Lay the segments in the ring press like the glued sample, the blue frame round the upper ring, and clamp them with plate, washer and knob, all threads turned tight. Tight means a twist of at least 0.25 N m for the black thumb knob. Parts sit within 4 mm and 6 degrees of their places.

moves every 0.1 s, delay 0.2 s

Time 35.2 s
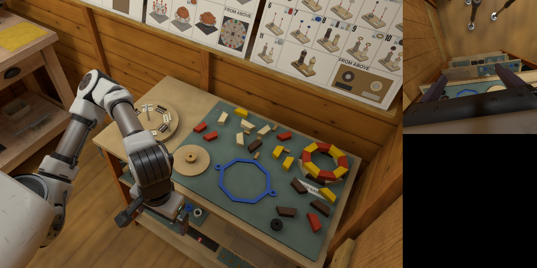C549 R479670328500600500413500549110e434631404

hold
B504498500
B513492500
B525484500
B537476500
B546470500
B552467500
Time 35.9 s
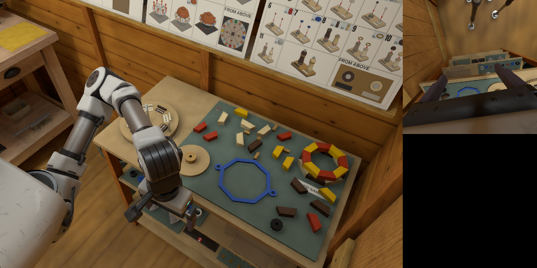C549 R490670334501600500413501549110e443631409

B553467500
B550469500
B543473500
B533479500
B522486500
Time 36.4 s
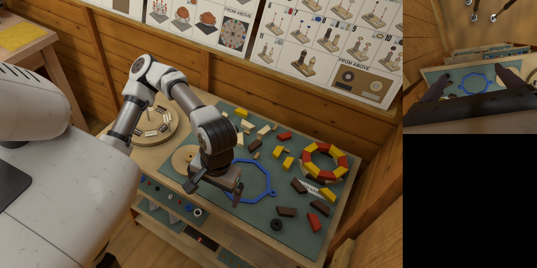C549 R515670348500600500413500549110e470631424

hold
hold
hold
hold
hold
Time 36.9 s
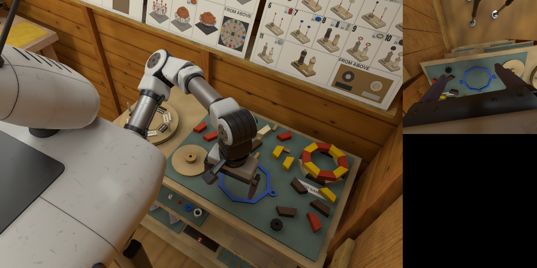C549 R520669350500600500413500549110e476631427

hold
hold
hold
R500505500e500505500
R500512500e500512500
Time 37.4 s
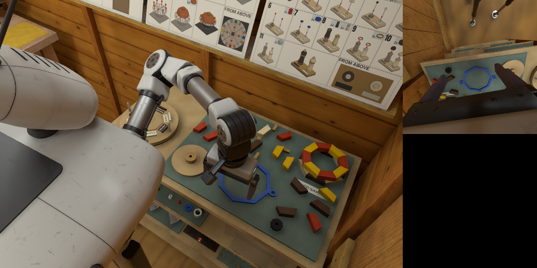C549 R520670351500600500413500549110e476631427

R500520500e500519500
R500526500e500523501
R500527500e500524501
R500524500e500523501
R500521500e500522500
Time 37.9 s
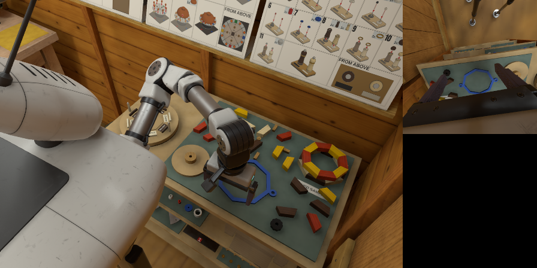C549 R521682351500600500413500549110e476640427

R500521500e500522500
R500521500e500522500
R500516500e500520499
R500508500e500513499
R500502500e500504499
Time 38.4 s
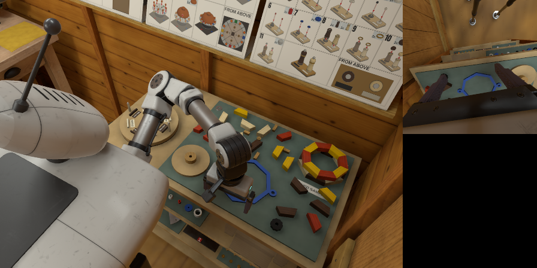C549 R521691351500600500413500549110e476651427

hold
hold
hold
R508504504
R516508508500499500500
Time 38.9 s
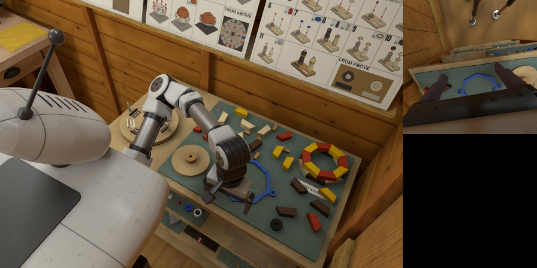C549 R521691351500600500413500549110e476652427

R524511513500494500500
R529513516500488500460
R534515518500484500460
R538517520501483500460
R542519522501482500500
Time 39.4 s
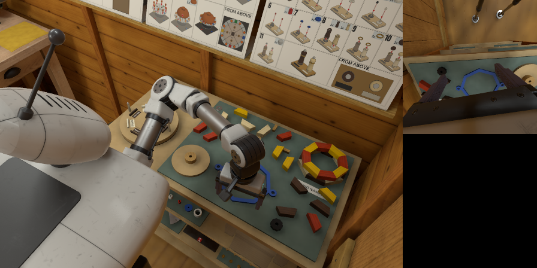C549 R535698358500600500405500533110e478655427

R544519523500481499460
R545520524500480499460
R546520524500480499463
R546521524501480499500
R546520523501480499500
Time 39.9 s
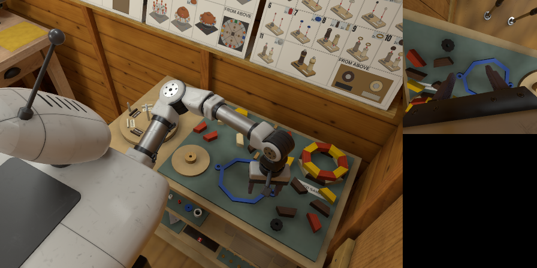C549 R558708370499600499400499499065e486658425

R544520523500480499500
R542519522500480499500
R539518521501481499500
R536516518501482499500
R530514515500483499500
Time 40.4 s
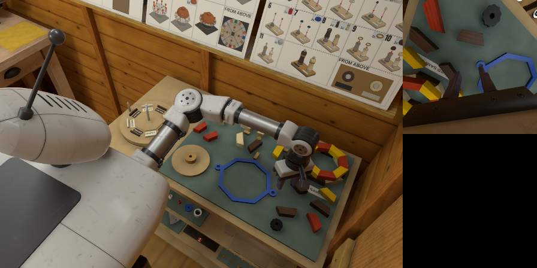C549 R578717381499600500405499467040e497663420

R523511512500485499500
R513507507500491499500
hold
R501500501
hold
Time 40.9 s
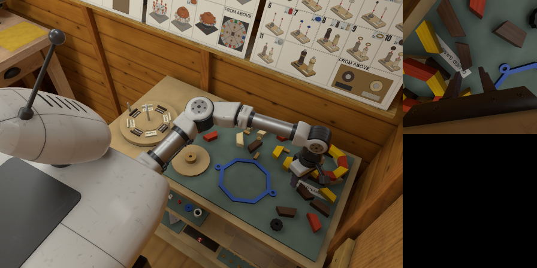C549 R588722386500600500414500449040e503666416

R502500498
R508502489500501500500
R514505481500503500500
R513510482
R507514490500502500500
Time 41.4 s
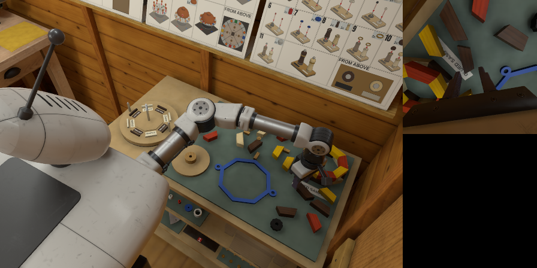C549 R591723382500600500413500451040e506667413

R502512496
R501507499
hold
R500501500
R500500500500500500460
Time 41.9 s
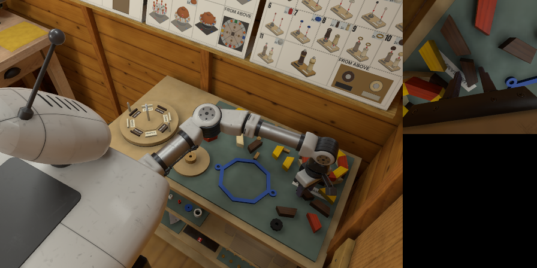C549 R593728379500600500412500452040e508670412

R500500500
hold
hold
hold
hold
hold
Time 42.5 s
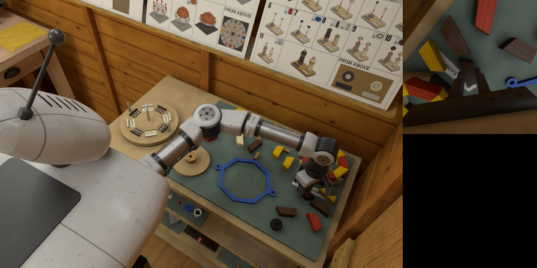C549 R593728379500600500412500452025e508670412

hold
R499484500
R496469502
R484464511
R471471521500499500500
R460481530500498500500
R455488533500497501500
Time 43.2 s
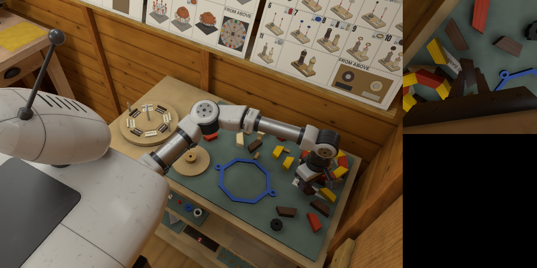C549 R589716382500600500412500452025e502663415

R453495534500497501500
R452499534500496501500
R452502534499495501500
R452504535499495501500
R452505535500494500500
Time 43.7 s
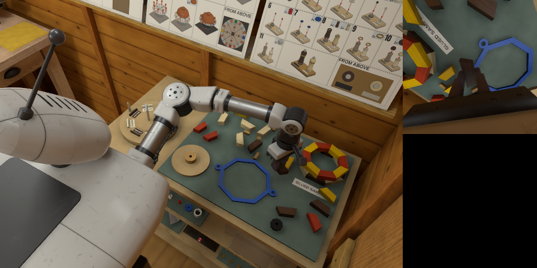C549 R565712399501600500415501447025e477659430

R452505535500494500500
R453504534500494501500
R453503534500493501500
R452502534500493501500
R452501535500493500500
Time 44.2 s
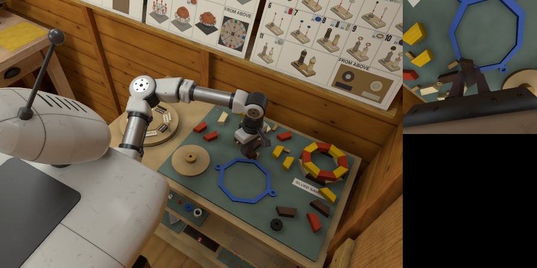C549 R541714417500600500421500438025e449660436

R453501534500493500500
R453501534500493501500
R452499534500493501500
R452498534500493500500
R452498534500493500500
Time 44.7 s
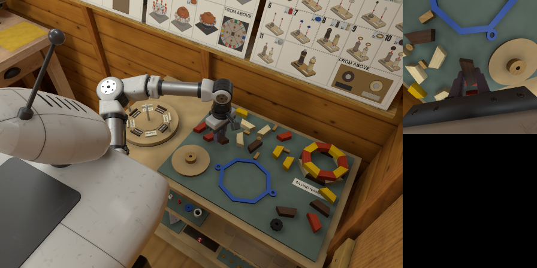C549 R516715435500600500430500429025e423662435

R453499534500494501500
R453500534500494501500
R452500534500495500500
R452500535500495500500
R453501534500496500500
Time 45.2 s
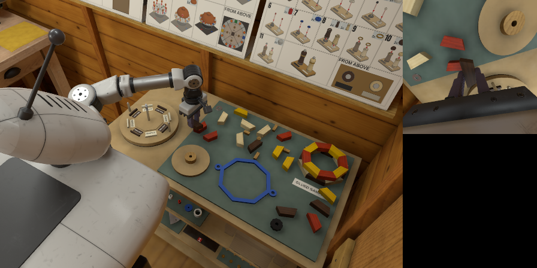C549 R491714453500600500438500421025e403665427

R455503533500496501500
R457504531500497501500
R460505528
R465506525500499500500
R471506521
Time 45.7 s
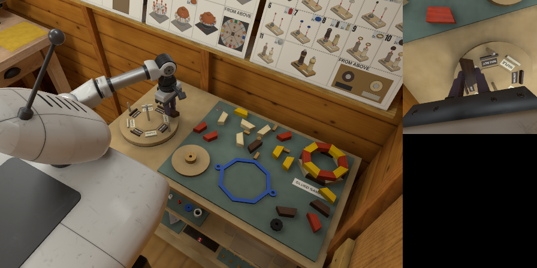C549 R468715470500600500444500417025e391669421

R478507516
R488504509
hold
R500500500
hold
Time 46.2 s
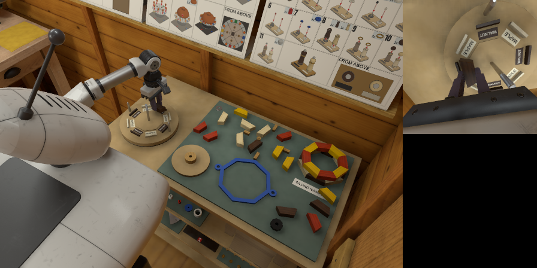C549 R456718478500600499444500417025e389671420

R500500500
hold
R500500501
R501502502
R502504503
R503505504
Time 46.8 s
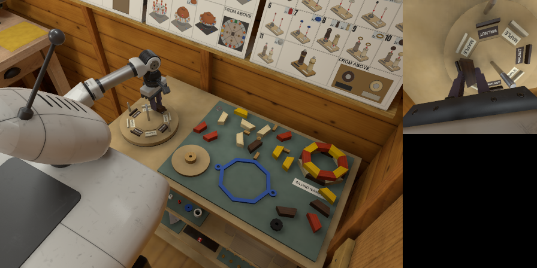C549 R457718479500600500444500417025e389671420

R503504504
R502504504500499500500
R502504504
R502504504
R502505503
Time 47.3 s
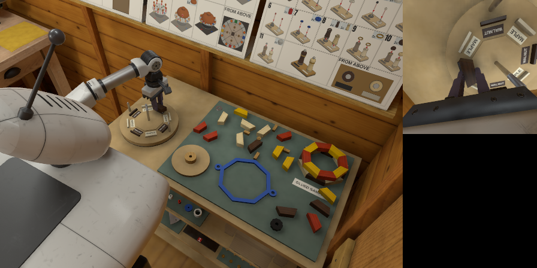C549 R458721481500600500445500417025e390672421

R501505501
R500506500
R500506500
R500507500501500500500
R500506501
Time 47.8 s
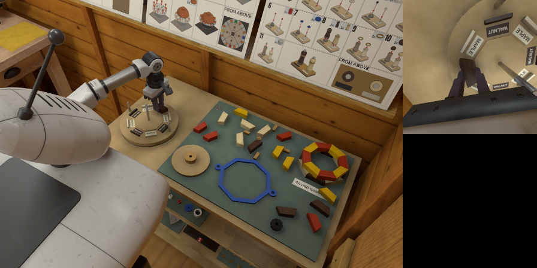C549 R458723481500600499445499417025e391673422

hold
R500503501
hold
hold
R500501500
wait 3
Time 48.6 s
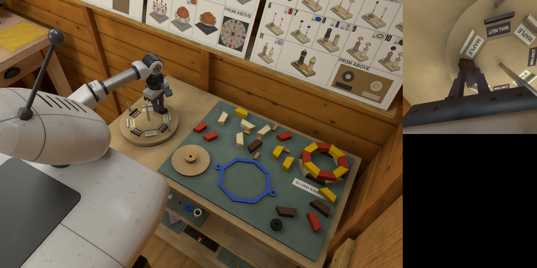C549 R458724481500600500445500417025e390674422

R500500500
hold
hold
hold
R500500500500500500510
R500500500500500500508
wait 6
R501486500
R504473500
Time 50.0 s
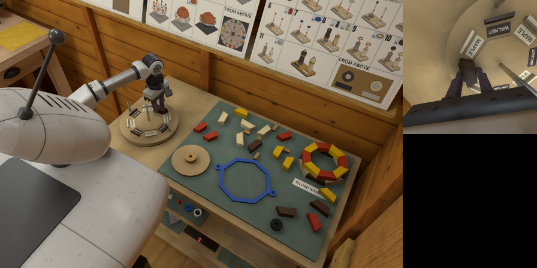C549 R458724481500600500445500417033e390674422

R516475497
R530489493500501500507
R544501490
R552508487500502500500
R556508486500502500500
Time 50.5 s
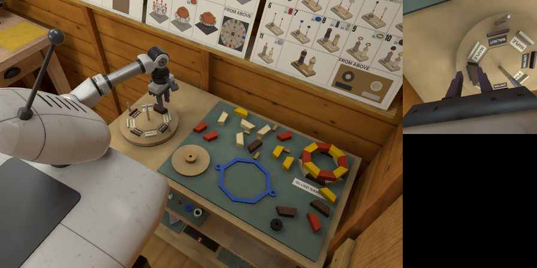C549 R469716479500600500444500417033e397669425

R557505486500503500500
R557501486500503500500
R557498486500503500500
R557498486500503500500
R556499486500504499500
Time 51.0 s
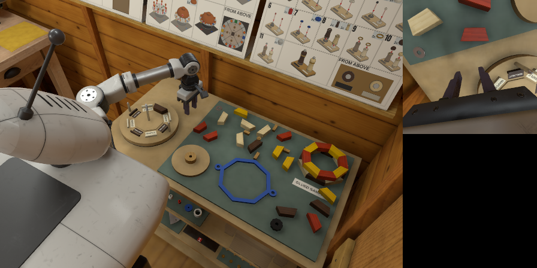C549 R499718471500600500440500420040e417668434

R556500486500503499500
R556500486500503500500
R556500486500503500500
R554501486500503499500
R550504488501503499500
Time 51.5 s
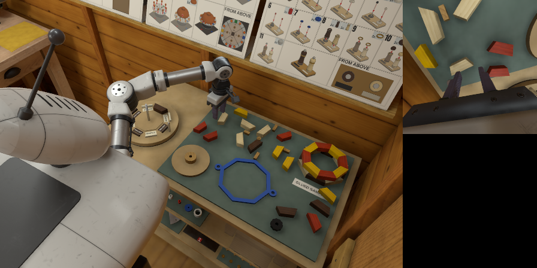C549 R528717464499600500435499424040e442668439

R544509489
R537512491500501500500
R528512493500501500500
R516508496
hold
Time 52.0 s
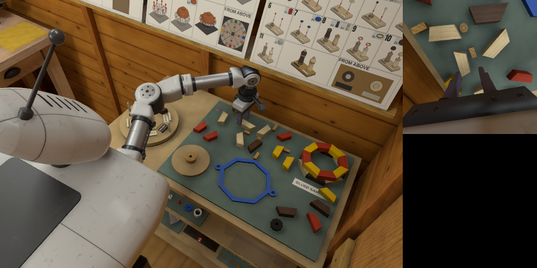C549 R549722458499600500433499426040e462671438

hold
hold
R502504502
R504508503500499500500
R503511503
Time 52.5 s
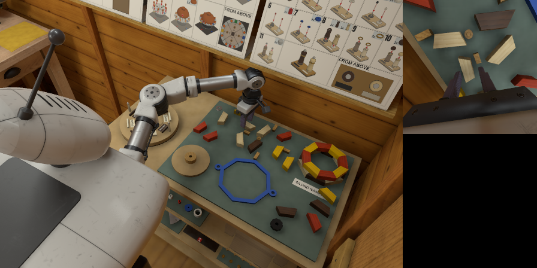C549 R551723458500600500433500426040e463671438

R501511501
R499508500
R500503500
hold
R500501500500500500460
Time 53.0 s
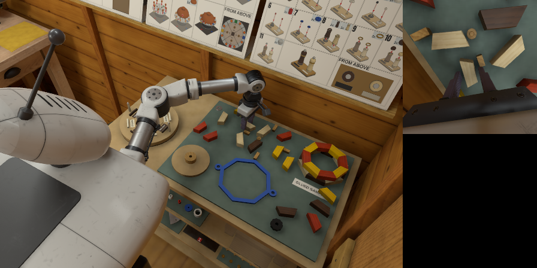C549 R552727459500600500434500425040e464673438

hold
hold
hold
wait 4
R499484501
R497469501
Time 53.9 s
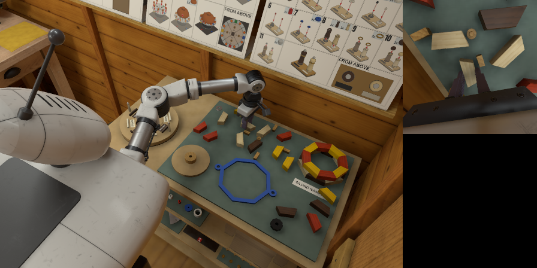C549 R552727459500600500434500425025e464673438

R491471501500501500500
R484486501500503500500
R475497503500505500500
R468499504500507500500
R461499504500510500500
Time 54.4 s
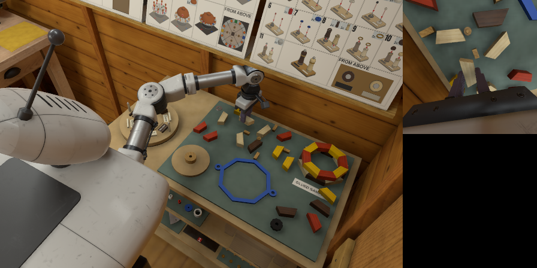C549 R547718459500600500432500427025e458668438

R457499504499511500500
R453500505499512500500
R451501505499514500500
R448503505500515501500
R447504505500514501500
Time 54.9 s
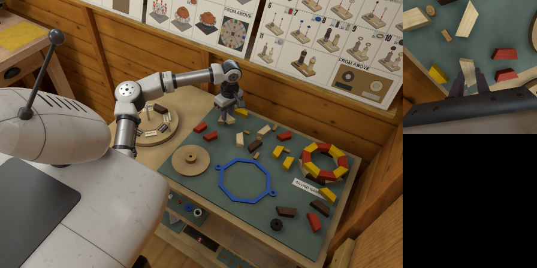C549 R525717462501600500419501441025e435669439

R446504505499514501500
R446501506499514500500
R447494506499513500500
R448484506500512500500
R450476506500510501500
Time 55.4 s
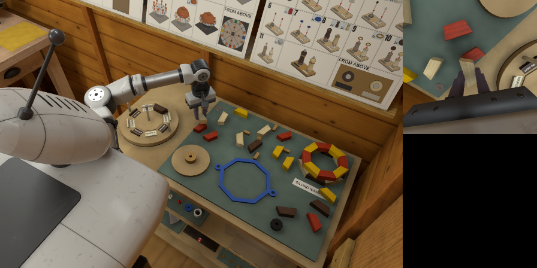C549 R498719465501600500407501464025e411671433

R453472506500508501500e469485479
R459477505500506500500e475480479
R464489505499504500500e478488482
R472510504
R479527503
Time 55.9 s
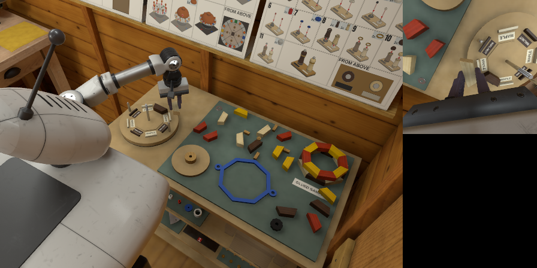C549 R474707468501600500402501479025e395665422

R489532502
R496527501
R500516500
R500506500
hold
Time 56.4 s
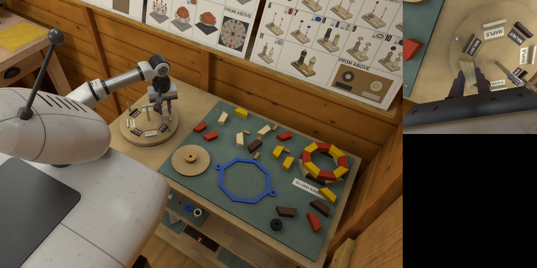C549 R466719469500600499402500480025e390671421

hold
hold
R501502501
R501504503
R500505503
R500505502
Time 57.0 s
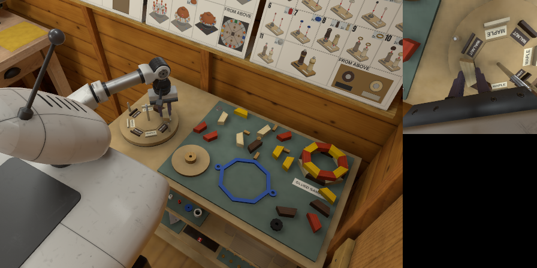C549 R466721469500600500402500480025e390672421

R499505500
R500506500
R500507500
R501505500
hold
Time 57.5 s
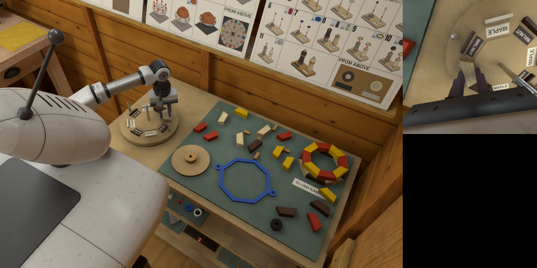C549 R466723470500600500402500480025e390673421

R501503500500500500500
hold
R500500500500500500500
hold
hold
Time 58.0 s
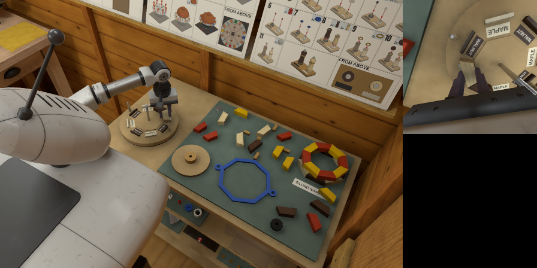C549 R466723470500600501402500480025e390673421

hold
hold
R500500500500500500510
R500500500500500500508
hold
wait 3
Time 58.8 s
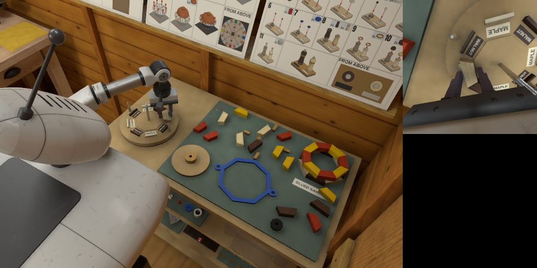C549 R466723470500600501402500480033e390673421

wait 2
R501488500499500500500
R504477498
R517474488
R531481477500499500507
R542490469500498500500
R546497466500497500500
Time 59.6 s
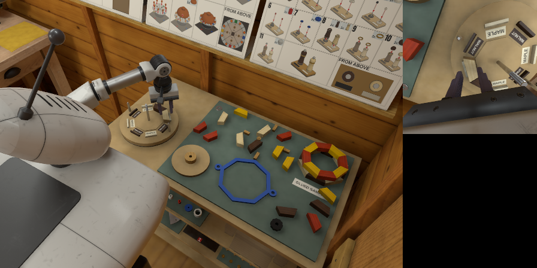C549 R470715467500600500402500480033e394668423

R547501465500497500500
R547503464500496500500
R546505464500495500500
R546505465500494499500
R546505465500494499500
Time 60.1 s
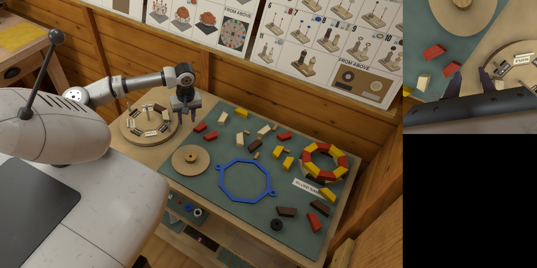C549 R494714449499600500403499474040e408663430

R547504465500494499500
R547503465500493500500
R547503465500492500500
R547502465500492499500
R547501464500493499500e550507507
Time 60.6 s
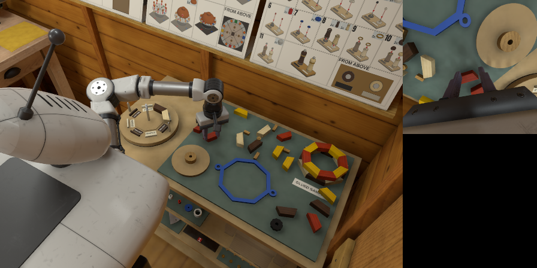C549 R518717430499600500407500463040e431660435

R546500465500492499500e552508504
R547500465500492500500e553503499
R547499465500492500500e553496493
R547499464500492500500
R546499465500492499500
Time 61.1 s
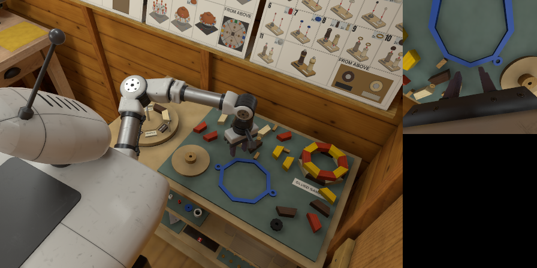C549 R542717412499600500414500450040e458660435

R546499465500493499500
R547499465500493499500
R547500464500493499500
R547501465500494499500
R546502465500494499500
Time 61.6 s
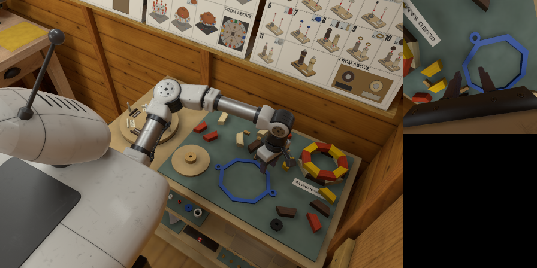C549 R567716393500600500421500438040e485659426

R546504465500495500500
R546506465500496500500
R544508467501496499500
R541509470501497499500
R534511475500498499500
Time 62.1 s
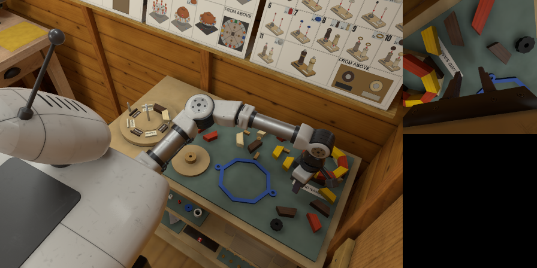C549 R591718375499600500428499431040e510663408

R526511481
R514507491
R505502497
hold
hold
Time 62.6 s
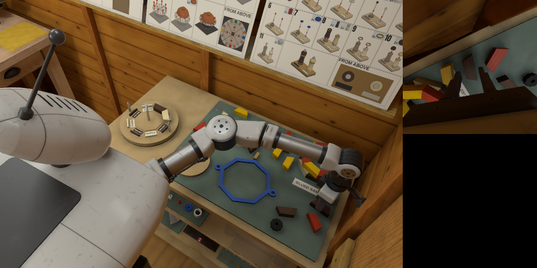C549 R604723365500600500430500429040e519667396

R499507500
R499514500
R499514501
R499508501
hold
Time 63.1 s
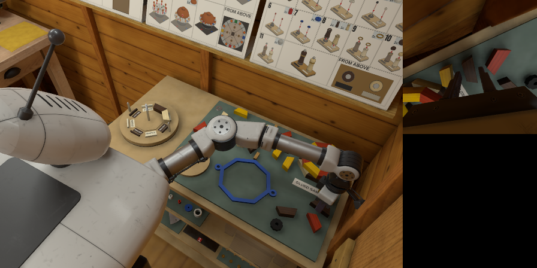C549 R604726364500600500429500429040e519669397

R500501500
R501500500500500500460
hold
hold
hold
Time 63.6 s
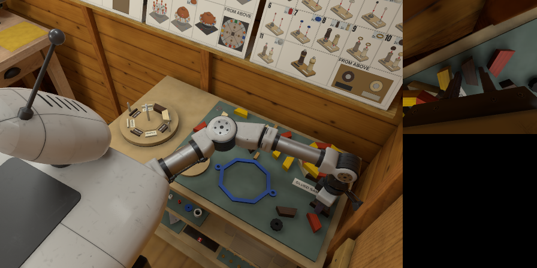C549 R604727365500600500429500429034e519669398

hold
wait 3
R496481502
R491462505
R480453510500495500500
R468459515500490500500
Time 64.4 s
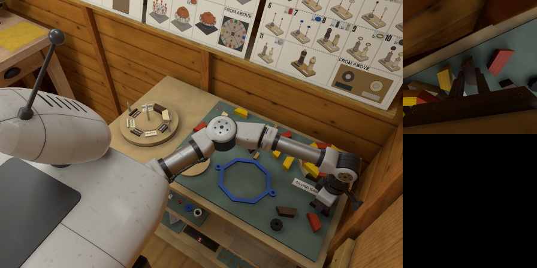C549 R603722365500600500429500429025e517665399

R458471522500486500500
R451484525500485501500e458486538
R448492526499484501500e456496540
R448497527499484501500e454497537
R447499527500483501500e453504535
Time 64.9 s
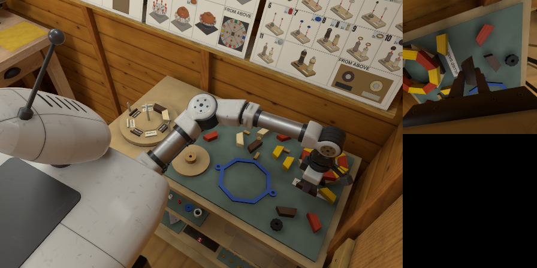C549 R583707375501600500445501416025e499656415

R447500527500482501500e453508532
R447500527500481501500e449505528
R447500528500480501500
R447500527500480501500
R448499527499480500500
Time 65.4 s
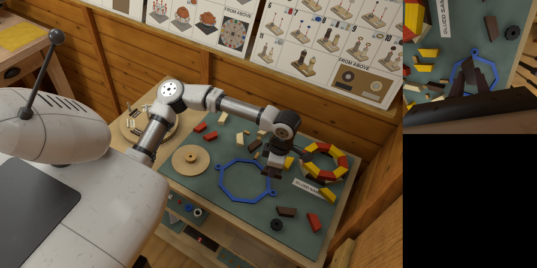C549 R556706389501600500474501403025e473657430

R448499528499480500500
R447499529500479501500
R447498528500479501500
R448498528500480501500
R448498528500480501500
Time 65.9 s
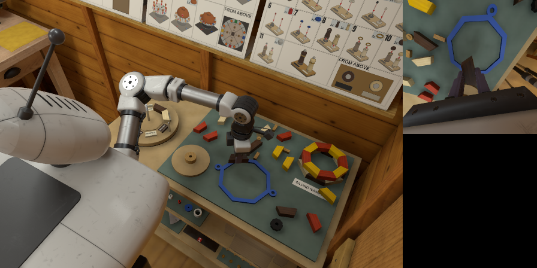C549 R529706403500600500510500401025e441655434

R449497528500480500500
R449496529500480500500e442507486
R448496529499481501500
R449496529499481501500
R449496529500481501500
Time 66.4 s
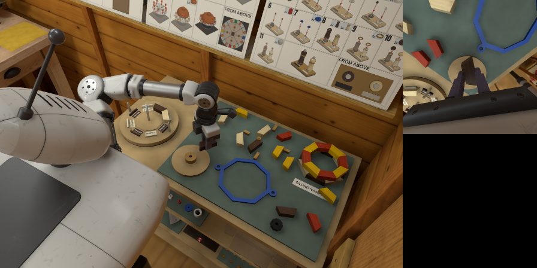C549 R500704420501600500547500412025e410657428

R450496530501482500500
R450497531500483500500e459500470
R451499533500484501500e465499471
R453502535500485501500
R458508539500486500500
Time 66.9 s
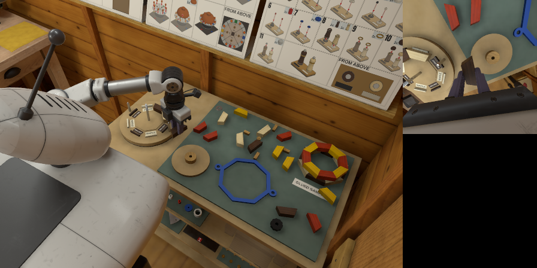C549 R476702434501600500571499429025e387659414

R466516541500488500500
R483527537501492501500
R500536530
R508535516
R508528504
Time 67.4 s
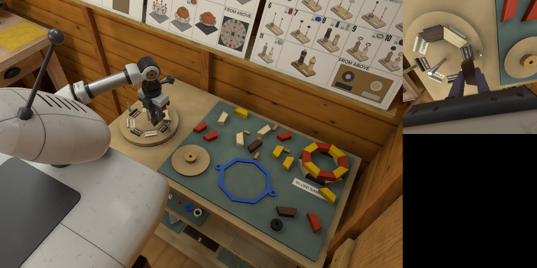C549 R460710453500600500584500445025e382666412

R505516498
hold
hold
hold
R501500500
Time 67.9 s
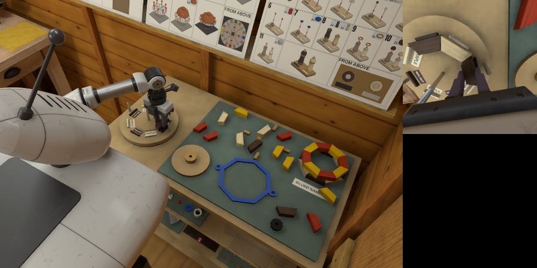C549 R463720455500600500583500445025e383669414

R502502500
R502504501
R501506501
R500506500
R500506500
R500506500
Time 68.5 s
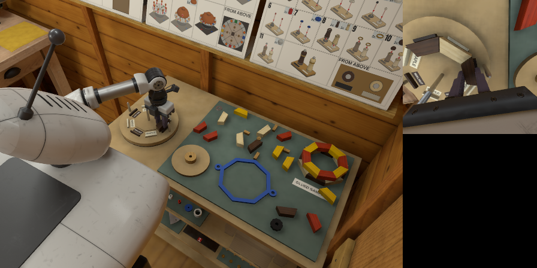C549 R463722456500600500583500445025e383670414

hold
hold
R500502500500501500510
R500502500500501500508
hold
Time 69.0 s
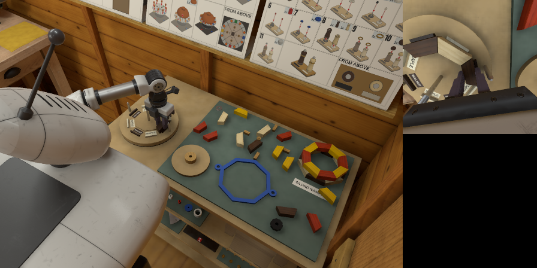C549 R463724456500600500583500445025e383670414

hold
hold
hold
hold
hold
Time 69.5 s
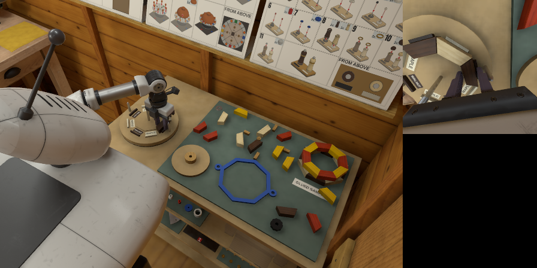C549 R463724456500600500583500444033e383671414

hold
R499481500
R499463501
R503453500500499500500
R510455498500498500507
R521462496500496500500
R531470494500495500500
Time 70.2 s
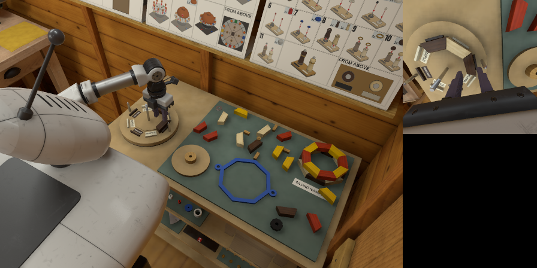C549 R465707456500600500584500445033e385662414

R539480492500493500500
R544487490500492500500
R547495488500491500500
R549501487500490500500e536493519
R550507486500489500500e538507524
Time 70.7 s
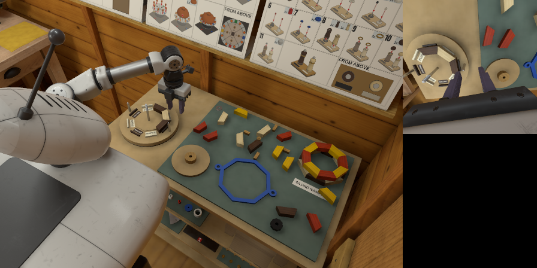C549 R485697451500600500590500456040e401652421

R551511485500489499500e539510523
R549515484500489499500
R547517484500489500500e540508517
R546520485500489500500e541516518
R545523487500490500500e540515515
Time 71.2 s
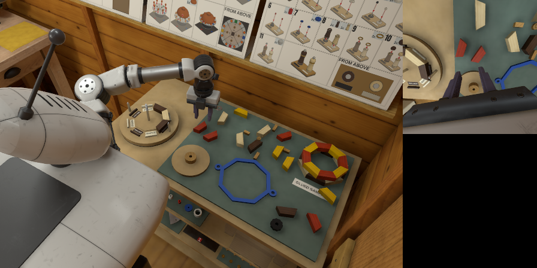C549 R510703443500600500597500475040e421655431

R542524491501491499500
R540524493501491499500
R538524497500492500500
R536523500500494500500
R530521502500496499500
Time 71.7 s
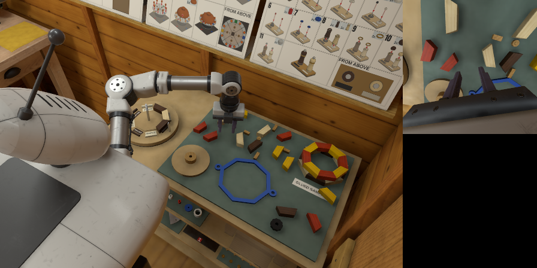C549 R532715438499600500600501492040e442661437

R523517503501498499500
R513510503
hold
R501500500
hold
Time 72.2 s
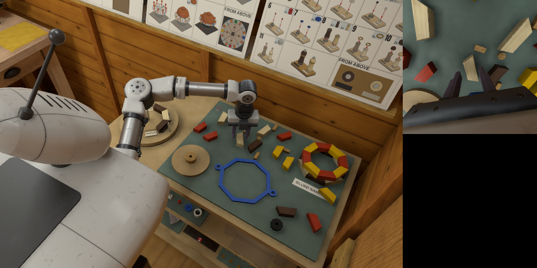C549 R542723439500600500600500496040e452664437

R500501500
R500507499
R500513498
R501513498
R500508499
hold
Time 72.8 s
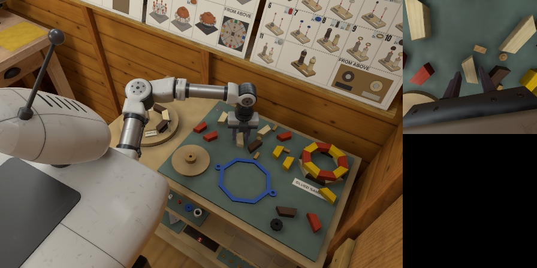C549 R542726439500600500600500496040e452666438

hold
R500500500500500500460
hold
hold
hold
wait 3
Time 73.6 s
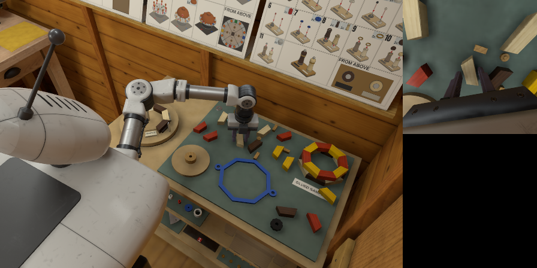C549 R542727439500600500600500496025e452666438

hold
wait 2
R499484500
R497470500500501500500
R491472500500506500500
R484485500499512500500
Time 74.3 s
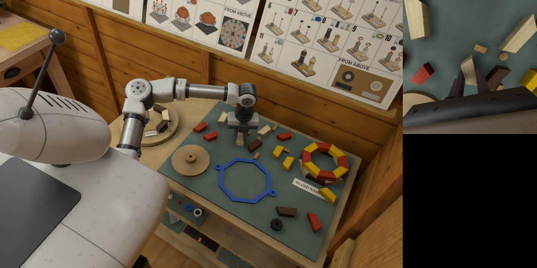C549 R542721439500600501600500495025e451663437

R475491500499516500500
R469490501500517500500
R463488501500518500500
R459486502500518501500e462501497
R455486504499519501500
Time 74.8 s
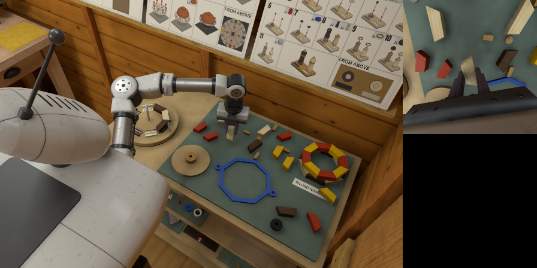C549 R526714439501600501594500465025e438661437

R452485505499520501500
R450484505499520500500
R449484505500520500500
R448485505500520500500
R447486506499520501500e455500480
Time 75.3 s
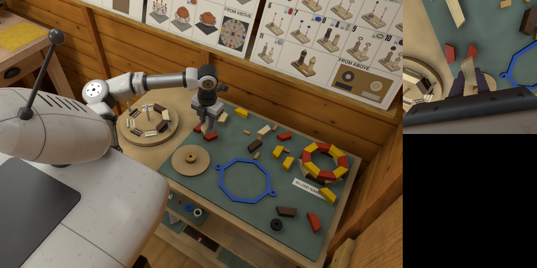C549 R504706441501600500578500437025e414663432

R447487506499520501500e456495475
R448488506500519501500e459497474
R450491506500519500500e461494470
R452495506500519500500e465499472
R455501506499518501500e468504474
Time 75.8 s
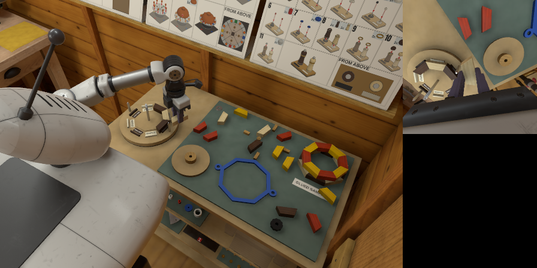C549 R474700445501600500548500412025e392662419

R458507506499518501500e472503474
R463515505500517500500e474507476
R468521504500515500500e477508478
R474531503500509500500e482505480
R481536503e486508485
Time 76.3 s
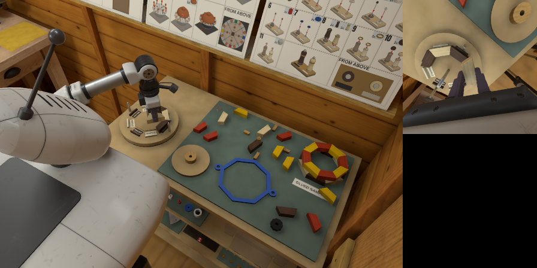C549 R456705447500600500523500403025e377665406

R489534502
R496528500
R499516500
hold
R500500500
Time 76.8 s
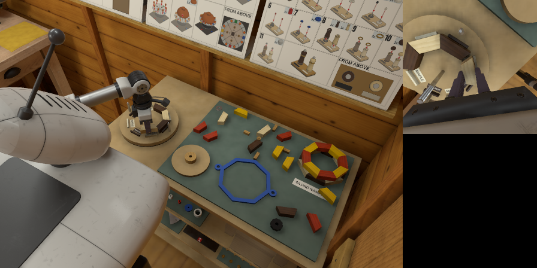C549 R451720448500600500520500402025e373670402

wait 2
R502501500
R503503501
R503505501
R501506501
R500506500
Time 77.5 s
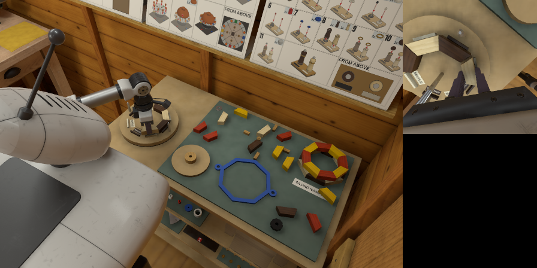C549 R452722448500600500520500402025e373670403

R500506500
R500505500
hold
hold
R500500500500500500500
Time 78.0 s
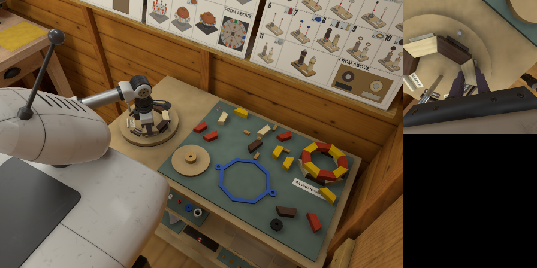C549 R451723448501600500520500402025e373671403

hold
hold
hold
R500500500500500500510
R500500500500500500508
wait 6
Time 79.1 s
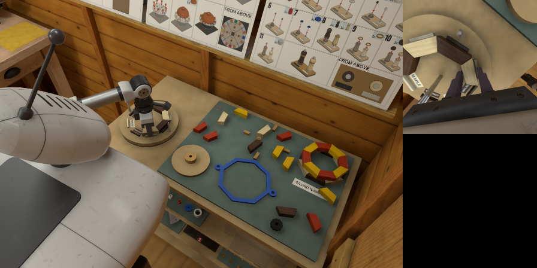C549 R451723448501600501520500402033e373671403

R503482500
R507465499
R517463497500499501500
R528474496499498501507
R539485496499498500500
R546492495500497500500
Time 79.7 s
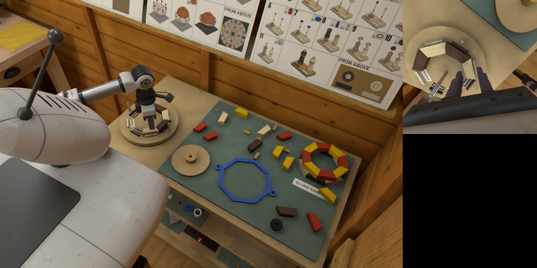C549 R458711447500600500521500402033e378664407

R552498494500495500500
R556503494500493500500
R558507495500492500500
R558509495501492500500e547502531
R558510496501492499500e547512531
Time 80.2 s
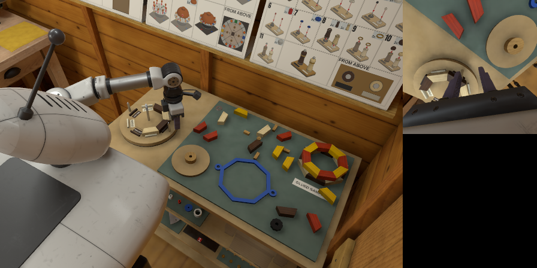C549 R488710444499600500532500405040e398657421

R557512497500491499500e550511527
R557512499500491499500
R558511499501491500500
R558509501501491500500
R558508503501491499500
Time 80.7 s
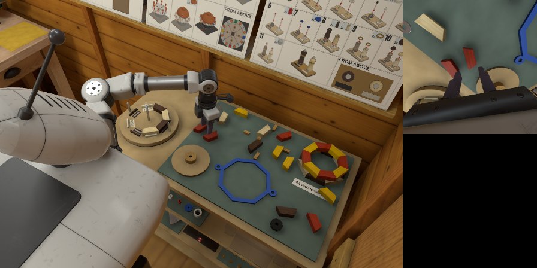C549 R518716443499600500547500412040e425660434

R558506506500491499500
R557504507500491499500
R557503509501492500500
R555503510501493500500
R552504511501495499500
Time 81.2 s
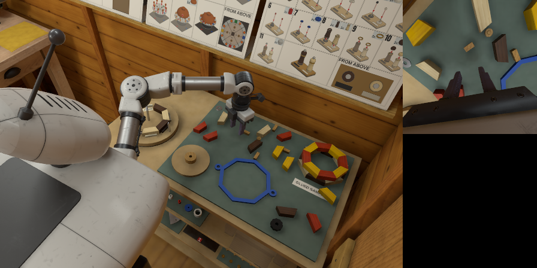C549 R545718445499600500559500419040e455662436

R547506511501496499500
R539508510501497499500
R530509508500498499500
R516507505
R505503503
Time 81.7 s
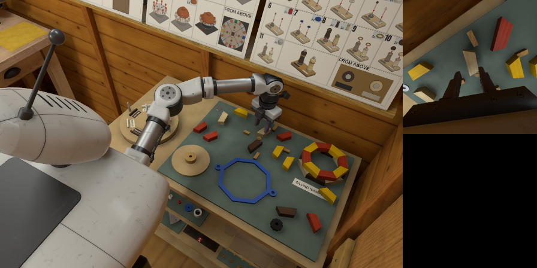C549 R568722450500600500565500424040e479667431

R500500502501500500500
hold
R500500500
R500501500
R499507499
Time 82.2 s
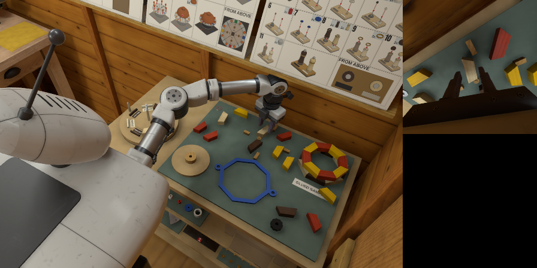C549 R569723450500600500565500424040e481668431

R499513498
R499513498
R500507499
R500503500
hold
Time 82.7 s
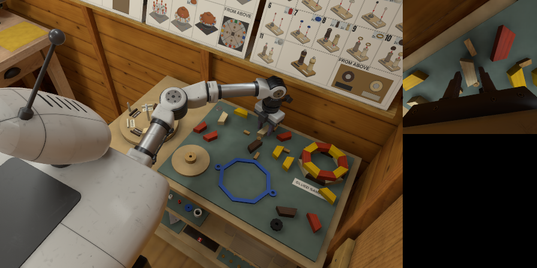C549 R569727450500600500565500424040e480670432

R500500500500500500460
hold
hold
hold
hold
hold
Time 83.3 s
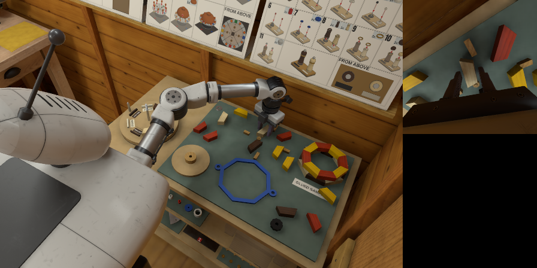C549 R569727450500600500565500424026e480670432

hold
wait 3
R499481501
R495465502
R483470504
R468489506500501500500
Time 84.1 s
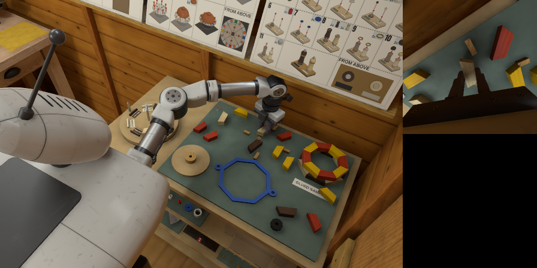C549 R568720450500600500565500424025e480666431

R454500507499503500500
R446500507499504500500
R442500505500505500500
R441500503500507501500
R441501502499508501500
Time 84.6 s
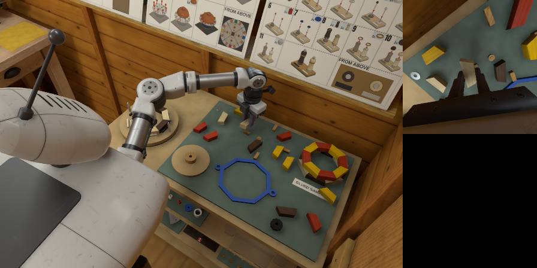C549 R542717453501600501560500420025e456662436

R441500501499508501500
R441501501499508501500
R441501502499509500500
R442498506499510500500
R443494511500510500500
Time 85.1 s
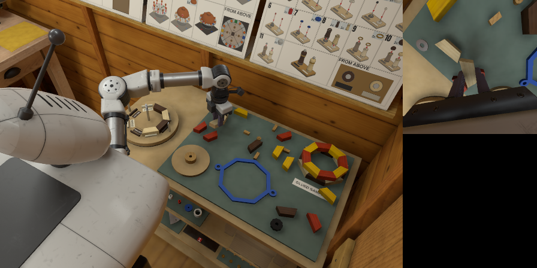C549 R511718455501600500547500412025e426661435

R446488517500509501500
R449483522499509501500
R453479526499509501500
R454478529500508500500
R455479531500508500500
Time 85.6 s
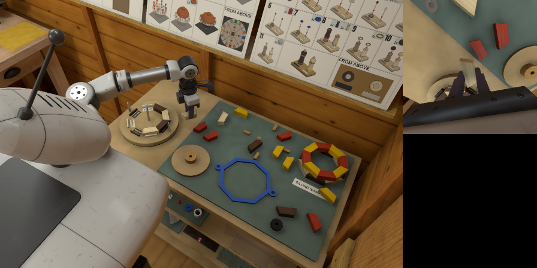C549 R485710465500600500531500405025e405661427

R454481531500507500500
R452486528500506501500
R448492523500504501500
R446503518500503500500
R448514515500502500500
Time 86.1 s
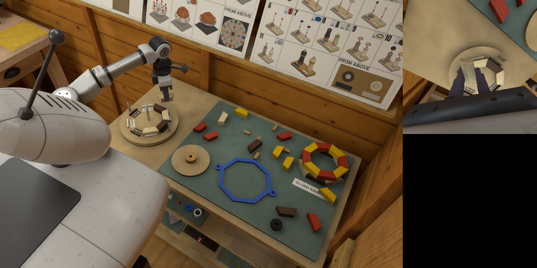C549 R462702478500600500522500402025e395661421

R457528511
R469537507
R484536504
R497529501
R502516499
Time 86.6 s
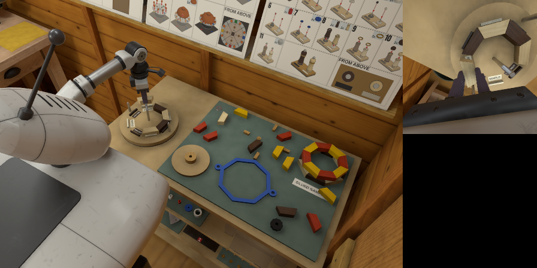C549 R443716484500600499520499402025e385670416

hold
hold
hold
R501500500
R502501501
R504503501500501500500
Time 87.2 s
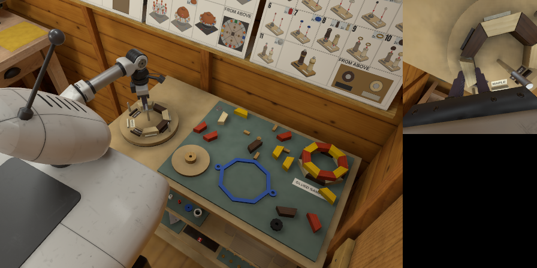C549 R443720484500600500520500402025e384671416

R503505501
R502505500
R501505500
R501506500
R500507500
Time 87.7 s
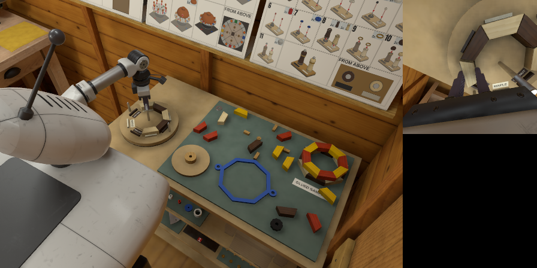C549 R445722484500600500519500402025e385672417

hold
hold
R500500500
hold
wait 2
R500500500500500500510
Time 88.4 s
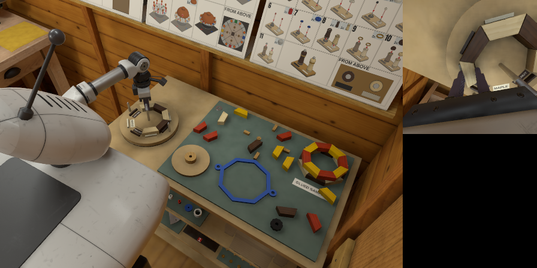C549 R445723484500600500519500402025e385673417

R500500500500500500508
hold
hold
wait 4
R500488500
R503476499
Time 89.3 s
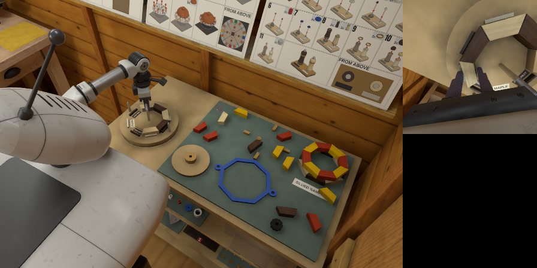C549 R445723484500600500519500402033e385673417

R515472493500499500500
R529478487500498500507
R542487481500497500500
R549493477500496500500
R553499475500495500500
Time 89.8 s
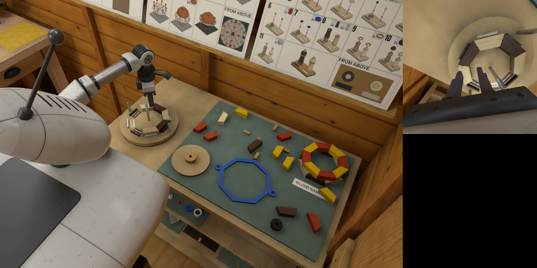C549 R455713479500600500522500402033e389667419

R553502475500493500500
R553504475500492500500
R553505475500492500500
R553505475500491500500
R553505476500491499500
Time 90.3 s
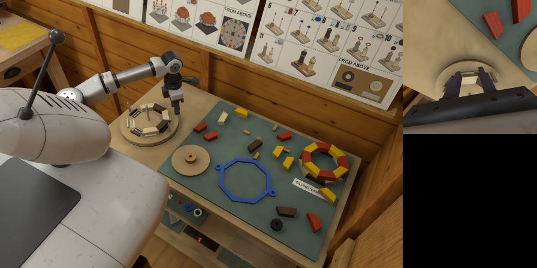C549 R483714466500600500534500406040e402663426

R552505475500490499500
R552505475500490500500
R553504475500490500500
R553503475500490499500
R553503475501491499500
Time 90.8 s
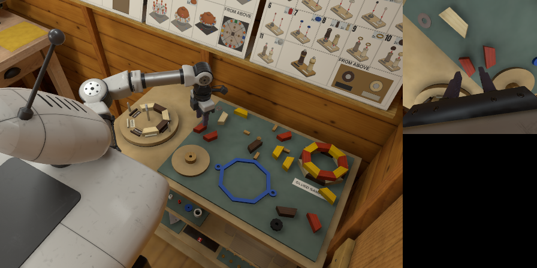C549 R510716453499600500550500413040e422660433

R553504475501492500500
R553504475500492500500
R552504476500493499500
R549506477500494499500
R546508478500495500500
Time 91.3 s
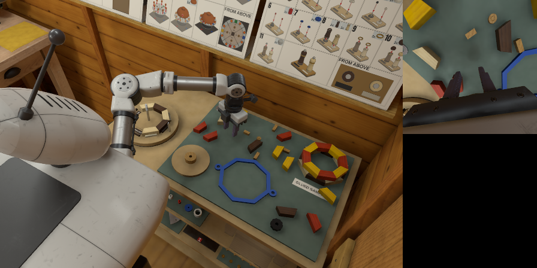C549 R540718438500600500563500422040e447658436

R538510482500496500500
R529510486
R516506493
hold
R500500500
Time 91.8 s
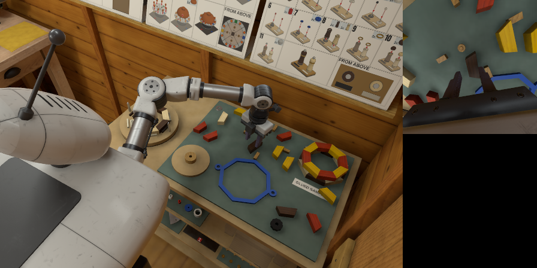C549 R555722431500600500567500425040e465661434

hold
R500501500
R501507500500501500500
R502514499500502500500
R501513499500502500500
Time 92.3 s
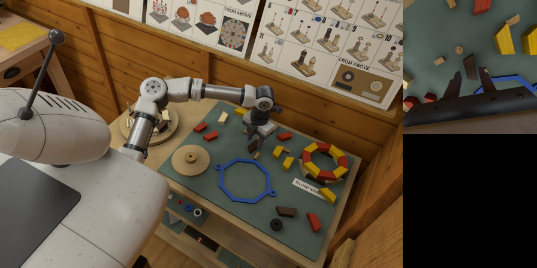C549 R555723431500600500566500425040e465661434

R501507499
R500502500
hold
R500500500500500500460
R500500500
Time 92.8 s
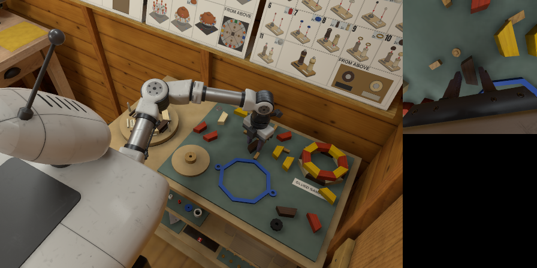C549 R556727431500600500565500424040e465663435

hold
hold
hold
hold
hold
hold
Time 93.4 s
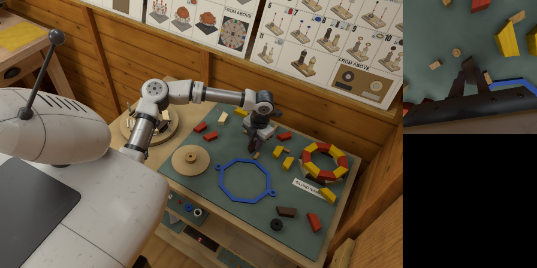C549 R556727431500600500565500424025e465663435

R499481501
R496465501500501500500
R484470503500506500500
R470489505500511500500
R456496507500515500500
R448493508500516500500
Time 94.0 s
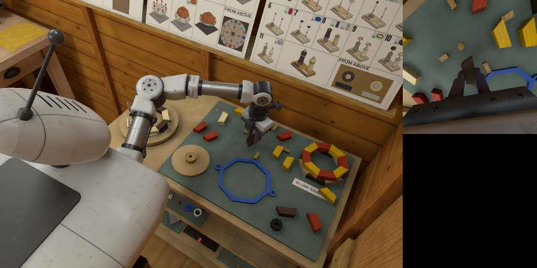C549 R549717432500600500559500419025e459658435

R444489508499517501500
R443489508499518501500e445503499
R443489508499519501500
R442489509500520501500
R443488509500520501500
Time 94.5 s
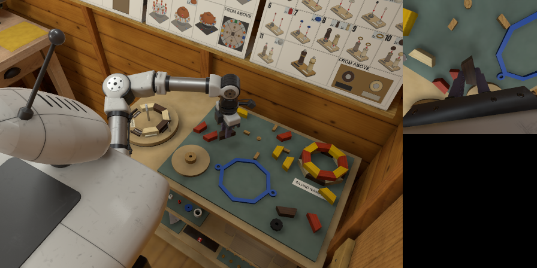C549 R521712436501600500531500405025e430658435

R443487509499520501500
R443487509499520500500
R443487509499520500500
R443488510499520501500
R443488510500520501500e457505474
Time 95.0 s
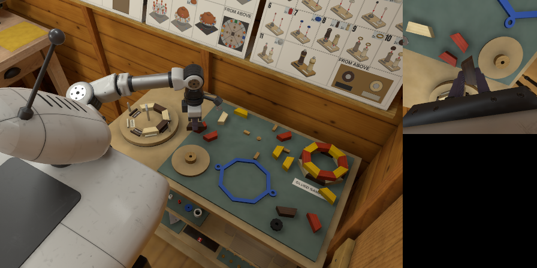C549 R492706441501600500495500400025e403662427

R443490510500520501500e457499468
R442492510500519500500e460494463
R442496511499518500500e463497463
R443501512499517501500e467497463
R444509511500516501500e471502465
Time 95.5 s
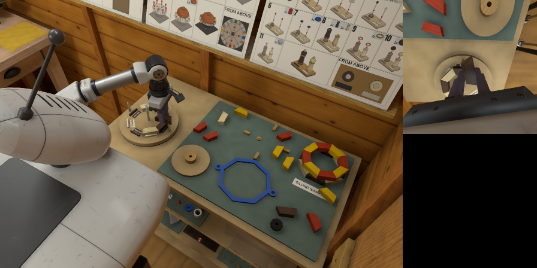C549 R459701447501600500459500409025e381663410

R447518510500514500500e473513469
R456529509500508500500
R468537507
R485536503
R497528501
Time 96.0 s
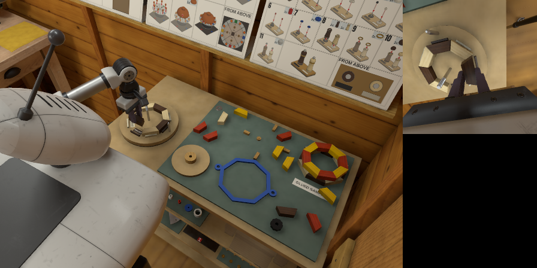C549 R438712452501600500445500417025e368670396

R502516500
R501506500500501500500
R500500500
R500499500500500500500
hold
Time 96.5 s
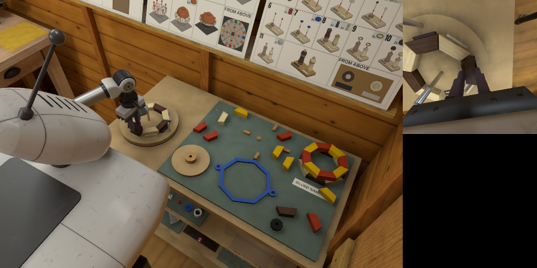C549 R437720452500600500444500417025e367674395

R502501499
R503503499
R503505499
R502506500
R501506500
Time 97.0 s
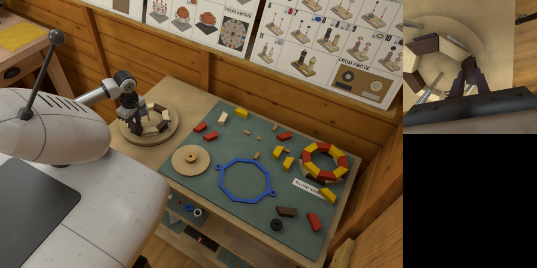C549 R438721451500600500444500417025e367674396

R500506500
R500505500
R500503500
hold
hold
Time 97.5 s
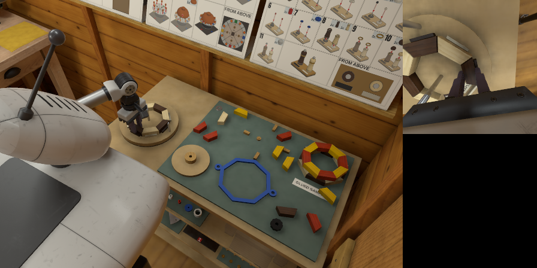C549 R438723452500600500444500417025e367675396

R500500500500500500500
hold
hold
hold
R500500500500500500510
R500500500500500500508
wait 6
R501488500
R504476497
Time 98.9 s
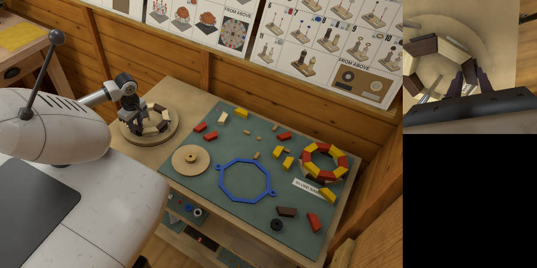C549 R438723452500600500445500417033e367675396

R518474488
R534481477499499500507
R545490471
R548497469500498500500
R548501468500497500500
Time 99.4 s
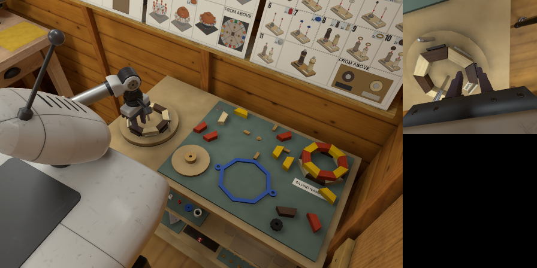C549 R448714445500600500445500416033e372668400

R549504467500496500500
R549505467500496500500
R549505468500496499500
R549504468500495499500
R549504468500494499500e544497533
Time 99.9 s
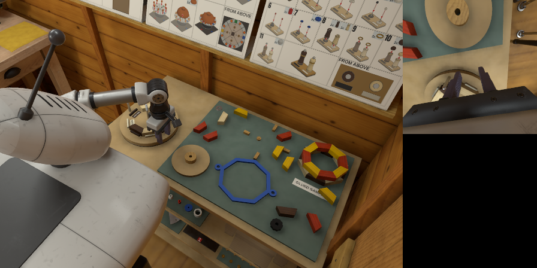C549 R473715428499600500450500413040e386660413

R549503467500494499500e549502534
R549503468499494499500e554509535
R549501468500494500500e558501529
R549501468500494500500e562502525
R549500467500494499500e563504520
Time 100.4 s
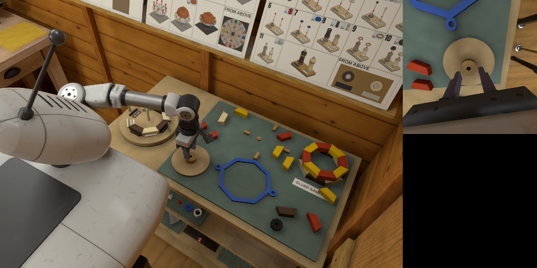C549 R498716411500600500459500409040e413659430

R549500467500494499500e564499513
R549500468500494499500e565501508
R549499468500494500500e565505505
R549500468500494500500e566503498
R549501467500494499500
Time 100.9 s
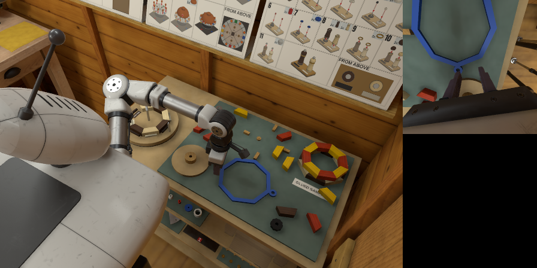C549 R523716394500600500470500405040e447660436

R549501467500495499500
R548502468500495499500
R549503468500496499500
R549505468500497499500
R548507468500497499500
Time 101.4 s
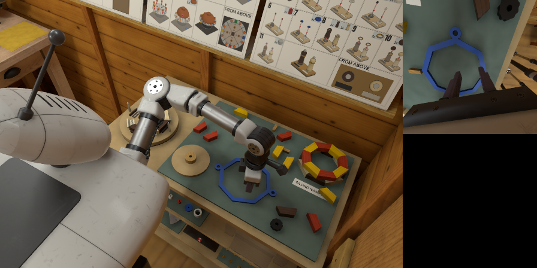C549 R551717375499600500480500402040e478658429

R546510470500497499500
R538510476
R528510482
R515506491
hold
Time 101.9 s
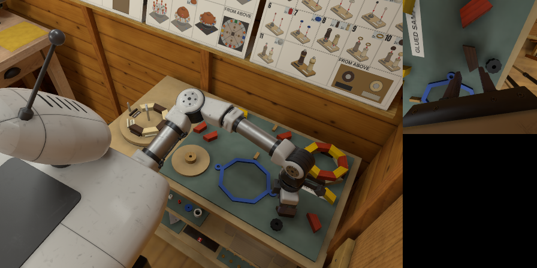C549 R572722361500600500484500401040e500661416

hold
hold
R501507500500499500500
R501514500500498500500
R500513500
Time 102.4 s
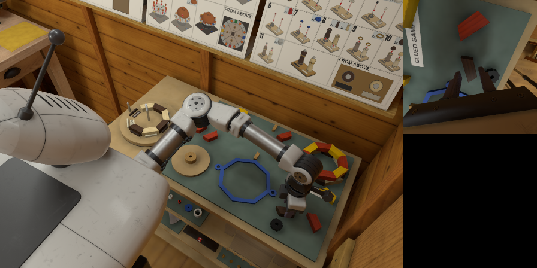C549 R573723360500600500484500401040e501662415

R500507500
R500503500
hold
hold
R500500500500500500460
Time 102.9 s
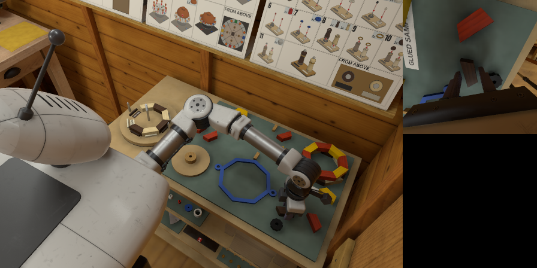C549 R574727360500600500485500401040e502663416

hold
hold
hold
hold
hold
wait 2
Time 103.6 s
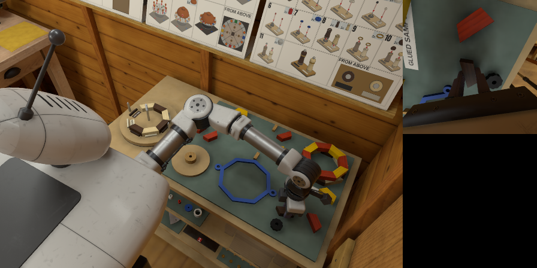C549 R574727360500600500485500401025e502663416

R499484500
R496468503
R484464514500499500500e481486510
R470472525500498500500e470500523
R460482534500497500500e460505530
R455490536500495501500e453503530
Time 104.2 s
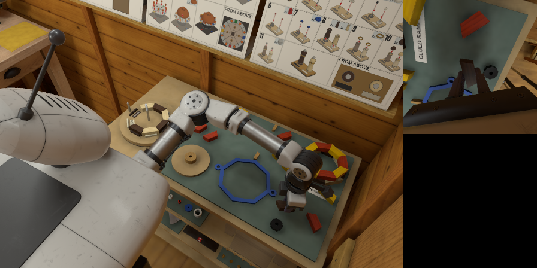C549 R569716364501600500486500401025e494660420

R453495536500493501500
R453499536500492501500
R453501535500490501500
R452501535500489501500
R452501535500488501500
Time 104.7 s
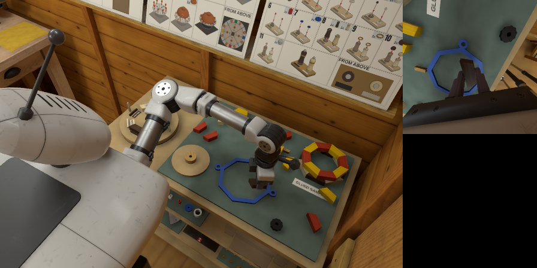C549 R544712384501600500499500400025e468660433

R452501535500487500500
R452501534500486500500
R451500533500486501500e438508500
R451500533500486501500
R452499534500485501500e438501488
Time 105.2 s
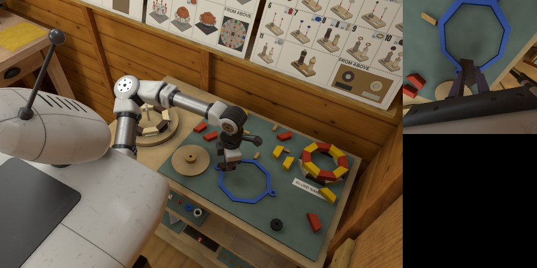C549 R519712402501600500522500403025e435662437

R451497533500484501500e439497482
R451496532500484500500e441501479
R451496532500485500500
R451495532500485501500
R451493531500485501500
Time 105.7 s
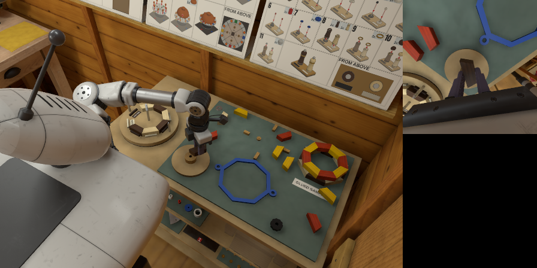C549 R496711417501600500546500411025e404664428

R451492530500485500500
R450492530500486500500
R451491530500487501500e466498468
R451491531500488501500e472497470
R451491531500489501500e477490469
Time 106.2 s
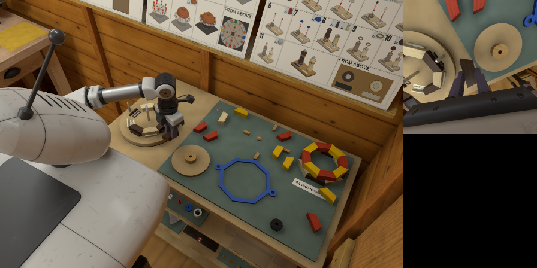C549 R471707434501600500567499426025e382666412

R452491533500490500500e481486470
R454492534501491500500e487490477
R457494538501492500500
R460499542500494501500
R466506546500496501500
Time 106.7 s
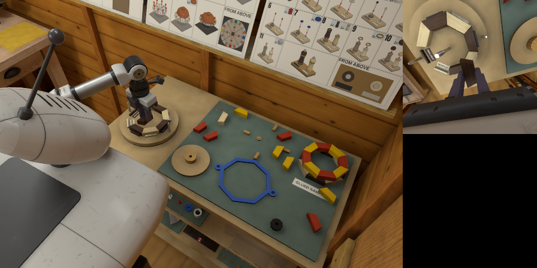C549 R446703451501600500580499440025e373663400

R474515547
R486527542501499501500
R495536533
R500536518
R502529504
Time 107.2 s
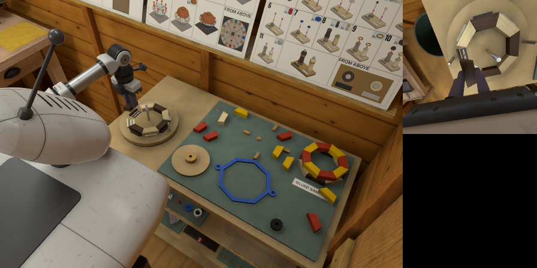C549 R432710473500600499583500445025e376669406

R503516498
hold
R501501500
hold
hold
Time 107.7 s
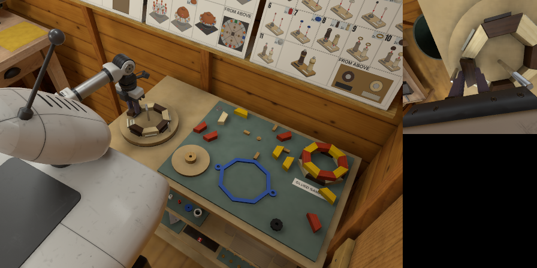C549 R433720476500600500583500444025e375673407

R501502501
R503503502
R503505502
R502505501
R501506500
R500506500
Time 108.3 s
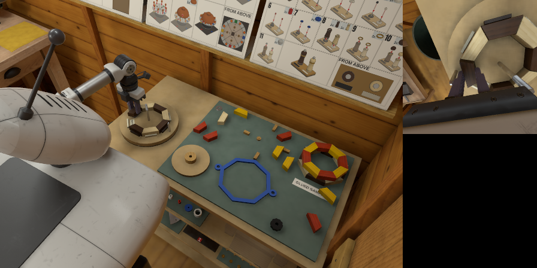C549 R434722476500600500583500444025e376674408

R500506500
hold
hold
R500500500
hold
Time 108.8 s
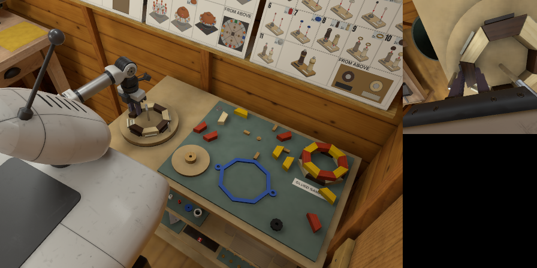C549 R434723476500600500583500444025e375674408

hold
hold
R500500500500500500510
R500500500500500500508
hold
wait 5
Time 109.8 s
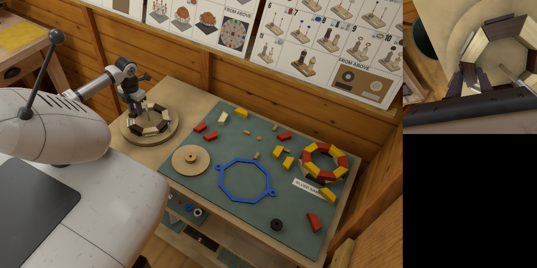C549 R434723476500600500583500444033e375674408

R503482500
R510467499
R529473497
R547492495500500500507
R558502496500499500500
R559504496500498500500
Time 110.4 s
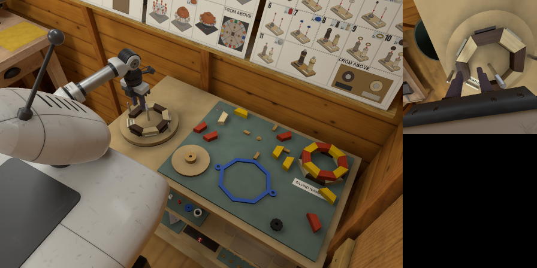C549 R445714475500600500583500444033e381669412

R559504495500497500500
R559505495500496500500
R558505496500496499500
R558505496500496499500
R558505495500496500500
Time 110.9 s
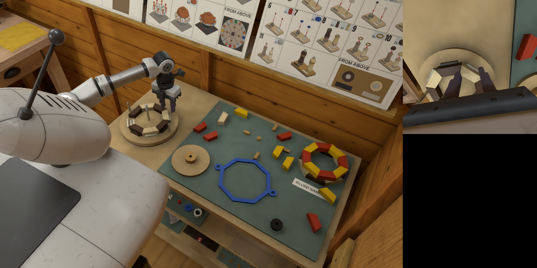C549 R475717473500600500586500449040e399667426

R559506495500496500500
R559506496501497499500
R558506496501497499500
R558507496500497500500
R556507497500497500500
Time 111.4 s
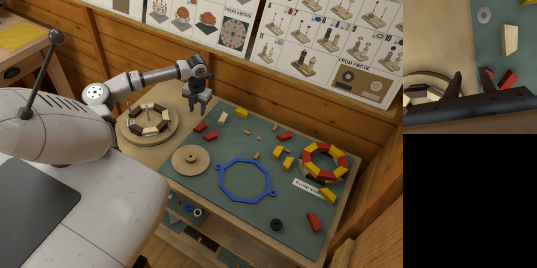C549 R506720470500600500589500455040e422667436

R548506498
R535505498
R519503499
hold
hold
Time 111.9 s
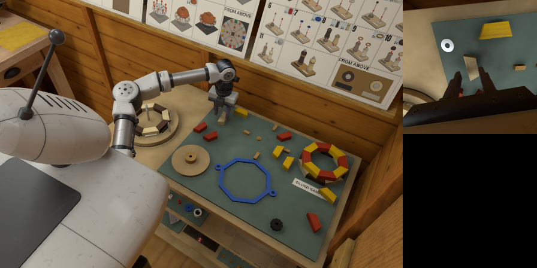C549 R527723469500600500590500457040e442668439

hold
hold
R500507500
R501514500
R501513500
R500507500
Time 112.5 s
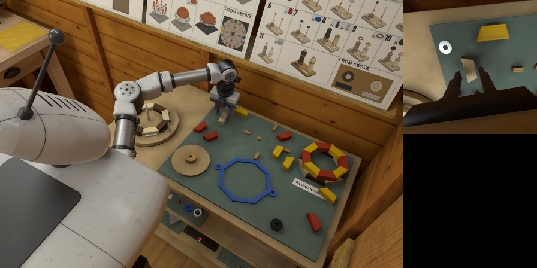C549 R527724469500600500590500457040e442670439

hold
R500501500
hold
R500500500500500500460
R500500500
hold
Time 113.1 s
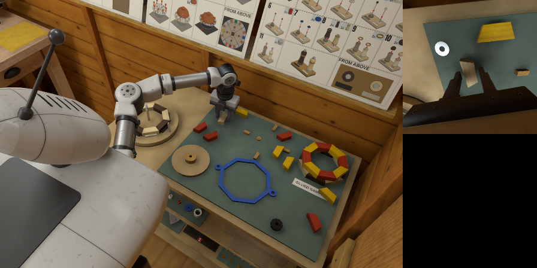C549 R527727469500600500590500457040e442670439

hold
hold
hold
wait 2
R498481500
R495465500
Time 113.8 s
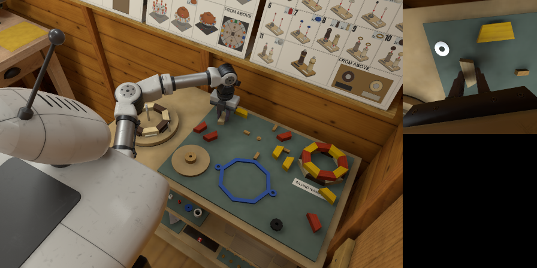C549 R527727469500600500590500457025e442670439

R484470499500498500500e486488496
R471489498500496500500e472497497
R458500498500494500500
R450500498500492500500
R444501497499489500500
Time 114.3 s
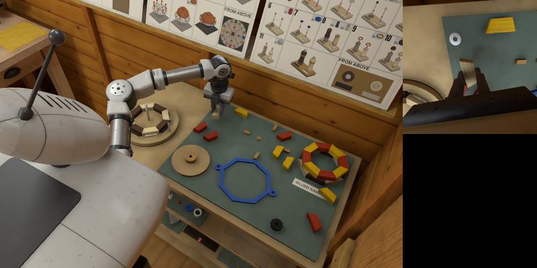C549 R514717468500600501593500463025e431666437

R442501498499486500500
R441499499499485501500
R442495499500484501500
R444491496500484501500
R446487492500484500500
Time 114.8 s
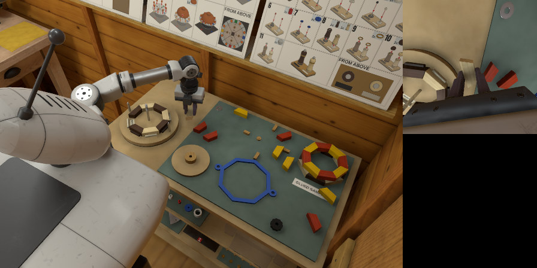C549 R487717467500600500599500485025e405664428

R448483485499485500500
R450482478499486500500
R452484471499488500500
R453488469500490501500e462498459
R449494479500492501500e465504460
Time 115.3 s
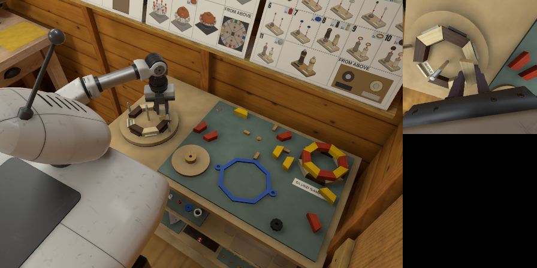C549 R460709459501600500599499511025e383659410

R446501493499495500500
R448511510
R455519522
R470522524500500501500
R484520518
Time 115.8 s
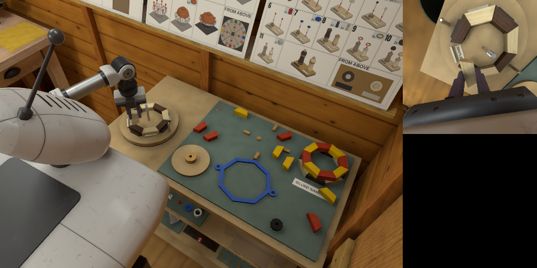C549 R434711458501600500598499519025e369664395

R494512509
R498505503
hold
hold
R501500500
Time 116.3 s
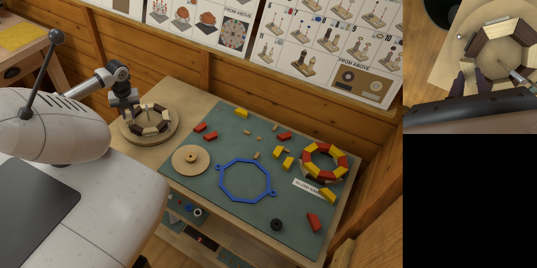C549 R430717462500600500598500519025e369667396

R502502501
R502504501
R502505500500501500500
R502505500
R502505500
R501506500
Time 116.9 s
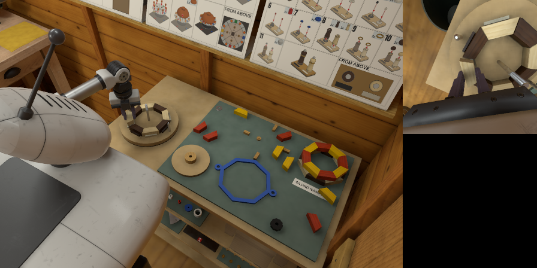C549 R430719463500600500598500518025e369668396

R501506500
R501506500
R501506500
R500506500
R500506500
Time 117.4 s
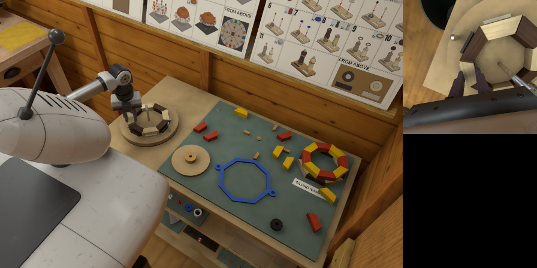C549 R431722463500600500598500518025e369669397

R500505500
hold
hold
R500500500
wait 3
R500500500500500500510
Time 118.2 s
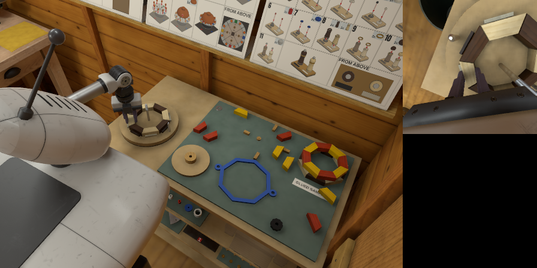C549 R431723463500600500598500518025e369670397

R500500500500500500508
hold
hold
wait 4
R501488500
R504476498
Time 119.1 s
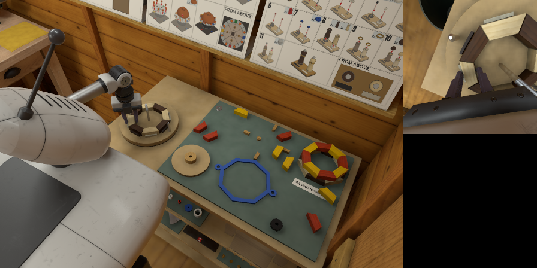C549 R431723463500600500598500518033e369670397

R516473489
R529479478500501500493
R540487471500502500500
R545493468500503500500
R547499466499504500500
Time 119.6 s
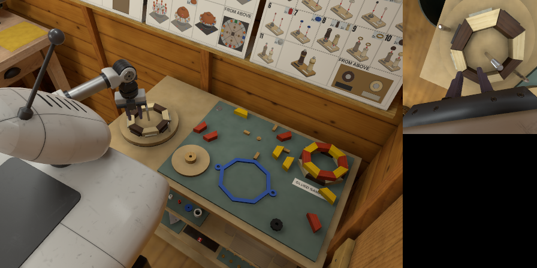C549 R444713453500600501599500516029e372663398

R547502465499505500500
R547504465500506499500
R548505465500506499500
R547505466500506500500e526494526
R547505466499507500500e530504533
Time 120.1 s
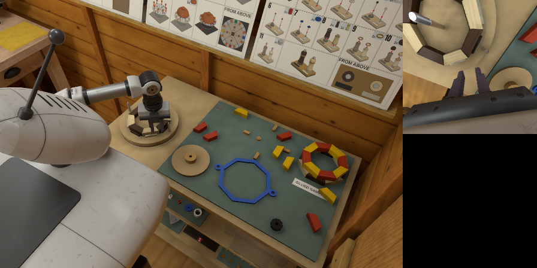C549 R468714435500600501600500507026e381658407

R548505466499507499500e534510536
R548505466500506499500e540504533
R547505465500506500500e545498530
R547505465500506500500e551506532
R547505466500506499500e555506529
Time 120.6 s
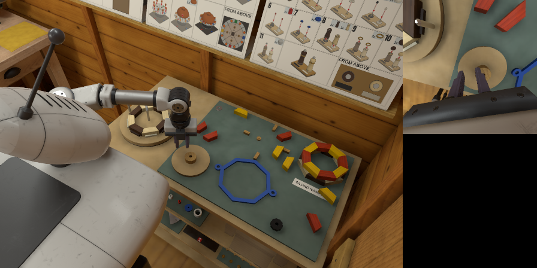C549 R493717417499600500600501495026e400658423

R547507466500506499500e557500523
R545509467500505500500e558495517
R543510469499503500500
R535511475499502499500
R526511481500502499500e535508507
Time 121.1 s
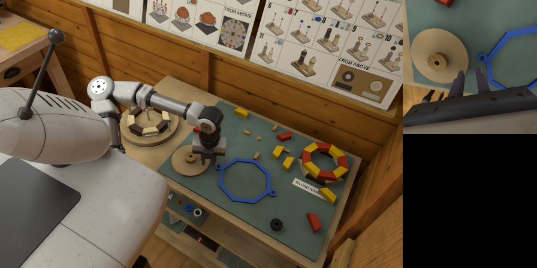C549 R516721400499600500599501487026e430658435

R514507490e520512506
Re508506502
R500500500
hold
R500501500
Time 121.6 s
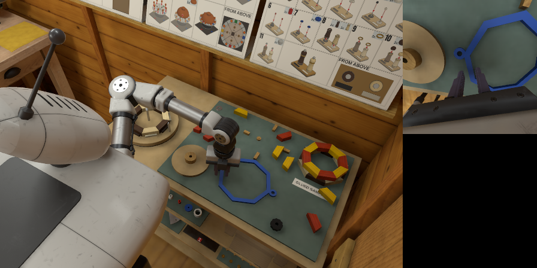C549 R521723396500600500599500486026e440661437

R501508501
R501515501500501500500
R500517500
R500513500
R500507500
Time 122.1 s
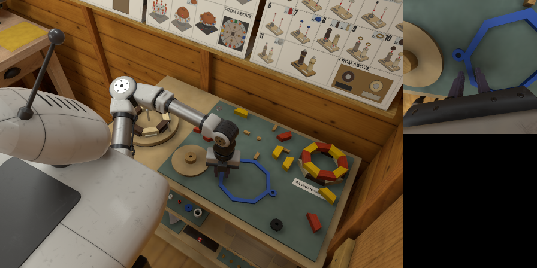C549 R521728396500600500599500485026e441663437

hold
hold
R500500500500500500474
hold
hold
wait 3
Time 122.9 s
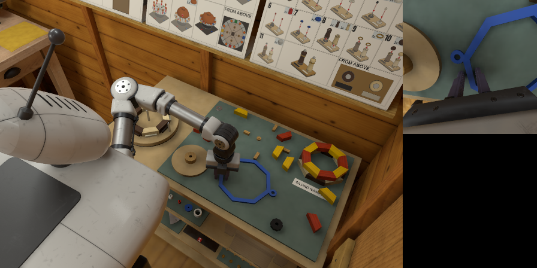C549 R521730396500600500599500485014e441663437

hold
hold
R502481498
R501463499
R487460510
R469469524e456499495
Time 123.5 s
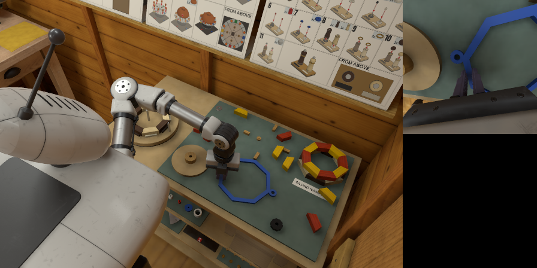C549 R522725396500600500599500485012e441660436

R458478533
R455484535
R454486535500501501500
R454486535
R454487536
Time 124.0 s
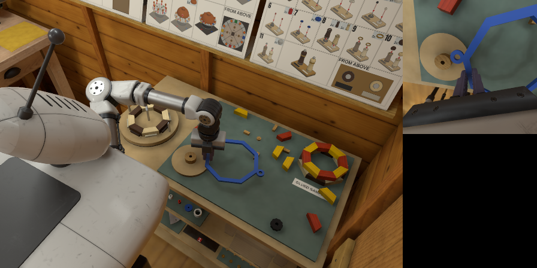C549 R505712409500600500599500485012e414662432

R454487536500501500500
R455486536e457500473
R455486536500501500500e462497472
R455486535500501501500e467491470
R455487535e471490470
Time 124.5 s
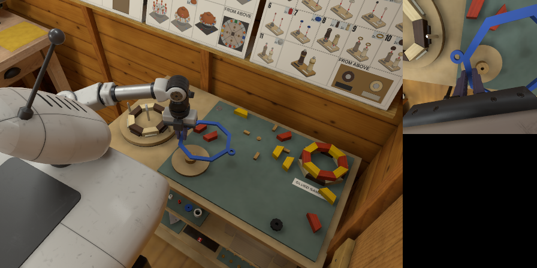C549 R481704428500600500599500483012e391664419

R454487535500501500500
R454487535e480494476
R455489536500501500500e484490477
R455491536
R454497536
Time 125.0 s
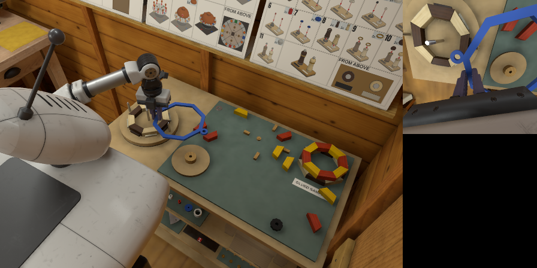C549 R458697447501600499598499481012e378660406

R455505536e491502489
R458518533e492500489
R462527530501501501500e492507493
R471528523
R480523516
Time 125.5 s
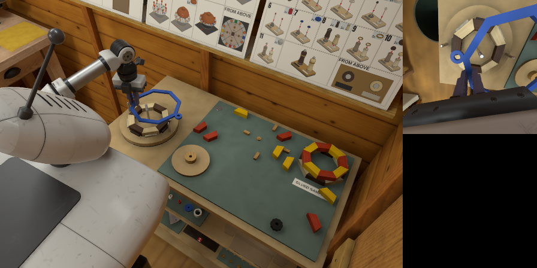C549 R435700464500600499598500481012e374662400

R490513508
hold
hold
hold
R501505499
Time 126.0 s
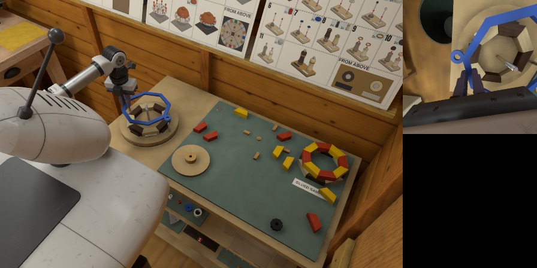C549 R427708470499600500598501480012e372666400

R502509499
R501510499
R501509500
R500509500
R500509500
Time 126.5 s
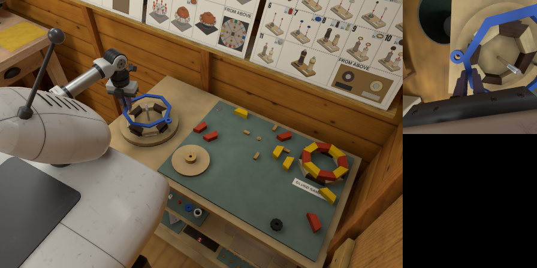C549 R428712470499600500598501480012e372667400

R500511500
R500513500
R501515500
R501513500
R501510500
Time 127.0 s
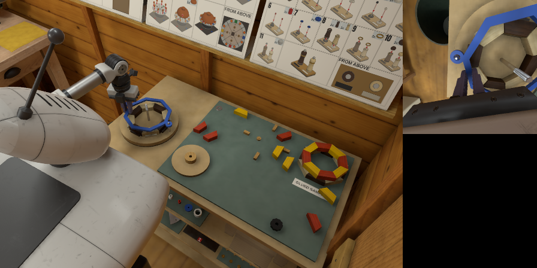C549 R428718470499600500598501480012e371670400

R500508500
R500505500
hold
hold
R500500500500500500500
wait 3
R500500500500500500510
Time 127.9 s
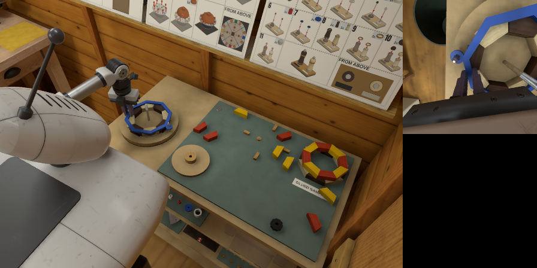C549 R428721470500600500598500480012e371672400

hold
hold
hold
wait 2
R503485502
R509471503500501500500
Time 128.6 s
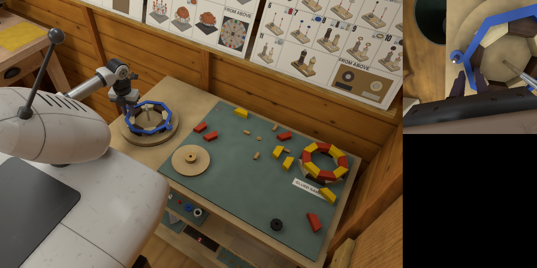C549 R428721470500600500598500480022e371672400

R526470507500503500500
R544479510500504500518
R556490509500508500500
R558498504500511500500
R558504496500514500500
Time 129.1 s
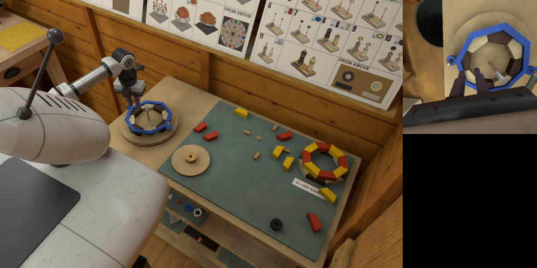C549 R441710473500600500597500476022e380665410

R557507491500516500500
R556509486500518500500
R555511482500519499500
R554513480500518499500
R553514480500517500500
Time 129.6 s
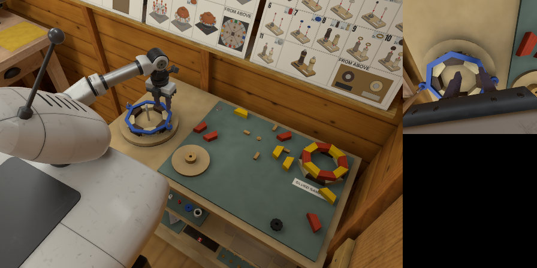C549 R470713469499600500586501450040e396666423

R552514479500515500500
R550515479500513500500
R542514482500510499500
R531512487500507499500
R516507493
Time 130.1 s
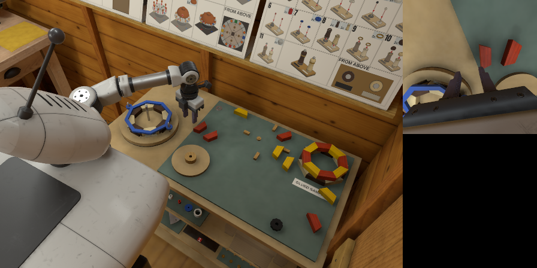C549 R497720458499600500569501428040e412668433

hold
hold
hold
hold
R501507501
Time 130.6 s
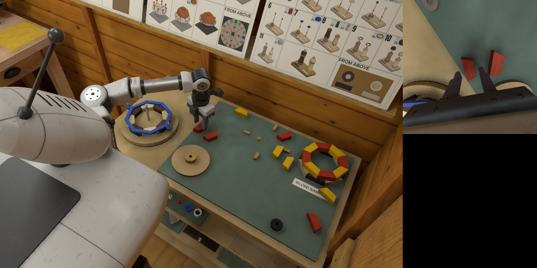C549 R503722456500600500566500425040e415669434

R501514501
R500513500e499510502
R500508500
hold
R500501500
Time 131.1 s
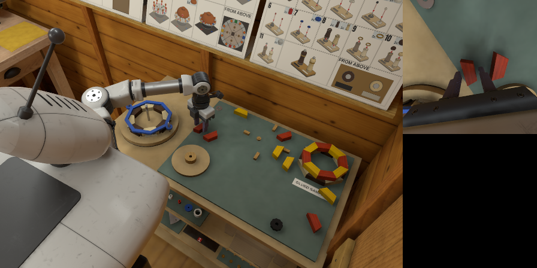C549 R503727456500600500566500425040e415672435

hold
R500500500500500500460
hold
R500500500
hold
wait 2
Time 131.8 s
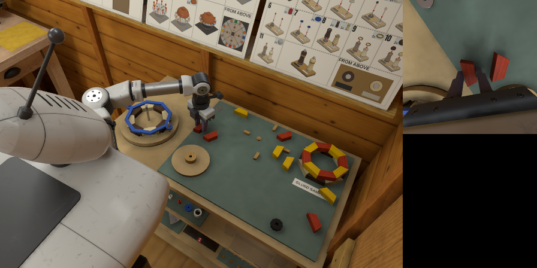C549 R503727456500600500566500425025e415672435

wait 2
R496481501
R491462503500499500500
R479453506500498500500
R467457509500496500500
R457464512500492500500
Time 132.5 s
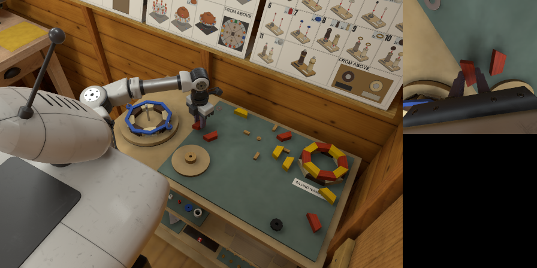C549 R501717457500600500567500426025e412666432

R452470512499489501500
R449474512499486501500
R447477513500483500500
R446480512500482500500
R445483512500482501500
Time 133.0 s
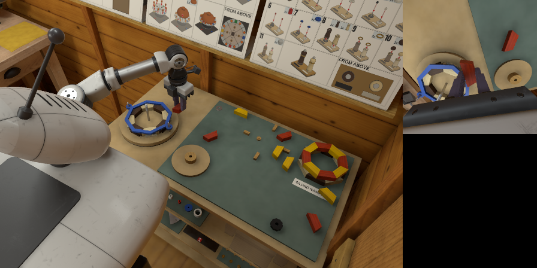C549 R477700463500600500579500439025e396659421

R444487511500482501500
R444493510500483500500
R444506508500484500500
R448519506500487501500e474515479
R459535503500491501500
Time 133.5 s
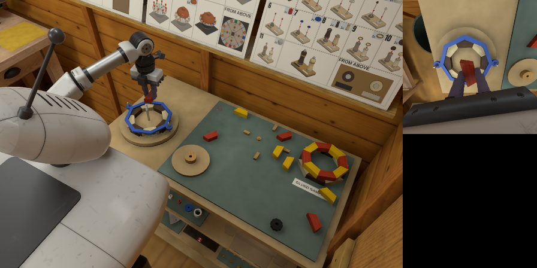C549 R449694469501600500594499467025e382658408

R473546500500494500500
R486543498
R496531498500499500500
R500516499
hold
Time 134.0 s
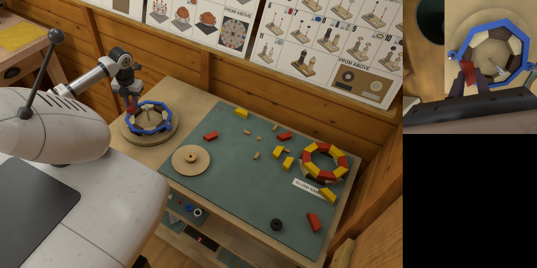C549 R433712469500600500598500479025e373669403

hold
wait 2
R501500499
R501502499500499500500
R500504500
R499506500
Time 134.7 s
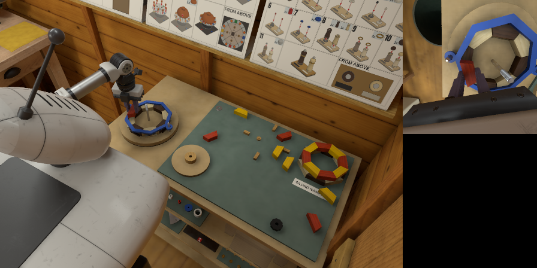C549 R433715469500600500598500480025e373670403

R499506500
R499506500
R499505500
hold
hold
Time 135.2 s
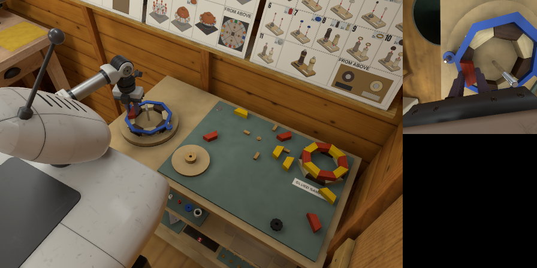C549 R433718469500600500598500481025e372671402

R500501500500500500510
R500501500500500500508
hold
hold
hold
hold
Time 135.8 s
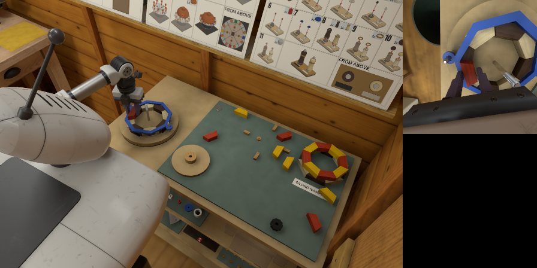C549 R433718469500600500598500481033e372671402

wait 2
R502482498
R505465494
R516464482
R528476470500499500507
R539488466
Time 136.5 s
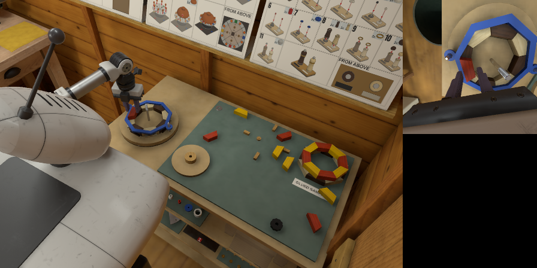C549 R436708466500600501598500481033e373666402

R546495467499498500500
R551501470499497500500
R552505473500496500500
R552508475500495500500
R553509476500494500500
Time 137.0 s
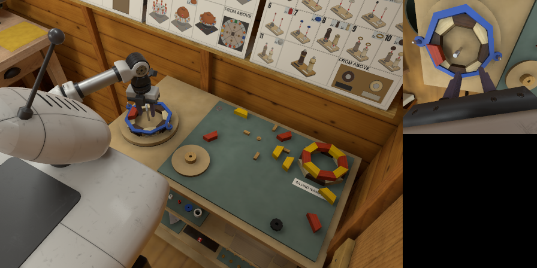C549 R456705451500600500599500484040e380659407

R554509478500494499500e532495528
R554510479500494499500e535508534
R554510479500493499500e540508533
R554509479500493500500e544502529
R554507479500492500500e548507529
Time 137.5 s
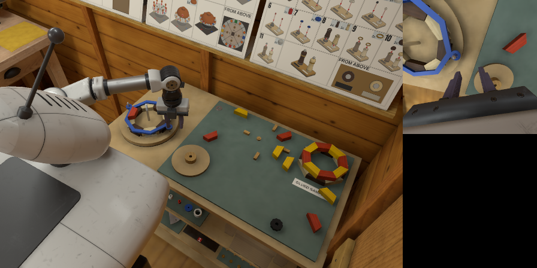C549 R487711438500600500600500496040e398658422

R554506478500492500500e550507526
R554506478500492499500e552501520
R554504477500491499500
R553503476500491499500e555499512
R553502476500491500500e557509512
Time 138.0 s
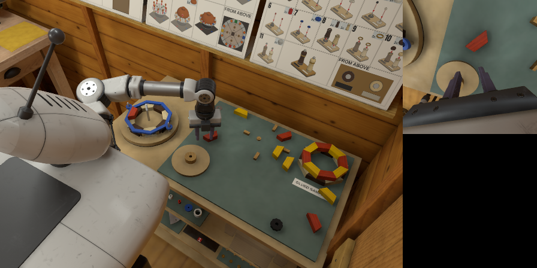C549 R512713427500600500600500509040e425658433

R553501476500492500500e558507507
R553500475500492499500e556499500
R552499474501491499500e556494494
R553499474501491499500
R553499474500492500500
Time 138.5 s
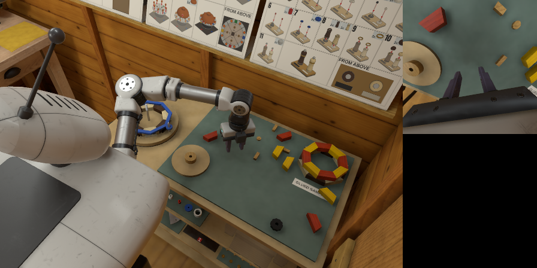C549 R539714414500600500597500525040e455659435

R552498474500492500500
R552498474500492499500
R552499474500492499500
R552499474500493499500
R552500473501494499500
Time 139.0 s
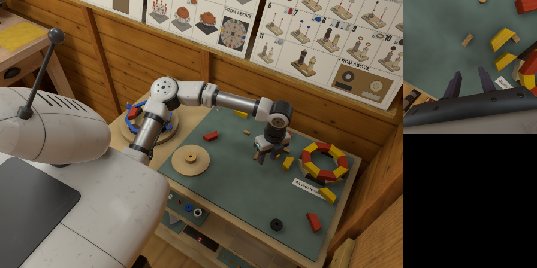C549 R567713400499600500592501539040e483658426

R552502473501494499500
R552504474500494499500
R550506476500495499500
R546508477500496499500
R541511480501497499500
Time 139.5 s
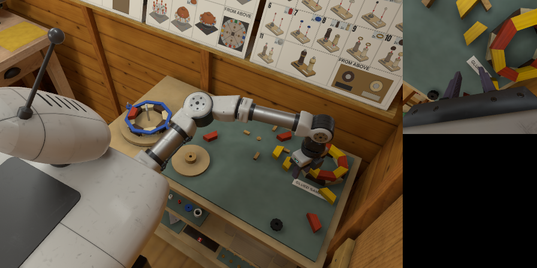C549 R594714386499600500587501550040e509662408

R535514483500497499500
R527516487500498500500
R520516492
R511510496
hold
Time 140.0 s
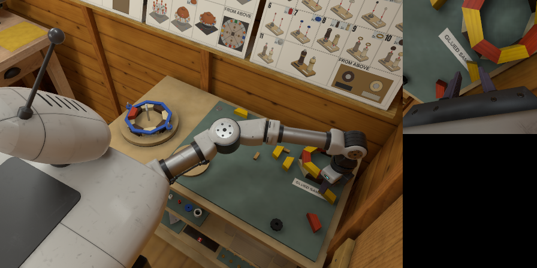C549 R612721377499600500584501554040e524670389

R500500501
hold
R500501500
R500507499
R499513499500501500500
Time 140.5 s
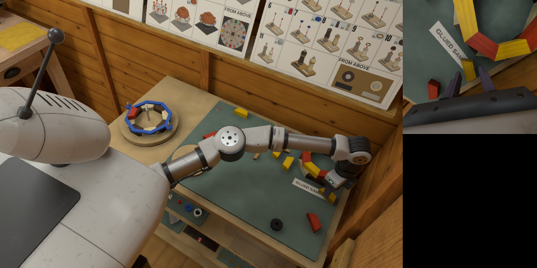C549 R614723376500600500584500554040e524670389

R499513499
R500508499
hold
R500501500
R500501500500500500460
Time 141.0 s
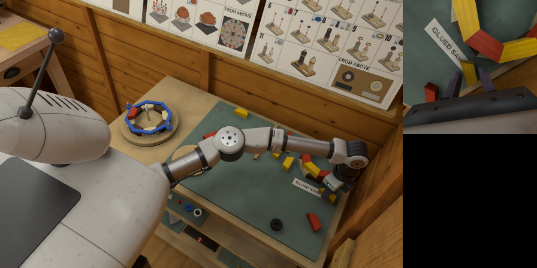C549 R613727376500600500585500553040e524672390

hold
R500500500
hold
hold
hold
hold
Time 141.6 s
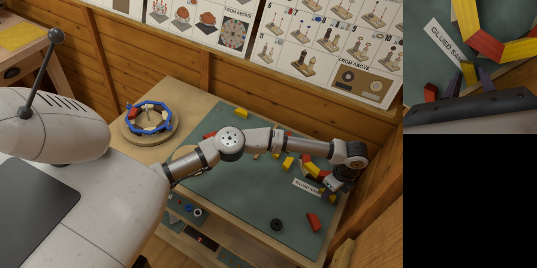C549 R613727376500600500585500553040e524672390

hold
hold
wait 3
R498484501
R495469502
R486464507500501499500
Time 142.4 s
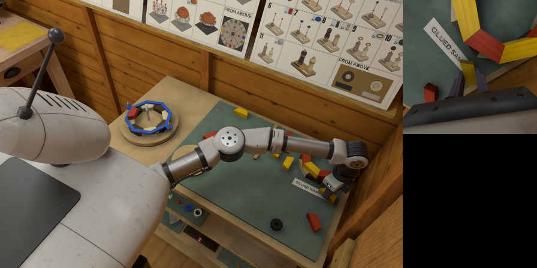C549 R613727376499600500585501553025e524671390

R475470512500502500500
R464478520500503500500
R457484523500505501500
R452491527499507501500
R450495529499509501500e455493543
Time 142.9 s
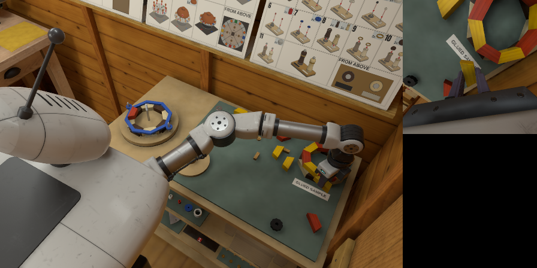C549 R602712382501600501586499550025e511661404

R449500531499511501500
R449503531500512501500
R450504531500514501500
R450505530500515501500
R450506531499516501500
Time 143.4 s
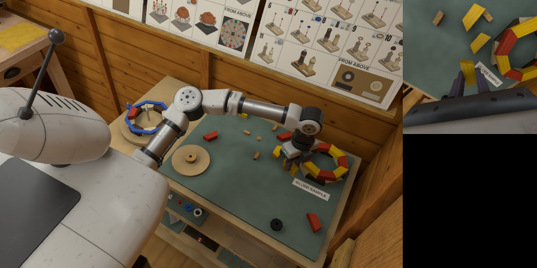C549 R576711397500600501594499534025e487658424

R450507531499516501500
R451506531499517500500
R452505530500518500500e449510516
R452504531500518501500
R452503531500518501500
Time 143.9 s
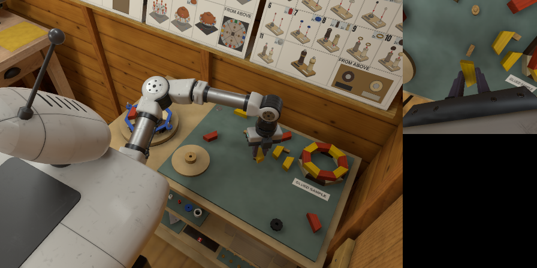C549 R548714414501600500600499502025e460660435

R451501532500519501500
R451498532500519500500
R451496533500519500500
R452495533499518501500
R453493533499518501500e457512495
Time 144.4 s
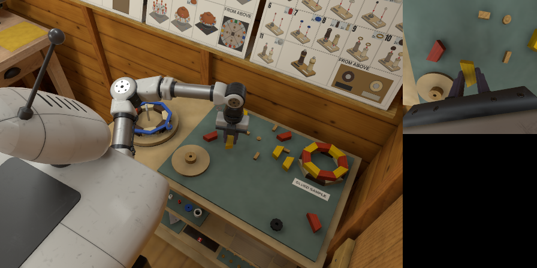C549 R523714431501600500595499469025e433665437

R453490533500518501500
R453488534500517500500e460498487
R454486534500517500500e463488483
R455483533500516500500
R455482533500515501500
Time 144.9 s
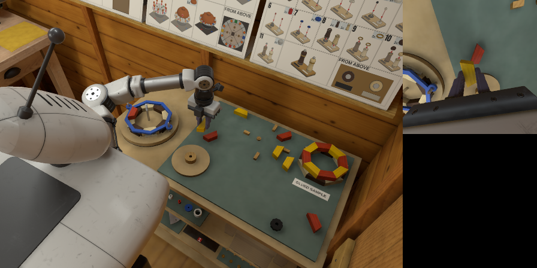C549 R499708449501600500580499441025e411666432

R455482532500514500500e475488483
R454482532500513500500e477485482
R453483530500511500500
R452486529500510500500
R450491528500508501500e481495485
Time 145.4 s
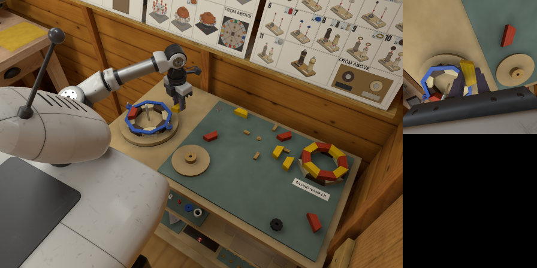C549 R475699465501600500564499423025e398662423

R449496526501506501500e481491482
R448505522501504500500e479497482
R450515518500503500500e478509485
R458528512
R469537507
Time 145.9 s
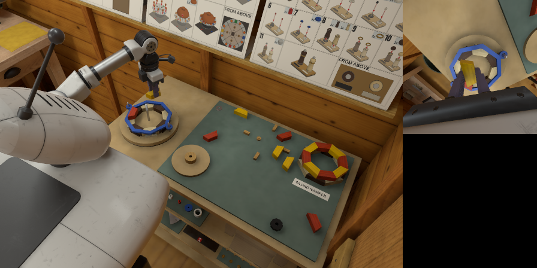C549 R451698477501600500556500417025e387662415

R484536503
R496529500
R502516499
hold
hold
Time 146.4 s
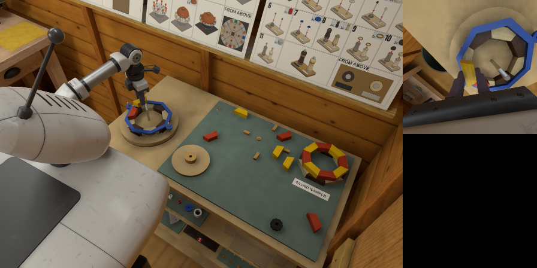C549 R441714480500600500555500417025e381670413

hold
R499500500
R497502499
R497503499
R498505499
R499506500
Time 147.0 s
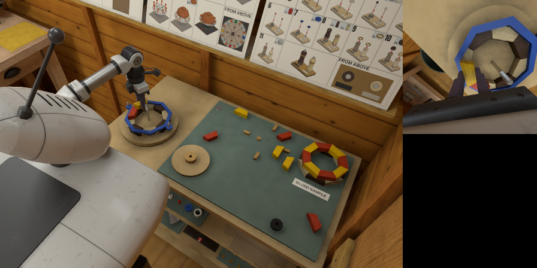C549 R440715480500600500555500417025e381671413

R499506501
R499506501
R500505501
R500503500
hold
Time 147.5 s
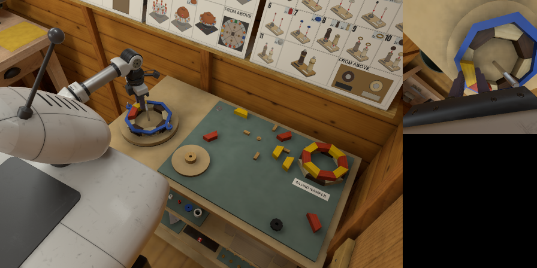C549 R440718480500600500555500417025e380672413

hold
R500500500500500500500
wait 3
R500500500500500500510
R500500500500500500508
hold
hold
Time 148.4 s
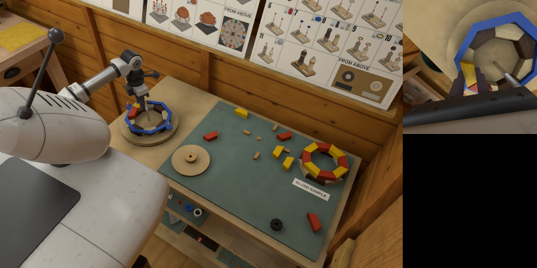C549 R440718480500600500555500417025e380672412

hold
hold
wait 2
R501487500
R504475498
R515473493
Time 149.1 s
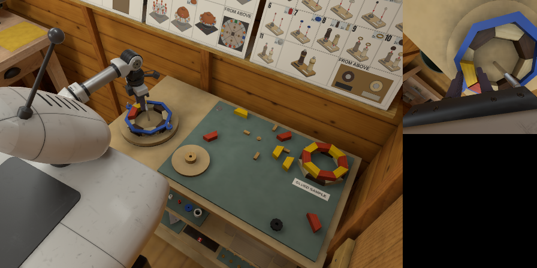C549 R440718480500600500555500417033e380671412

R527480488500500500507
R540490483500501500500
R547497479500502500500
R551503477500503500500
R552506476
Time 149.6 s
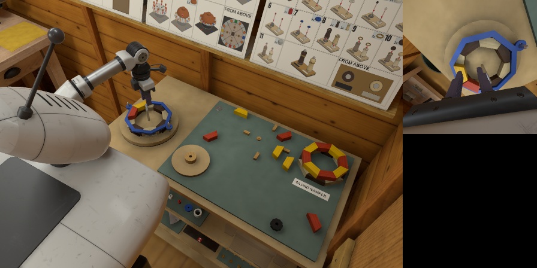C549 R453708474500600501555500416034e386665416

R553509475499502500500
R552511475499503500500
R551512475500504500500
R551512475
R551513475500503499500
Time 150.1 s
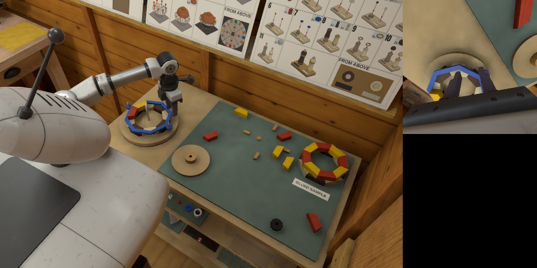C549 R482713460500600500550500413040e399664425

R550513475500503499500
R546513476500502500500
R541512478500502500500
R534512482
R526511486
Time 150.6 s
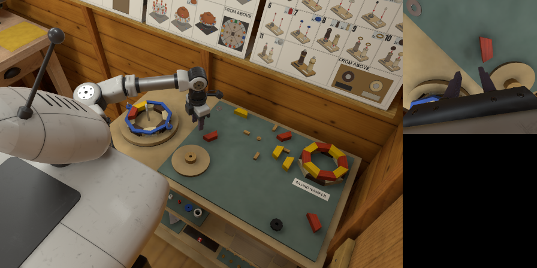C549 R505719448499600500547500412040e417664433

R515507492
hold
R500500500
hold
R500501500
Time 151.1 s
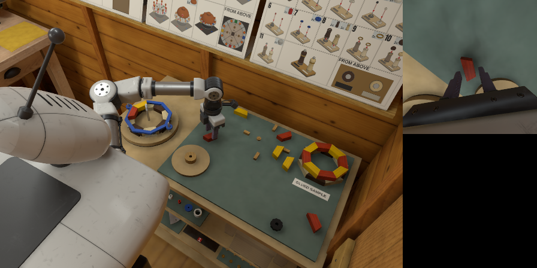C549 R514722443500600500546500411040e424665436

R500507501
R500513502
R500513501
R500508500
hold
hold
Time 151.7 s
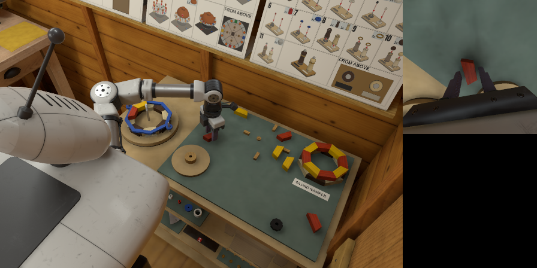C549 R514727444500600500546500411040e424667436

R500500500500500500460
hold
hold
hold
hold
hold
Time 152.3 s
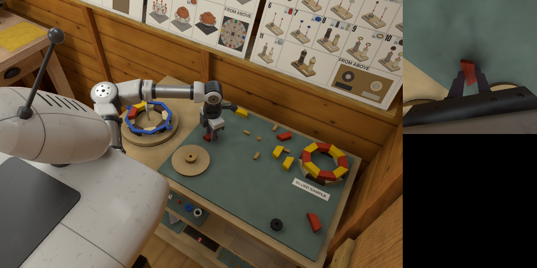C549 R514727444500600500546500411025e423667436

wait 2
R499484501
R496469503500501500500
R487464509500504500500
R477468516500508500500e482494493
R467475524500512500500
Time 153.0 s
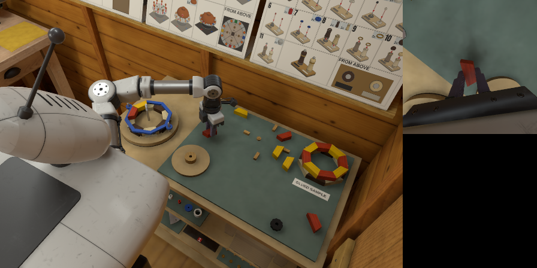C549 R511717445500600500543500410025e422663434

R460480528500515500500
R455485531500518500500
R452488531500519500500
R451491531499520501500
R451493531500520501500
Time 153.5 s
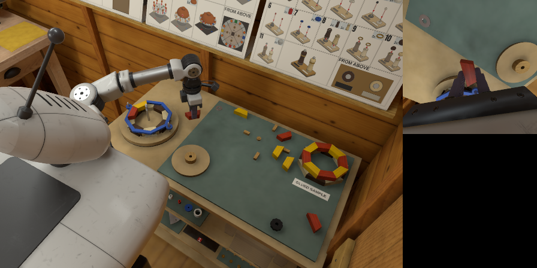C549 R491707460501600500517500401025e406664429

R450495530500519500500e475496484
R449497529500517500500e476494483
R449500528500514500500e479500486
R451505526500511501500
R459511521500506501500
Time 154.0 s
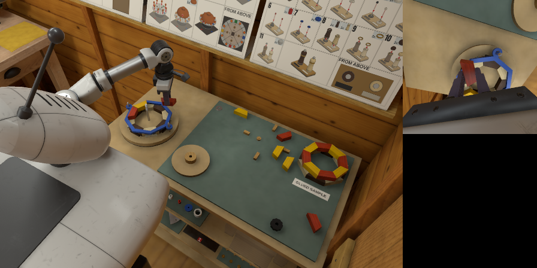C549 R465705475501600500485500401025e394665422

R472515515
R488520506
R499522500
R503515498
hold
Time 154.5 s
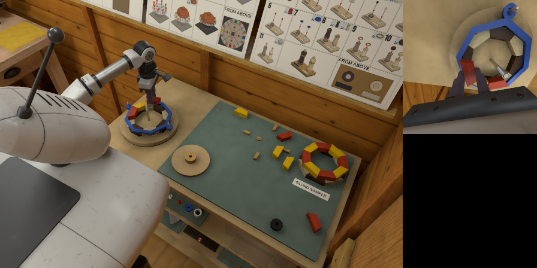C549 R453713481500600500480500402025e389670420

hold
R500500500
hold
R498501501
R496502501
R496504501
R498505501
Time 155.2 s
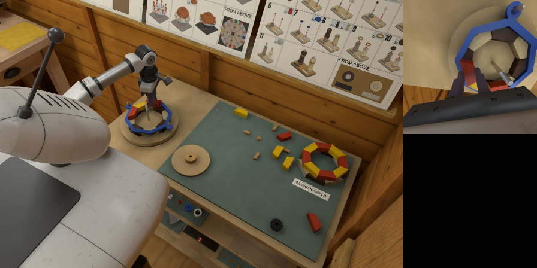C549 R453715482500600500480500402025e388671420

R500506501
R500506501
R500506501
R500504501
hold
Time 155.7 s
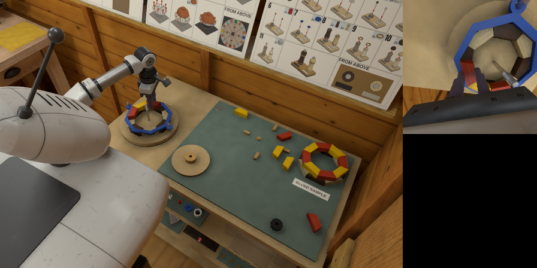C549 R452718482500600500480500402025e388672420

R500503501
hold
hold
R500500500
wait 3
R500501500500500500510
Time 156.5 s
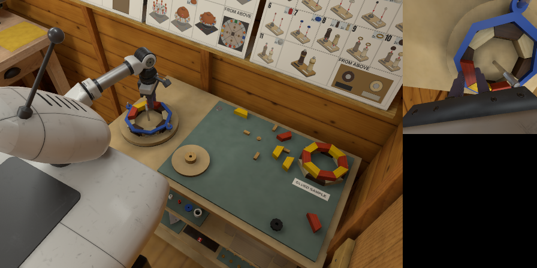C549 R452718482500600500480500402025e388672420

R500501500500500500508
hold
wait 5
R503482501
R509466499
R527470493
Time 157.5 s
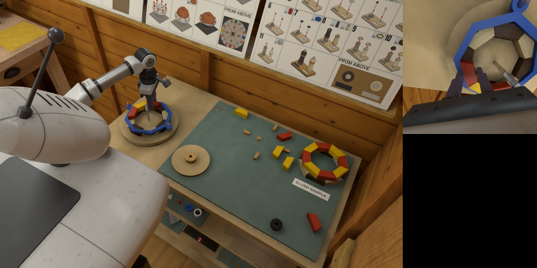C549 R452718482500600500480500402033e388671420

R544489487500501500507
R552506480500503500500
R549515475500504500500
R547520473500505500500
R548522476500507500500
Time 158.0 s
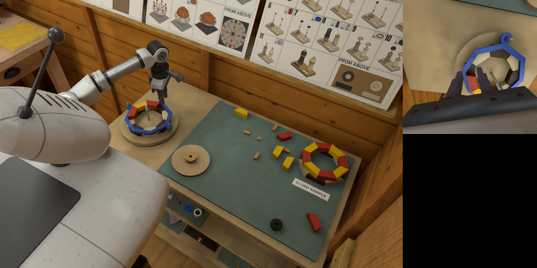C549 R472711474500600500477500403040e398667425

R553518483500508499500
R556512490500508499500
R558503496500508500500
R558497502500508500500
R557496507500508500500
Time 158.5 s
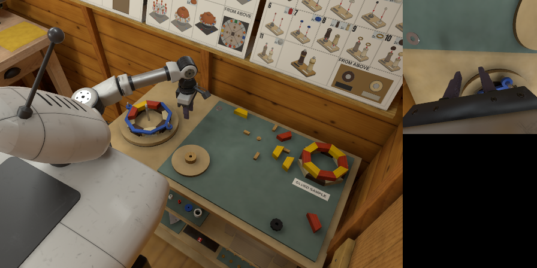C549 R497718466500600500466500406040e416669435

R556499511500508499500
R557500514500507499500
R556500516501507499500
R556500517501506500500
R553502518501505500500
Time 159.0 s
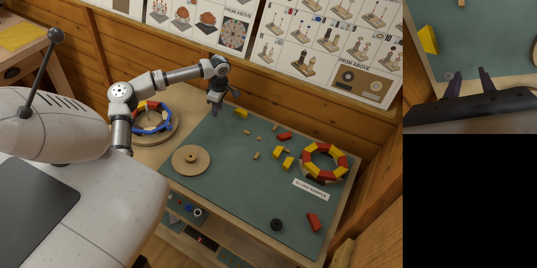C549 R527717471500600499453499412040e446670439

R541510515
R526517510501502499500
R511514506
hold
R500500501
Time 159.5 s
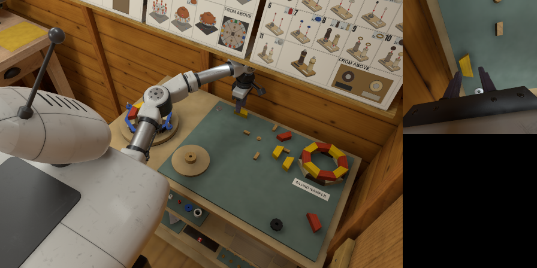C549 R548722478500600500447500415040e468674437

hold
R500501500
R501507501500501500500
R501513501500502500500
R501513501
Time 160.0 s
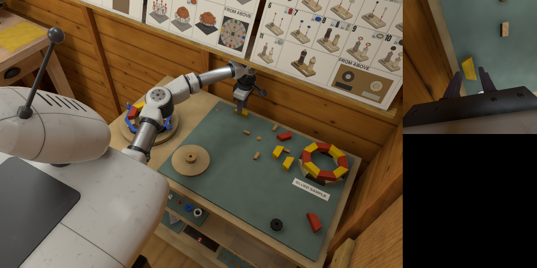C549 R548723478500600500447500415040e468674437

R500508501
hold
R500501500
R500500500500500500460
hold
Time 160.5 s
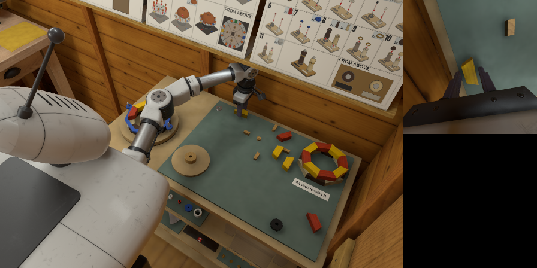C549 R548727478500600500446500416040e468676437

R500500500
hold
hold
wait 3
R498481500
R495465499
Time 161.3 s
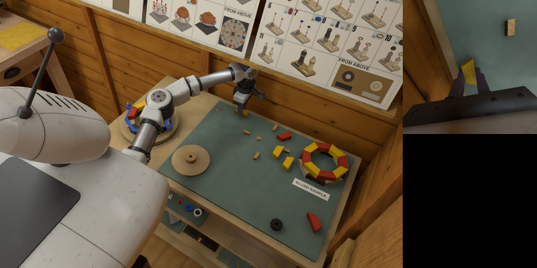C549 R548727478500600500446500416025e468676437

R486470495500501500500
R476489493
R465500491499503500500
R458500488499504500500
R451499485499505500500
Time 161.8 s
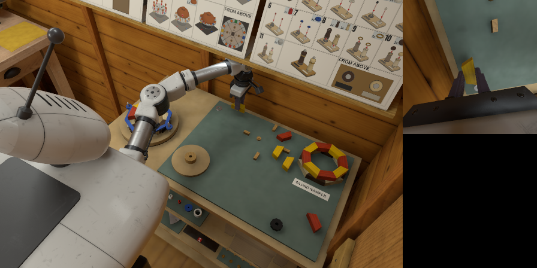C549 R539718476500600500444501417025e457671439

R447500484499506501500
R445503484499507501500
R445504483499508500500
R444503482499508500500
R444499482499508500500
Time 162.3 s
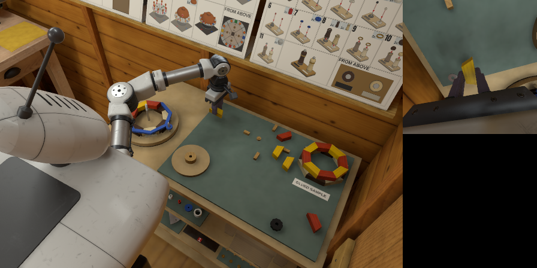C549 R512718468500600500435500424025e427670438

R445491483499508501500e449502482
R446483484500509500500
R448476486500508500500
R450472488499508500500e459477469
R450471489499507501500e463475467
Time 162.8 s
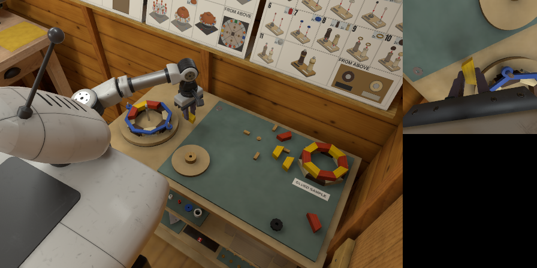C549 R484712459501600501425501434025e400670427

R449473489499507501500e464485467
R447477490499506500500
R445482493499505500500e465494463
R443491496e467491459
R444502500500502501500e470499462
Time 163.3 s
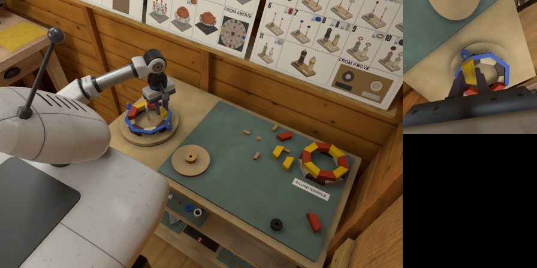C549 R460700455501600500418501443025e381663410

R452521505e475515473
R463536508e480525483
R482537506e489521493
R496529502500500500500e495513498
R503515500e499506501
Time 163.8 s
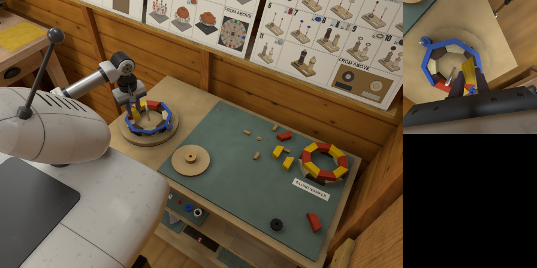C549 R436709456500600500417500445025e369669397

hold
R501500500
R500500500
hold
R499501502
R498501504500499500500
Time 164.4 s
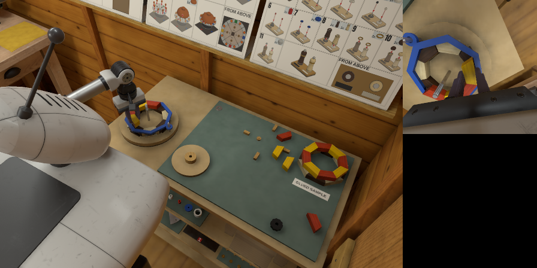C549 R436715456500600500417500445025e369671397

R498503504
R499505502
R500506500
R499506499
R499505499
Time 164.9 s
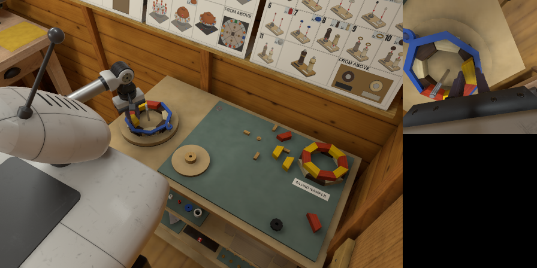C549 R435717457500600500417500444025e369672398

R499504499
hold
hold
R500501500500500500510
R500501500500500500508
hold
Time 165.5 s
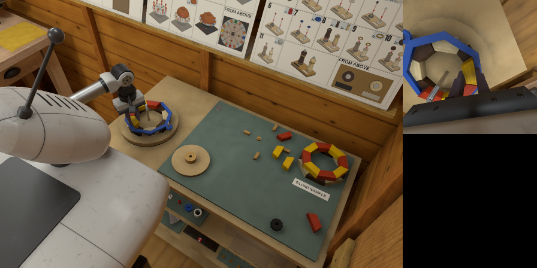C549 R435718457500600500417500444025e368672397

hold
hold
hold
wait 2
R502482498
R508466495
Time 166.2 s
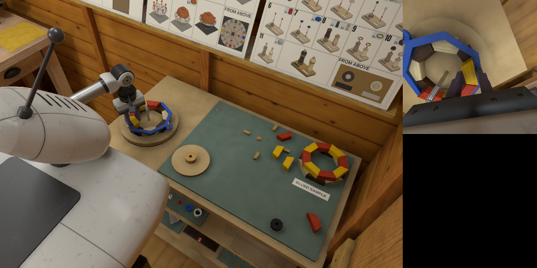C549 R435718457500600500417500444033e368673397

R525471485
R540490474499501500507
R548501468
R549502467500502500500
R550502467500502500500
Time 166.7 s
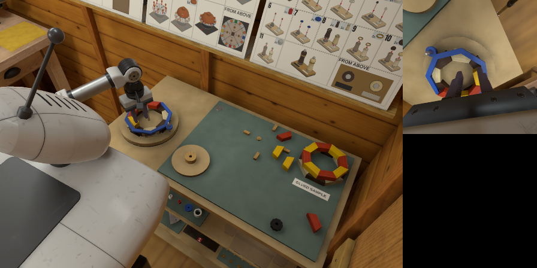C549 R449709448500600500416500445034e373666401

R550503468500503500500
R549504468500503500500
R549503468500504499500
R549503468499504499500e536485525
R550504468499505499500e541488527
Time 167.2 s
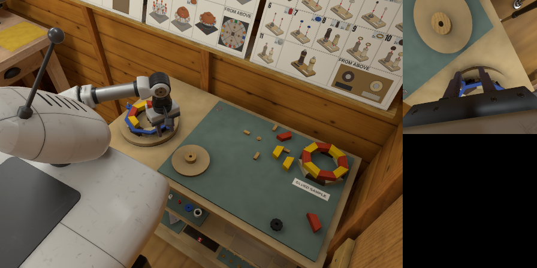C549 R477710429500600500413500450040e386660414

R550504468500505500500e545501533
R549504467500505499500e550506532
R549505468500506499500
R549505468500506500500e558501524
R549504468500506500500e562508523
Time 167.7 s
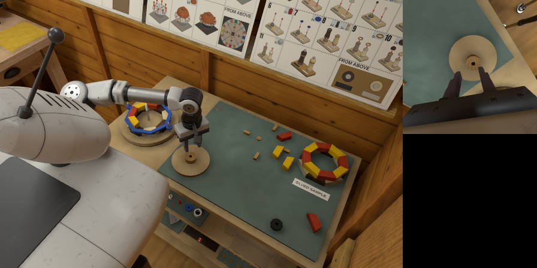C549 R500712414500600500409500458040e411657429

R549504468500506499500e563506517
R549505468500505499500e562498509
R549505467500505499500e562494502
R549504468500506500500e564506501
R549504468500506500500e565515499
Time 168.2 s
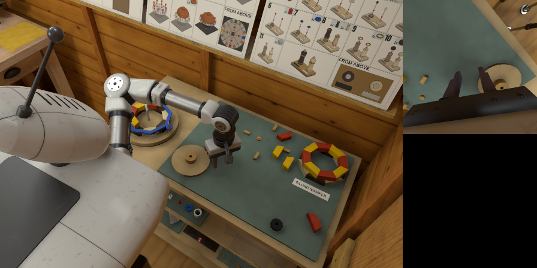C549 R526715397500600500406500467040e444657436

R549505468499506499500e562514494
R549505467500505499500
R549505468500505499500
R549505468500505499500
R549505468500504499500
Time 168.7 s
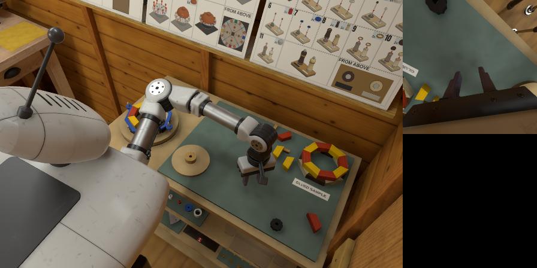C549 R551717380499600500403499476040e477662431

R549505468500504499500
R549505468500504499500
R549505469500503499500
R549506469500503499500
R548506470
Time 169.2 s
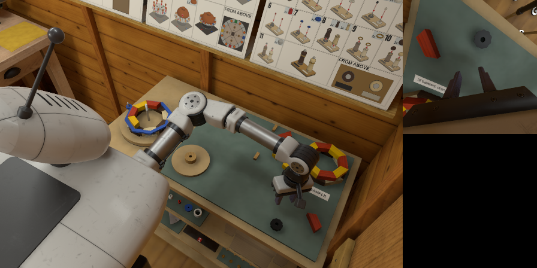C549 R579720361500600500401499484040e503664415

R540505474500502499500
R530504481
R516502491
hold
R501500502
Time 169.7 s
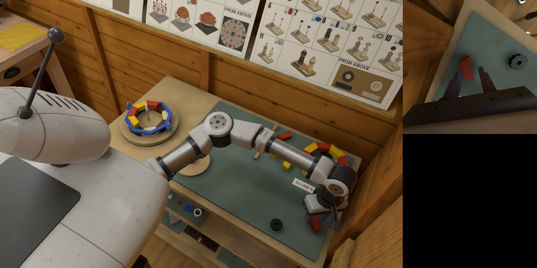C549 R594722350500600500401500486040e518668399

hold
R500501501
R501507502500499500500
R502513503
R502513502
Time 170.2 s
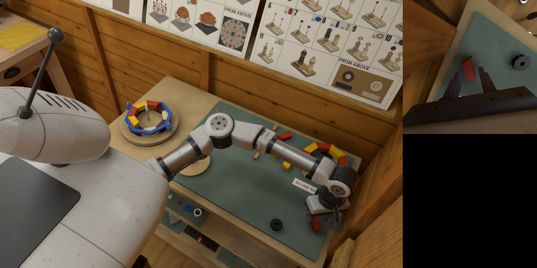C549 R594723351500600500401500486040e518668400

R501508500
hold
hold
R500500501500499500460
hold
hold
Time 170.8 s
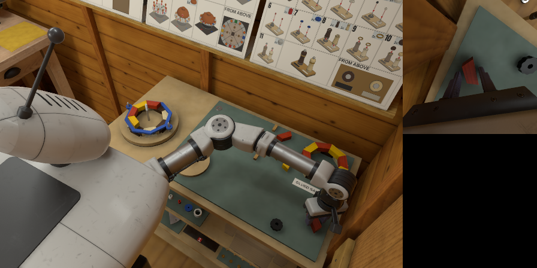C549 R595727351500600500401500485040e518670400

hold
hold
hold
hold
hold
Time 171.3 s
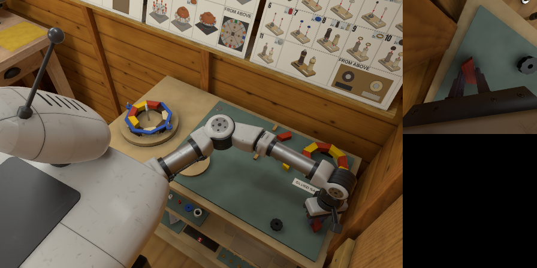C549 R595727352500600500401500484025e518670400

R498485500
R495470502
R487462508
R478466515500498500500
R469470522500496501500
R462475527500495501500
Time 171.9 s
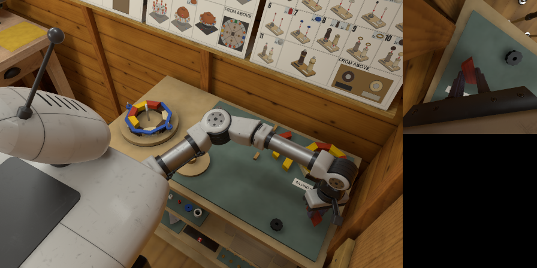C549 R590714355501600500401501483025e513663403

R457479530500493501500
R454483531500491501500
R453487532500490501500
R452490532500489501500
R451492532500487500500
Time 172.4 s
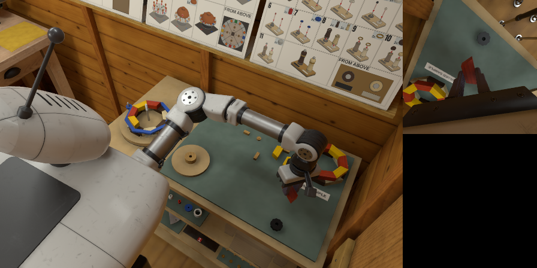C549 R568704370500600500405500470025e493656420

R451493532500486500500
R451493532500485501500
R451494532499484501500
R451494532499484501500
R450494532500484501500
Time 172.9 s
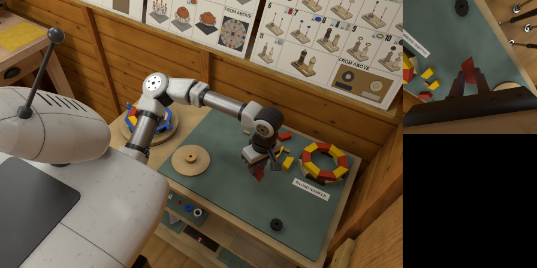C549 R543700387501600500415501447025e464652431

R450494532500483501500
R451493532500483501500
R451493533500483500500
R451493532500483500500
R451492532500484501500
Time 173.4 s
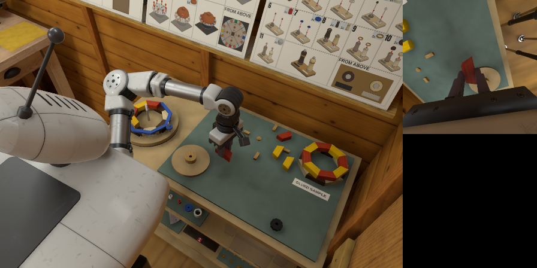C549 R518696403501600500434501425025e433653433

R451492532500484501500
R451493533500485501500
R451493533500486500500
R452494533500487500500
R452496533500487501500e456503474
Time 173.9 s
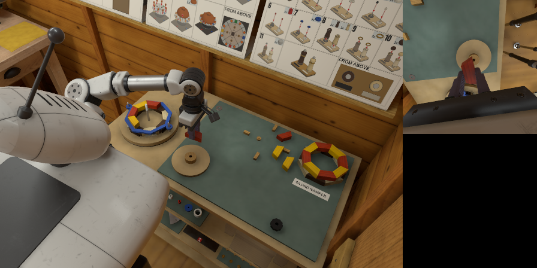C549 R492692420501600500457500410025e405657426

R451500533500489501500e458496468
R451502532500490501500e461502470
R452507532500492500500e467503471
R452512531500494500500e470502470
R453519530500496500500e474509475
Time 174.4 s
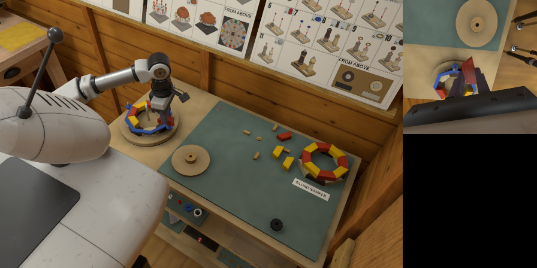C549 R467693437500600500475500403025e384659411

R457525527500497500500e478516481
R465533522e483507481
R474537516501499501500e487505485
R486534508
R497528502
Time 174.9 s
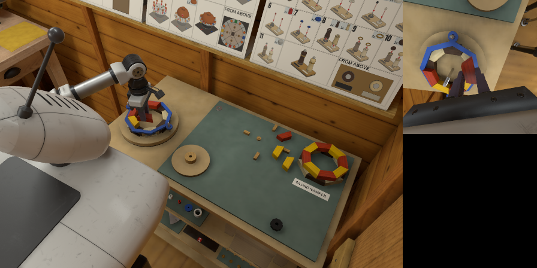C549 R447707450500600500480500402025e373663400

R502516499
hold
hold
hold
R499500500
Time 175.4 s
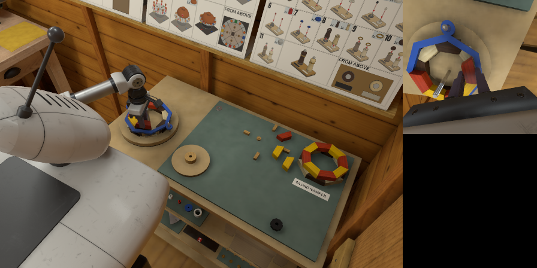C549 R446715450500600500480500402025e372667400

R498501501
R496503501
R496504501
R498505500
R500506500
R500506499
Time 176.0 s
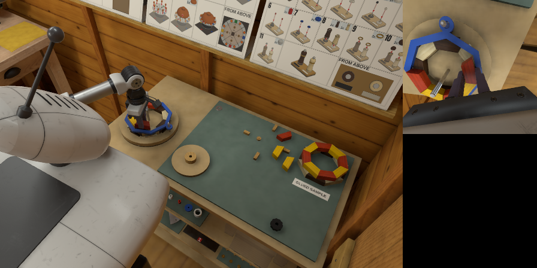C549 R445716451500600500480500402025e371668399

R500505499
R500504499
hold
hold
R500500500
hold
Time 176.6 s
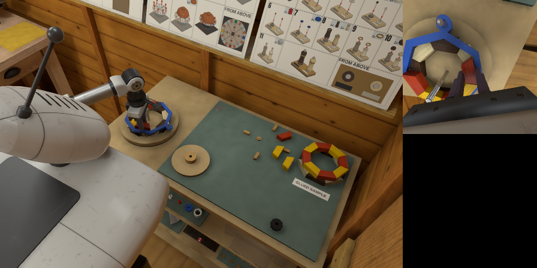C549 R445718450500600500480500402025e371669399

hold
hold
R500500500500500500510
R500500500500500500508
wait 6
R501487500
R504474498
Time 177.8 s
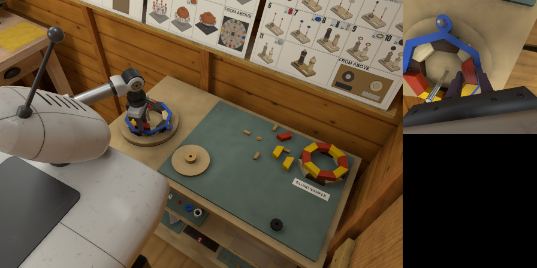C549 R445718450500600500480500402033e371669399

R520473492500499500500
R538481487500497500507
R551491484500495500500
R555498482500493500500
R555504482500491500500
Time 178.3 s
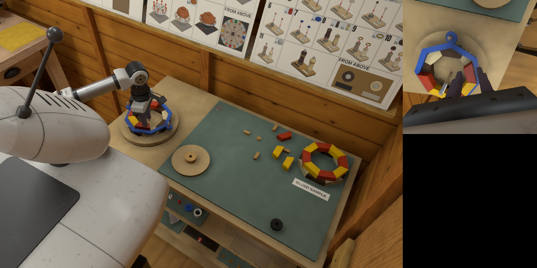C549 R456708447500600500483500401034e378660406

R555506483500490500500e537494532
R556508483500488499500e540503535
R557508484500486499500e543500532
R556508485500484499500e547501530
R556507485500484500500e550505529
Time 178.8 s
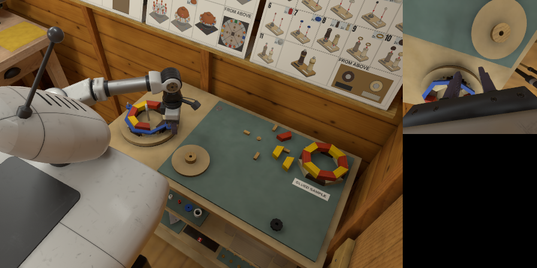C549 R485711437500600500501500400040e398657422

R556506485500483500500e553501524
R557505486500482500500e555503521
R557503486501482499500e556507518
R557503485501482499500e556504513
R556501485501481499500
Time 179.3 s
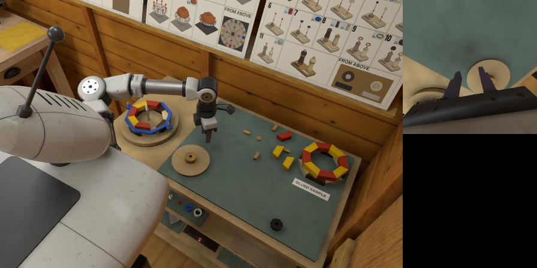C549 R514714430499600500532500405040e427659434

R556500485500482499500
R557499485500483499500
R557500485500483500500e558510498
R556501485501484500500e558513495
R556504485501485499500e556510490
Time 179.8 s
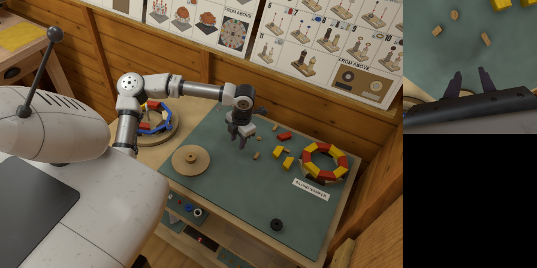C549 R546714421500600500562500422040e457658435

R554505486501487499500
R552507486500488499500
R547510487500490500500
R542513488501492500500
R534515490501494499500
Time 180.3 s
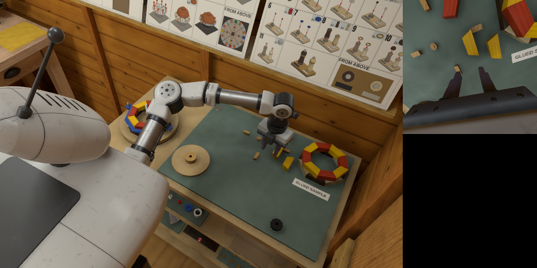C549 R571716414500600500578500437040e485663427

R525514492
R514509496500499499500
hold
hold
hold
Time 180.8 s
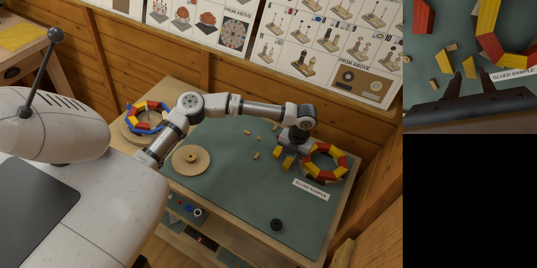C549 R585723409500600500582500443040e495666422

hold
R499507501
R499514501
R499513501
R500507500
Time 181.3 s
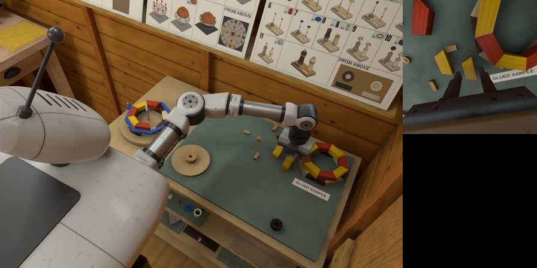C549 R585724409500600500582500443040e495667423

R500503500
hold
hold
R500500500500500500460
hold
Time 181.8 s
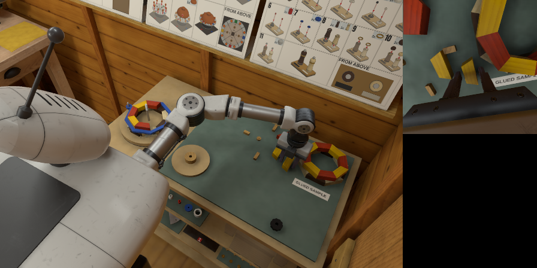C549 R585727409500600500582500443040e495668423

hold
hold
hold
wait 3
R499481501
R495465502
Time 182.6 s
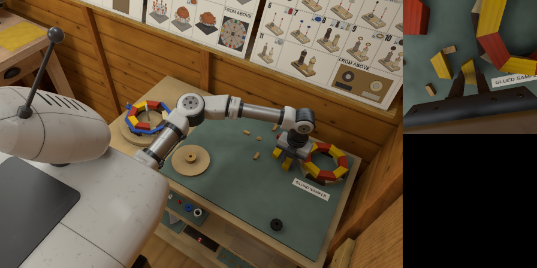C549 R585727409500600500582500443025e495668423

R484470506500501500500
R470488511
R457496516500502500500
R449495518499503500500
R445494518499504501500
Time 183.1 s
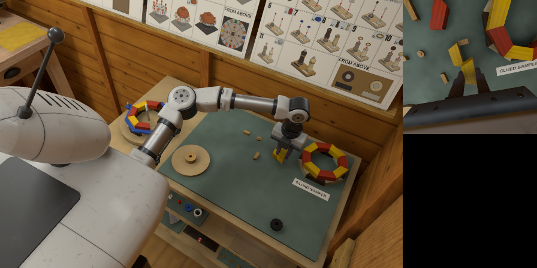C549 R573717414501600501581500442025e484662428

R445494519500505501500
R445494519500506501500
R444494519499506501500
R444493518499506501500e444501507
R444492519500506500500e444502503
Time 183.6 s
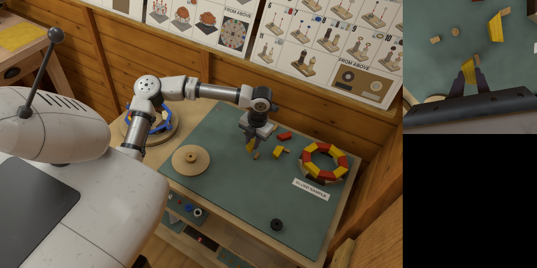C549 R542713425500600500575500434025e455659435

R445490519500507500500e445502499
R445488519500507501500
R446486518499507501500
R446485518499507501500
R447483519500507500500
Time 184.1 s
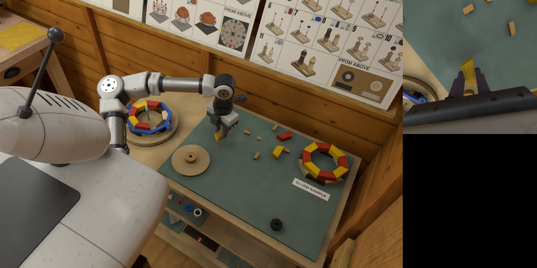C549 R517708433500600500567500426025e426659434

R447483519500507501500
R447483518499506501500
R446484518499505501500
R446487519500504500500
R445492519500503500500e461497473
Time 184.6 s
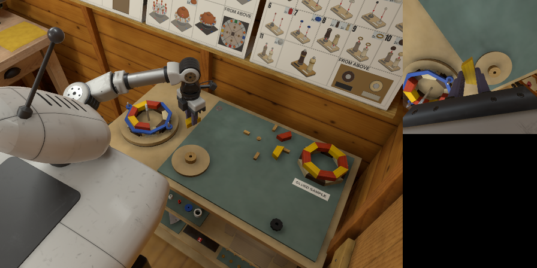C549 R489700443500600500559500419025e402661426

R445501518500502500500e461500471
R447511517500502501500e465505473
R456526515e471504475
R467536512e478505480
R483535506
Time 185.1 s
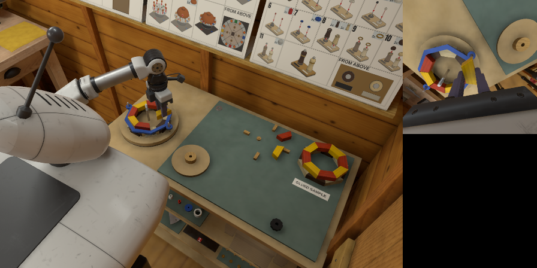C549 R462703452500600500555500416025e383663412

R497528502
R503516500
hold
hold
hold
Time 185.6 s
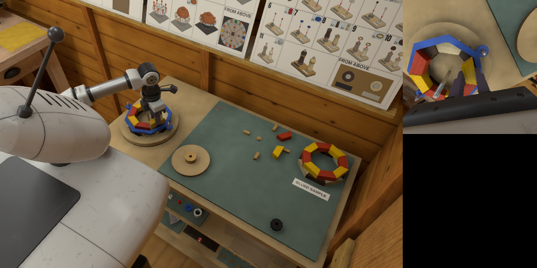C549 R458715454500600500555500417025e380666410

hold
R498501498
R496501497500499500500
R496503497
R498504499
R500506500
R501506500
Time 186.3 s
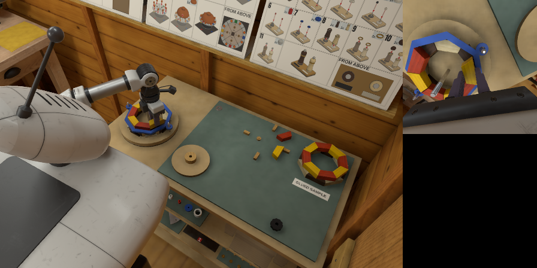C549 R457715453500600500556500417025e379667409

R501506499
R500505498
R500503499
hold
hold
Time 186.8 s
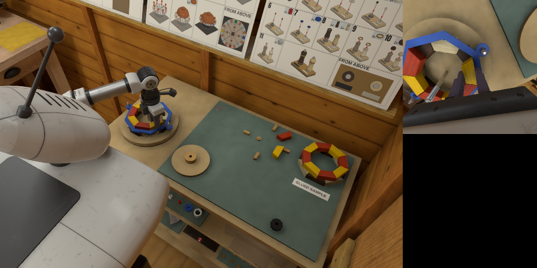C549 R457718452500600500556500417025e378668409

R500501500500500500510
R500501500500500500508
hold
hold
hold
hold
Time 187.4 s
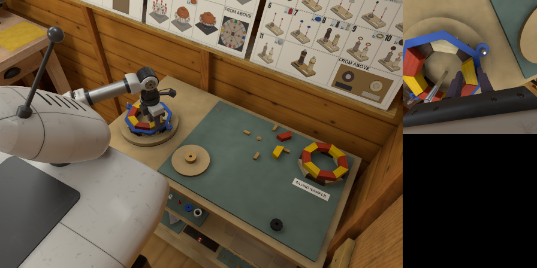C549 R457718452500600500556500417033e378668409

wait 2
R501486500
R504473500
R517472499
R531482498500501500507
R545493497
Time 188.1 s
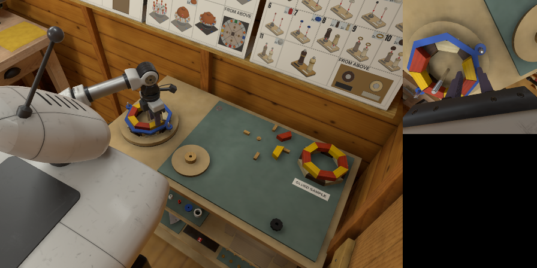C549 R460710452500600500556500417033e381664410

R553501497500502500500
R557507496500502500500
R558511496500503500500
R558513496500503500500
R557514495500503500500
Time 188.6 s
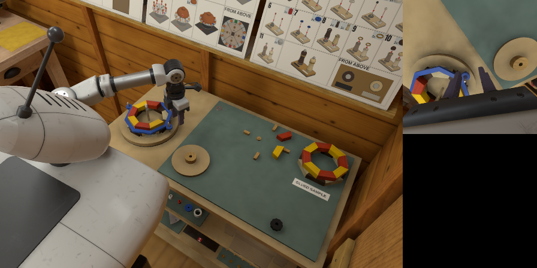C549 R490712450500600500552500415040e401660425

R556514495500504499500
R557512496501504499500
R558509496501504499500
R558506495500504500500
R558502495500505500500
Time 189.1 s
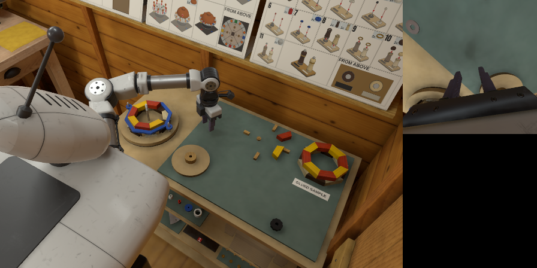C549 R517717448500600500547500412040e427661435

R558499496501505499500
R558498496501504499500
R558499496500504499500
R559500496500504500500
R558500496501504500500
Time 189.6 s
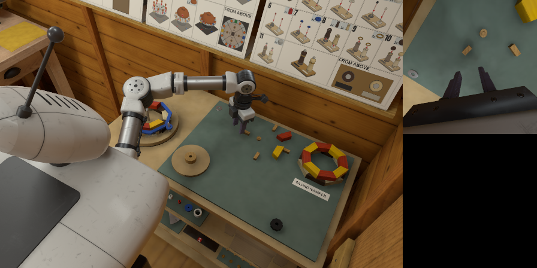C549 R547717445500600500540500408040e457663437

R557500496501503499500
R556500497500503499500
R552504498
R547508498501502499500
R538512499501502499500
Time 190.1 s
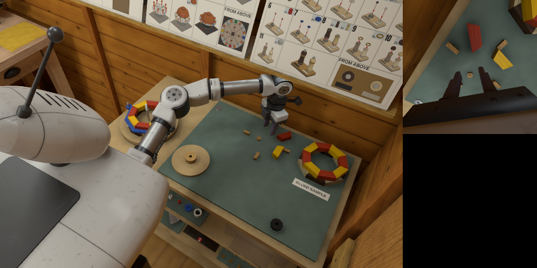C549 R579718443499600499535499406040e488667427

R529512500
R517508500
hold
hold
hold
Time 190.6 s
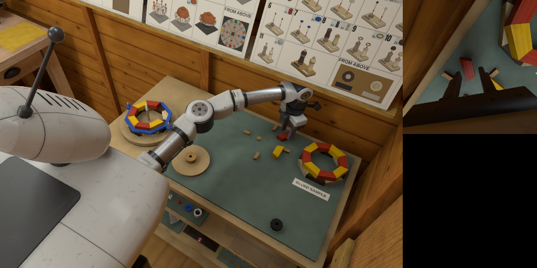C549 R589722442500600500533500406040e502672418

hold
hold
R500507502
R500514503
R499514502
R499508500
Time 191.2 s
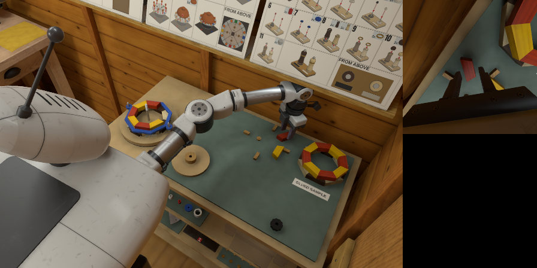C549 R589724443500600500533500406040e502673419

R500503500
hold
hold
R500500500500500500460
hold
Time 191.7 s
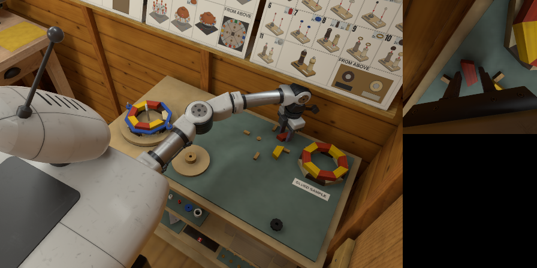C549 R589727443500600500533500406040e502674420

hold
hold
hold
hold
hold
hold
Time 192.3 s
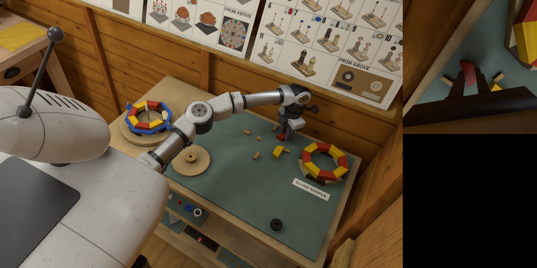C549 R589727443500600500533500406025e502674420

R498484500
R496470501500501500500
R492471502500507500500
R487485502500514500500
R480496503500518501500
R475499504500519500500
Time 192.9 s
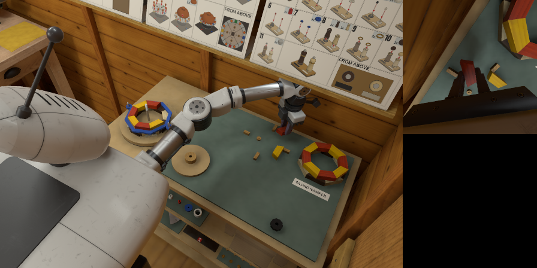C549 R586718444500600500524500403025e498669421

R470500504499519500500
R467500505499519500500
R464500506499519501500
R461500506500519501500
R459500506500519500500
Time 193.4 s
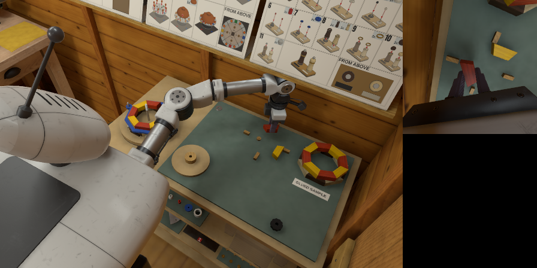C549 R568717446500600500486500401025e481667431

R457500507499520500500
R456500508499520501500
R455500508499520501500
R454500508499520501500
R453500508499520500500
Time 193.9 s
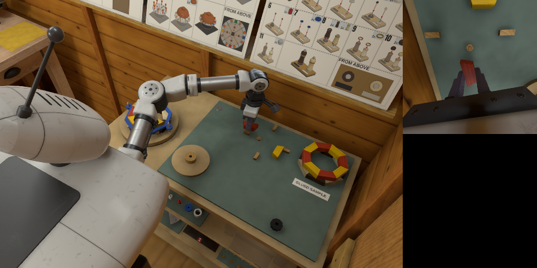C549 R548717450500600500455501411025e458666438

R453500509500520500500
R452500509500520500500
R452500508499520501500
R452501508499520501500
R453501508500520501500
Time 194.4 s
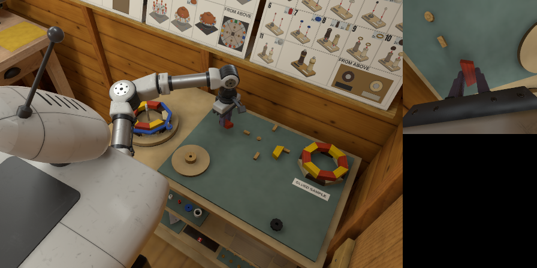C549 R523717454501600500426501433025e434668438

R452500508500520500500
R453495508499520500500
R454490508499520501500e464506489
R455486507500519501500e465500486
R456484507500519500500e466486481
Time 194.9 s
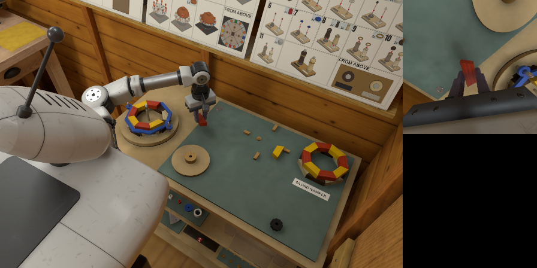C549 R498716459500600500407500463025e412671434

R458483507500519500500e469484480
R460483506500519500500
R463486506500519501500e476495484
R466488505500519501500e479487482
R471493504499518500500e482490484
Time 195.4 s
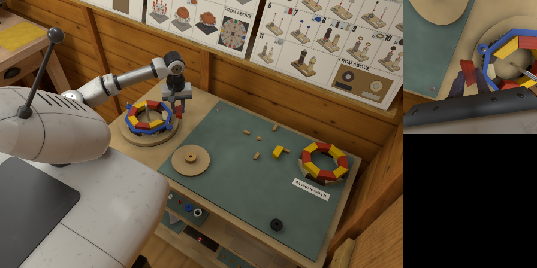C549 R477707462500600500400500497025e396667424

R475499504499517500500
R480507504500511500500
R486513503
R492519501
R497522500
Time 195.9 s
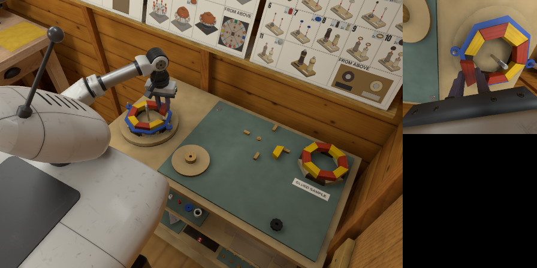C549 R465708464500600500402500520025e388667418

R500516500
hold
hold
hold
R500501499
R500503498
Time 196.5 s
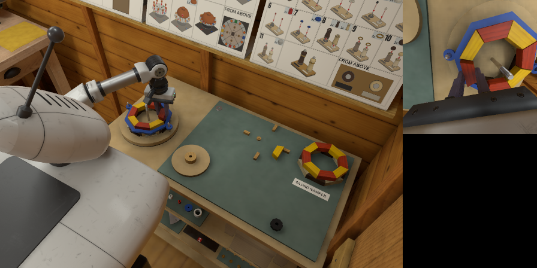C549 R464714464500600500402500520025e387670418

R500504497
R500505498
R500506499
R501506500
R501506500
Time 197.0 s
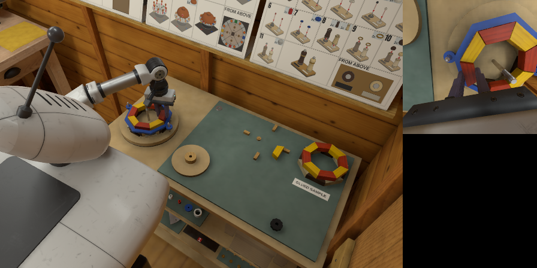C549 R464717463500600500402500520025e387671418

R501505500
hold
hold
R500500500500500500500
hold
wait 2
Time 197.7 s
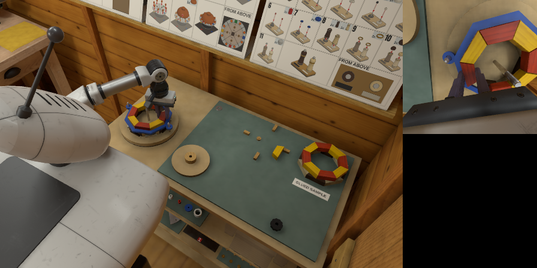C549 R465718463500600501402500520025e387671418

R500501500500500500510
R500501500500500500508
hold
hold
hold
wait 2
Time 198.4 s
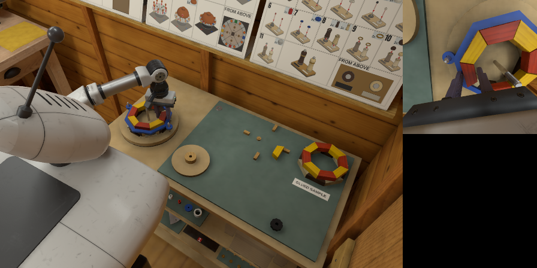C549 R465718463500600501402500520033e386671418

hold
R501486499
R505474498499500500500
R518473494
R532481490500501501507
R545491486500502501500
R552499483500503500500
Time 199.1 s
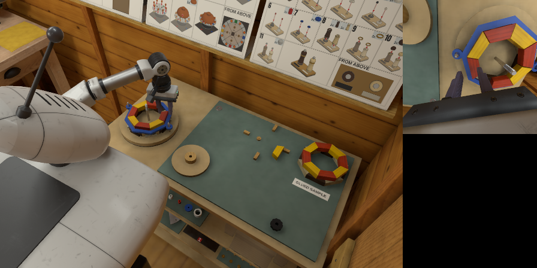C549 R472709461500600500402500520033e392666421

R555506482500504500500
R555508481500505500500
R555510481500506499500
R554511481500506499500
R554512481500507500500
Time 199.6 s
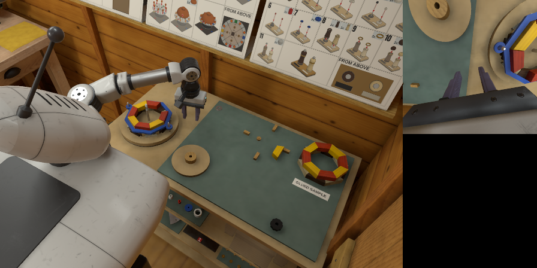C549 R499711451500600500404500528040e412664432

R554511481500507500500
R554510480500508499500
R554508480500508499500
R554507480500507499500
R555505479500507500500
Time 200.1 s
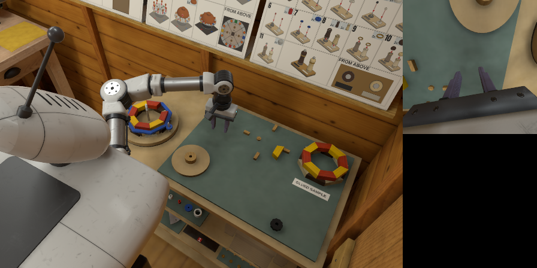C549 R530716440500600500409500541040e437666438

R555503479500507500500
R555500479501507499500
R553500480501506499500
R552501482500505499500
R548504484500505500500
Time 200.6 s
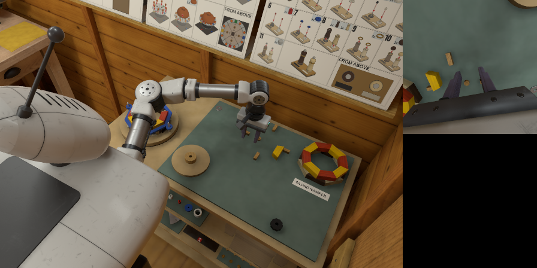C549 R556718430500600500414500551040e466667436

R543508486500504500500
R535510489501503499500
R526511492
R515508496
hold
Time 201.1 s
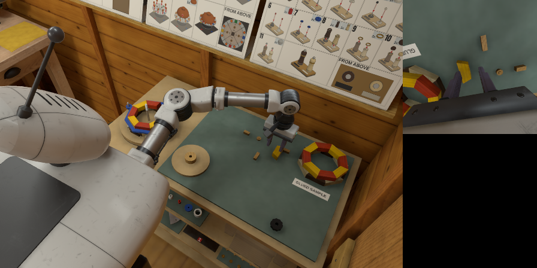C549 R577722423500600500417500556040e486670429

hold
hold
hold
R501507501
R501514502500499500500
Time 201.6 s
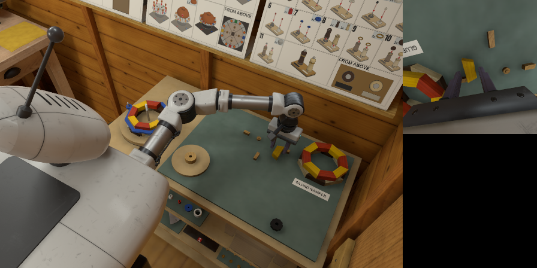C549 R578722423500600500417500556040e487670428

R501514502
R501507502
R500502500
R500501500
hold
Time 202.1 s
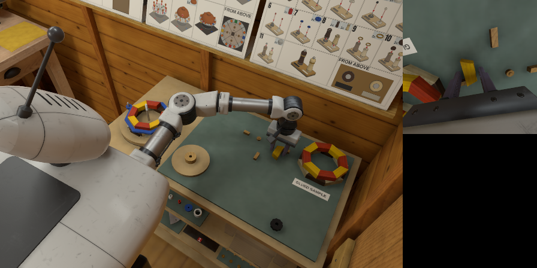C549 R578727423500600500417500555040e488673429

R500500500499500500460
hold
R500500500500500500500
hold
R500500500
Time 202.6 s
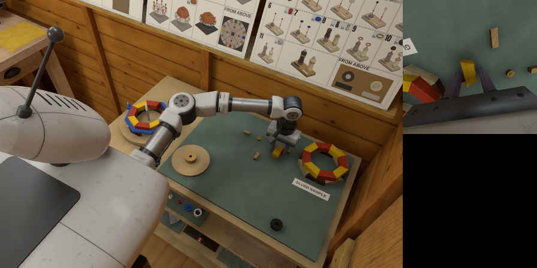C549 R578727423500600500417500555039e488673429

hold
hold
hold
R499481501
R496465502500499500500
R484470507500496500500
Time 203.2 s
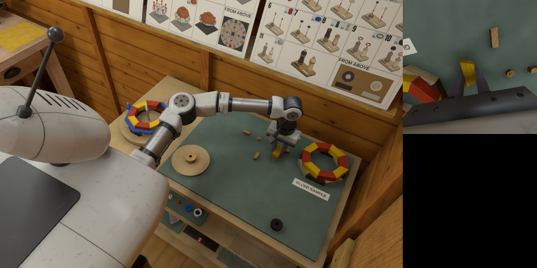C549 R578725424500600500417500555025e488672429

R470489512500492500500
R457500519500489500500
R449500521500486500500
R446499522499484501500
R446500522499483501500e447492510
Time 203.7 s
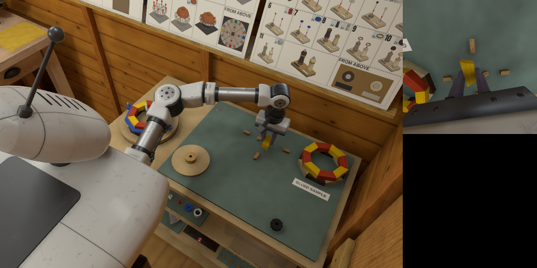C549 R561717431501600501409500542025e471667435

R446501522499482501500e446493507
R445501522500482500500
R445500522500481500500
R445499521500480501500
R446496521500480501500
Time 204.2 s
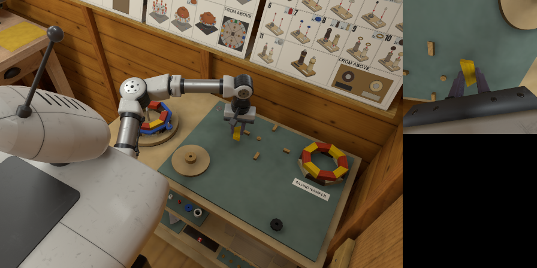C549 R533718442501600500401501511025e442664438

R447493521500480500500
R447490521499480500500
R448488522499481501500
R449487524500482501500
R449487526500483500500
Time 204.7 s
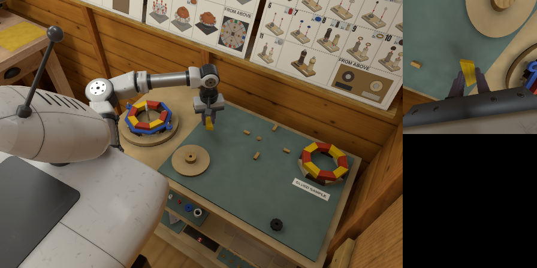C549 R505714454500600500403500475025e417661433

R450487527500484500500
R450488528500485501500
R451490527500487501500
R453493526500490500500
R458498522500494500500
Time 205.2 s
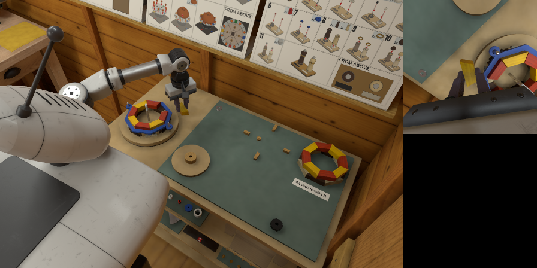C549 R479707468500600500414500449025e400659424

R464503518
R476511511
R486515506
R495511502
R498504501
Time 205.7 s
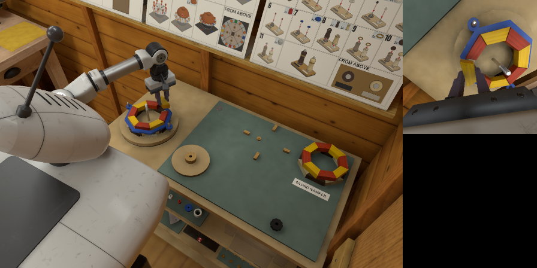C549 R464710476500600500417500445025e393662420

hold
R500500500
hold
R500502500
R499505500
R499506500
R498506499
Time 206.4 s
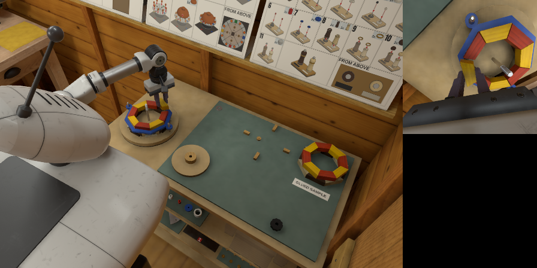C549 R463712476500600500417500445025e392663420

R498505498
R498505498
R498505499
R499506500
R500506500
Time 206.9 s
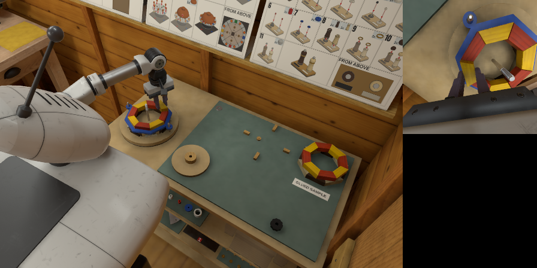C549 R462715475500600500417500445025e391665420

R501506500
R501506500
R501505501
R501503501
hold
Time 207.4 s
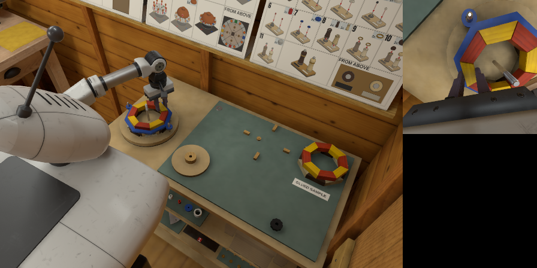C549 R462718475500600500417500445025e391666420

R500502500
hold
R500500500
hold
hold
hold
R500500500500500500510
R500500500500500500508
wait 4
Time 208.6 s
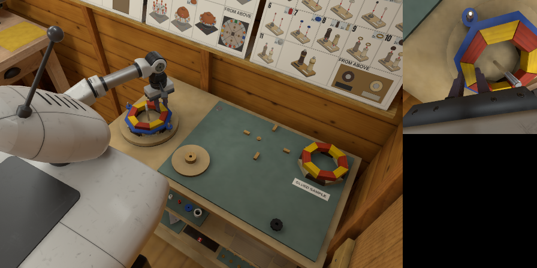C549 R462718475500600500417500445033e391666420

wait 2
R502483498
R505467492500498500500
R513472475500493500500
R521489458500487500500
R526501449500483500500
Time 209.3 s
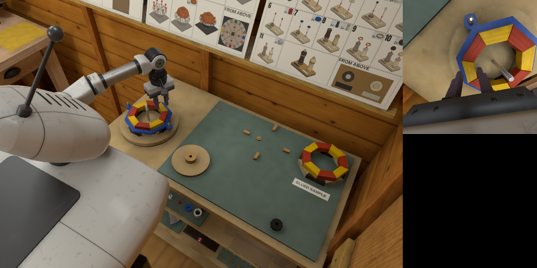C549 R464709473500600500418500443033e391661419

R527505447500482500525
R526509447500481500500e502496500
R526511448500480500500e504503505
R526513448499480500500e509503508
R526514448499480500500e512507512
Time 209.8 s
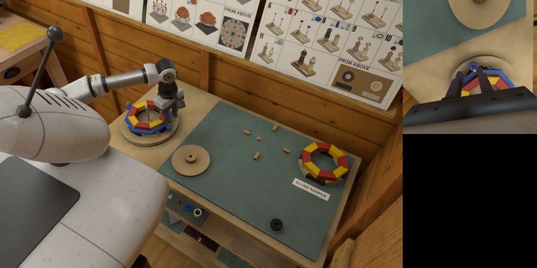C549 R477711447500600501439500421043e392657417

R526513449500480499500e515505513
R525514451500481499500e519499512
R520512458499482500500e519503514
R515509468499484500500e517507513
R509505483500490499500e510505508
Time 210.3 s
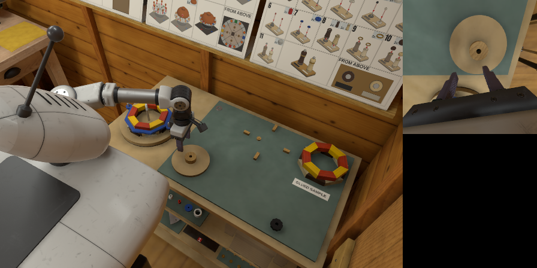C549 R490718419500600500473500404058e400658424

hold
hold
R500500501499500500500
hold
R500500500
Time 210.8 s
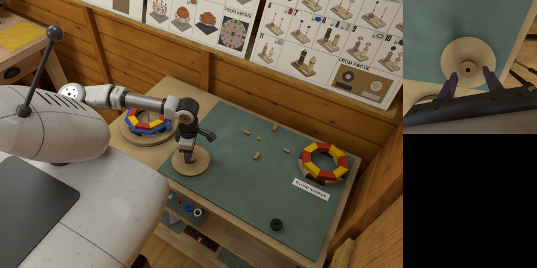C549 R492720414500600500482500402058e402660426

R500501500
R501506501
R502512502
R502515502
R500515501
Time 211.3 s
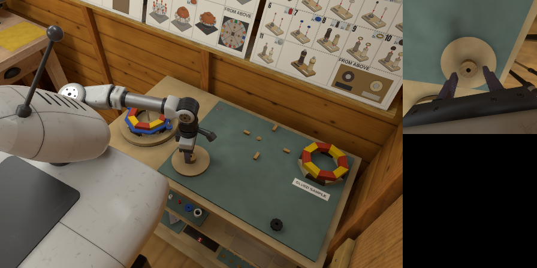C549 R493721415500600500482500402058e403661426

R499509500
R500503500
hold
R500500500500500500460
R500500500500500500460
R500500500500500500460
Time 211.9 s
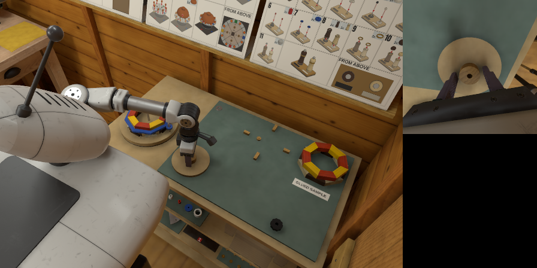C549 R493726415500600500482500402058e403662427

R500500500500500500460
R500500500500500500490
R500500500500500500490
R500500500500500500490
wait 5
R499485501
R496470504500499500500
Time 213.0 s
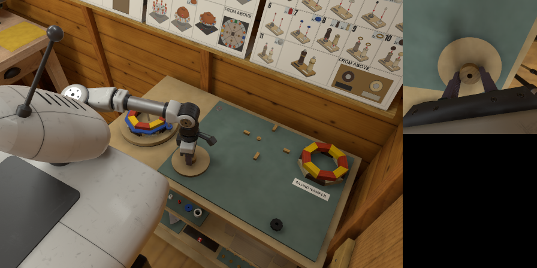C549 R493726415500600500482500402043e403662427

R490462511500496500500
R483463519500492500500
R475465528500488500500
R470469533500485500500
R467473537500483501500
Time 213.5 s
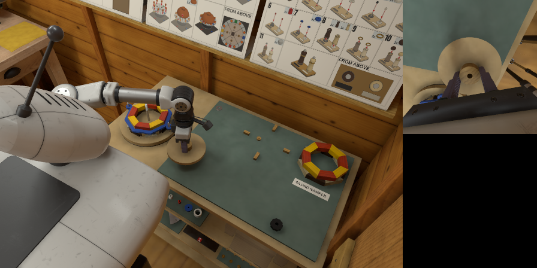C549 R486709423501600500492500400043e396657420

R465477540500482501500
R463482542501481501500
R462485543501480500500
R462489543500480500500
R463493543500480500500
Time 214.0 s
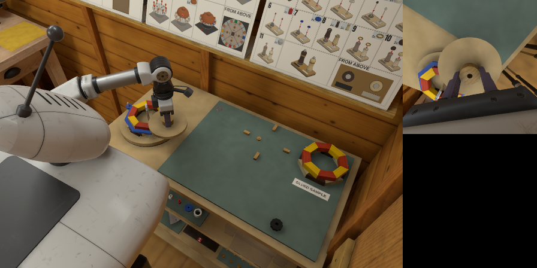C549 R468697444500600500525500403043e385655411

R465497540501482501500
R468500536501484501500
R475502529501487500500
R481503522500489500500
R490502512
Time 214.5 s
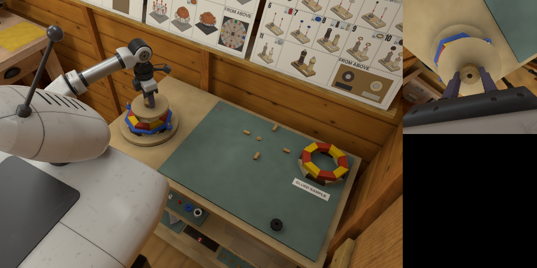C549 R450696464501600500555500416043e382655407

R496501505500498501500
hold
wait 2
R501501499
R501504499
R500506499
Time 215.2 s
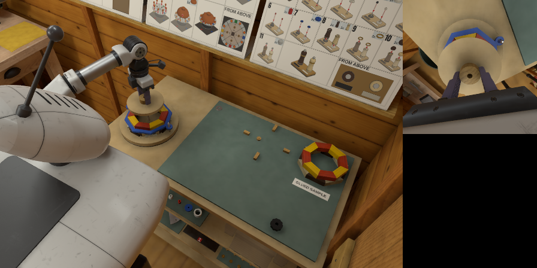C549 R448697466500600500558500418043e382656408

R500506500
R500505500
R500505500
R500505500
hold
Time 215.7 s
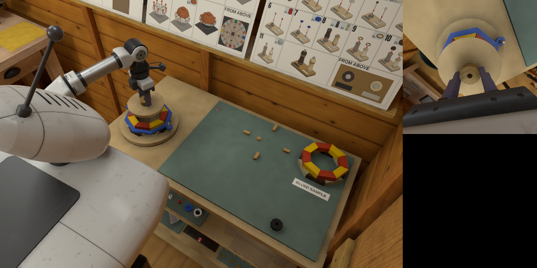C549 R449699466500600500558500418043e381657408

hold
R500507500
R500515500
R500519500
R500519500
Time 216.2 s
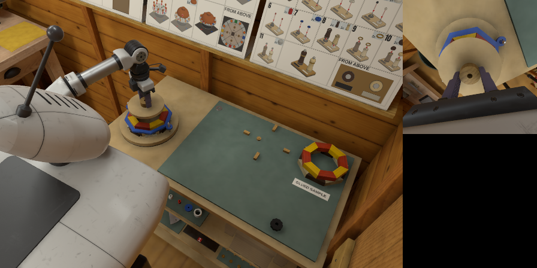C549 R448704466500600500558500418043e381659408

R500518500
R500516500500500500510
R501509500501500500509
hold
R500503500500500500500
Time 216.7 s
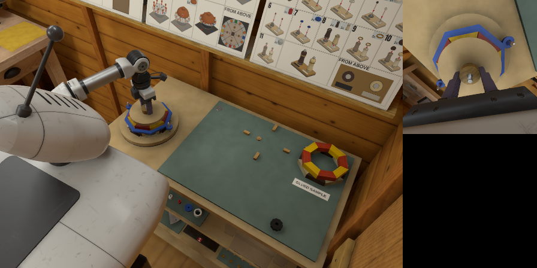C549 R448711466500600500558500418043e380662408

hold
hold
hold
hold
R499480500
R500461500
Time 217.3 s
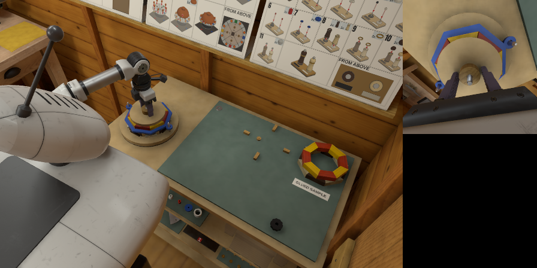C549 R448712466500600500558500418052e379662408

R507453499
R517461497
R534482496500502500500
R547504495500503500490
R552523495500503500500
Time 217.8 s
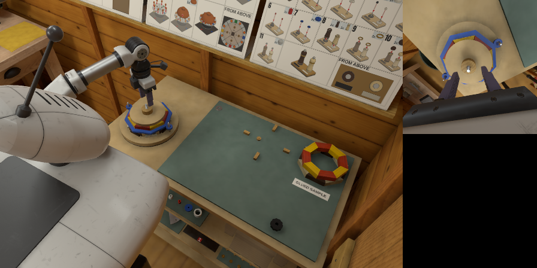C549 R455694465500600500557500418052e386654410

R548532497500503500500
R545537500500504500500
R543539503500504499500
R543536507500504499500
R544530512500505499500
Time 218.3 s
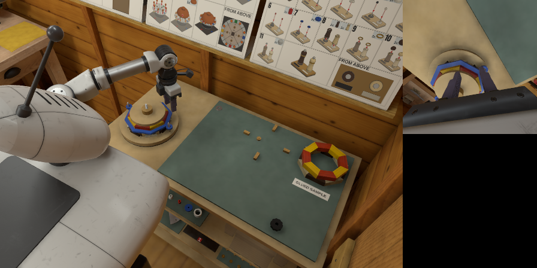C549 R480710464500600500552500414042e400658424

R547520518501505500500
R550513524501504500500
R549506527500504500500
R546503529500504499500
R541503529501503499500
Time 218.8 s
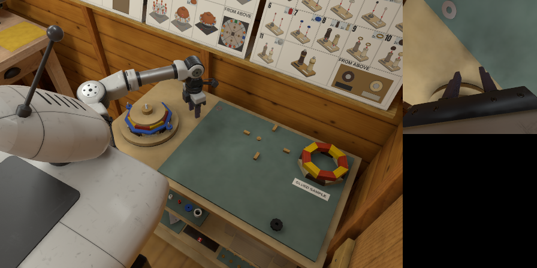C549 R502720472500600500546500411042e423664435

R536505527501503500500
R530508524
R523510520
R513507512
hold
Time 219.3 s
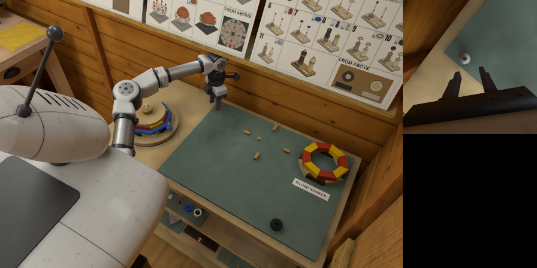C549 R521723486499600499541500409042e446669439

hold
hold
hold
hold
R500509501
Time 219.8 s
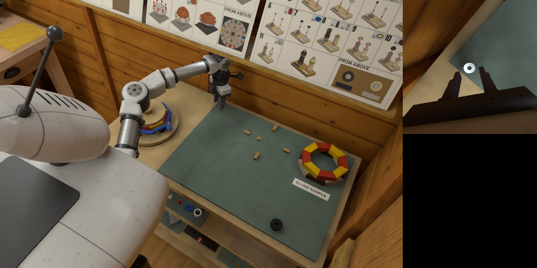C549 R524724487500600500541500409042e447670439

R501517501
R501517501
R500508501
R500504500
R500503500
R500503500
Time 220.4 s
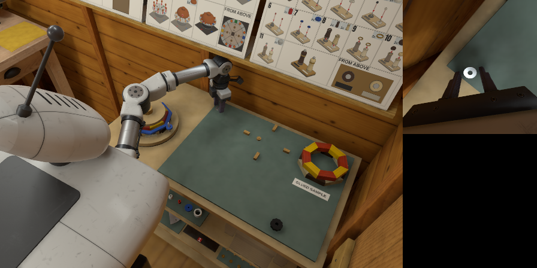C549 R524730488500600500541500409042e447672440

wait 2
R500501500
R500501500500500500460
R500500500500500500460
R500500500500500500460
hold
R500500500500500500465
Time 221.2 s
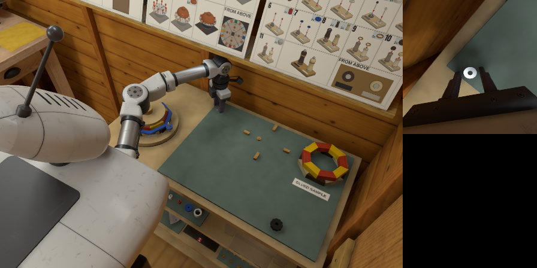C549 R524730488500600500541500409035e447673440

hold
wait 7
R499483499
R496467497
R486465490
R474477482
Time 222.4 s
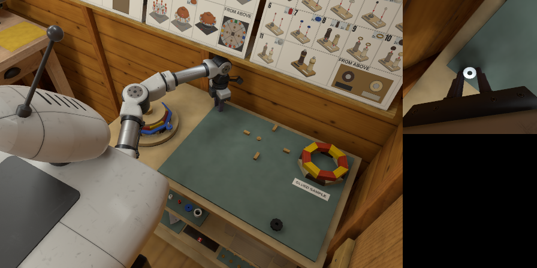C549 R524726488500600500541500409029e446669439

R463488475500498500500
R455496471499497500500
R450502469499496500500
R448505471499496500500
R447500474499495500500
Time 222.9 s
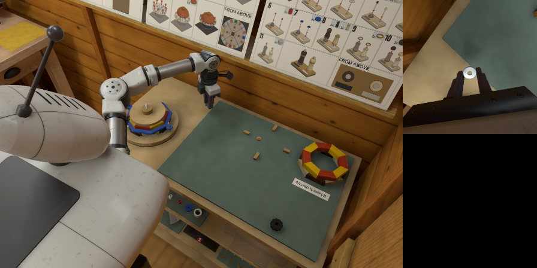C549 R507717476500600501544500410029e422663435

R447493478499495501500
R448482484499495501500
R449474490499495500500
R450468496499495500500
R451467499500495500500
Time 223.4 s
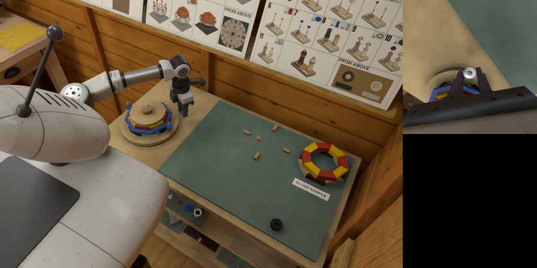C549 R480713465500600500551500414029e397658422

R450471501500496500500
R449479503500497501500
R458492503499498501500
R471503503
R485505502500499500500
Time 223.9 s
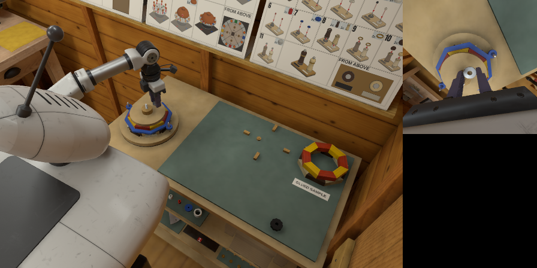C549 R454699466500600501557500418029e383655409

R494502501
hold
hold
R501501500
R501503499
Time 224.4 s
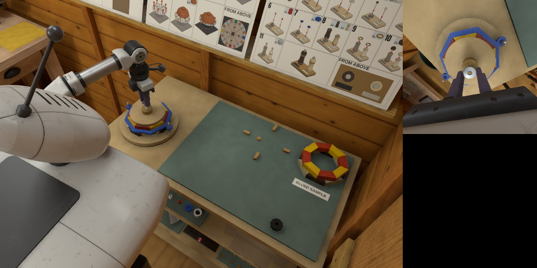C549 R448701466500600500558500419029e381656407

R500506499
R499505499
R500503499
hold
R500501500
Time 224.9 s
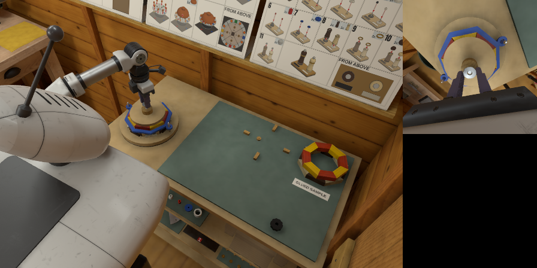C549 R448702466500600500558500419029e381657407

R500502501
hold
R500501500
hold
R500501500
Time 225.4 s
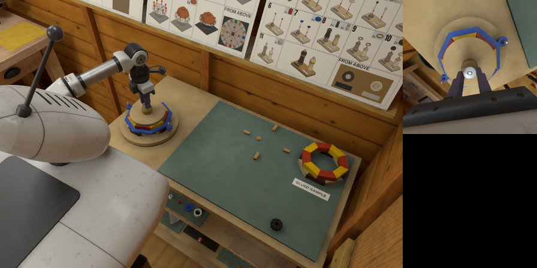C549 R448703466500600500558500419029e381657407

hold
R500501500
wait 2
R500508500
R500515500500500500510
R500513500500500500509
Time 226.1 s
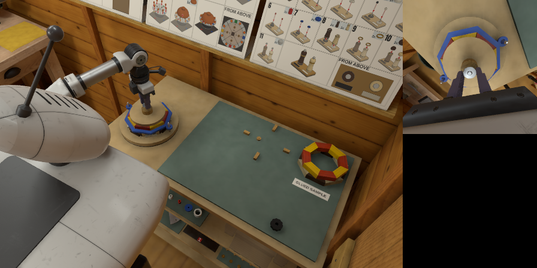C549 R448704466500600500558500419029e380658407

hold
hold
hold
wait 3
R500485500
R501470499
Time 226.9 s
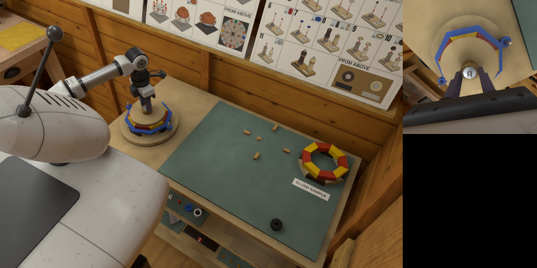C549 R448707466500600500558500419038e380659407

R509466491500500501500
R519473480500499501500
R530484469500498500500
R537494462500497500514e508493504
R541502459499497500500e510497508
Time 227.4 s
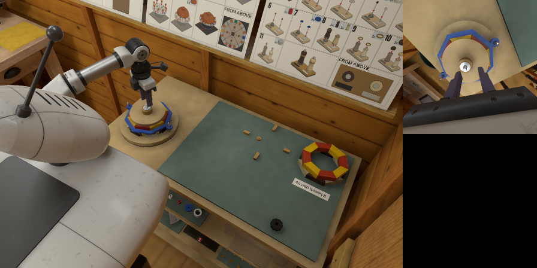C549 R453695460500600500559501419038e383651406

R541507459499497500500e512504515
R541510459500496500500e514507519
R541512459500495500500e518503519
R541514460500494500500e523508524
R541514460499494499500e527505523
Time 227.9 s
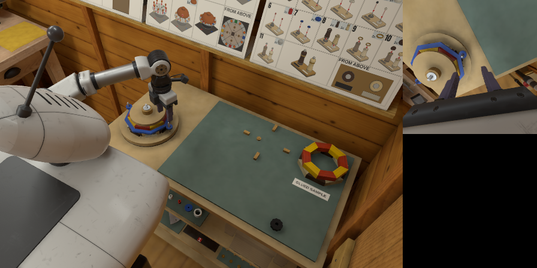C549 R474697439499600500564501423052e390652413

R540513460499493499500e531505524
R540512460500493500500e536502524
R541512460500493500500e543507527
R541512460500493500500e547506525
R541511459500493499500e552508523
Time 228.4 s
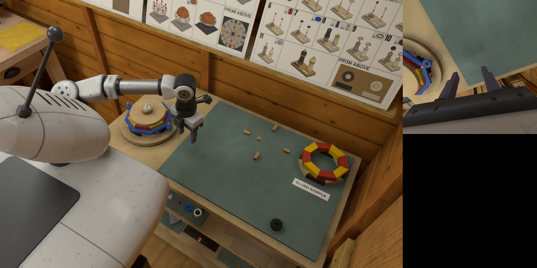C549 R495704418499600500572501431052e408654426

R541510459500492499500e556506519
R541509459499492499500e558501513
R541509460500493500500e562505511
R541508460500493500500e563503505
R542508459500493499500e564506501
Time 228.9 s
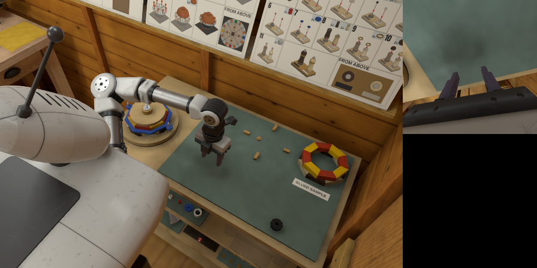C549 R516709397499600500581500442052e438656435

R542507459500493499500e564508497
R541508459500494499500e562505491
R541509459500494499500e558498484
R541509459500495499500
R540509461500495500500
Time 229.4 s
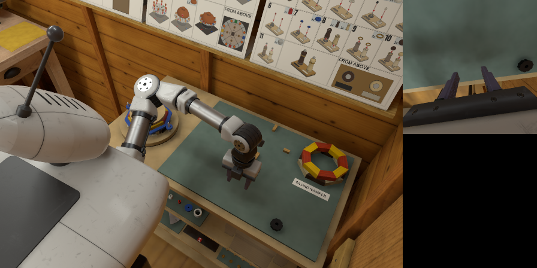C549 R538714375499600500588501452052e471658432

R538510463500496500500
R534511466500497499500
R530512470500497499500
R525513476
R519513482
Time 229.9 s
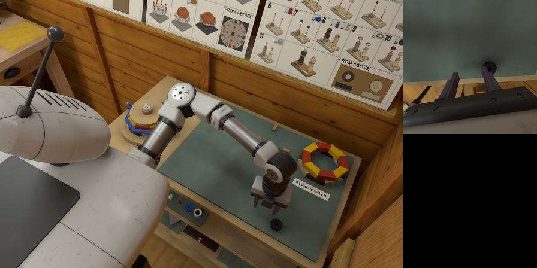C549 R558720354499600500591501459052e495657419

R511508490500499499500
hold
hold
hold
R500506501
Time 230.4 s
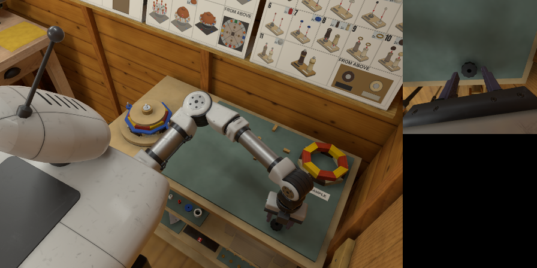C549 R564723349500600500592500461052e501659415

R499511501
R499514500
R499513500500499500500
R499508500
hold
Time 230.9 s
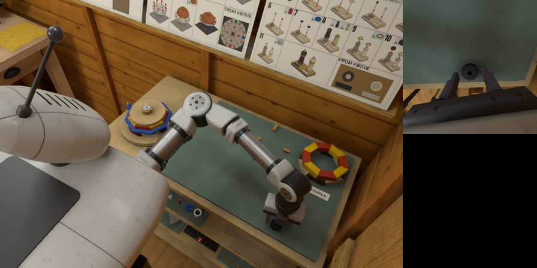C549 R563727349500600500592500461052e502661415

R500500500
R500500500500500500460
R500500500500500500460
R500500500500500500460
hold
R500500500500500500463
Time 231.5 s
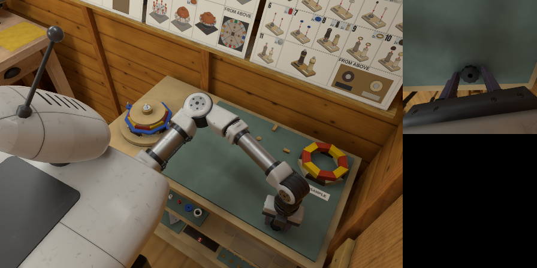C549 R563729349500600500592500461037e502661415

hold
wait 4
R499484501e497496501
R497469503500499500500e493492503
R489463510500494500500e487497510
R481468519500488500500e478497516
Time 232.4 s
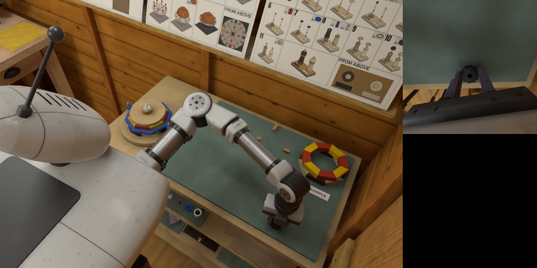C549 R563723350500600500592500462037e500660416

R472473529500485500500e465493522
R465477536500484501500
R460482539500483501500
R459487541500482501500
R459491541500482500500e443496520
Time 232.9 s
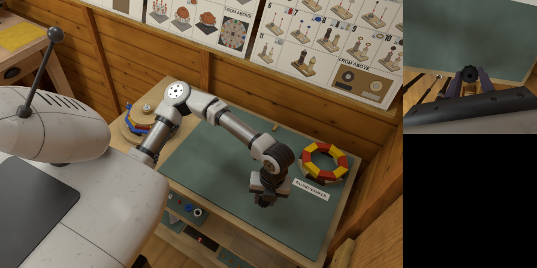C549 R548709365500600500599500487037e481656427

R459493541500481501500e441500518
R458495542500481501500e440501513
R458497542500481501500e438502509
R458498542500481500500e437504505
R459498542500480500500e438505500
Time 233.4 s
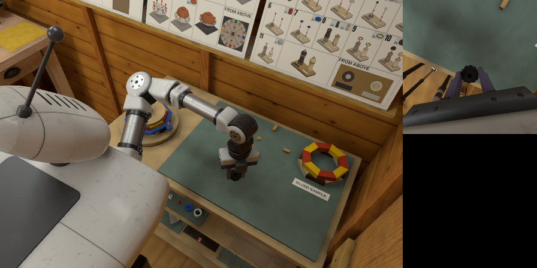C549 R526705386500600500598500520037e450655435

R459498542500480501500e440505496
R459497542500480501500e442506492
R459497541500480501500e442499485
R458497541500480501500e445497480
R458497541500480501500e449501479
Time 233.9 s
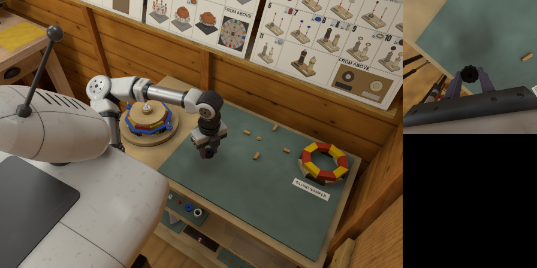C549 R505704408501600499584500554037e418658432

R459496542501480500500e454506480
R459496542501480500500
R459496541500480500500
R459496541500480501500
R459495542500480501500
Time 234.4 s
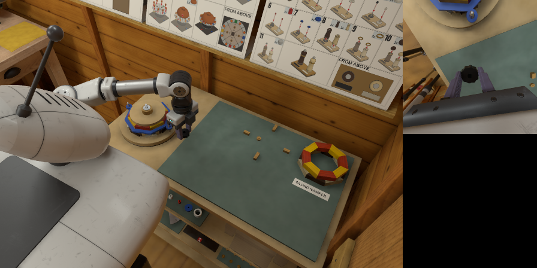C549 R484702430501600499560500580037e395660421

R459495541501481501500e478504483
R460496540501482500500
R462496538500482500500
R464497536500482501500
R467497533501482501500
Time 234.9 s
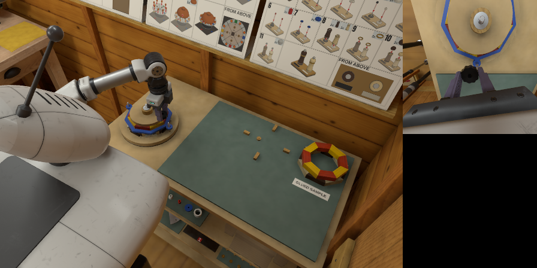C549 R463700451501600499529500596037e383661412

R471499529501483500500
R477500524501484500500
R483501519500486500500
R490500510500491501500
hold
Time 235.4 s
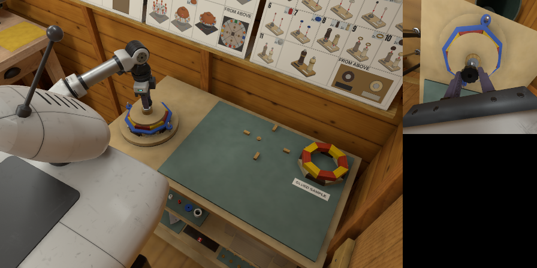C549 R449699465501600500500500600037e381660409

hold
hold
hold
R501502500
R502505501
R502506501
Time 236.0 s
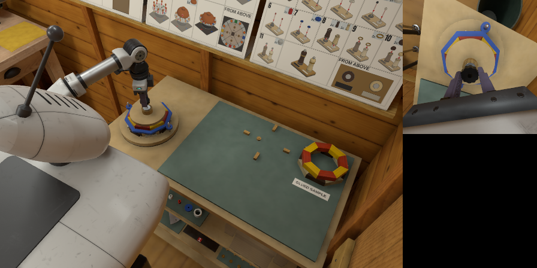C549 R448700466500600500497500600037e381660409

R501506500
R500505499
R501507500e498508501
R500506500
R500506500
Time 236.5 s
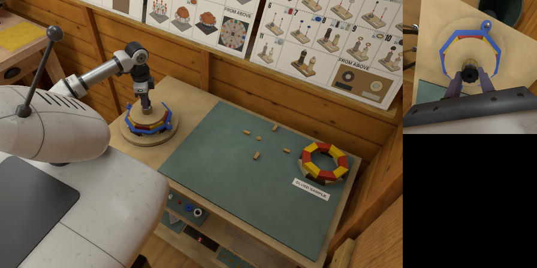C549 R449703466500600500497500600037e381662409

R501504500
R501503500
hold
hold
R501504500500522499500
R501504500500543499500e499504501
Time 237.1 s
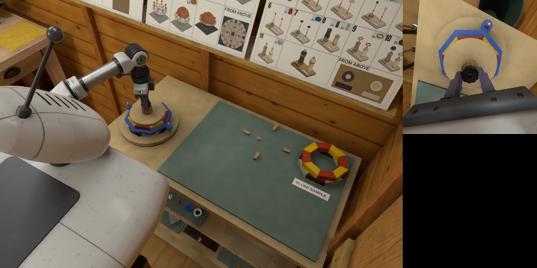C549 R448704466500600500499500600037e380663409

R501504500500554499500e499502500
R501504500500555499500e499505501
R501504500500555499500e500501500
R501504500499555499500e500500500
R501504500499555499500e500503501
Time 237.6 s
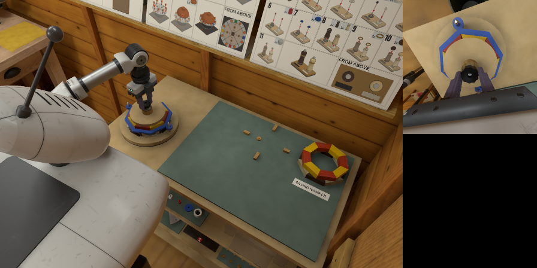C549 R448704466500600500574500567037e380664410

R500504500499555499500e500500500
R500504500499555500500e500503501
R500504500499555500500e499502500
R500504500499555500500e500500500
R500504500499555500500e500504502
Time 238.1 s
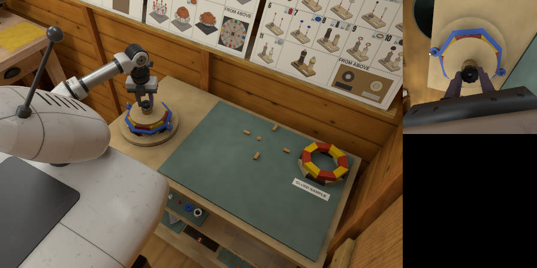C549 R448704466500600501597500476037e380664410

R500504500499555500500e500502501
R500504500499555500500e502498501
R500504500499555500500
R500504500499555501500e502498501
R500504500499555501500e501499501
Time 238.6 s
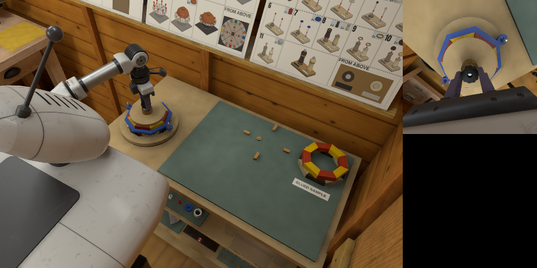C549 R449704466500600501526501403037e380664409

R500504500499554501500e501502502
R500504500499555501500e501498500
R500504500499555500500e501501501
R500504500499555501500e501505503
R500504501499555501500e501500501
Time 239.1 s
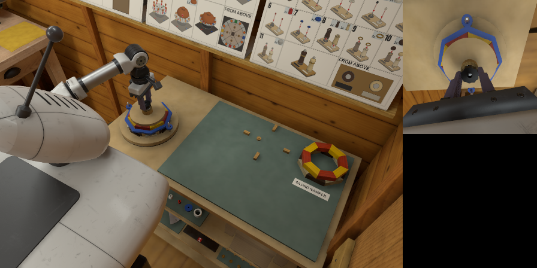C549 R449704466500600501442501418037e380664409

R500504500499555501500e501502502
R500504501499555501500e500499500
R500504500499555501500e501498500
R500504500500555501500e501503502
R500504501499555501500
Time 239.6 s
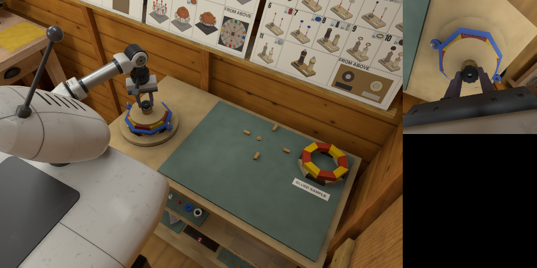C549 R448704466501600501400501502037e380664409

R500504501499551501500
R501504501500533500500
hold
R501504500500503501500
hold
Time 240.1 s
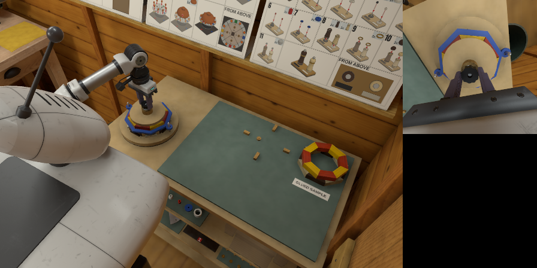C549 R448704466501600500423500564037e380668411

R500500501500500500500
hold
hold
hold
R500500500
hold
hold
hold
R500500500500500500510
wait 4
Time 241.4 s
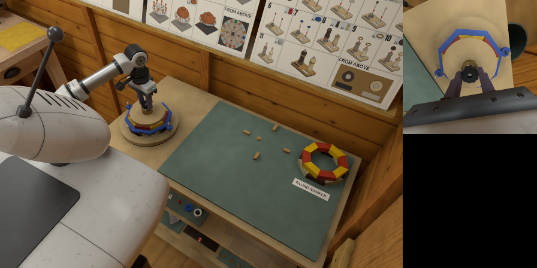C549 R448704466501600500423500564045e380668411

R500501500500486501500
R500503501500465501500
R500503500500450500500
R500501500500445500500
R500500500500444500500
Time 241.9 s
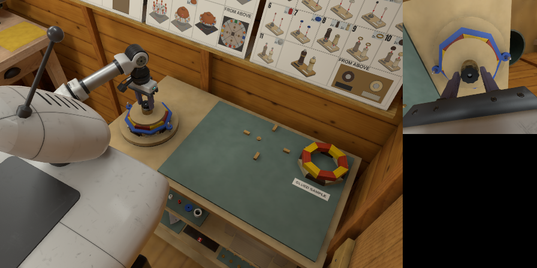C549 R448705466500600500407500537047e380666410

R500500500501443500500
R500500500501443500500e502480492
R500500500500444500500
R500500500500444500500e502489496
R500500500500444500500e500497498
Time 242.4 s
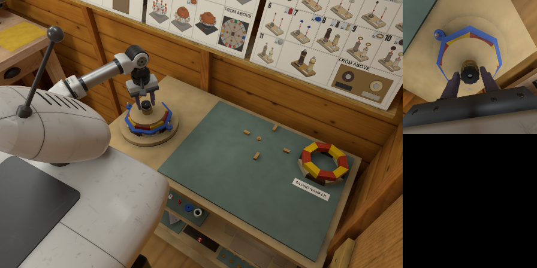C549 R449705466499600501420500441047e381656407

R500500500500444500500e500497498
R500500500500444500500e500500500
R500500500501444500500e499501500
R500500500501444500500e499505502
R500500500500444500500
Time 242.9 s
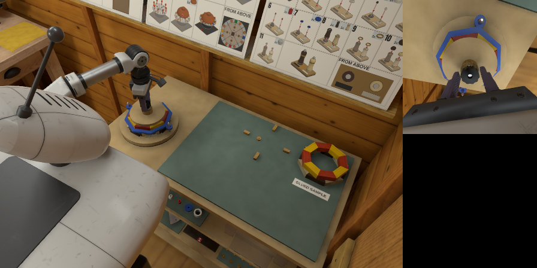C549 R448705466500600500507500400047e381655406

R500500500500444500500e500502501
R500500500500443501500e500500500
R500500500500443500500e500502501
R500500500501444500500e500500500
R500500500501444500500e500497498
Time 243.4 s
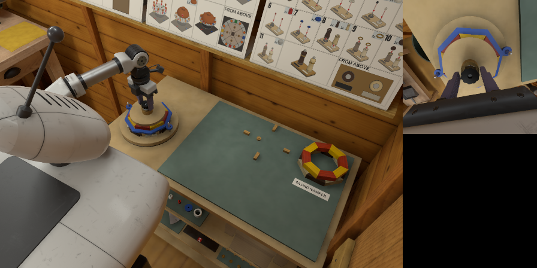C549 R448705466500600499588500453047e381655407

R500500500500444500500e500500500
R500500500500444500500e500500500
R500500500500444500500e499505502
R500500500500444501500
R500500500500444500500e500502501
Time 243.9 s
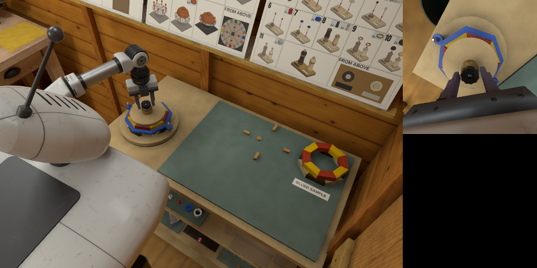C549 R449705466500600500587500550047e381656406

R500500500500443500500e500500500
R500501500500443500500e501496498
R500500500500444501500e501497499
R500500500500458501500
R500500500500480500500
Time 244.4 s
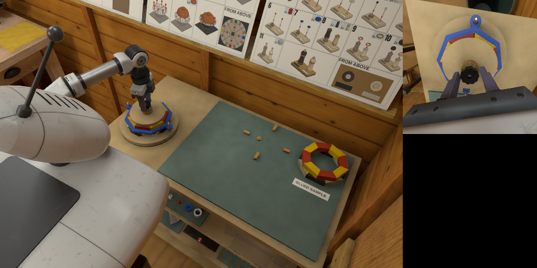C549 R448705466500600500503500600047e381655406

hold
R500499500500500500460
R500500500500500500460
R500500500500500500460
hold
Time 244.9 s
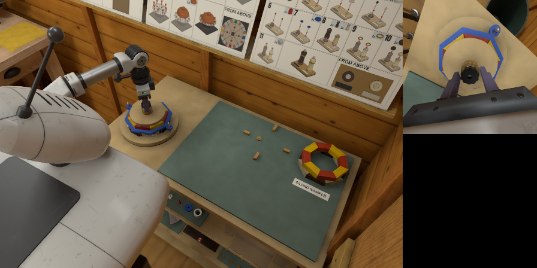C549 R448705466500600500476500597047e381654406

R500500500500500500460
hold
hold
R500500500500514500500e498508503
R500500500500536500500
R500500500500552500500
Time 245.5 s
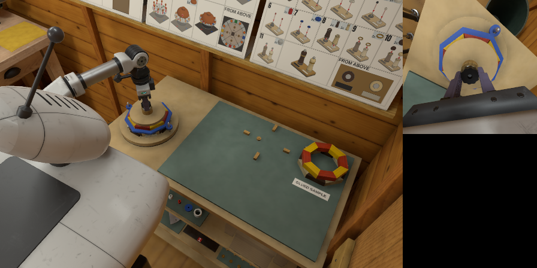C549 R449705466500600500477500597037e381655406

R500500500500556499500
R500500500500556499500
R500500500499556500500
R500500500499557500500e500506503
R500500500499557500500
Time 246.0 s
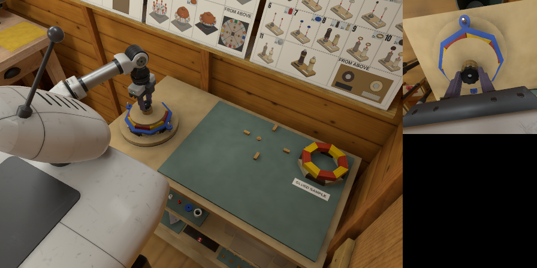C549 R448705466500600500564500577037e380664409

R500500500499556500500e501505503
R500500500499556500500e501498500
R500500500499557500500
R500500500499557500500e501498500
R500500500499557500500e501495499
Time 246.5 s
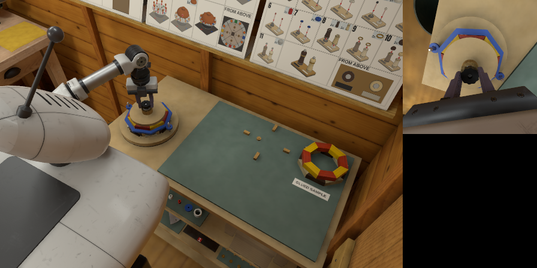C549 R448705466500600500599500487037e380665410

R500500500499556500500
R500500500499556500500e501497500
R500500500499557500500
R500500500499557500500e501502502
R500500500499557501500e501497500
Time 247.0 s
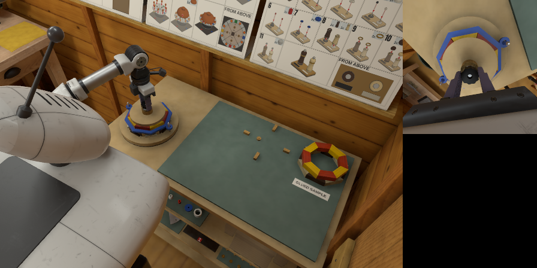C549 R448705466500600501541500409037e380664409

R500500500499556501500
R500500500499556500500e501500501
R500500500499557500500e501495499
R500500500499557501500
R500500500499557501500e501498500
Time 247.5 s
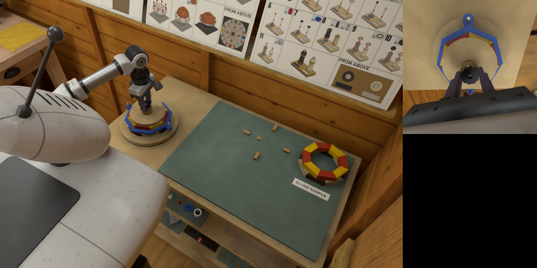C549 R448705466500600501444501417037e380664409

R500500500499557500500e501500501
R500500500500556500500e501501501
R500500501500556501500e501497500
R500500500500557500500
R500500500500557500500e501507504
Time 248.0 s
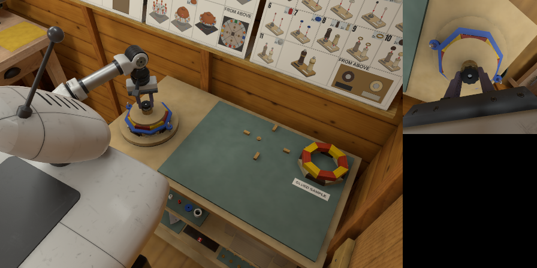C549 R448705466501600501400501503037e380665409

R500500500500543500500
R500500500500521500500
hold
hold
R500500500500499500510
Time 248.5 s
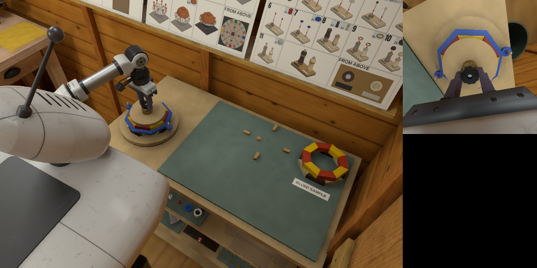C549 R448705466500600500426500567037e380667410

hold
R500500500500500500500
hold
hold
R500500500500486500500
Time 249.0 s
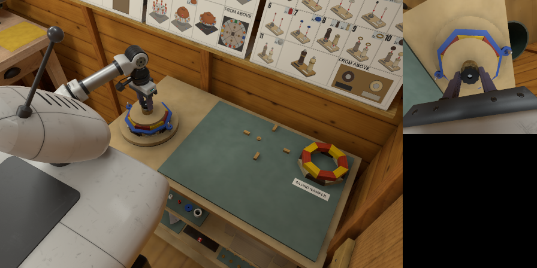C549 R448705466501600500425500566047e380667410

R500500501500464500500
R500500500500449501500
R500500500500444501500
R500500500500444500500
R499500500500444500500e502480492
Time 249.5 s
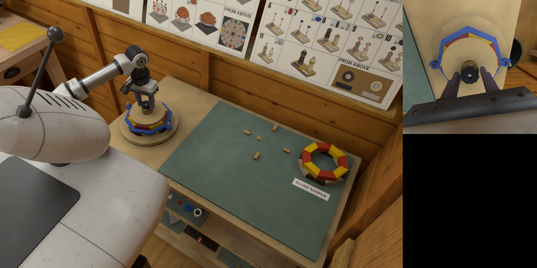C549 R449705466500600500402500520047e380662409

R500499500501444500500
R500499500501444500500e502489496
R500500500500444500500e500499499
R500501500500443500500e501498500
R500500500500443500500e500501501
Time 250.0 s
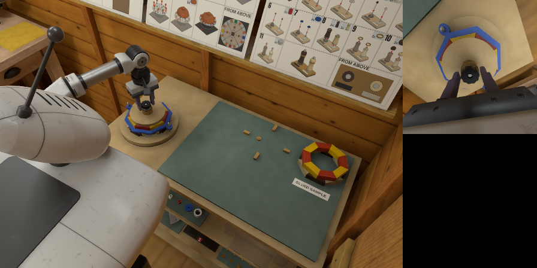C549 R448705466500600500438500421047e381656406

R500499500501444500500
R500500500501444500500e500502501
R500500500500444500500e500500500
R500501500500444500500e499506502
R500500500500444500500e500500500
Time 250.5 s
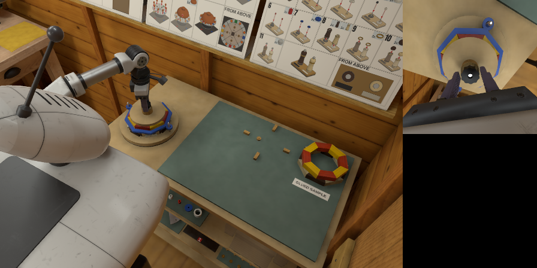C549 R448705466500600500525500403047e381655406

R501500500500444500500e500501500
R500499500500444500500e500500500
R500500500500444501500e500498499
R500500500501444501500e499501500
R500500500501444500500
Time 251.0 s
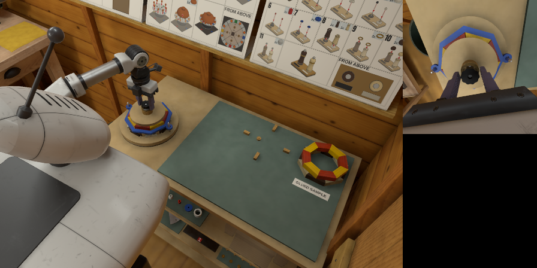C549 R448705466500600499598500479047e381655406

R500500500500444500500e499502500
R500500500500443500500e500500500
R500501500500443500500e499506502
R500500500500444500500e500500500
R500500500500444500500e500500500
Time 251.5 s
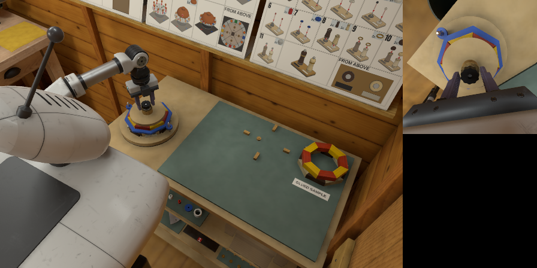C549 R449705466500600500577500564047e381656406

R500500500500444501500e500499500
R500500500500444501500
R500500500500458500500
R500499500500479500500
R500500500
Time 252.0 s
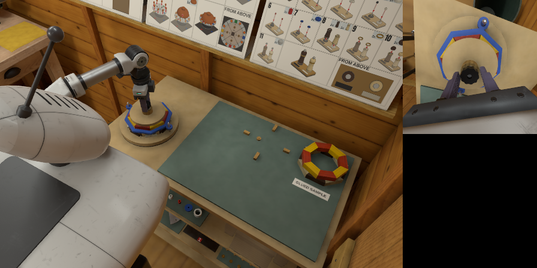C549 R449705466500600500488500599047e382653405

R500500500500500500460
R500500500500501500460
R500500500500500500460
R500500500500500500500
hold
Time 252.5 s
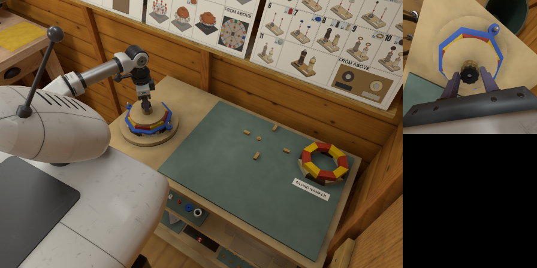C549 R449705466500600500478500598046e382653405

R500500500500500500463
hold
R500500500500514500500
R500500500500536500500e496515505
R500500500500551500500
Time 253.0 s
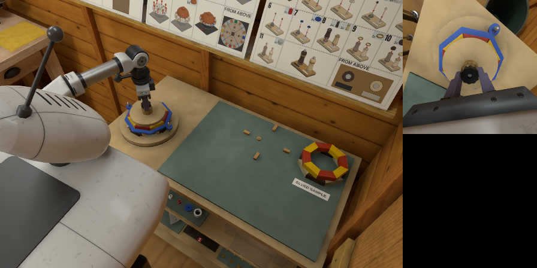C549 R449705466500600500485500599037e382653405

R500500500500556500500
R500500500500556500500
R500500501500556499500
R500500501499556499500
R500500501499556500500e500506503
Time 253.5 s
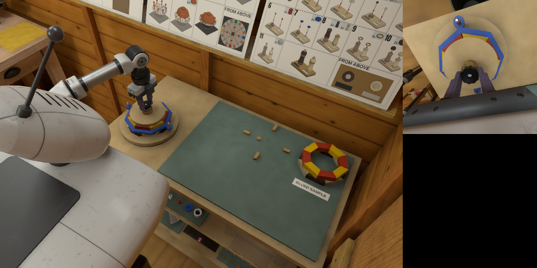C549 R449705466500600500573500569037e380662409

R500500501499556500500e500502501
R500500501499556500500
R500500501499556500500e501498500
R500500501499556500500
R500500501499556500500e500497499
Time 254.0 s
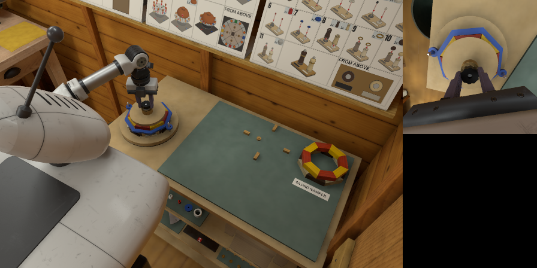C549 R448705466500600500597500475037e380665410

R500500501499556500500e500497499
R500500501499556500500
R501500501499556500500e501498500
R501500501499556500500e501497500
R501500501499556500500e500502501
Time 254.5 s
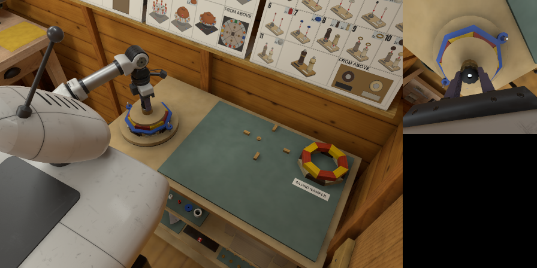C549 R448705466500600500531501405037e380665410

R500500500499556500500e501497500
R501500500499556500500
R501500500499556500500e500505502
R501500500499557500500e501498500
R501500500499557500500
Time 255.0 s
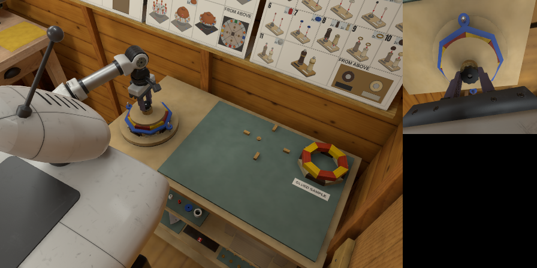C549 R448706466500600501437501423037e380666410

R500500500499556501500e501497500
R500500500499556501500e502495500
R500500500499556501500
R500500500499556501500
R500500500499556501500
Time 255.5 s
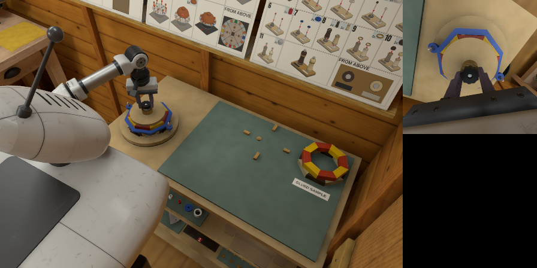C549 R449706466501600501403501522037e379666410

R500500500499542501500
R500500500500521501500
hold
hold
hold
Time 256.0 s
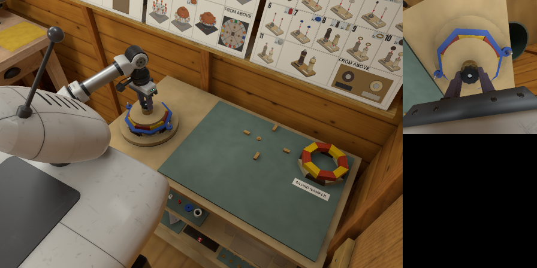C549 R449706466501600500424500565037e380671411

hold
R500500500500500501510
hold
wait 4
R500500500500498500500
R500500500500482500500
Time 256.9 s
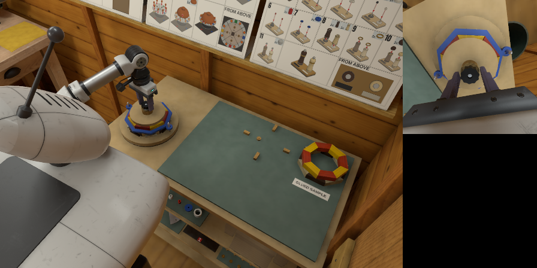C549 R449706466500600500424500565047e380670412

R500500500500460500500
R500500500500447500500e500483494
R499500500500444500500
R499500500500444500500
R500500500500444500500
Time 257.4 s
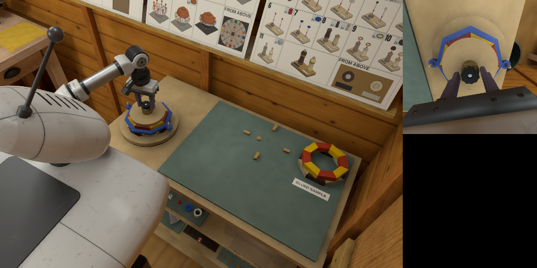C549 R449706466500600500400500504047e380664410

R500500500500444500500
R500499500501444500500
R500499500501444500500
R500500500500444500500e501495498
R500501500500444500500
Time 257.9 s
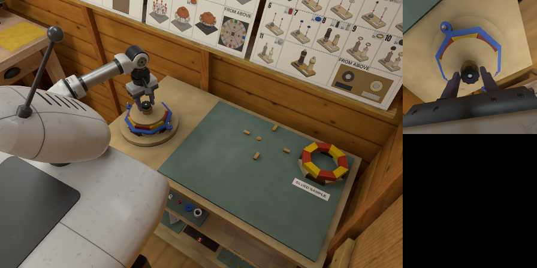C549 R448706466500600501443500418047e381656406

R500500500500444500500e500503502
R500499500500444500500
R500500500500444500500e499505502
R500500500500443501500e500501500
R501500500500443500500e500500500
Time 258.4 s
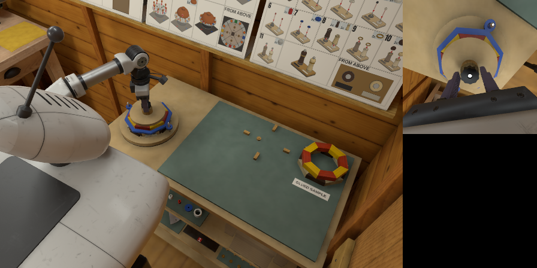C549 R448706466500600500530500405047e381656407

R500500500501444500500e500500500
R500500500501444500500
R500500500500444500500e500502501
R500500500500444500500
R500501500500444500500e499503501
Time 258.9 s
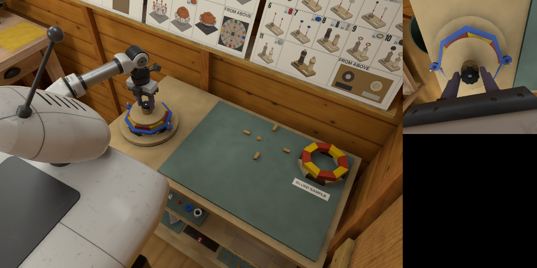C549 R449706466500600500597500475047e381655406

R500500500500444501500e500500500
R500500500500444500500e499506502
R500500500500444500500e500501500
R500500500500443500500e500499499
R500500500500443501500e500500500
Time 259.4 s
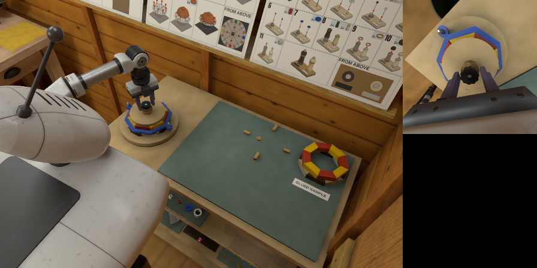C549 R449706466501600500573500568047e381656406

R500500500500444501500
R500500500500446500500
R500499500500462500500
R500499500500483500500
hold
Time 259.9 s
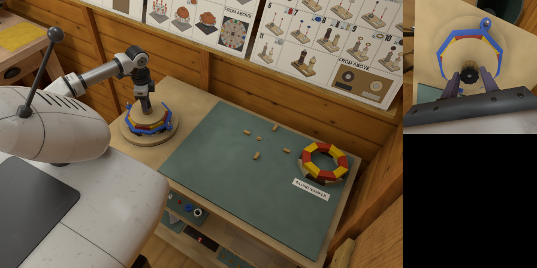C549 R449706466500600500484500599047e382652405

R500500500500500500460
R500500500500500500460
R500500500500500500460
R499500500500500500463
R500500500500502500500
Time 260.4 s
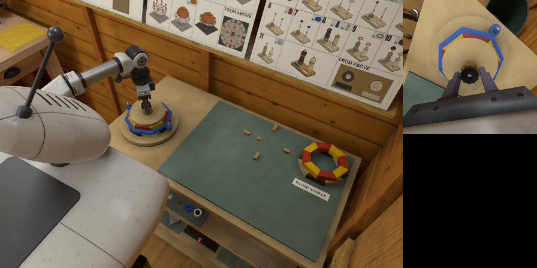C549 R449706466500600500476500597037e382651405

R500500500500519500500e497510504
R500500500500540500500
R500500500500553500500
R500501500500556500500
R500501501500556500500
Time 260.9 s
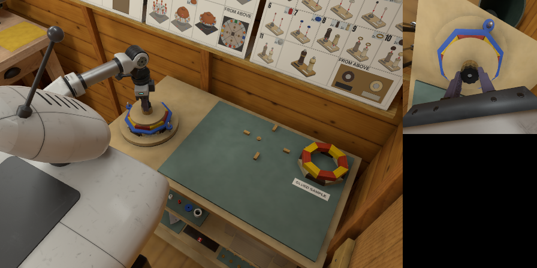C549 R449706466500600500523500597037e381657407

R500501501500556500500
R500501501500556499500e498520507
R500501501499557499500e499514505
R500501501499557500500e500502501
R500501501499556500500
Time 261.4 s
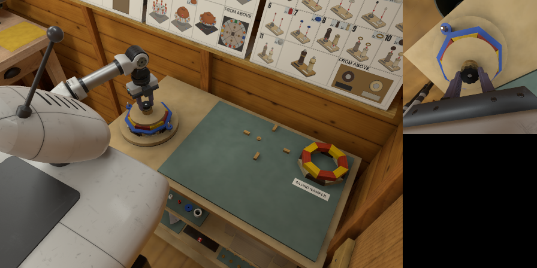C549 R449706466500600500591500542037e380665410

R500501501499556500500e501498500
R500501501499556500500e501498500
R500501501499556500500
R500501501499557500500e501498500
R500501501499557500500
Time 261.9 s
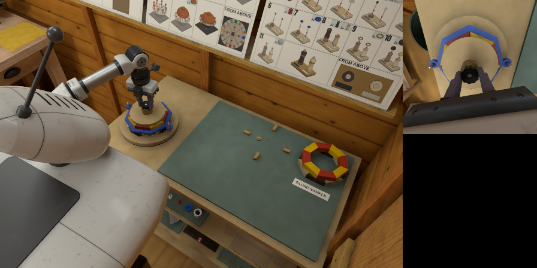C549 R448706466500600500584500445037e380666410

R501501501499556500500e500499500
R501501501499556500500e501496500
R501501501499557500500
R501501500499557500500e501498500
R501501500499556500500e501498500
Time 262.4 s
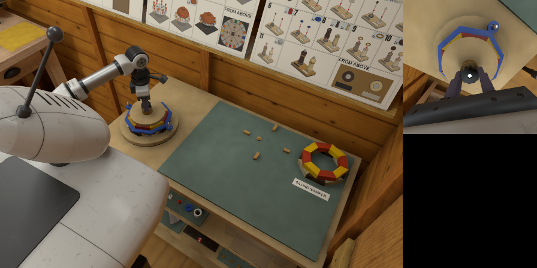C549 R448706466500600501498501400037e380665410

R501501500499556500500
R501501500499557501500e501502502
R500501500499557501500e501497500
R500501500499556501500
R500501500499556501500e502495500
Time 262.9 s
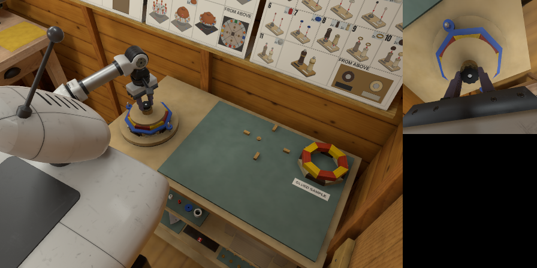C549 R448706466500600501414501449037e379665409

R500501500499557501500
R500501500499557501500
R500501500499555501500
R500501500500538501500
R500501500500517501500
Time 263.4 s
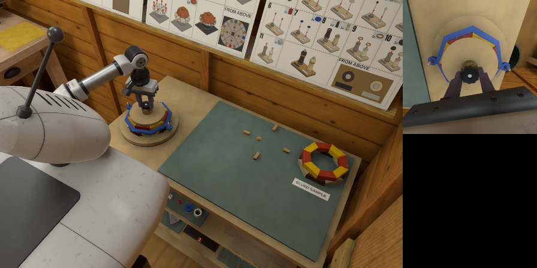C549 R449706466501600500416501554037e380669411

Re501496500
hold
hold
hold
hold
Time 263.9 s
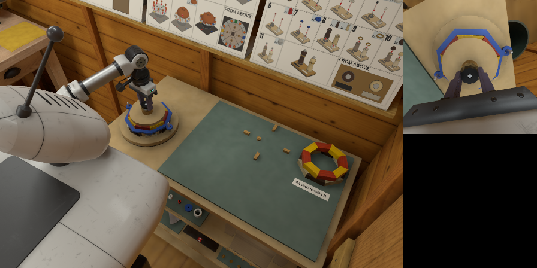C549 R449706466501600500425500566037e380669411

R500501500500500501510
hold
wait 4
R500499500500497500500
R500499500500480500500
R500500500500459500500
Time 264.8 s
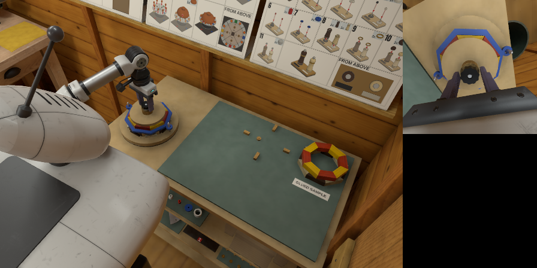C549 R449706466500600500425500566047e380669411

R499500500500447500500
R499500500500444500500
R500499500500444500500
R500500500500444500500
R500500500500445500500e503480493
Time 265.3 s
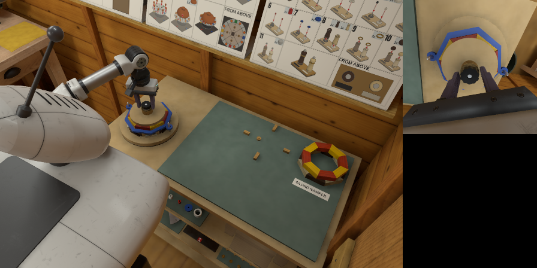C549 R448706466500600500400500494047e380662409

R500500500500445501500
R500500500500444500500e502492497
R500500500501444500500e500499499
R500500500501444500500e499502500
R500499500500445500500e500501501
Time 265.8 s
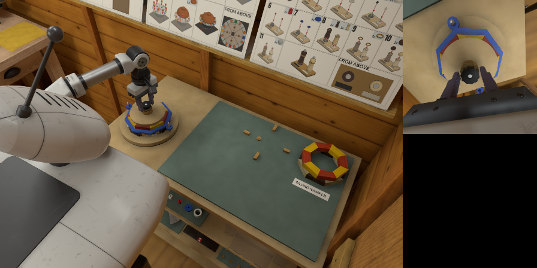C549 R449706466500600500451500413047e381656406

R500500500500445500500
R500500500500444500500e500501501
R500500500500444500500
R500501500500445500500e499504501
R500500500500445501500e500500500
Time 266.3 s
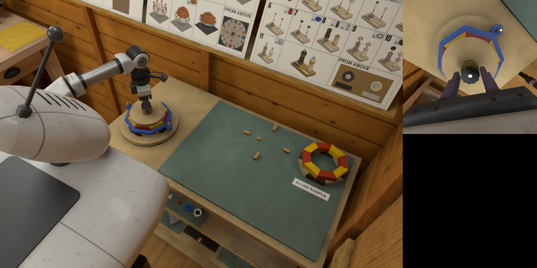C549 R449706466500600500555500417047e381656406

R500500500501444500500e500501500
R500499500501444500500e500499499
R500500500500444500500e499504501
R500500500500444500500e500503502
R500500500500447500500
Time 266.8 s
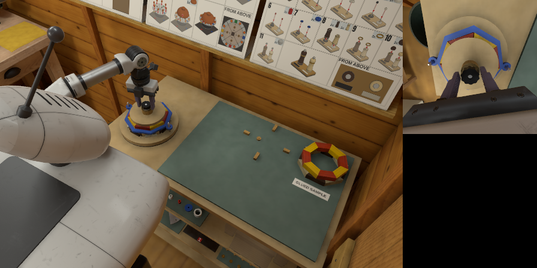C549 R448706466500600500600500502047e381656406

R500500500500465500500
R500500500500485501500
hold
R500500500500500500460
R500500500500501500460
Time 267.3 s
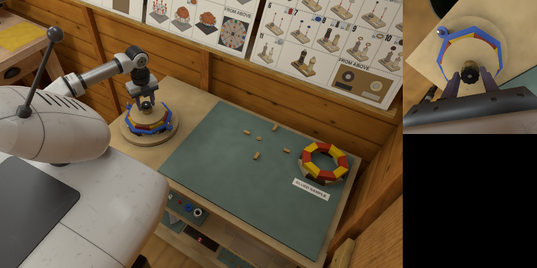C549 R449706466500600500586500551047e382654406

R500500500500501500460
hold
hold
R500500500500500500463
R500500500500502499500
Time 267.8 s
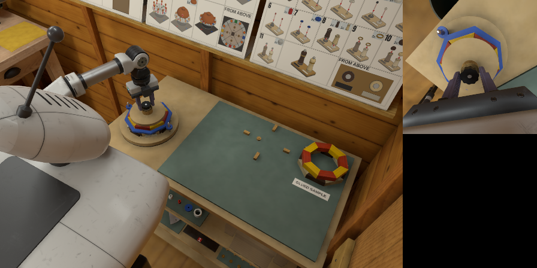C549 R448706466500600500586500551037e382654406

R500500500500520499500
R500500500500541500500
R500500500500552500500
R500500500500555499500
R500500500499555499500
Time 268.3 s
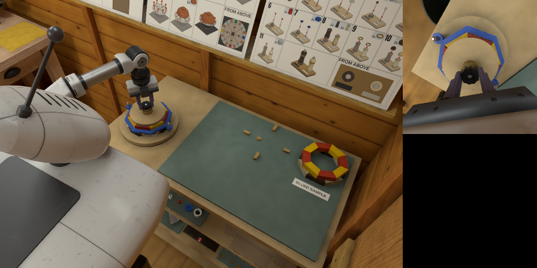C549 R448706466500600500599500515037e381658407

R500500500499555499500
R500500500499555499500e499511504
R500500500499556500500e500503501
R500500500499556500500
R500500500499556500500e500500500
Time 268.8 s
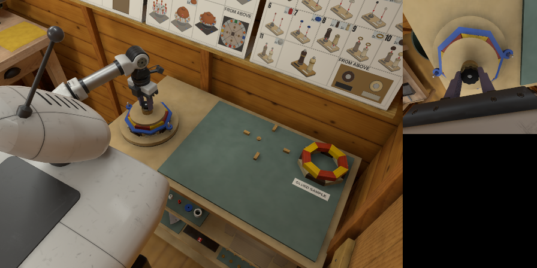C549 R449706466499600501559501419037e380664410

R500500500499555500500e501497500
R500500500499555500500
R500500500499556500500e501500501
R500500500499555500500e501497500
R500500500499549501500
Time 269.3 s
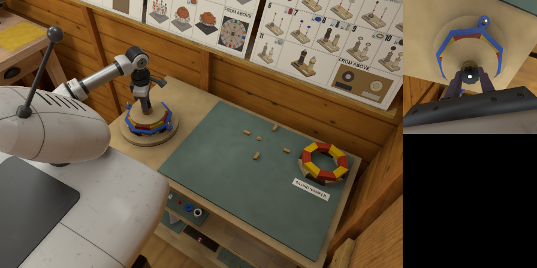C549 R449706466500600501474501403037e379666410

R500500501499542501500e502500502
R500500501499538501500e502493499
R500500501499537501500
R500500501499538501500
R500500501499537501500
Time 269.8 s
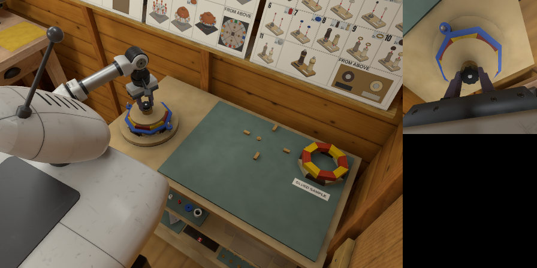C549 R449706466501600501413501451037e379665409

R500500501499525501500
hold
hold
hold
R500500500500500500500
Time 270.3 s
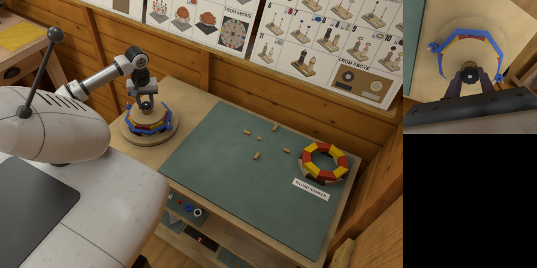C549 R448706466501600500401501490037e380668410

hold
hold
hold
R500500500500500500518
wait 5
R500496500
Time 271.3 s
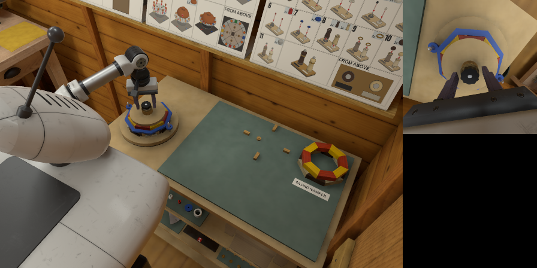C549 R448706466501600500401501490055e380668410

R500484501500501501500e504478495
R500471501e507469494
R500462500e508472495
R500460500e508480498
R500463500e508482499
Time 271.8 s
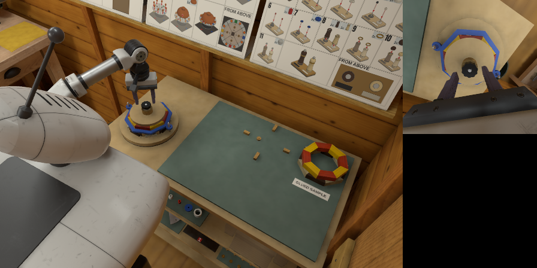C549 R448696466500600500400500491055e382658409

R501470500
R500483500
hold
hold
hold
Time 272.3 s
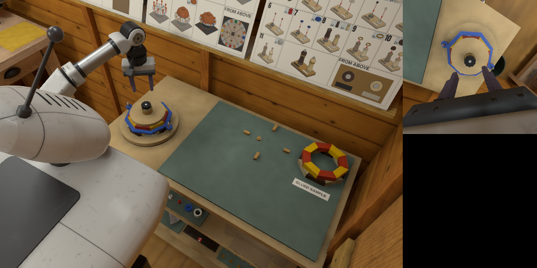C549 R449684466500600500400500491055e385653408

hold
hold
hold
hold
hold
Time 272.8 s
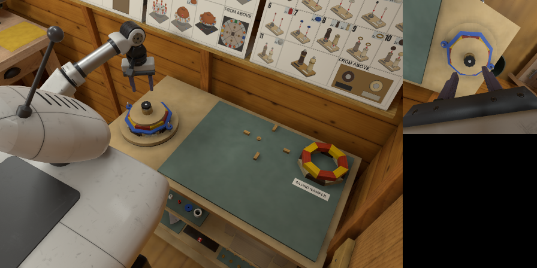C549 R448684466500600500400500491055e385653408

hold
hold
hold
hold
hold
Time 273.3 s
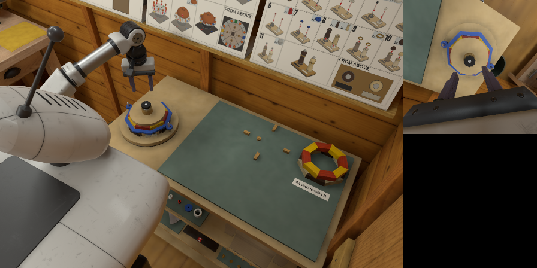C549 R448684466500600500400500491055e385653408

done
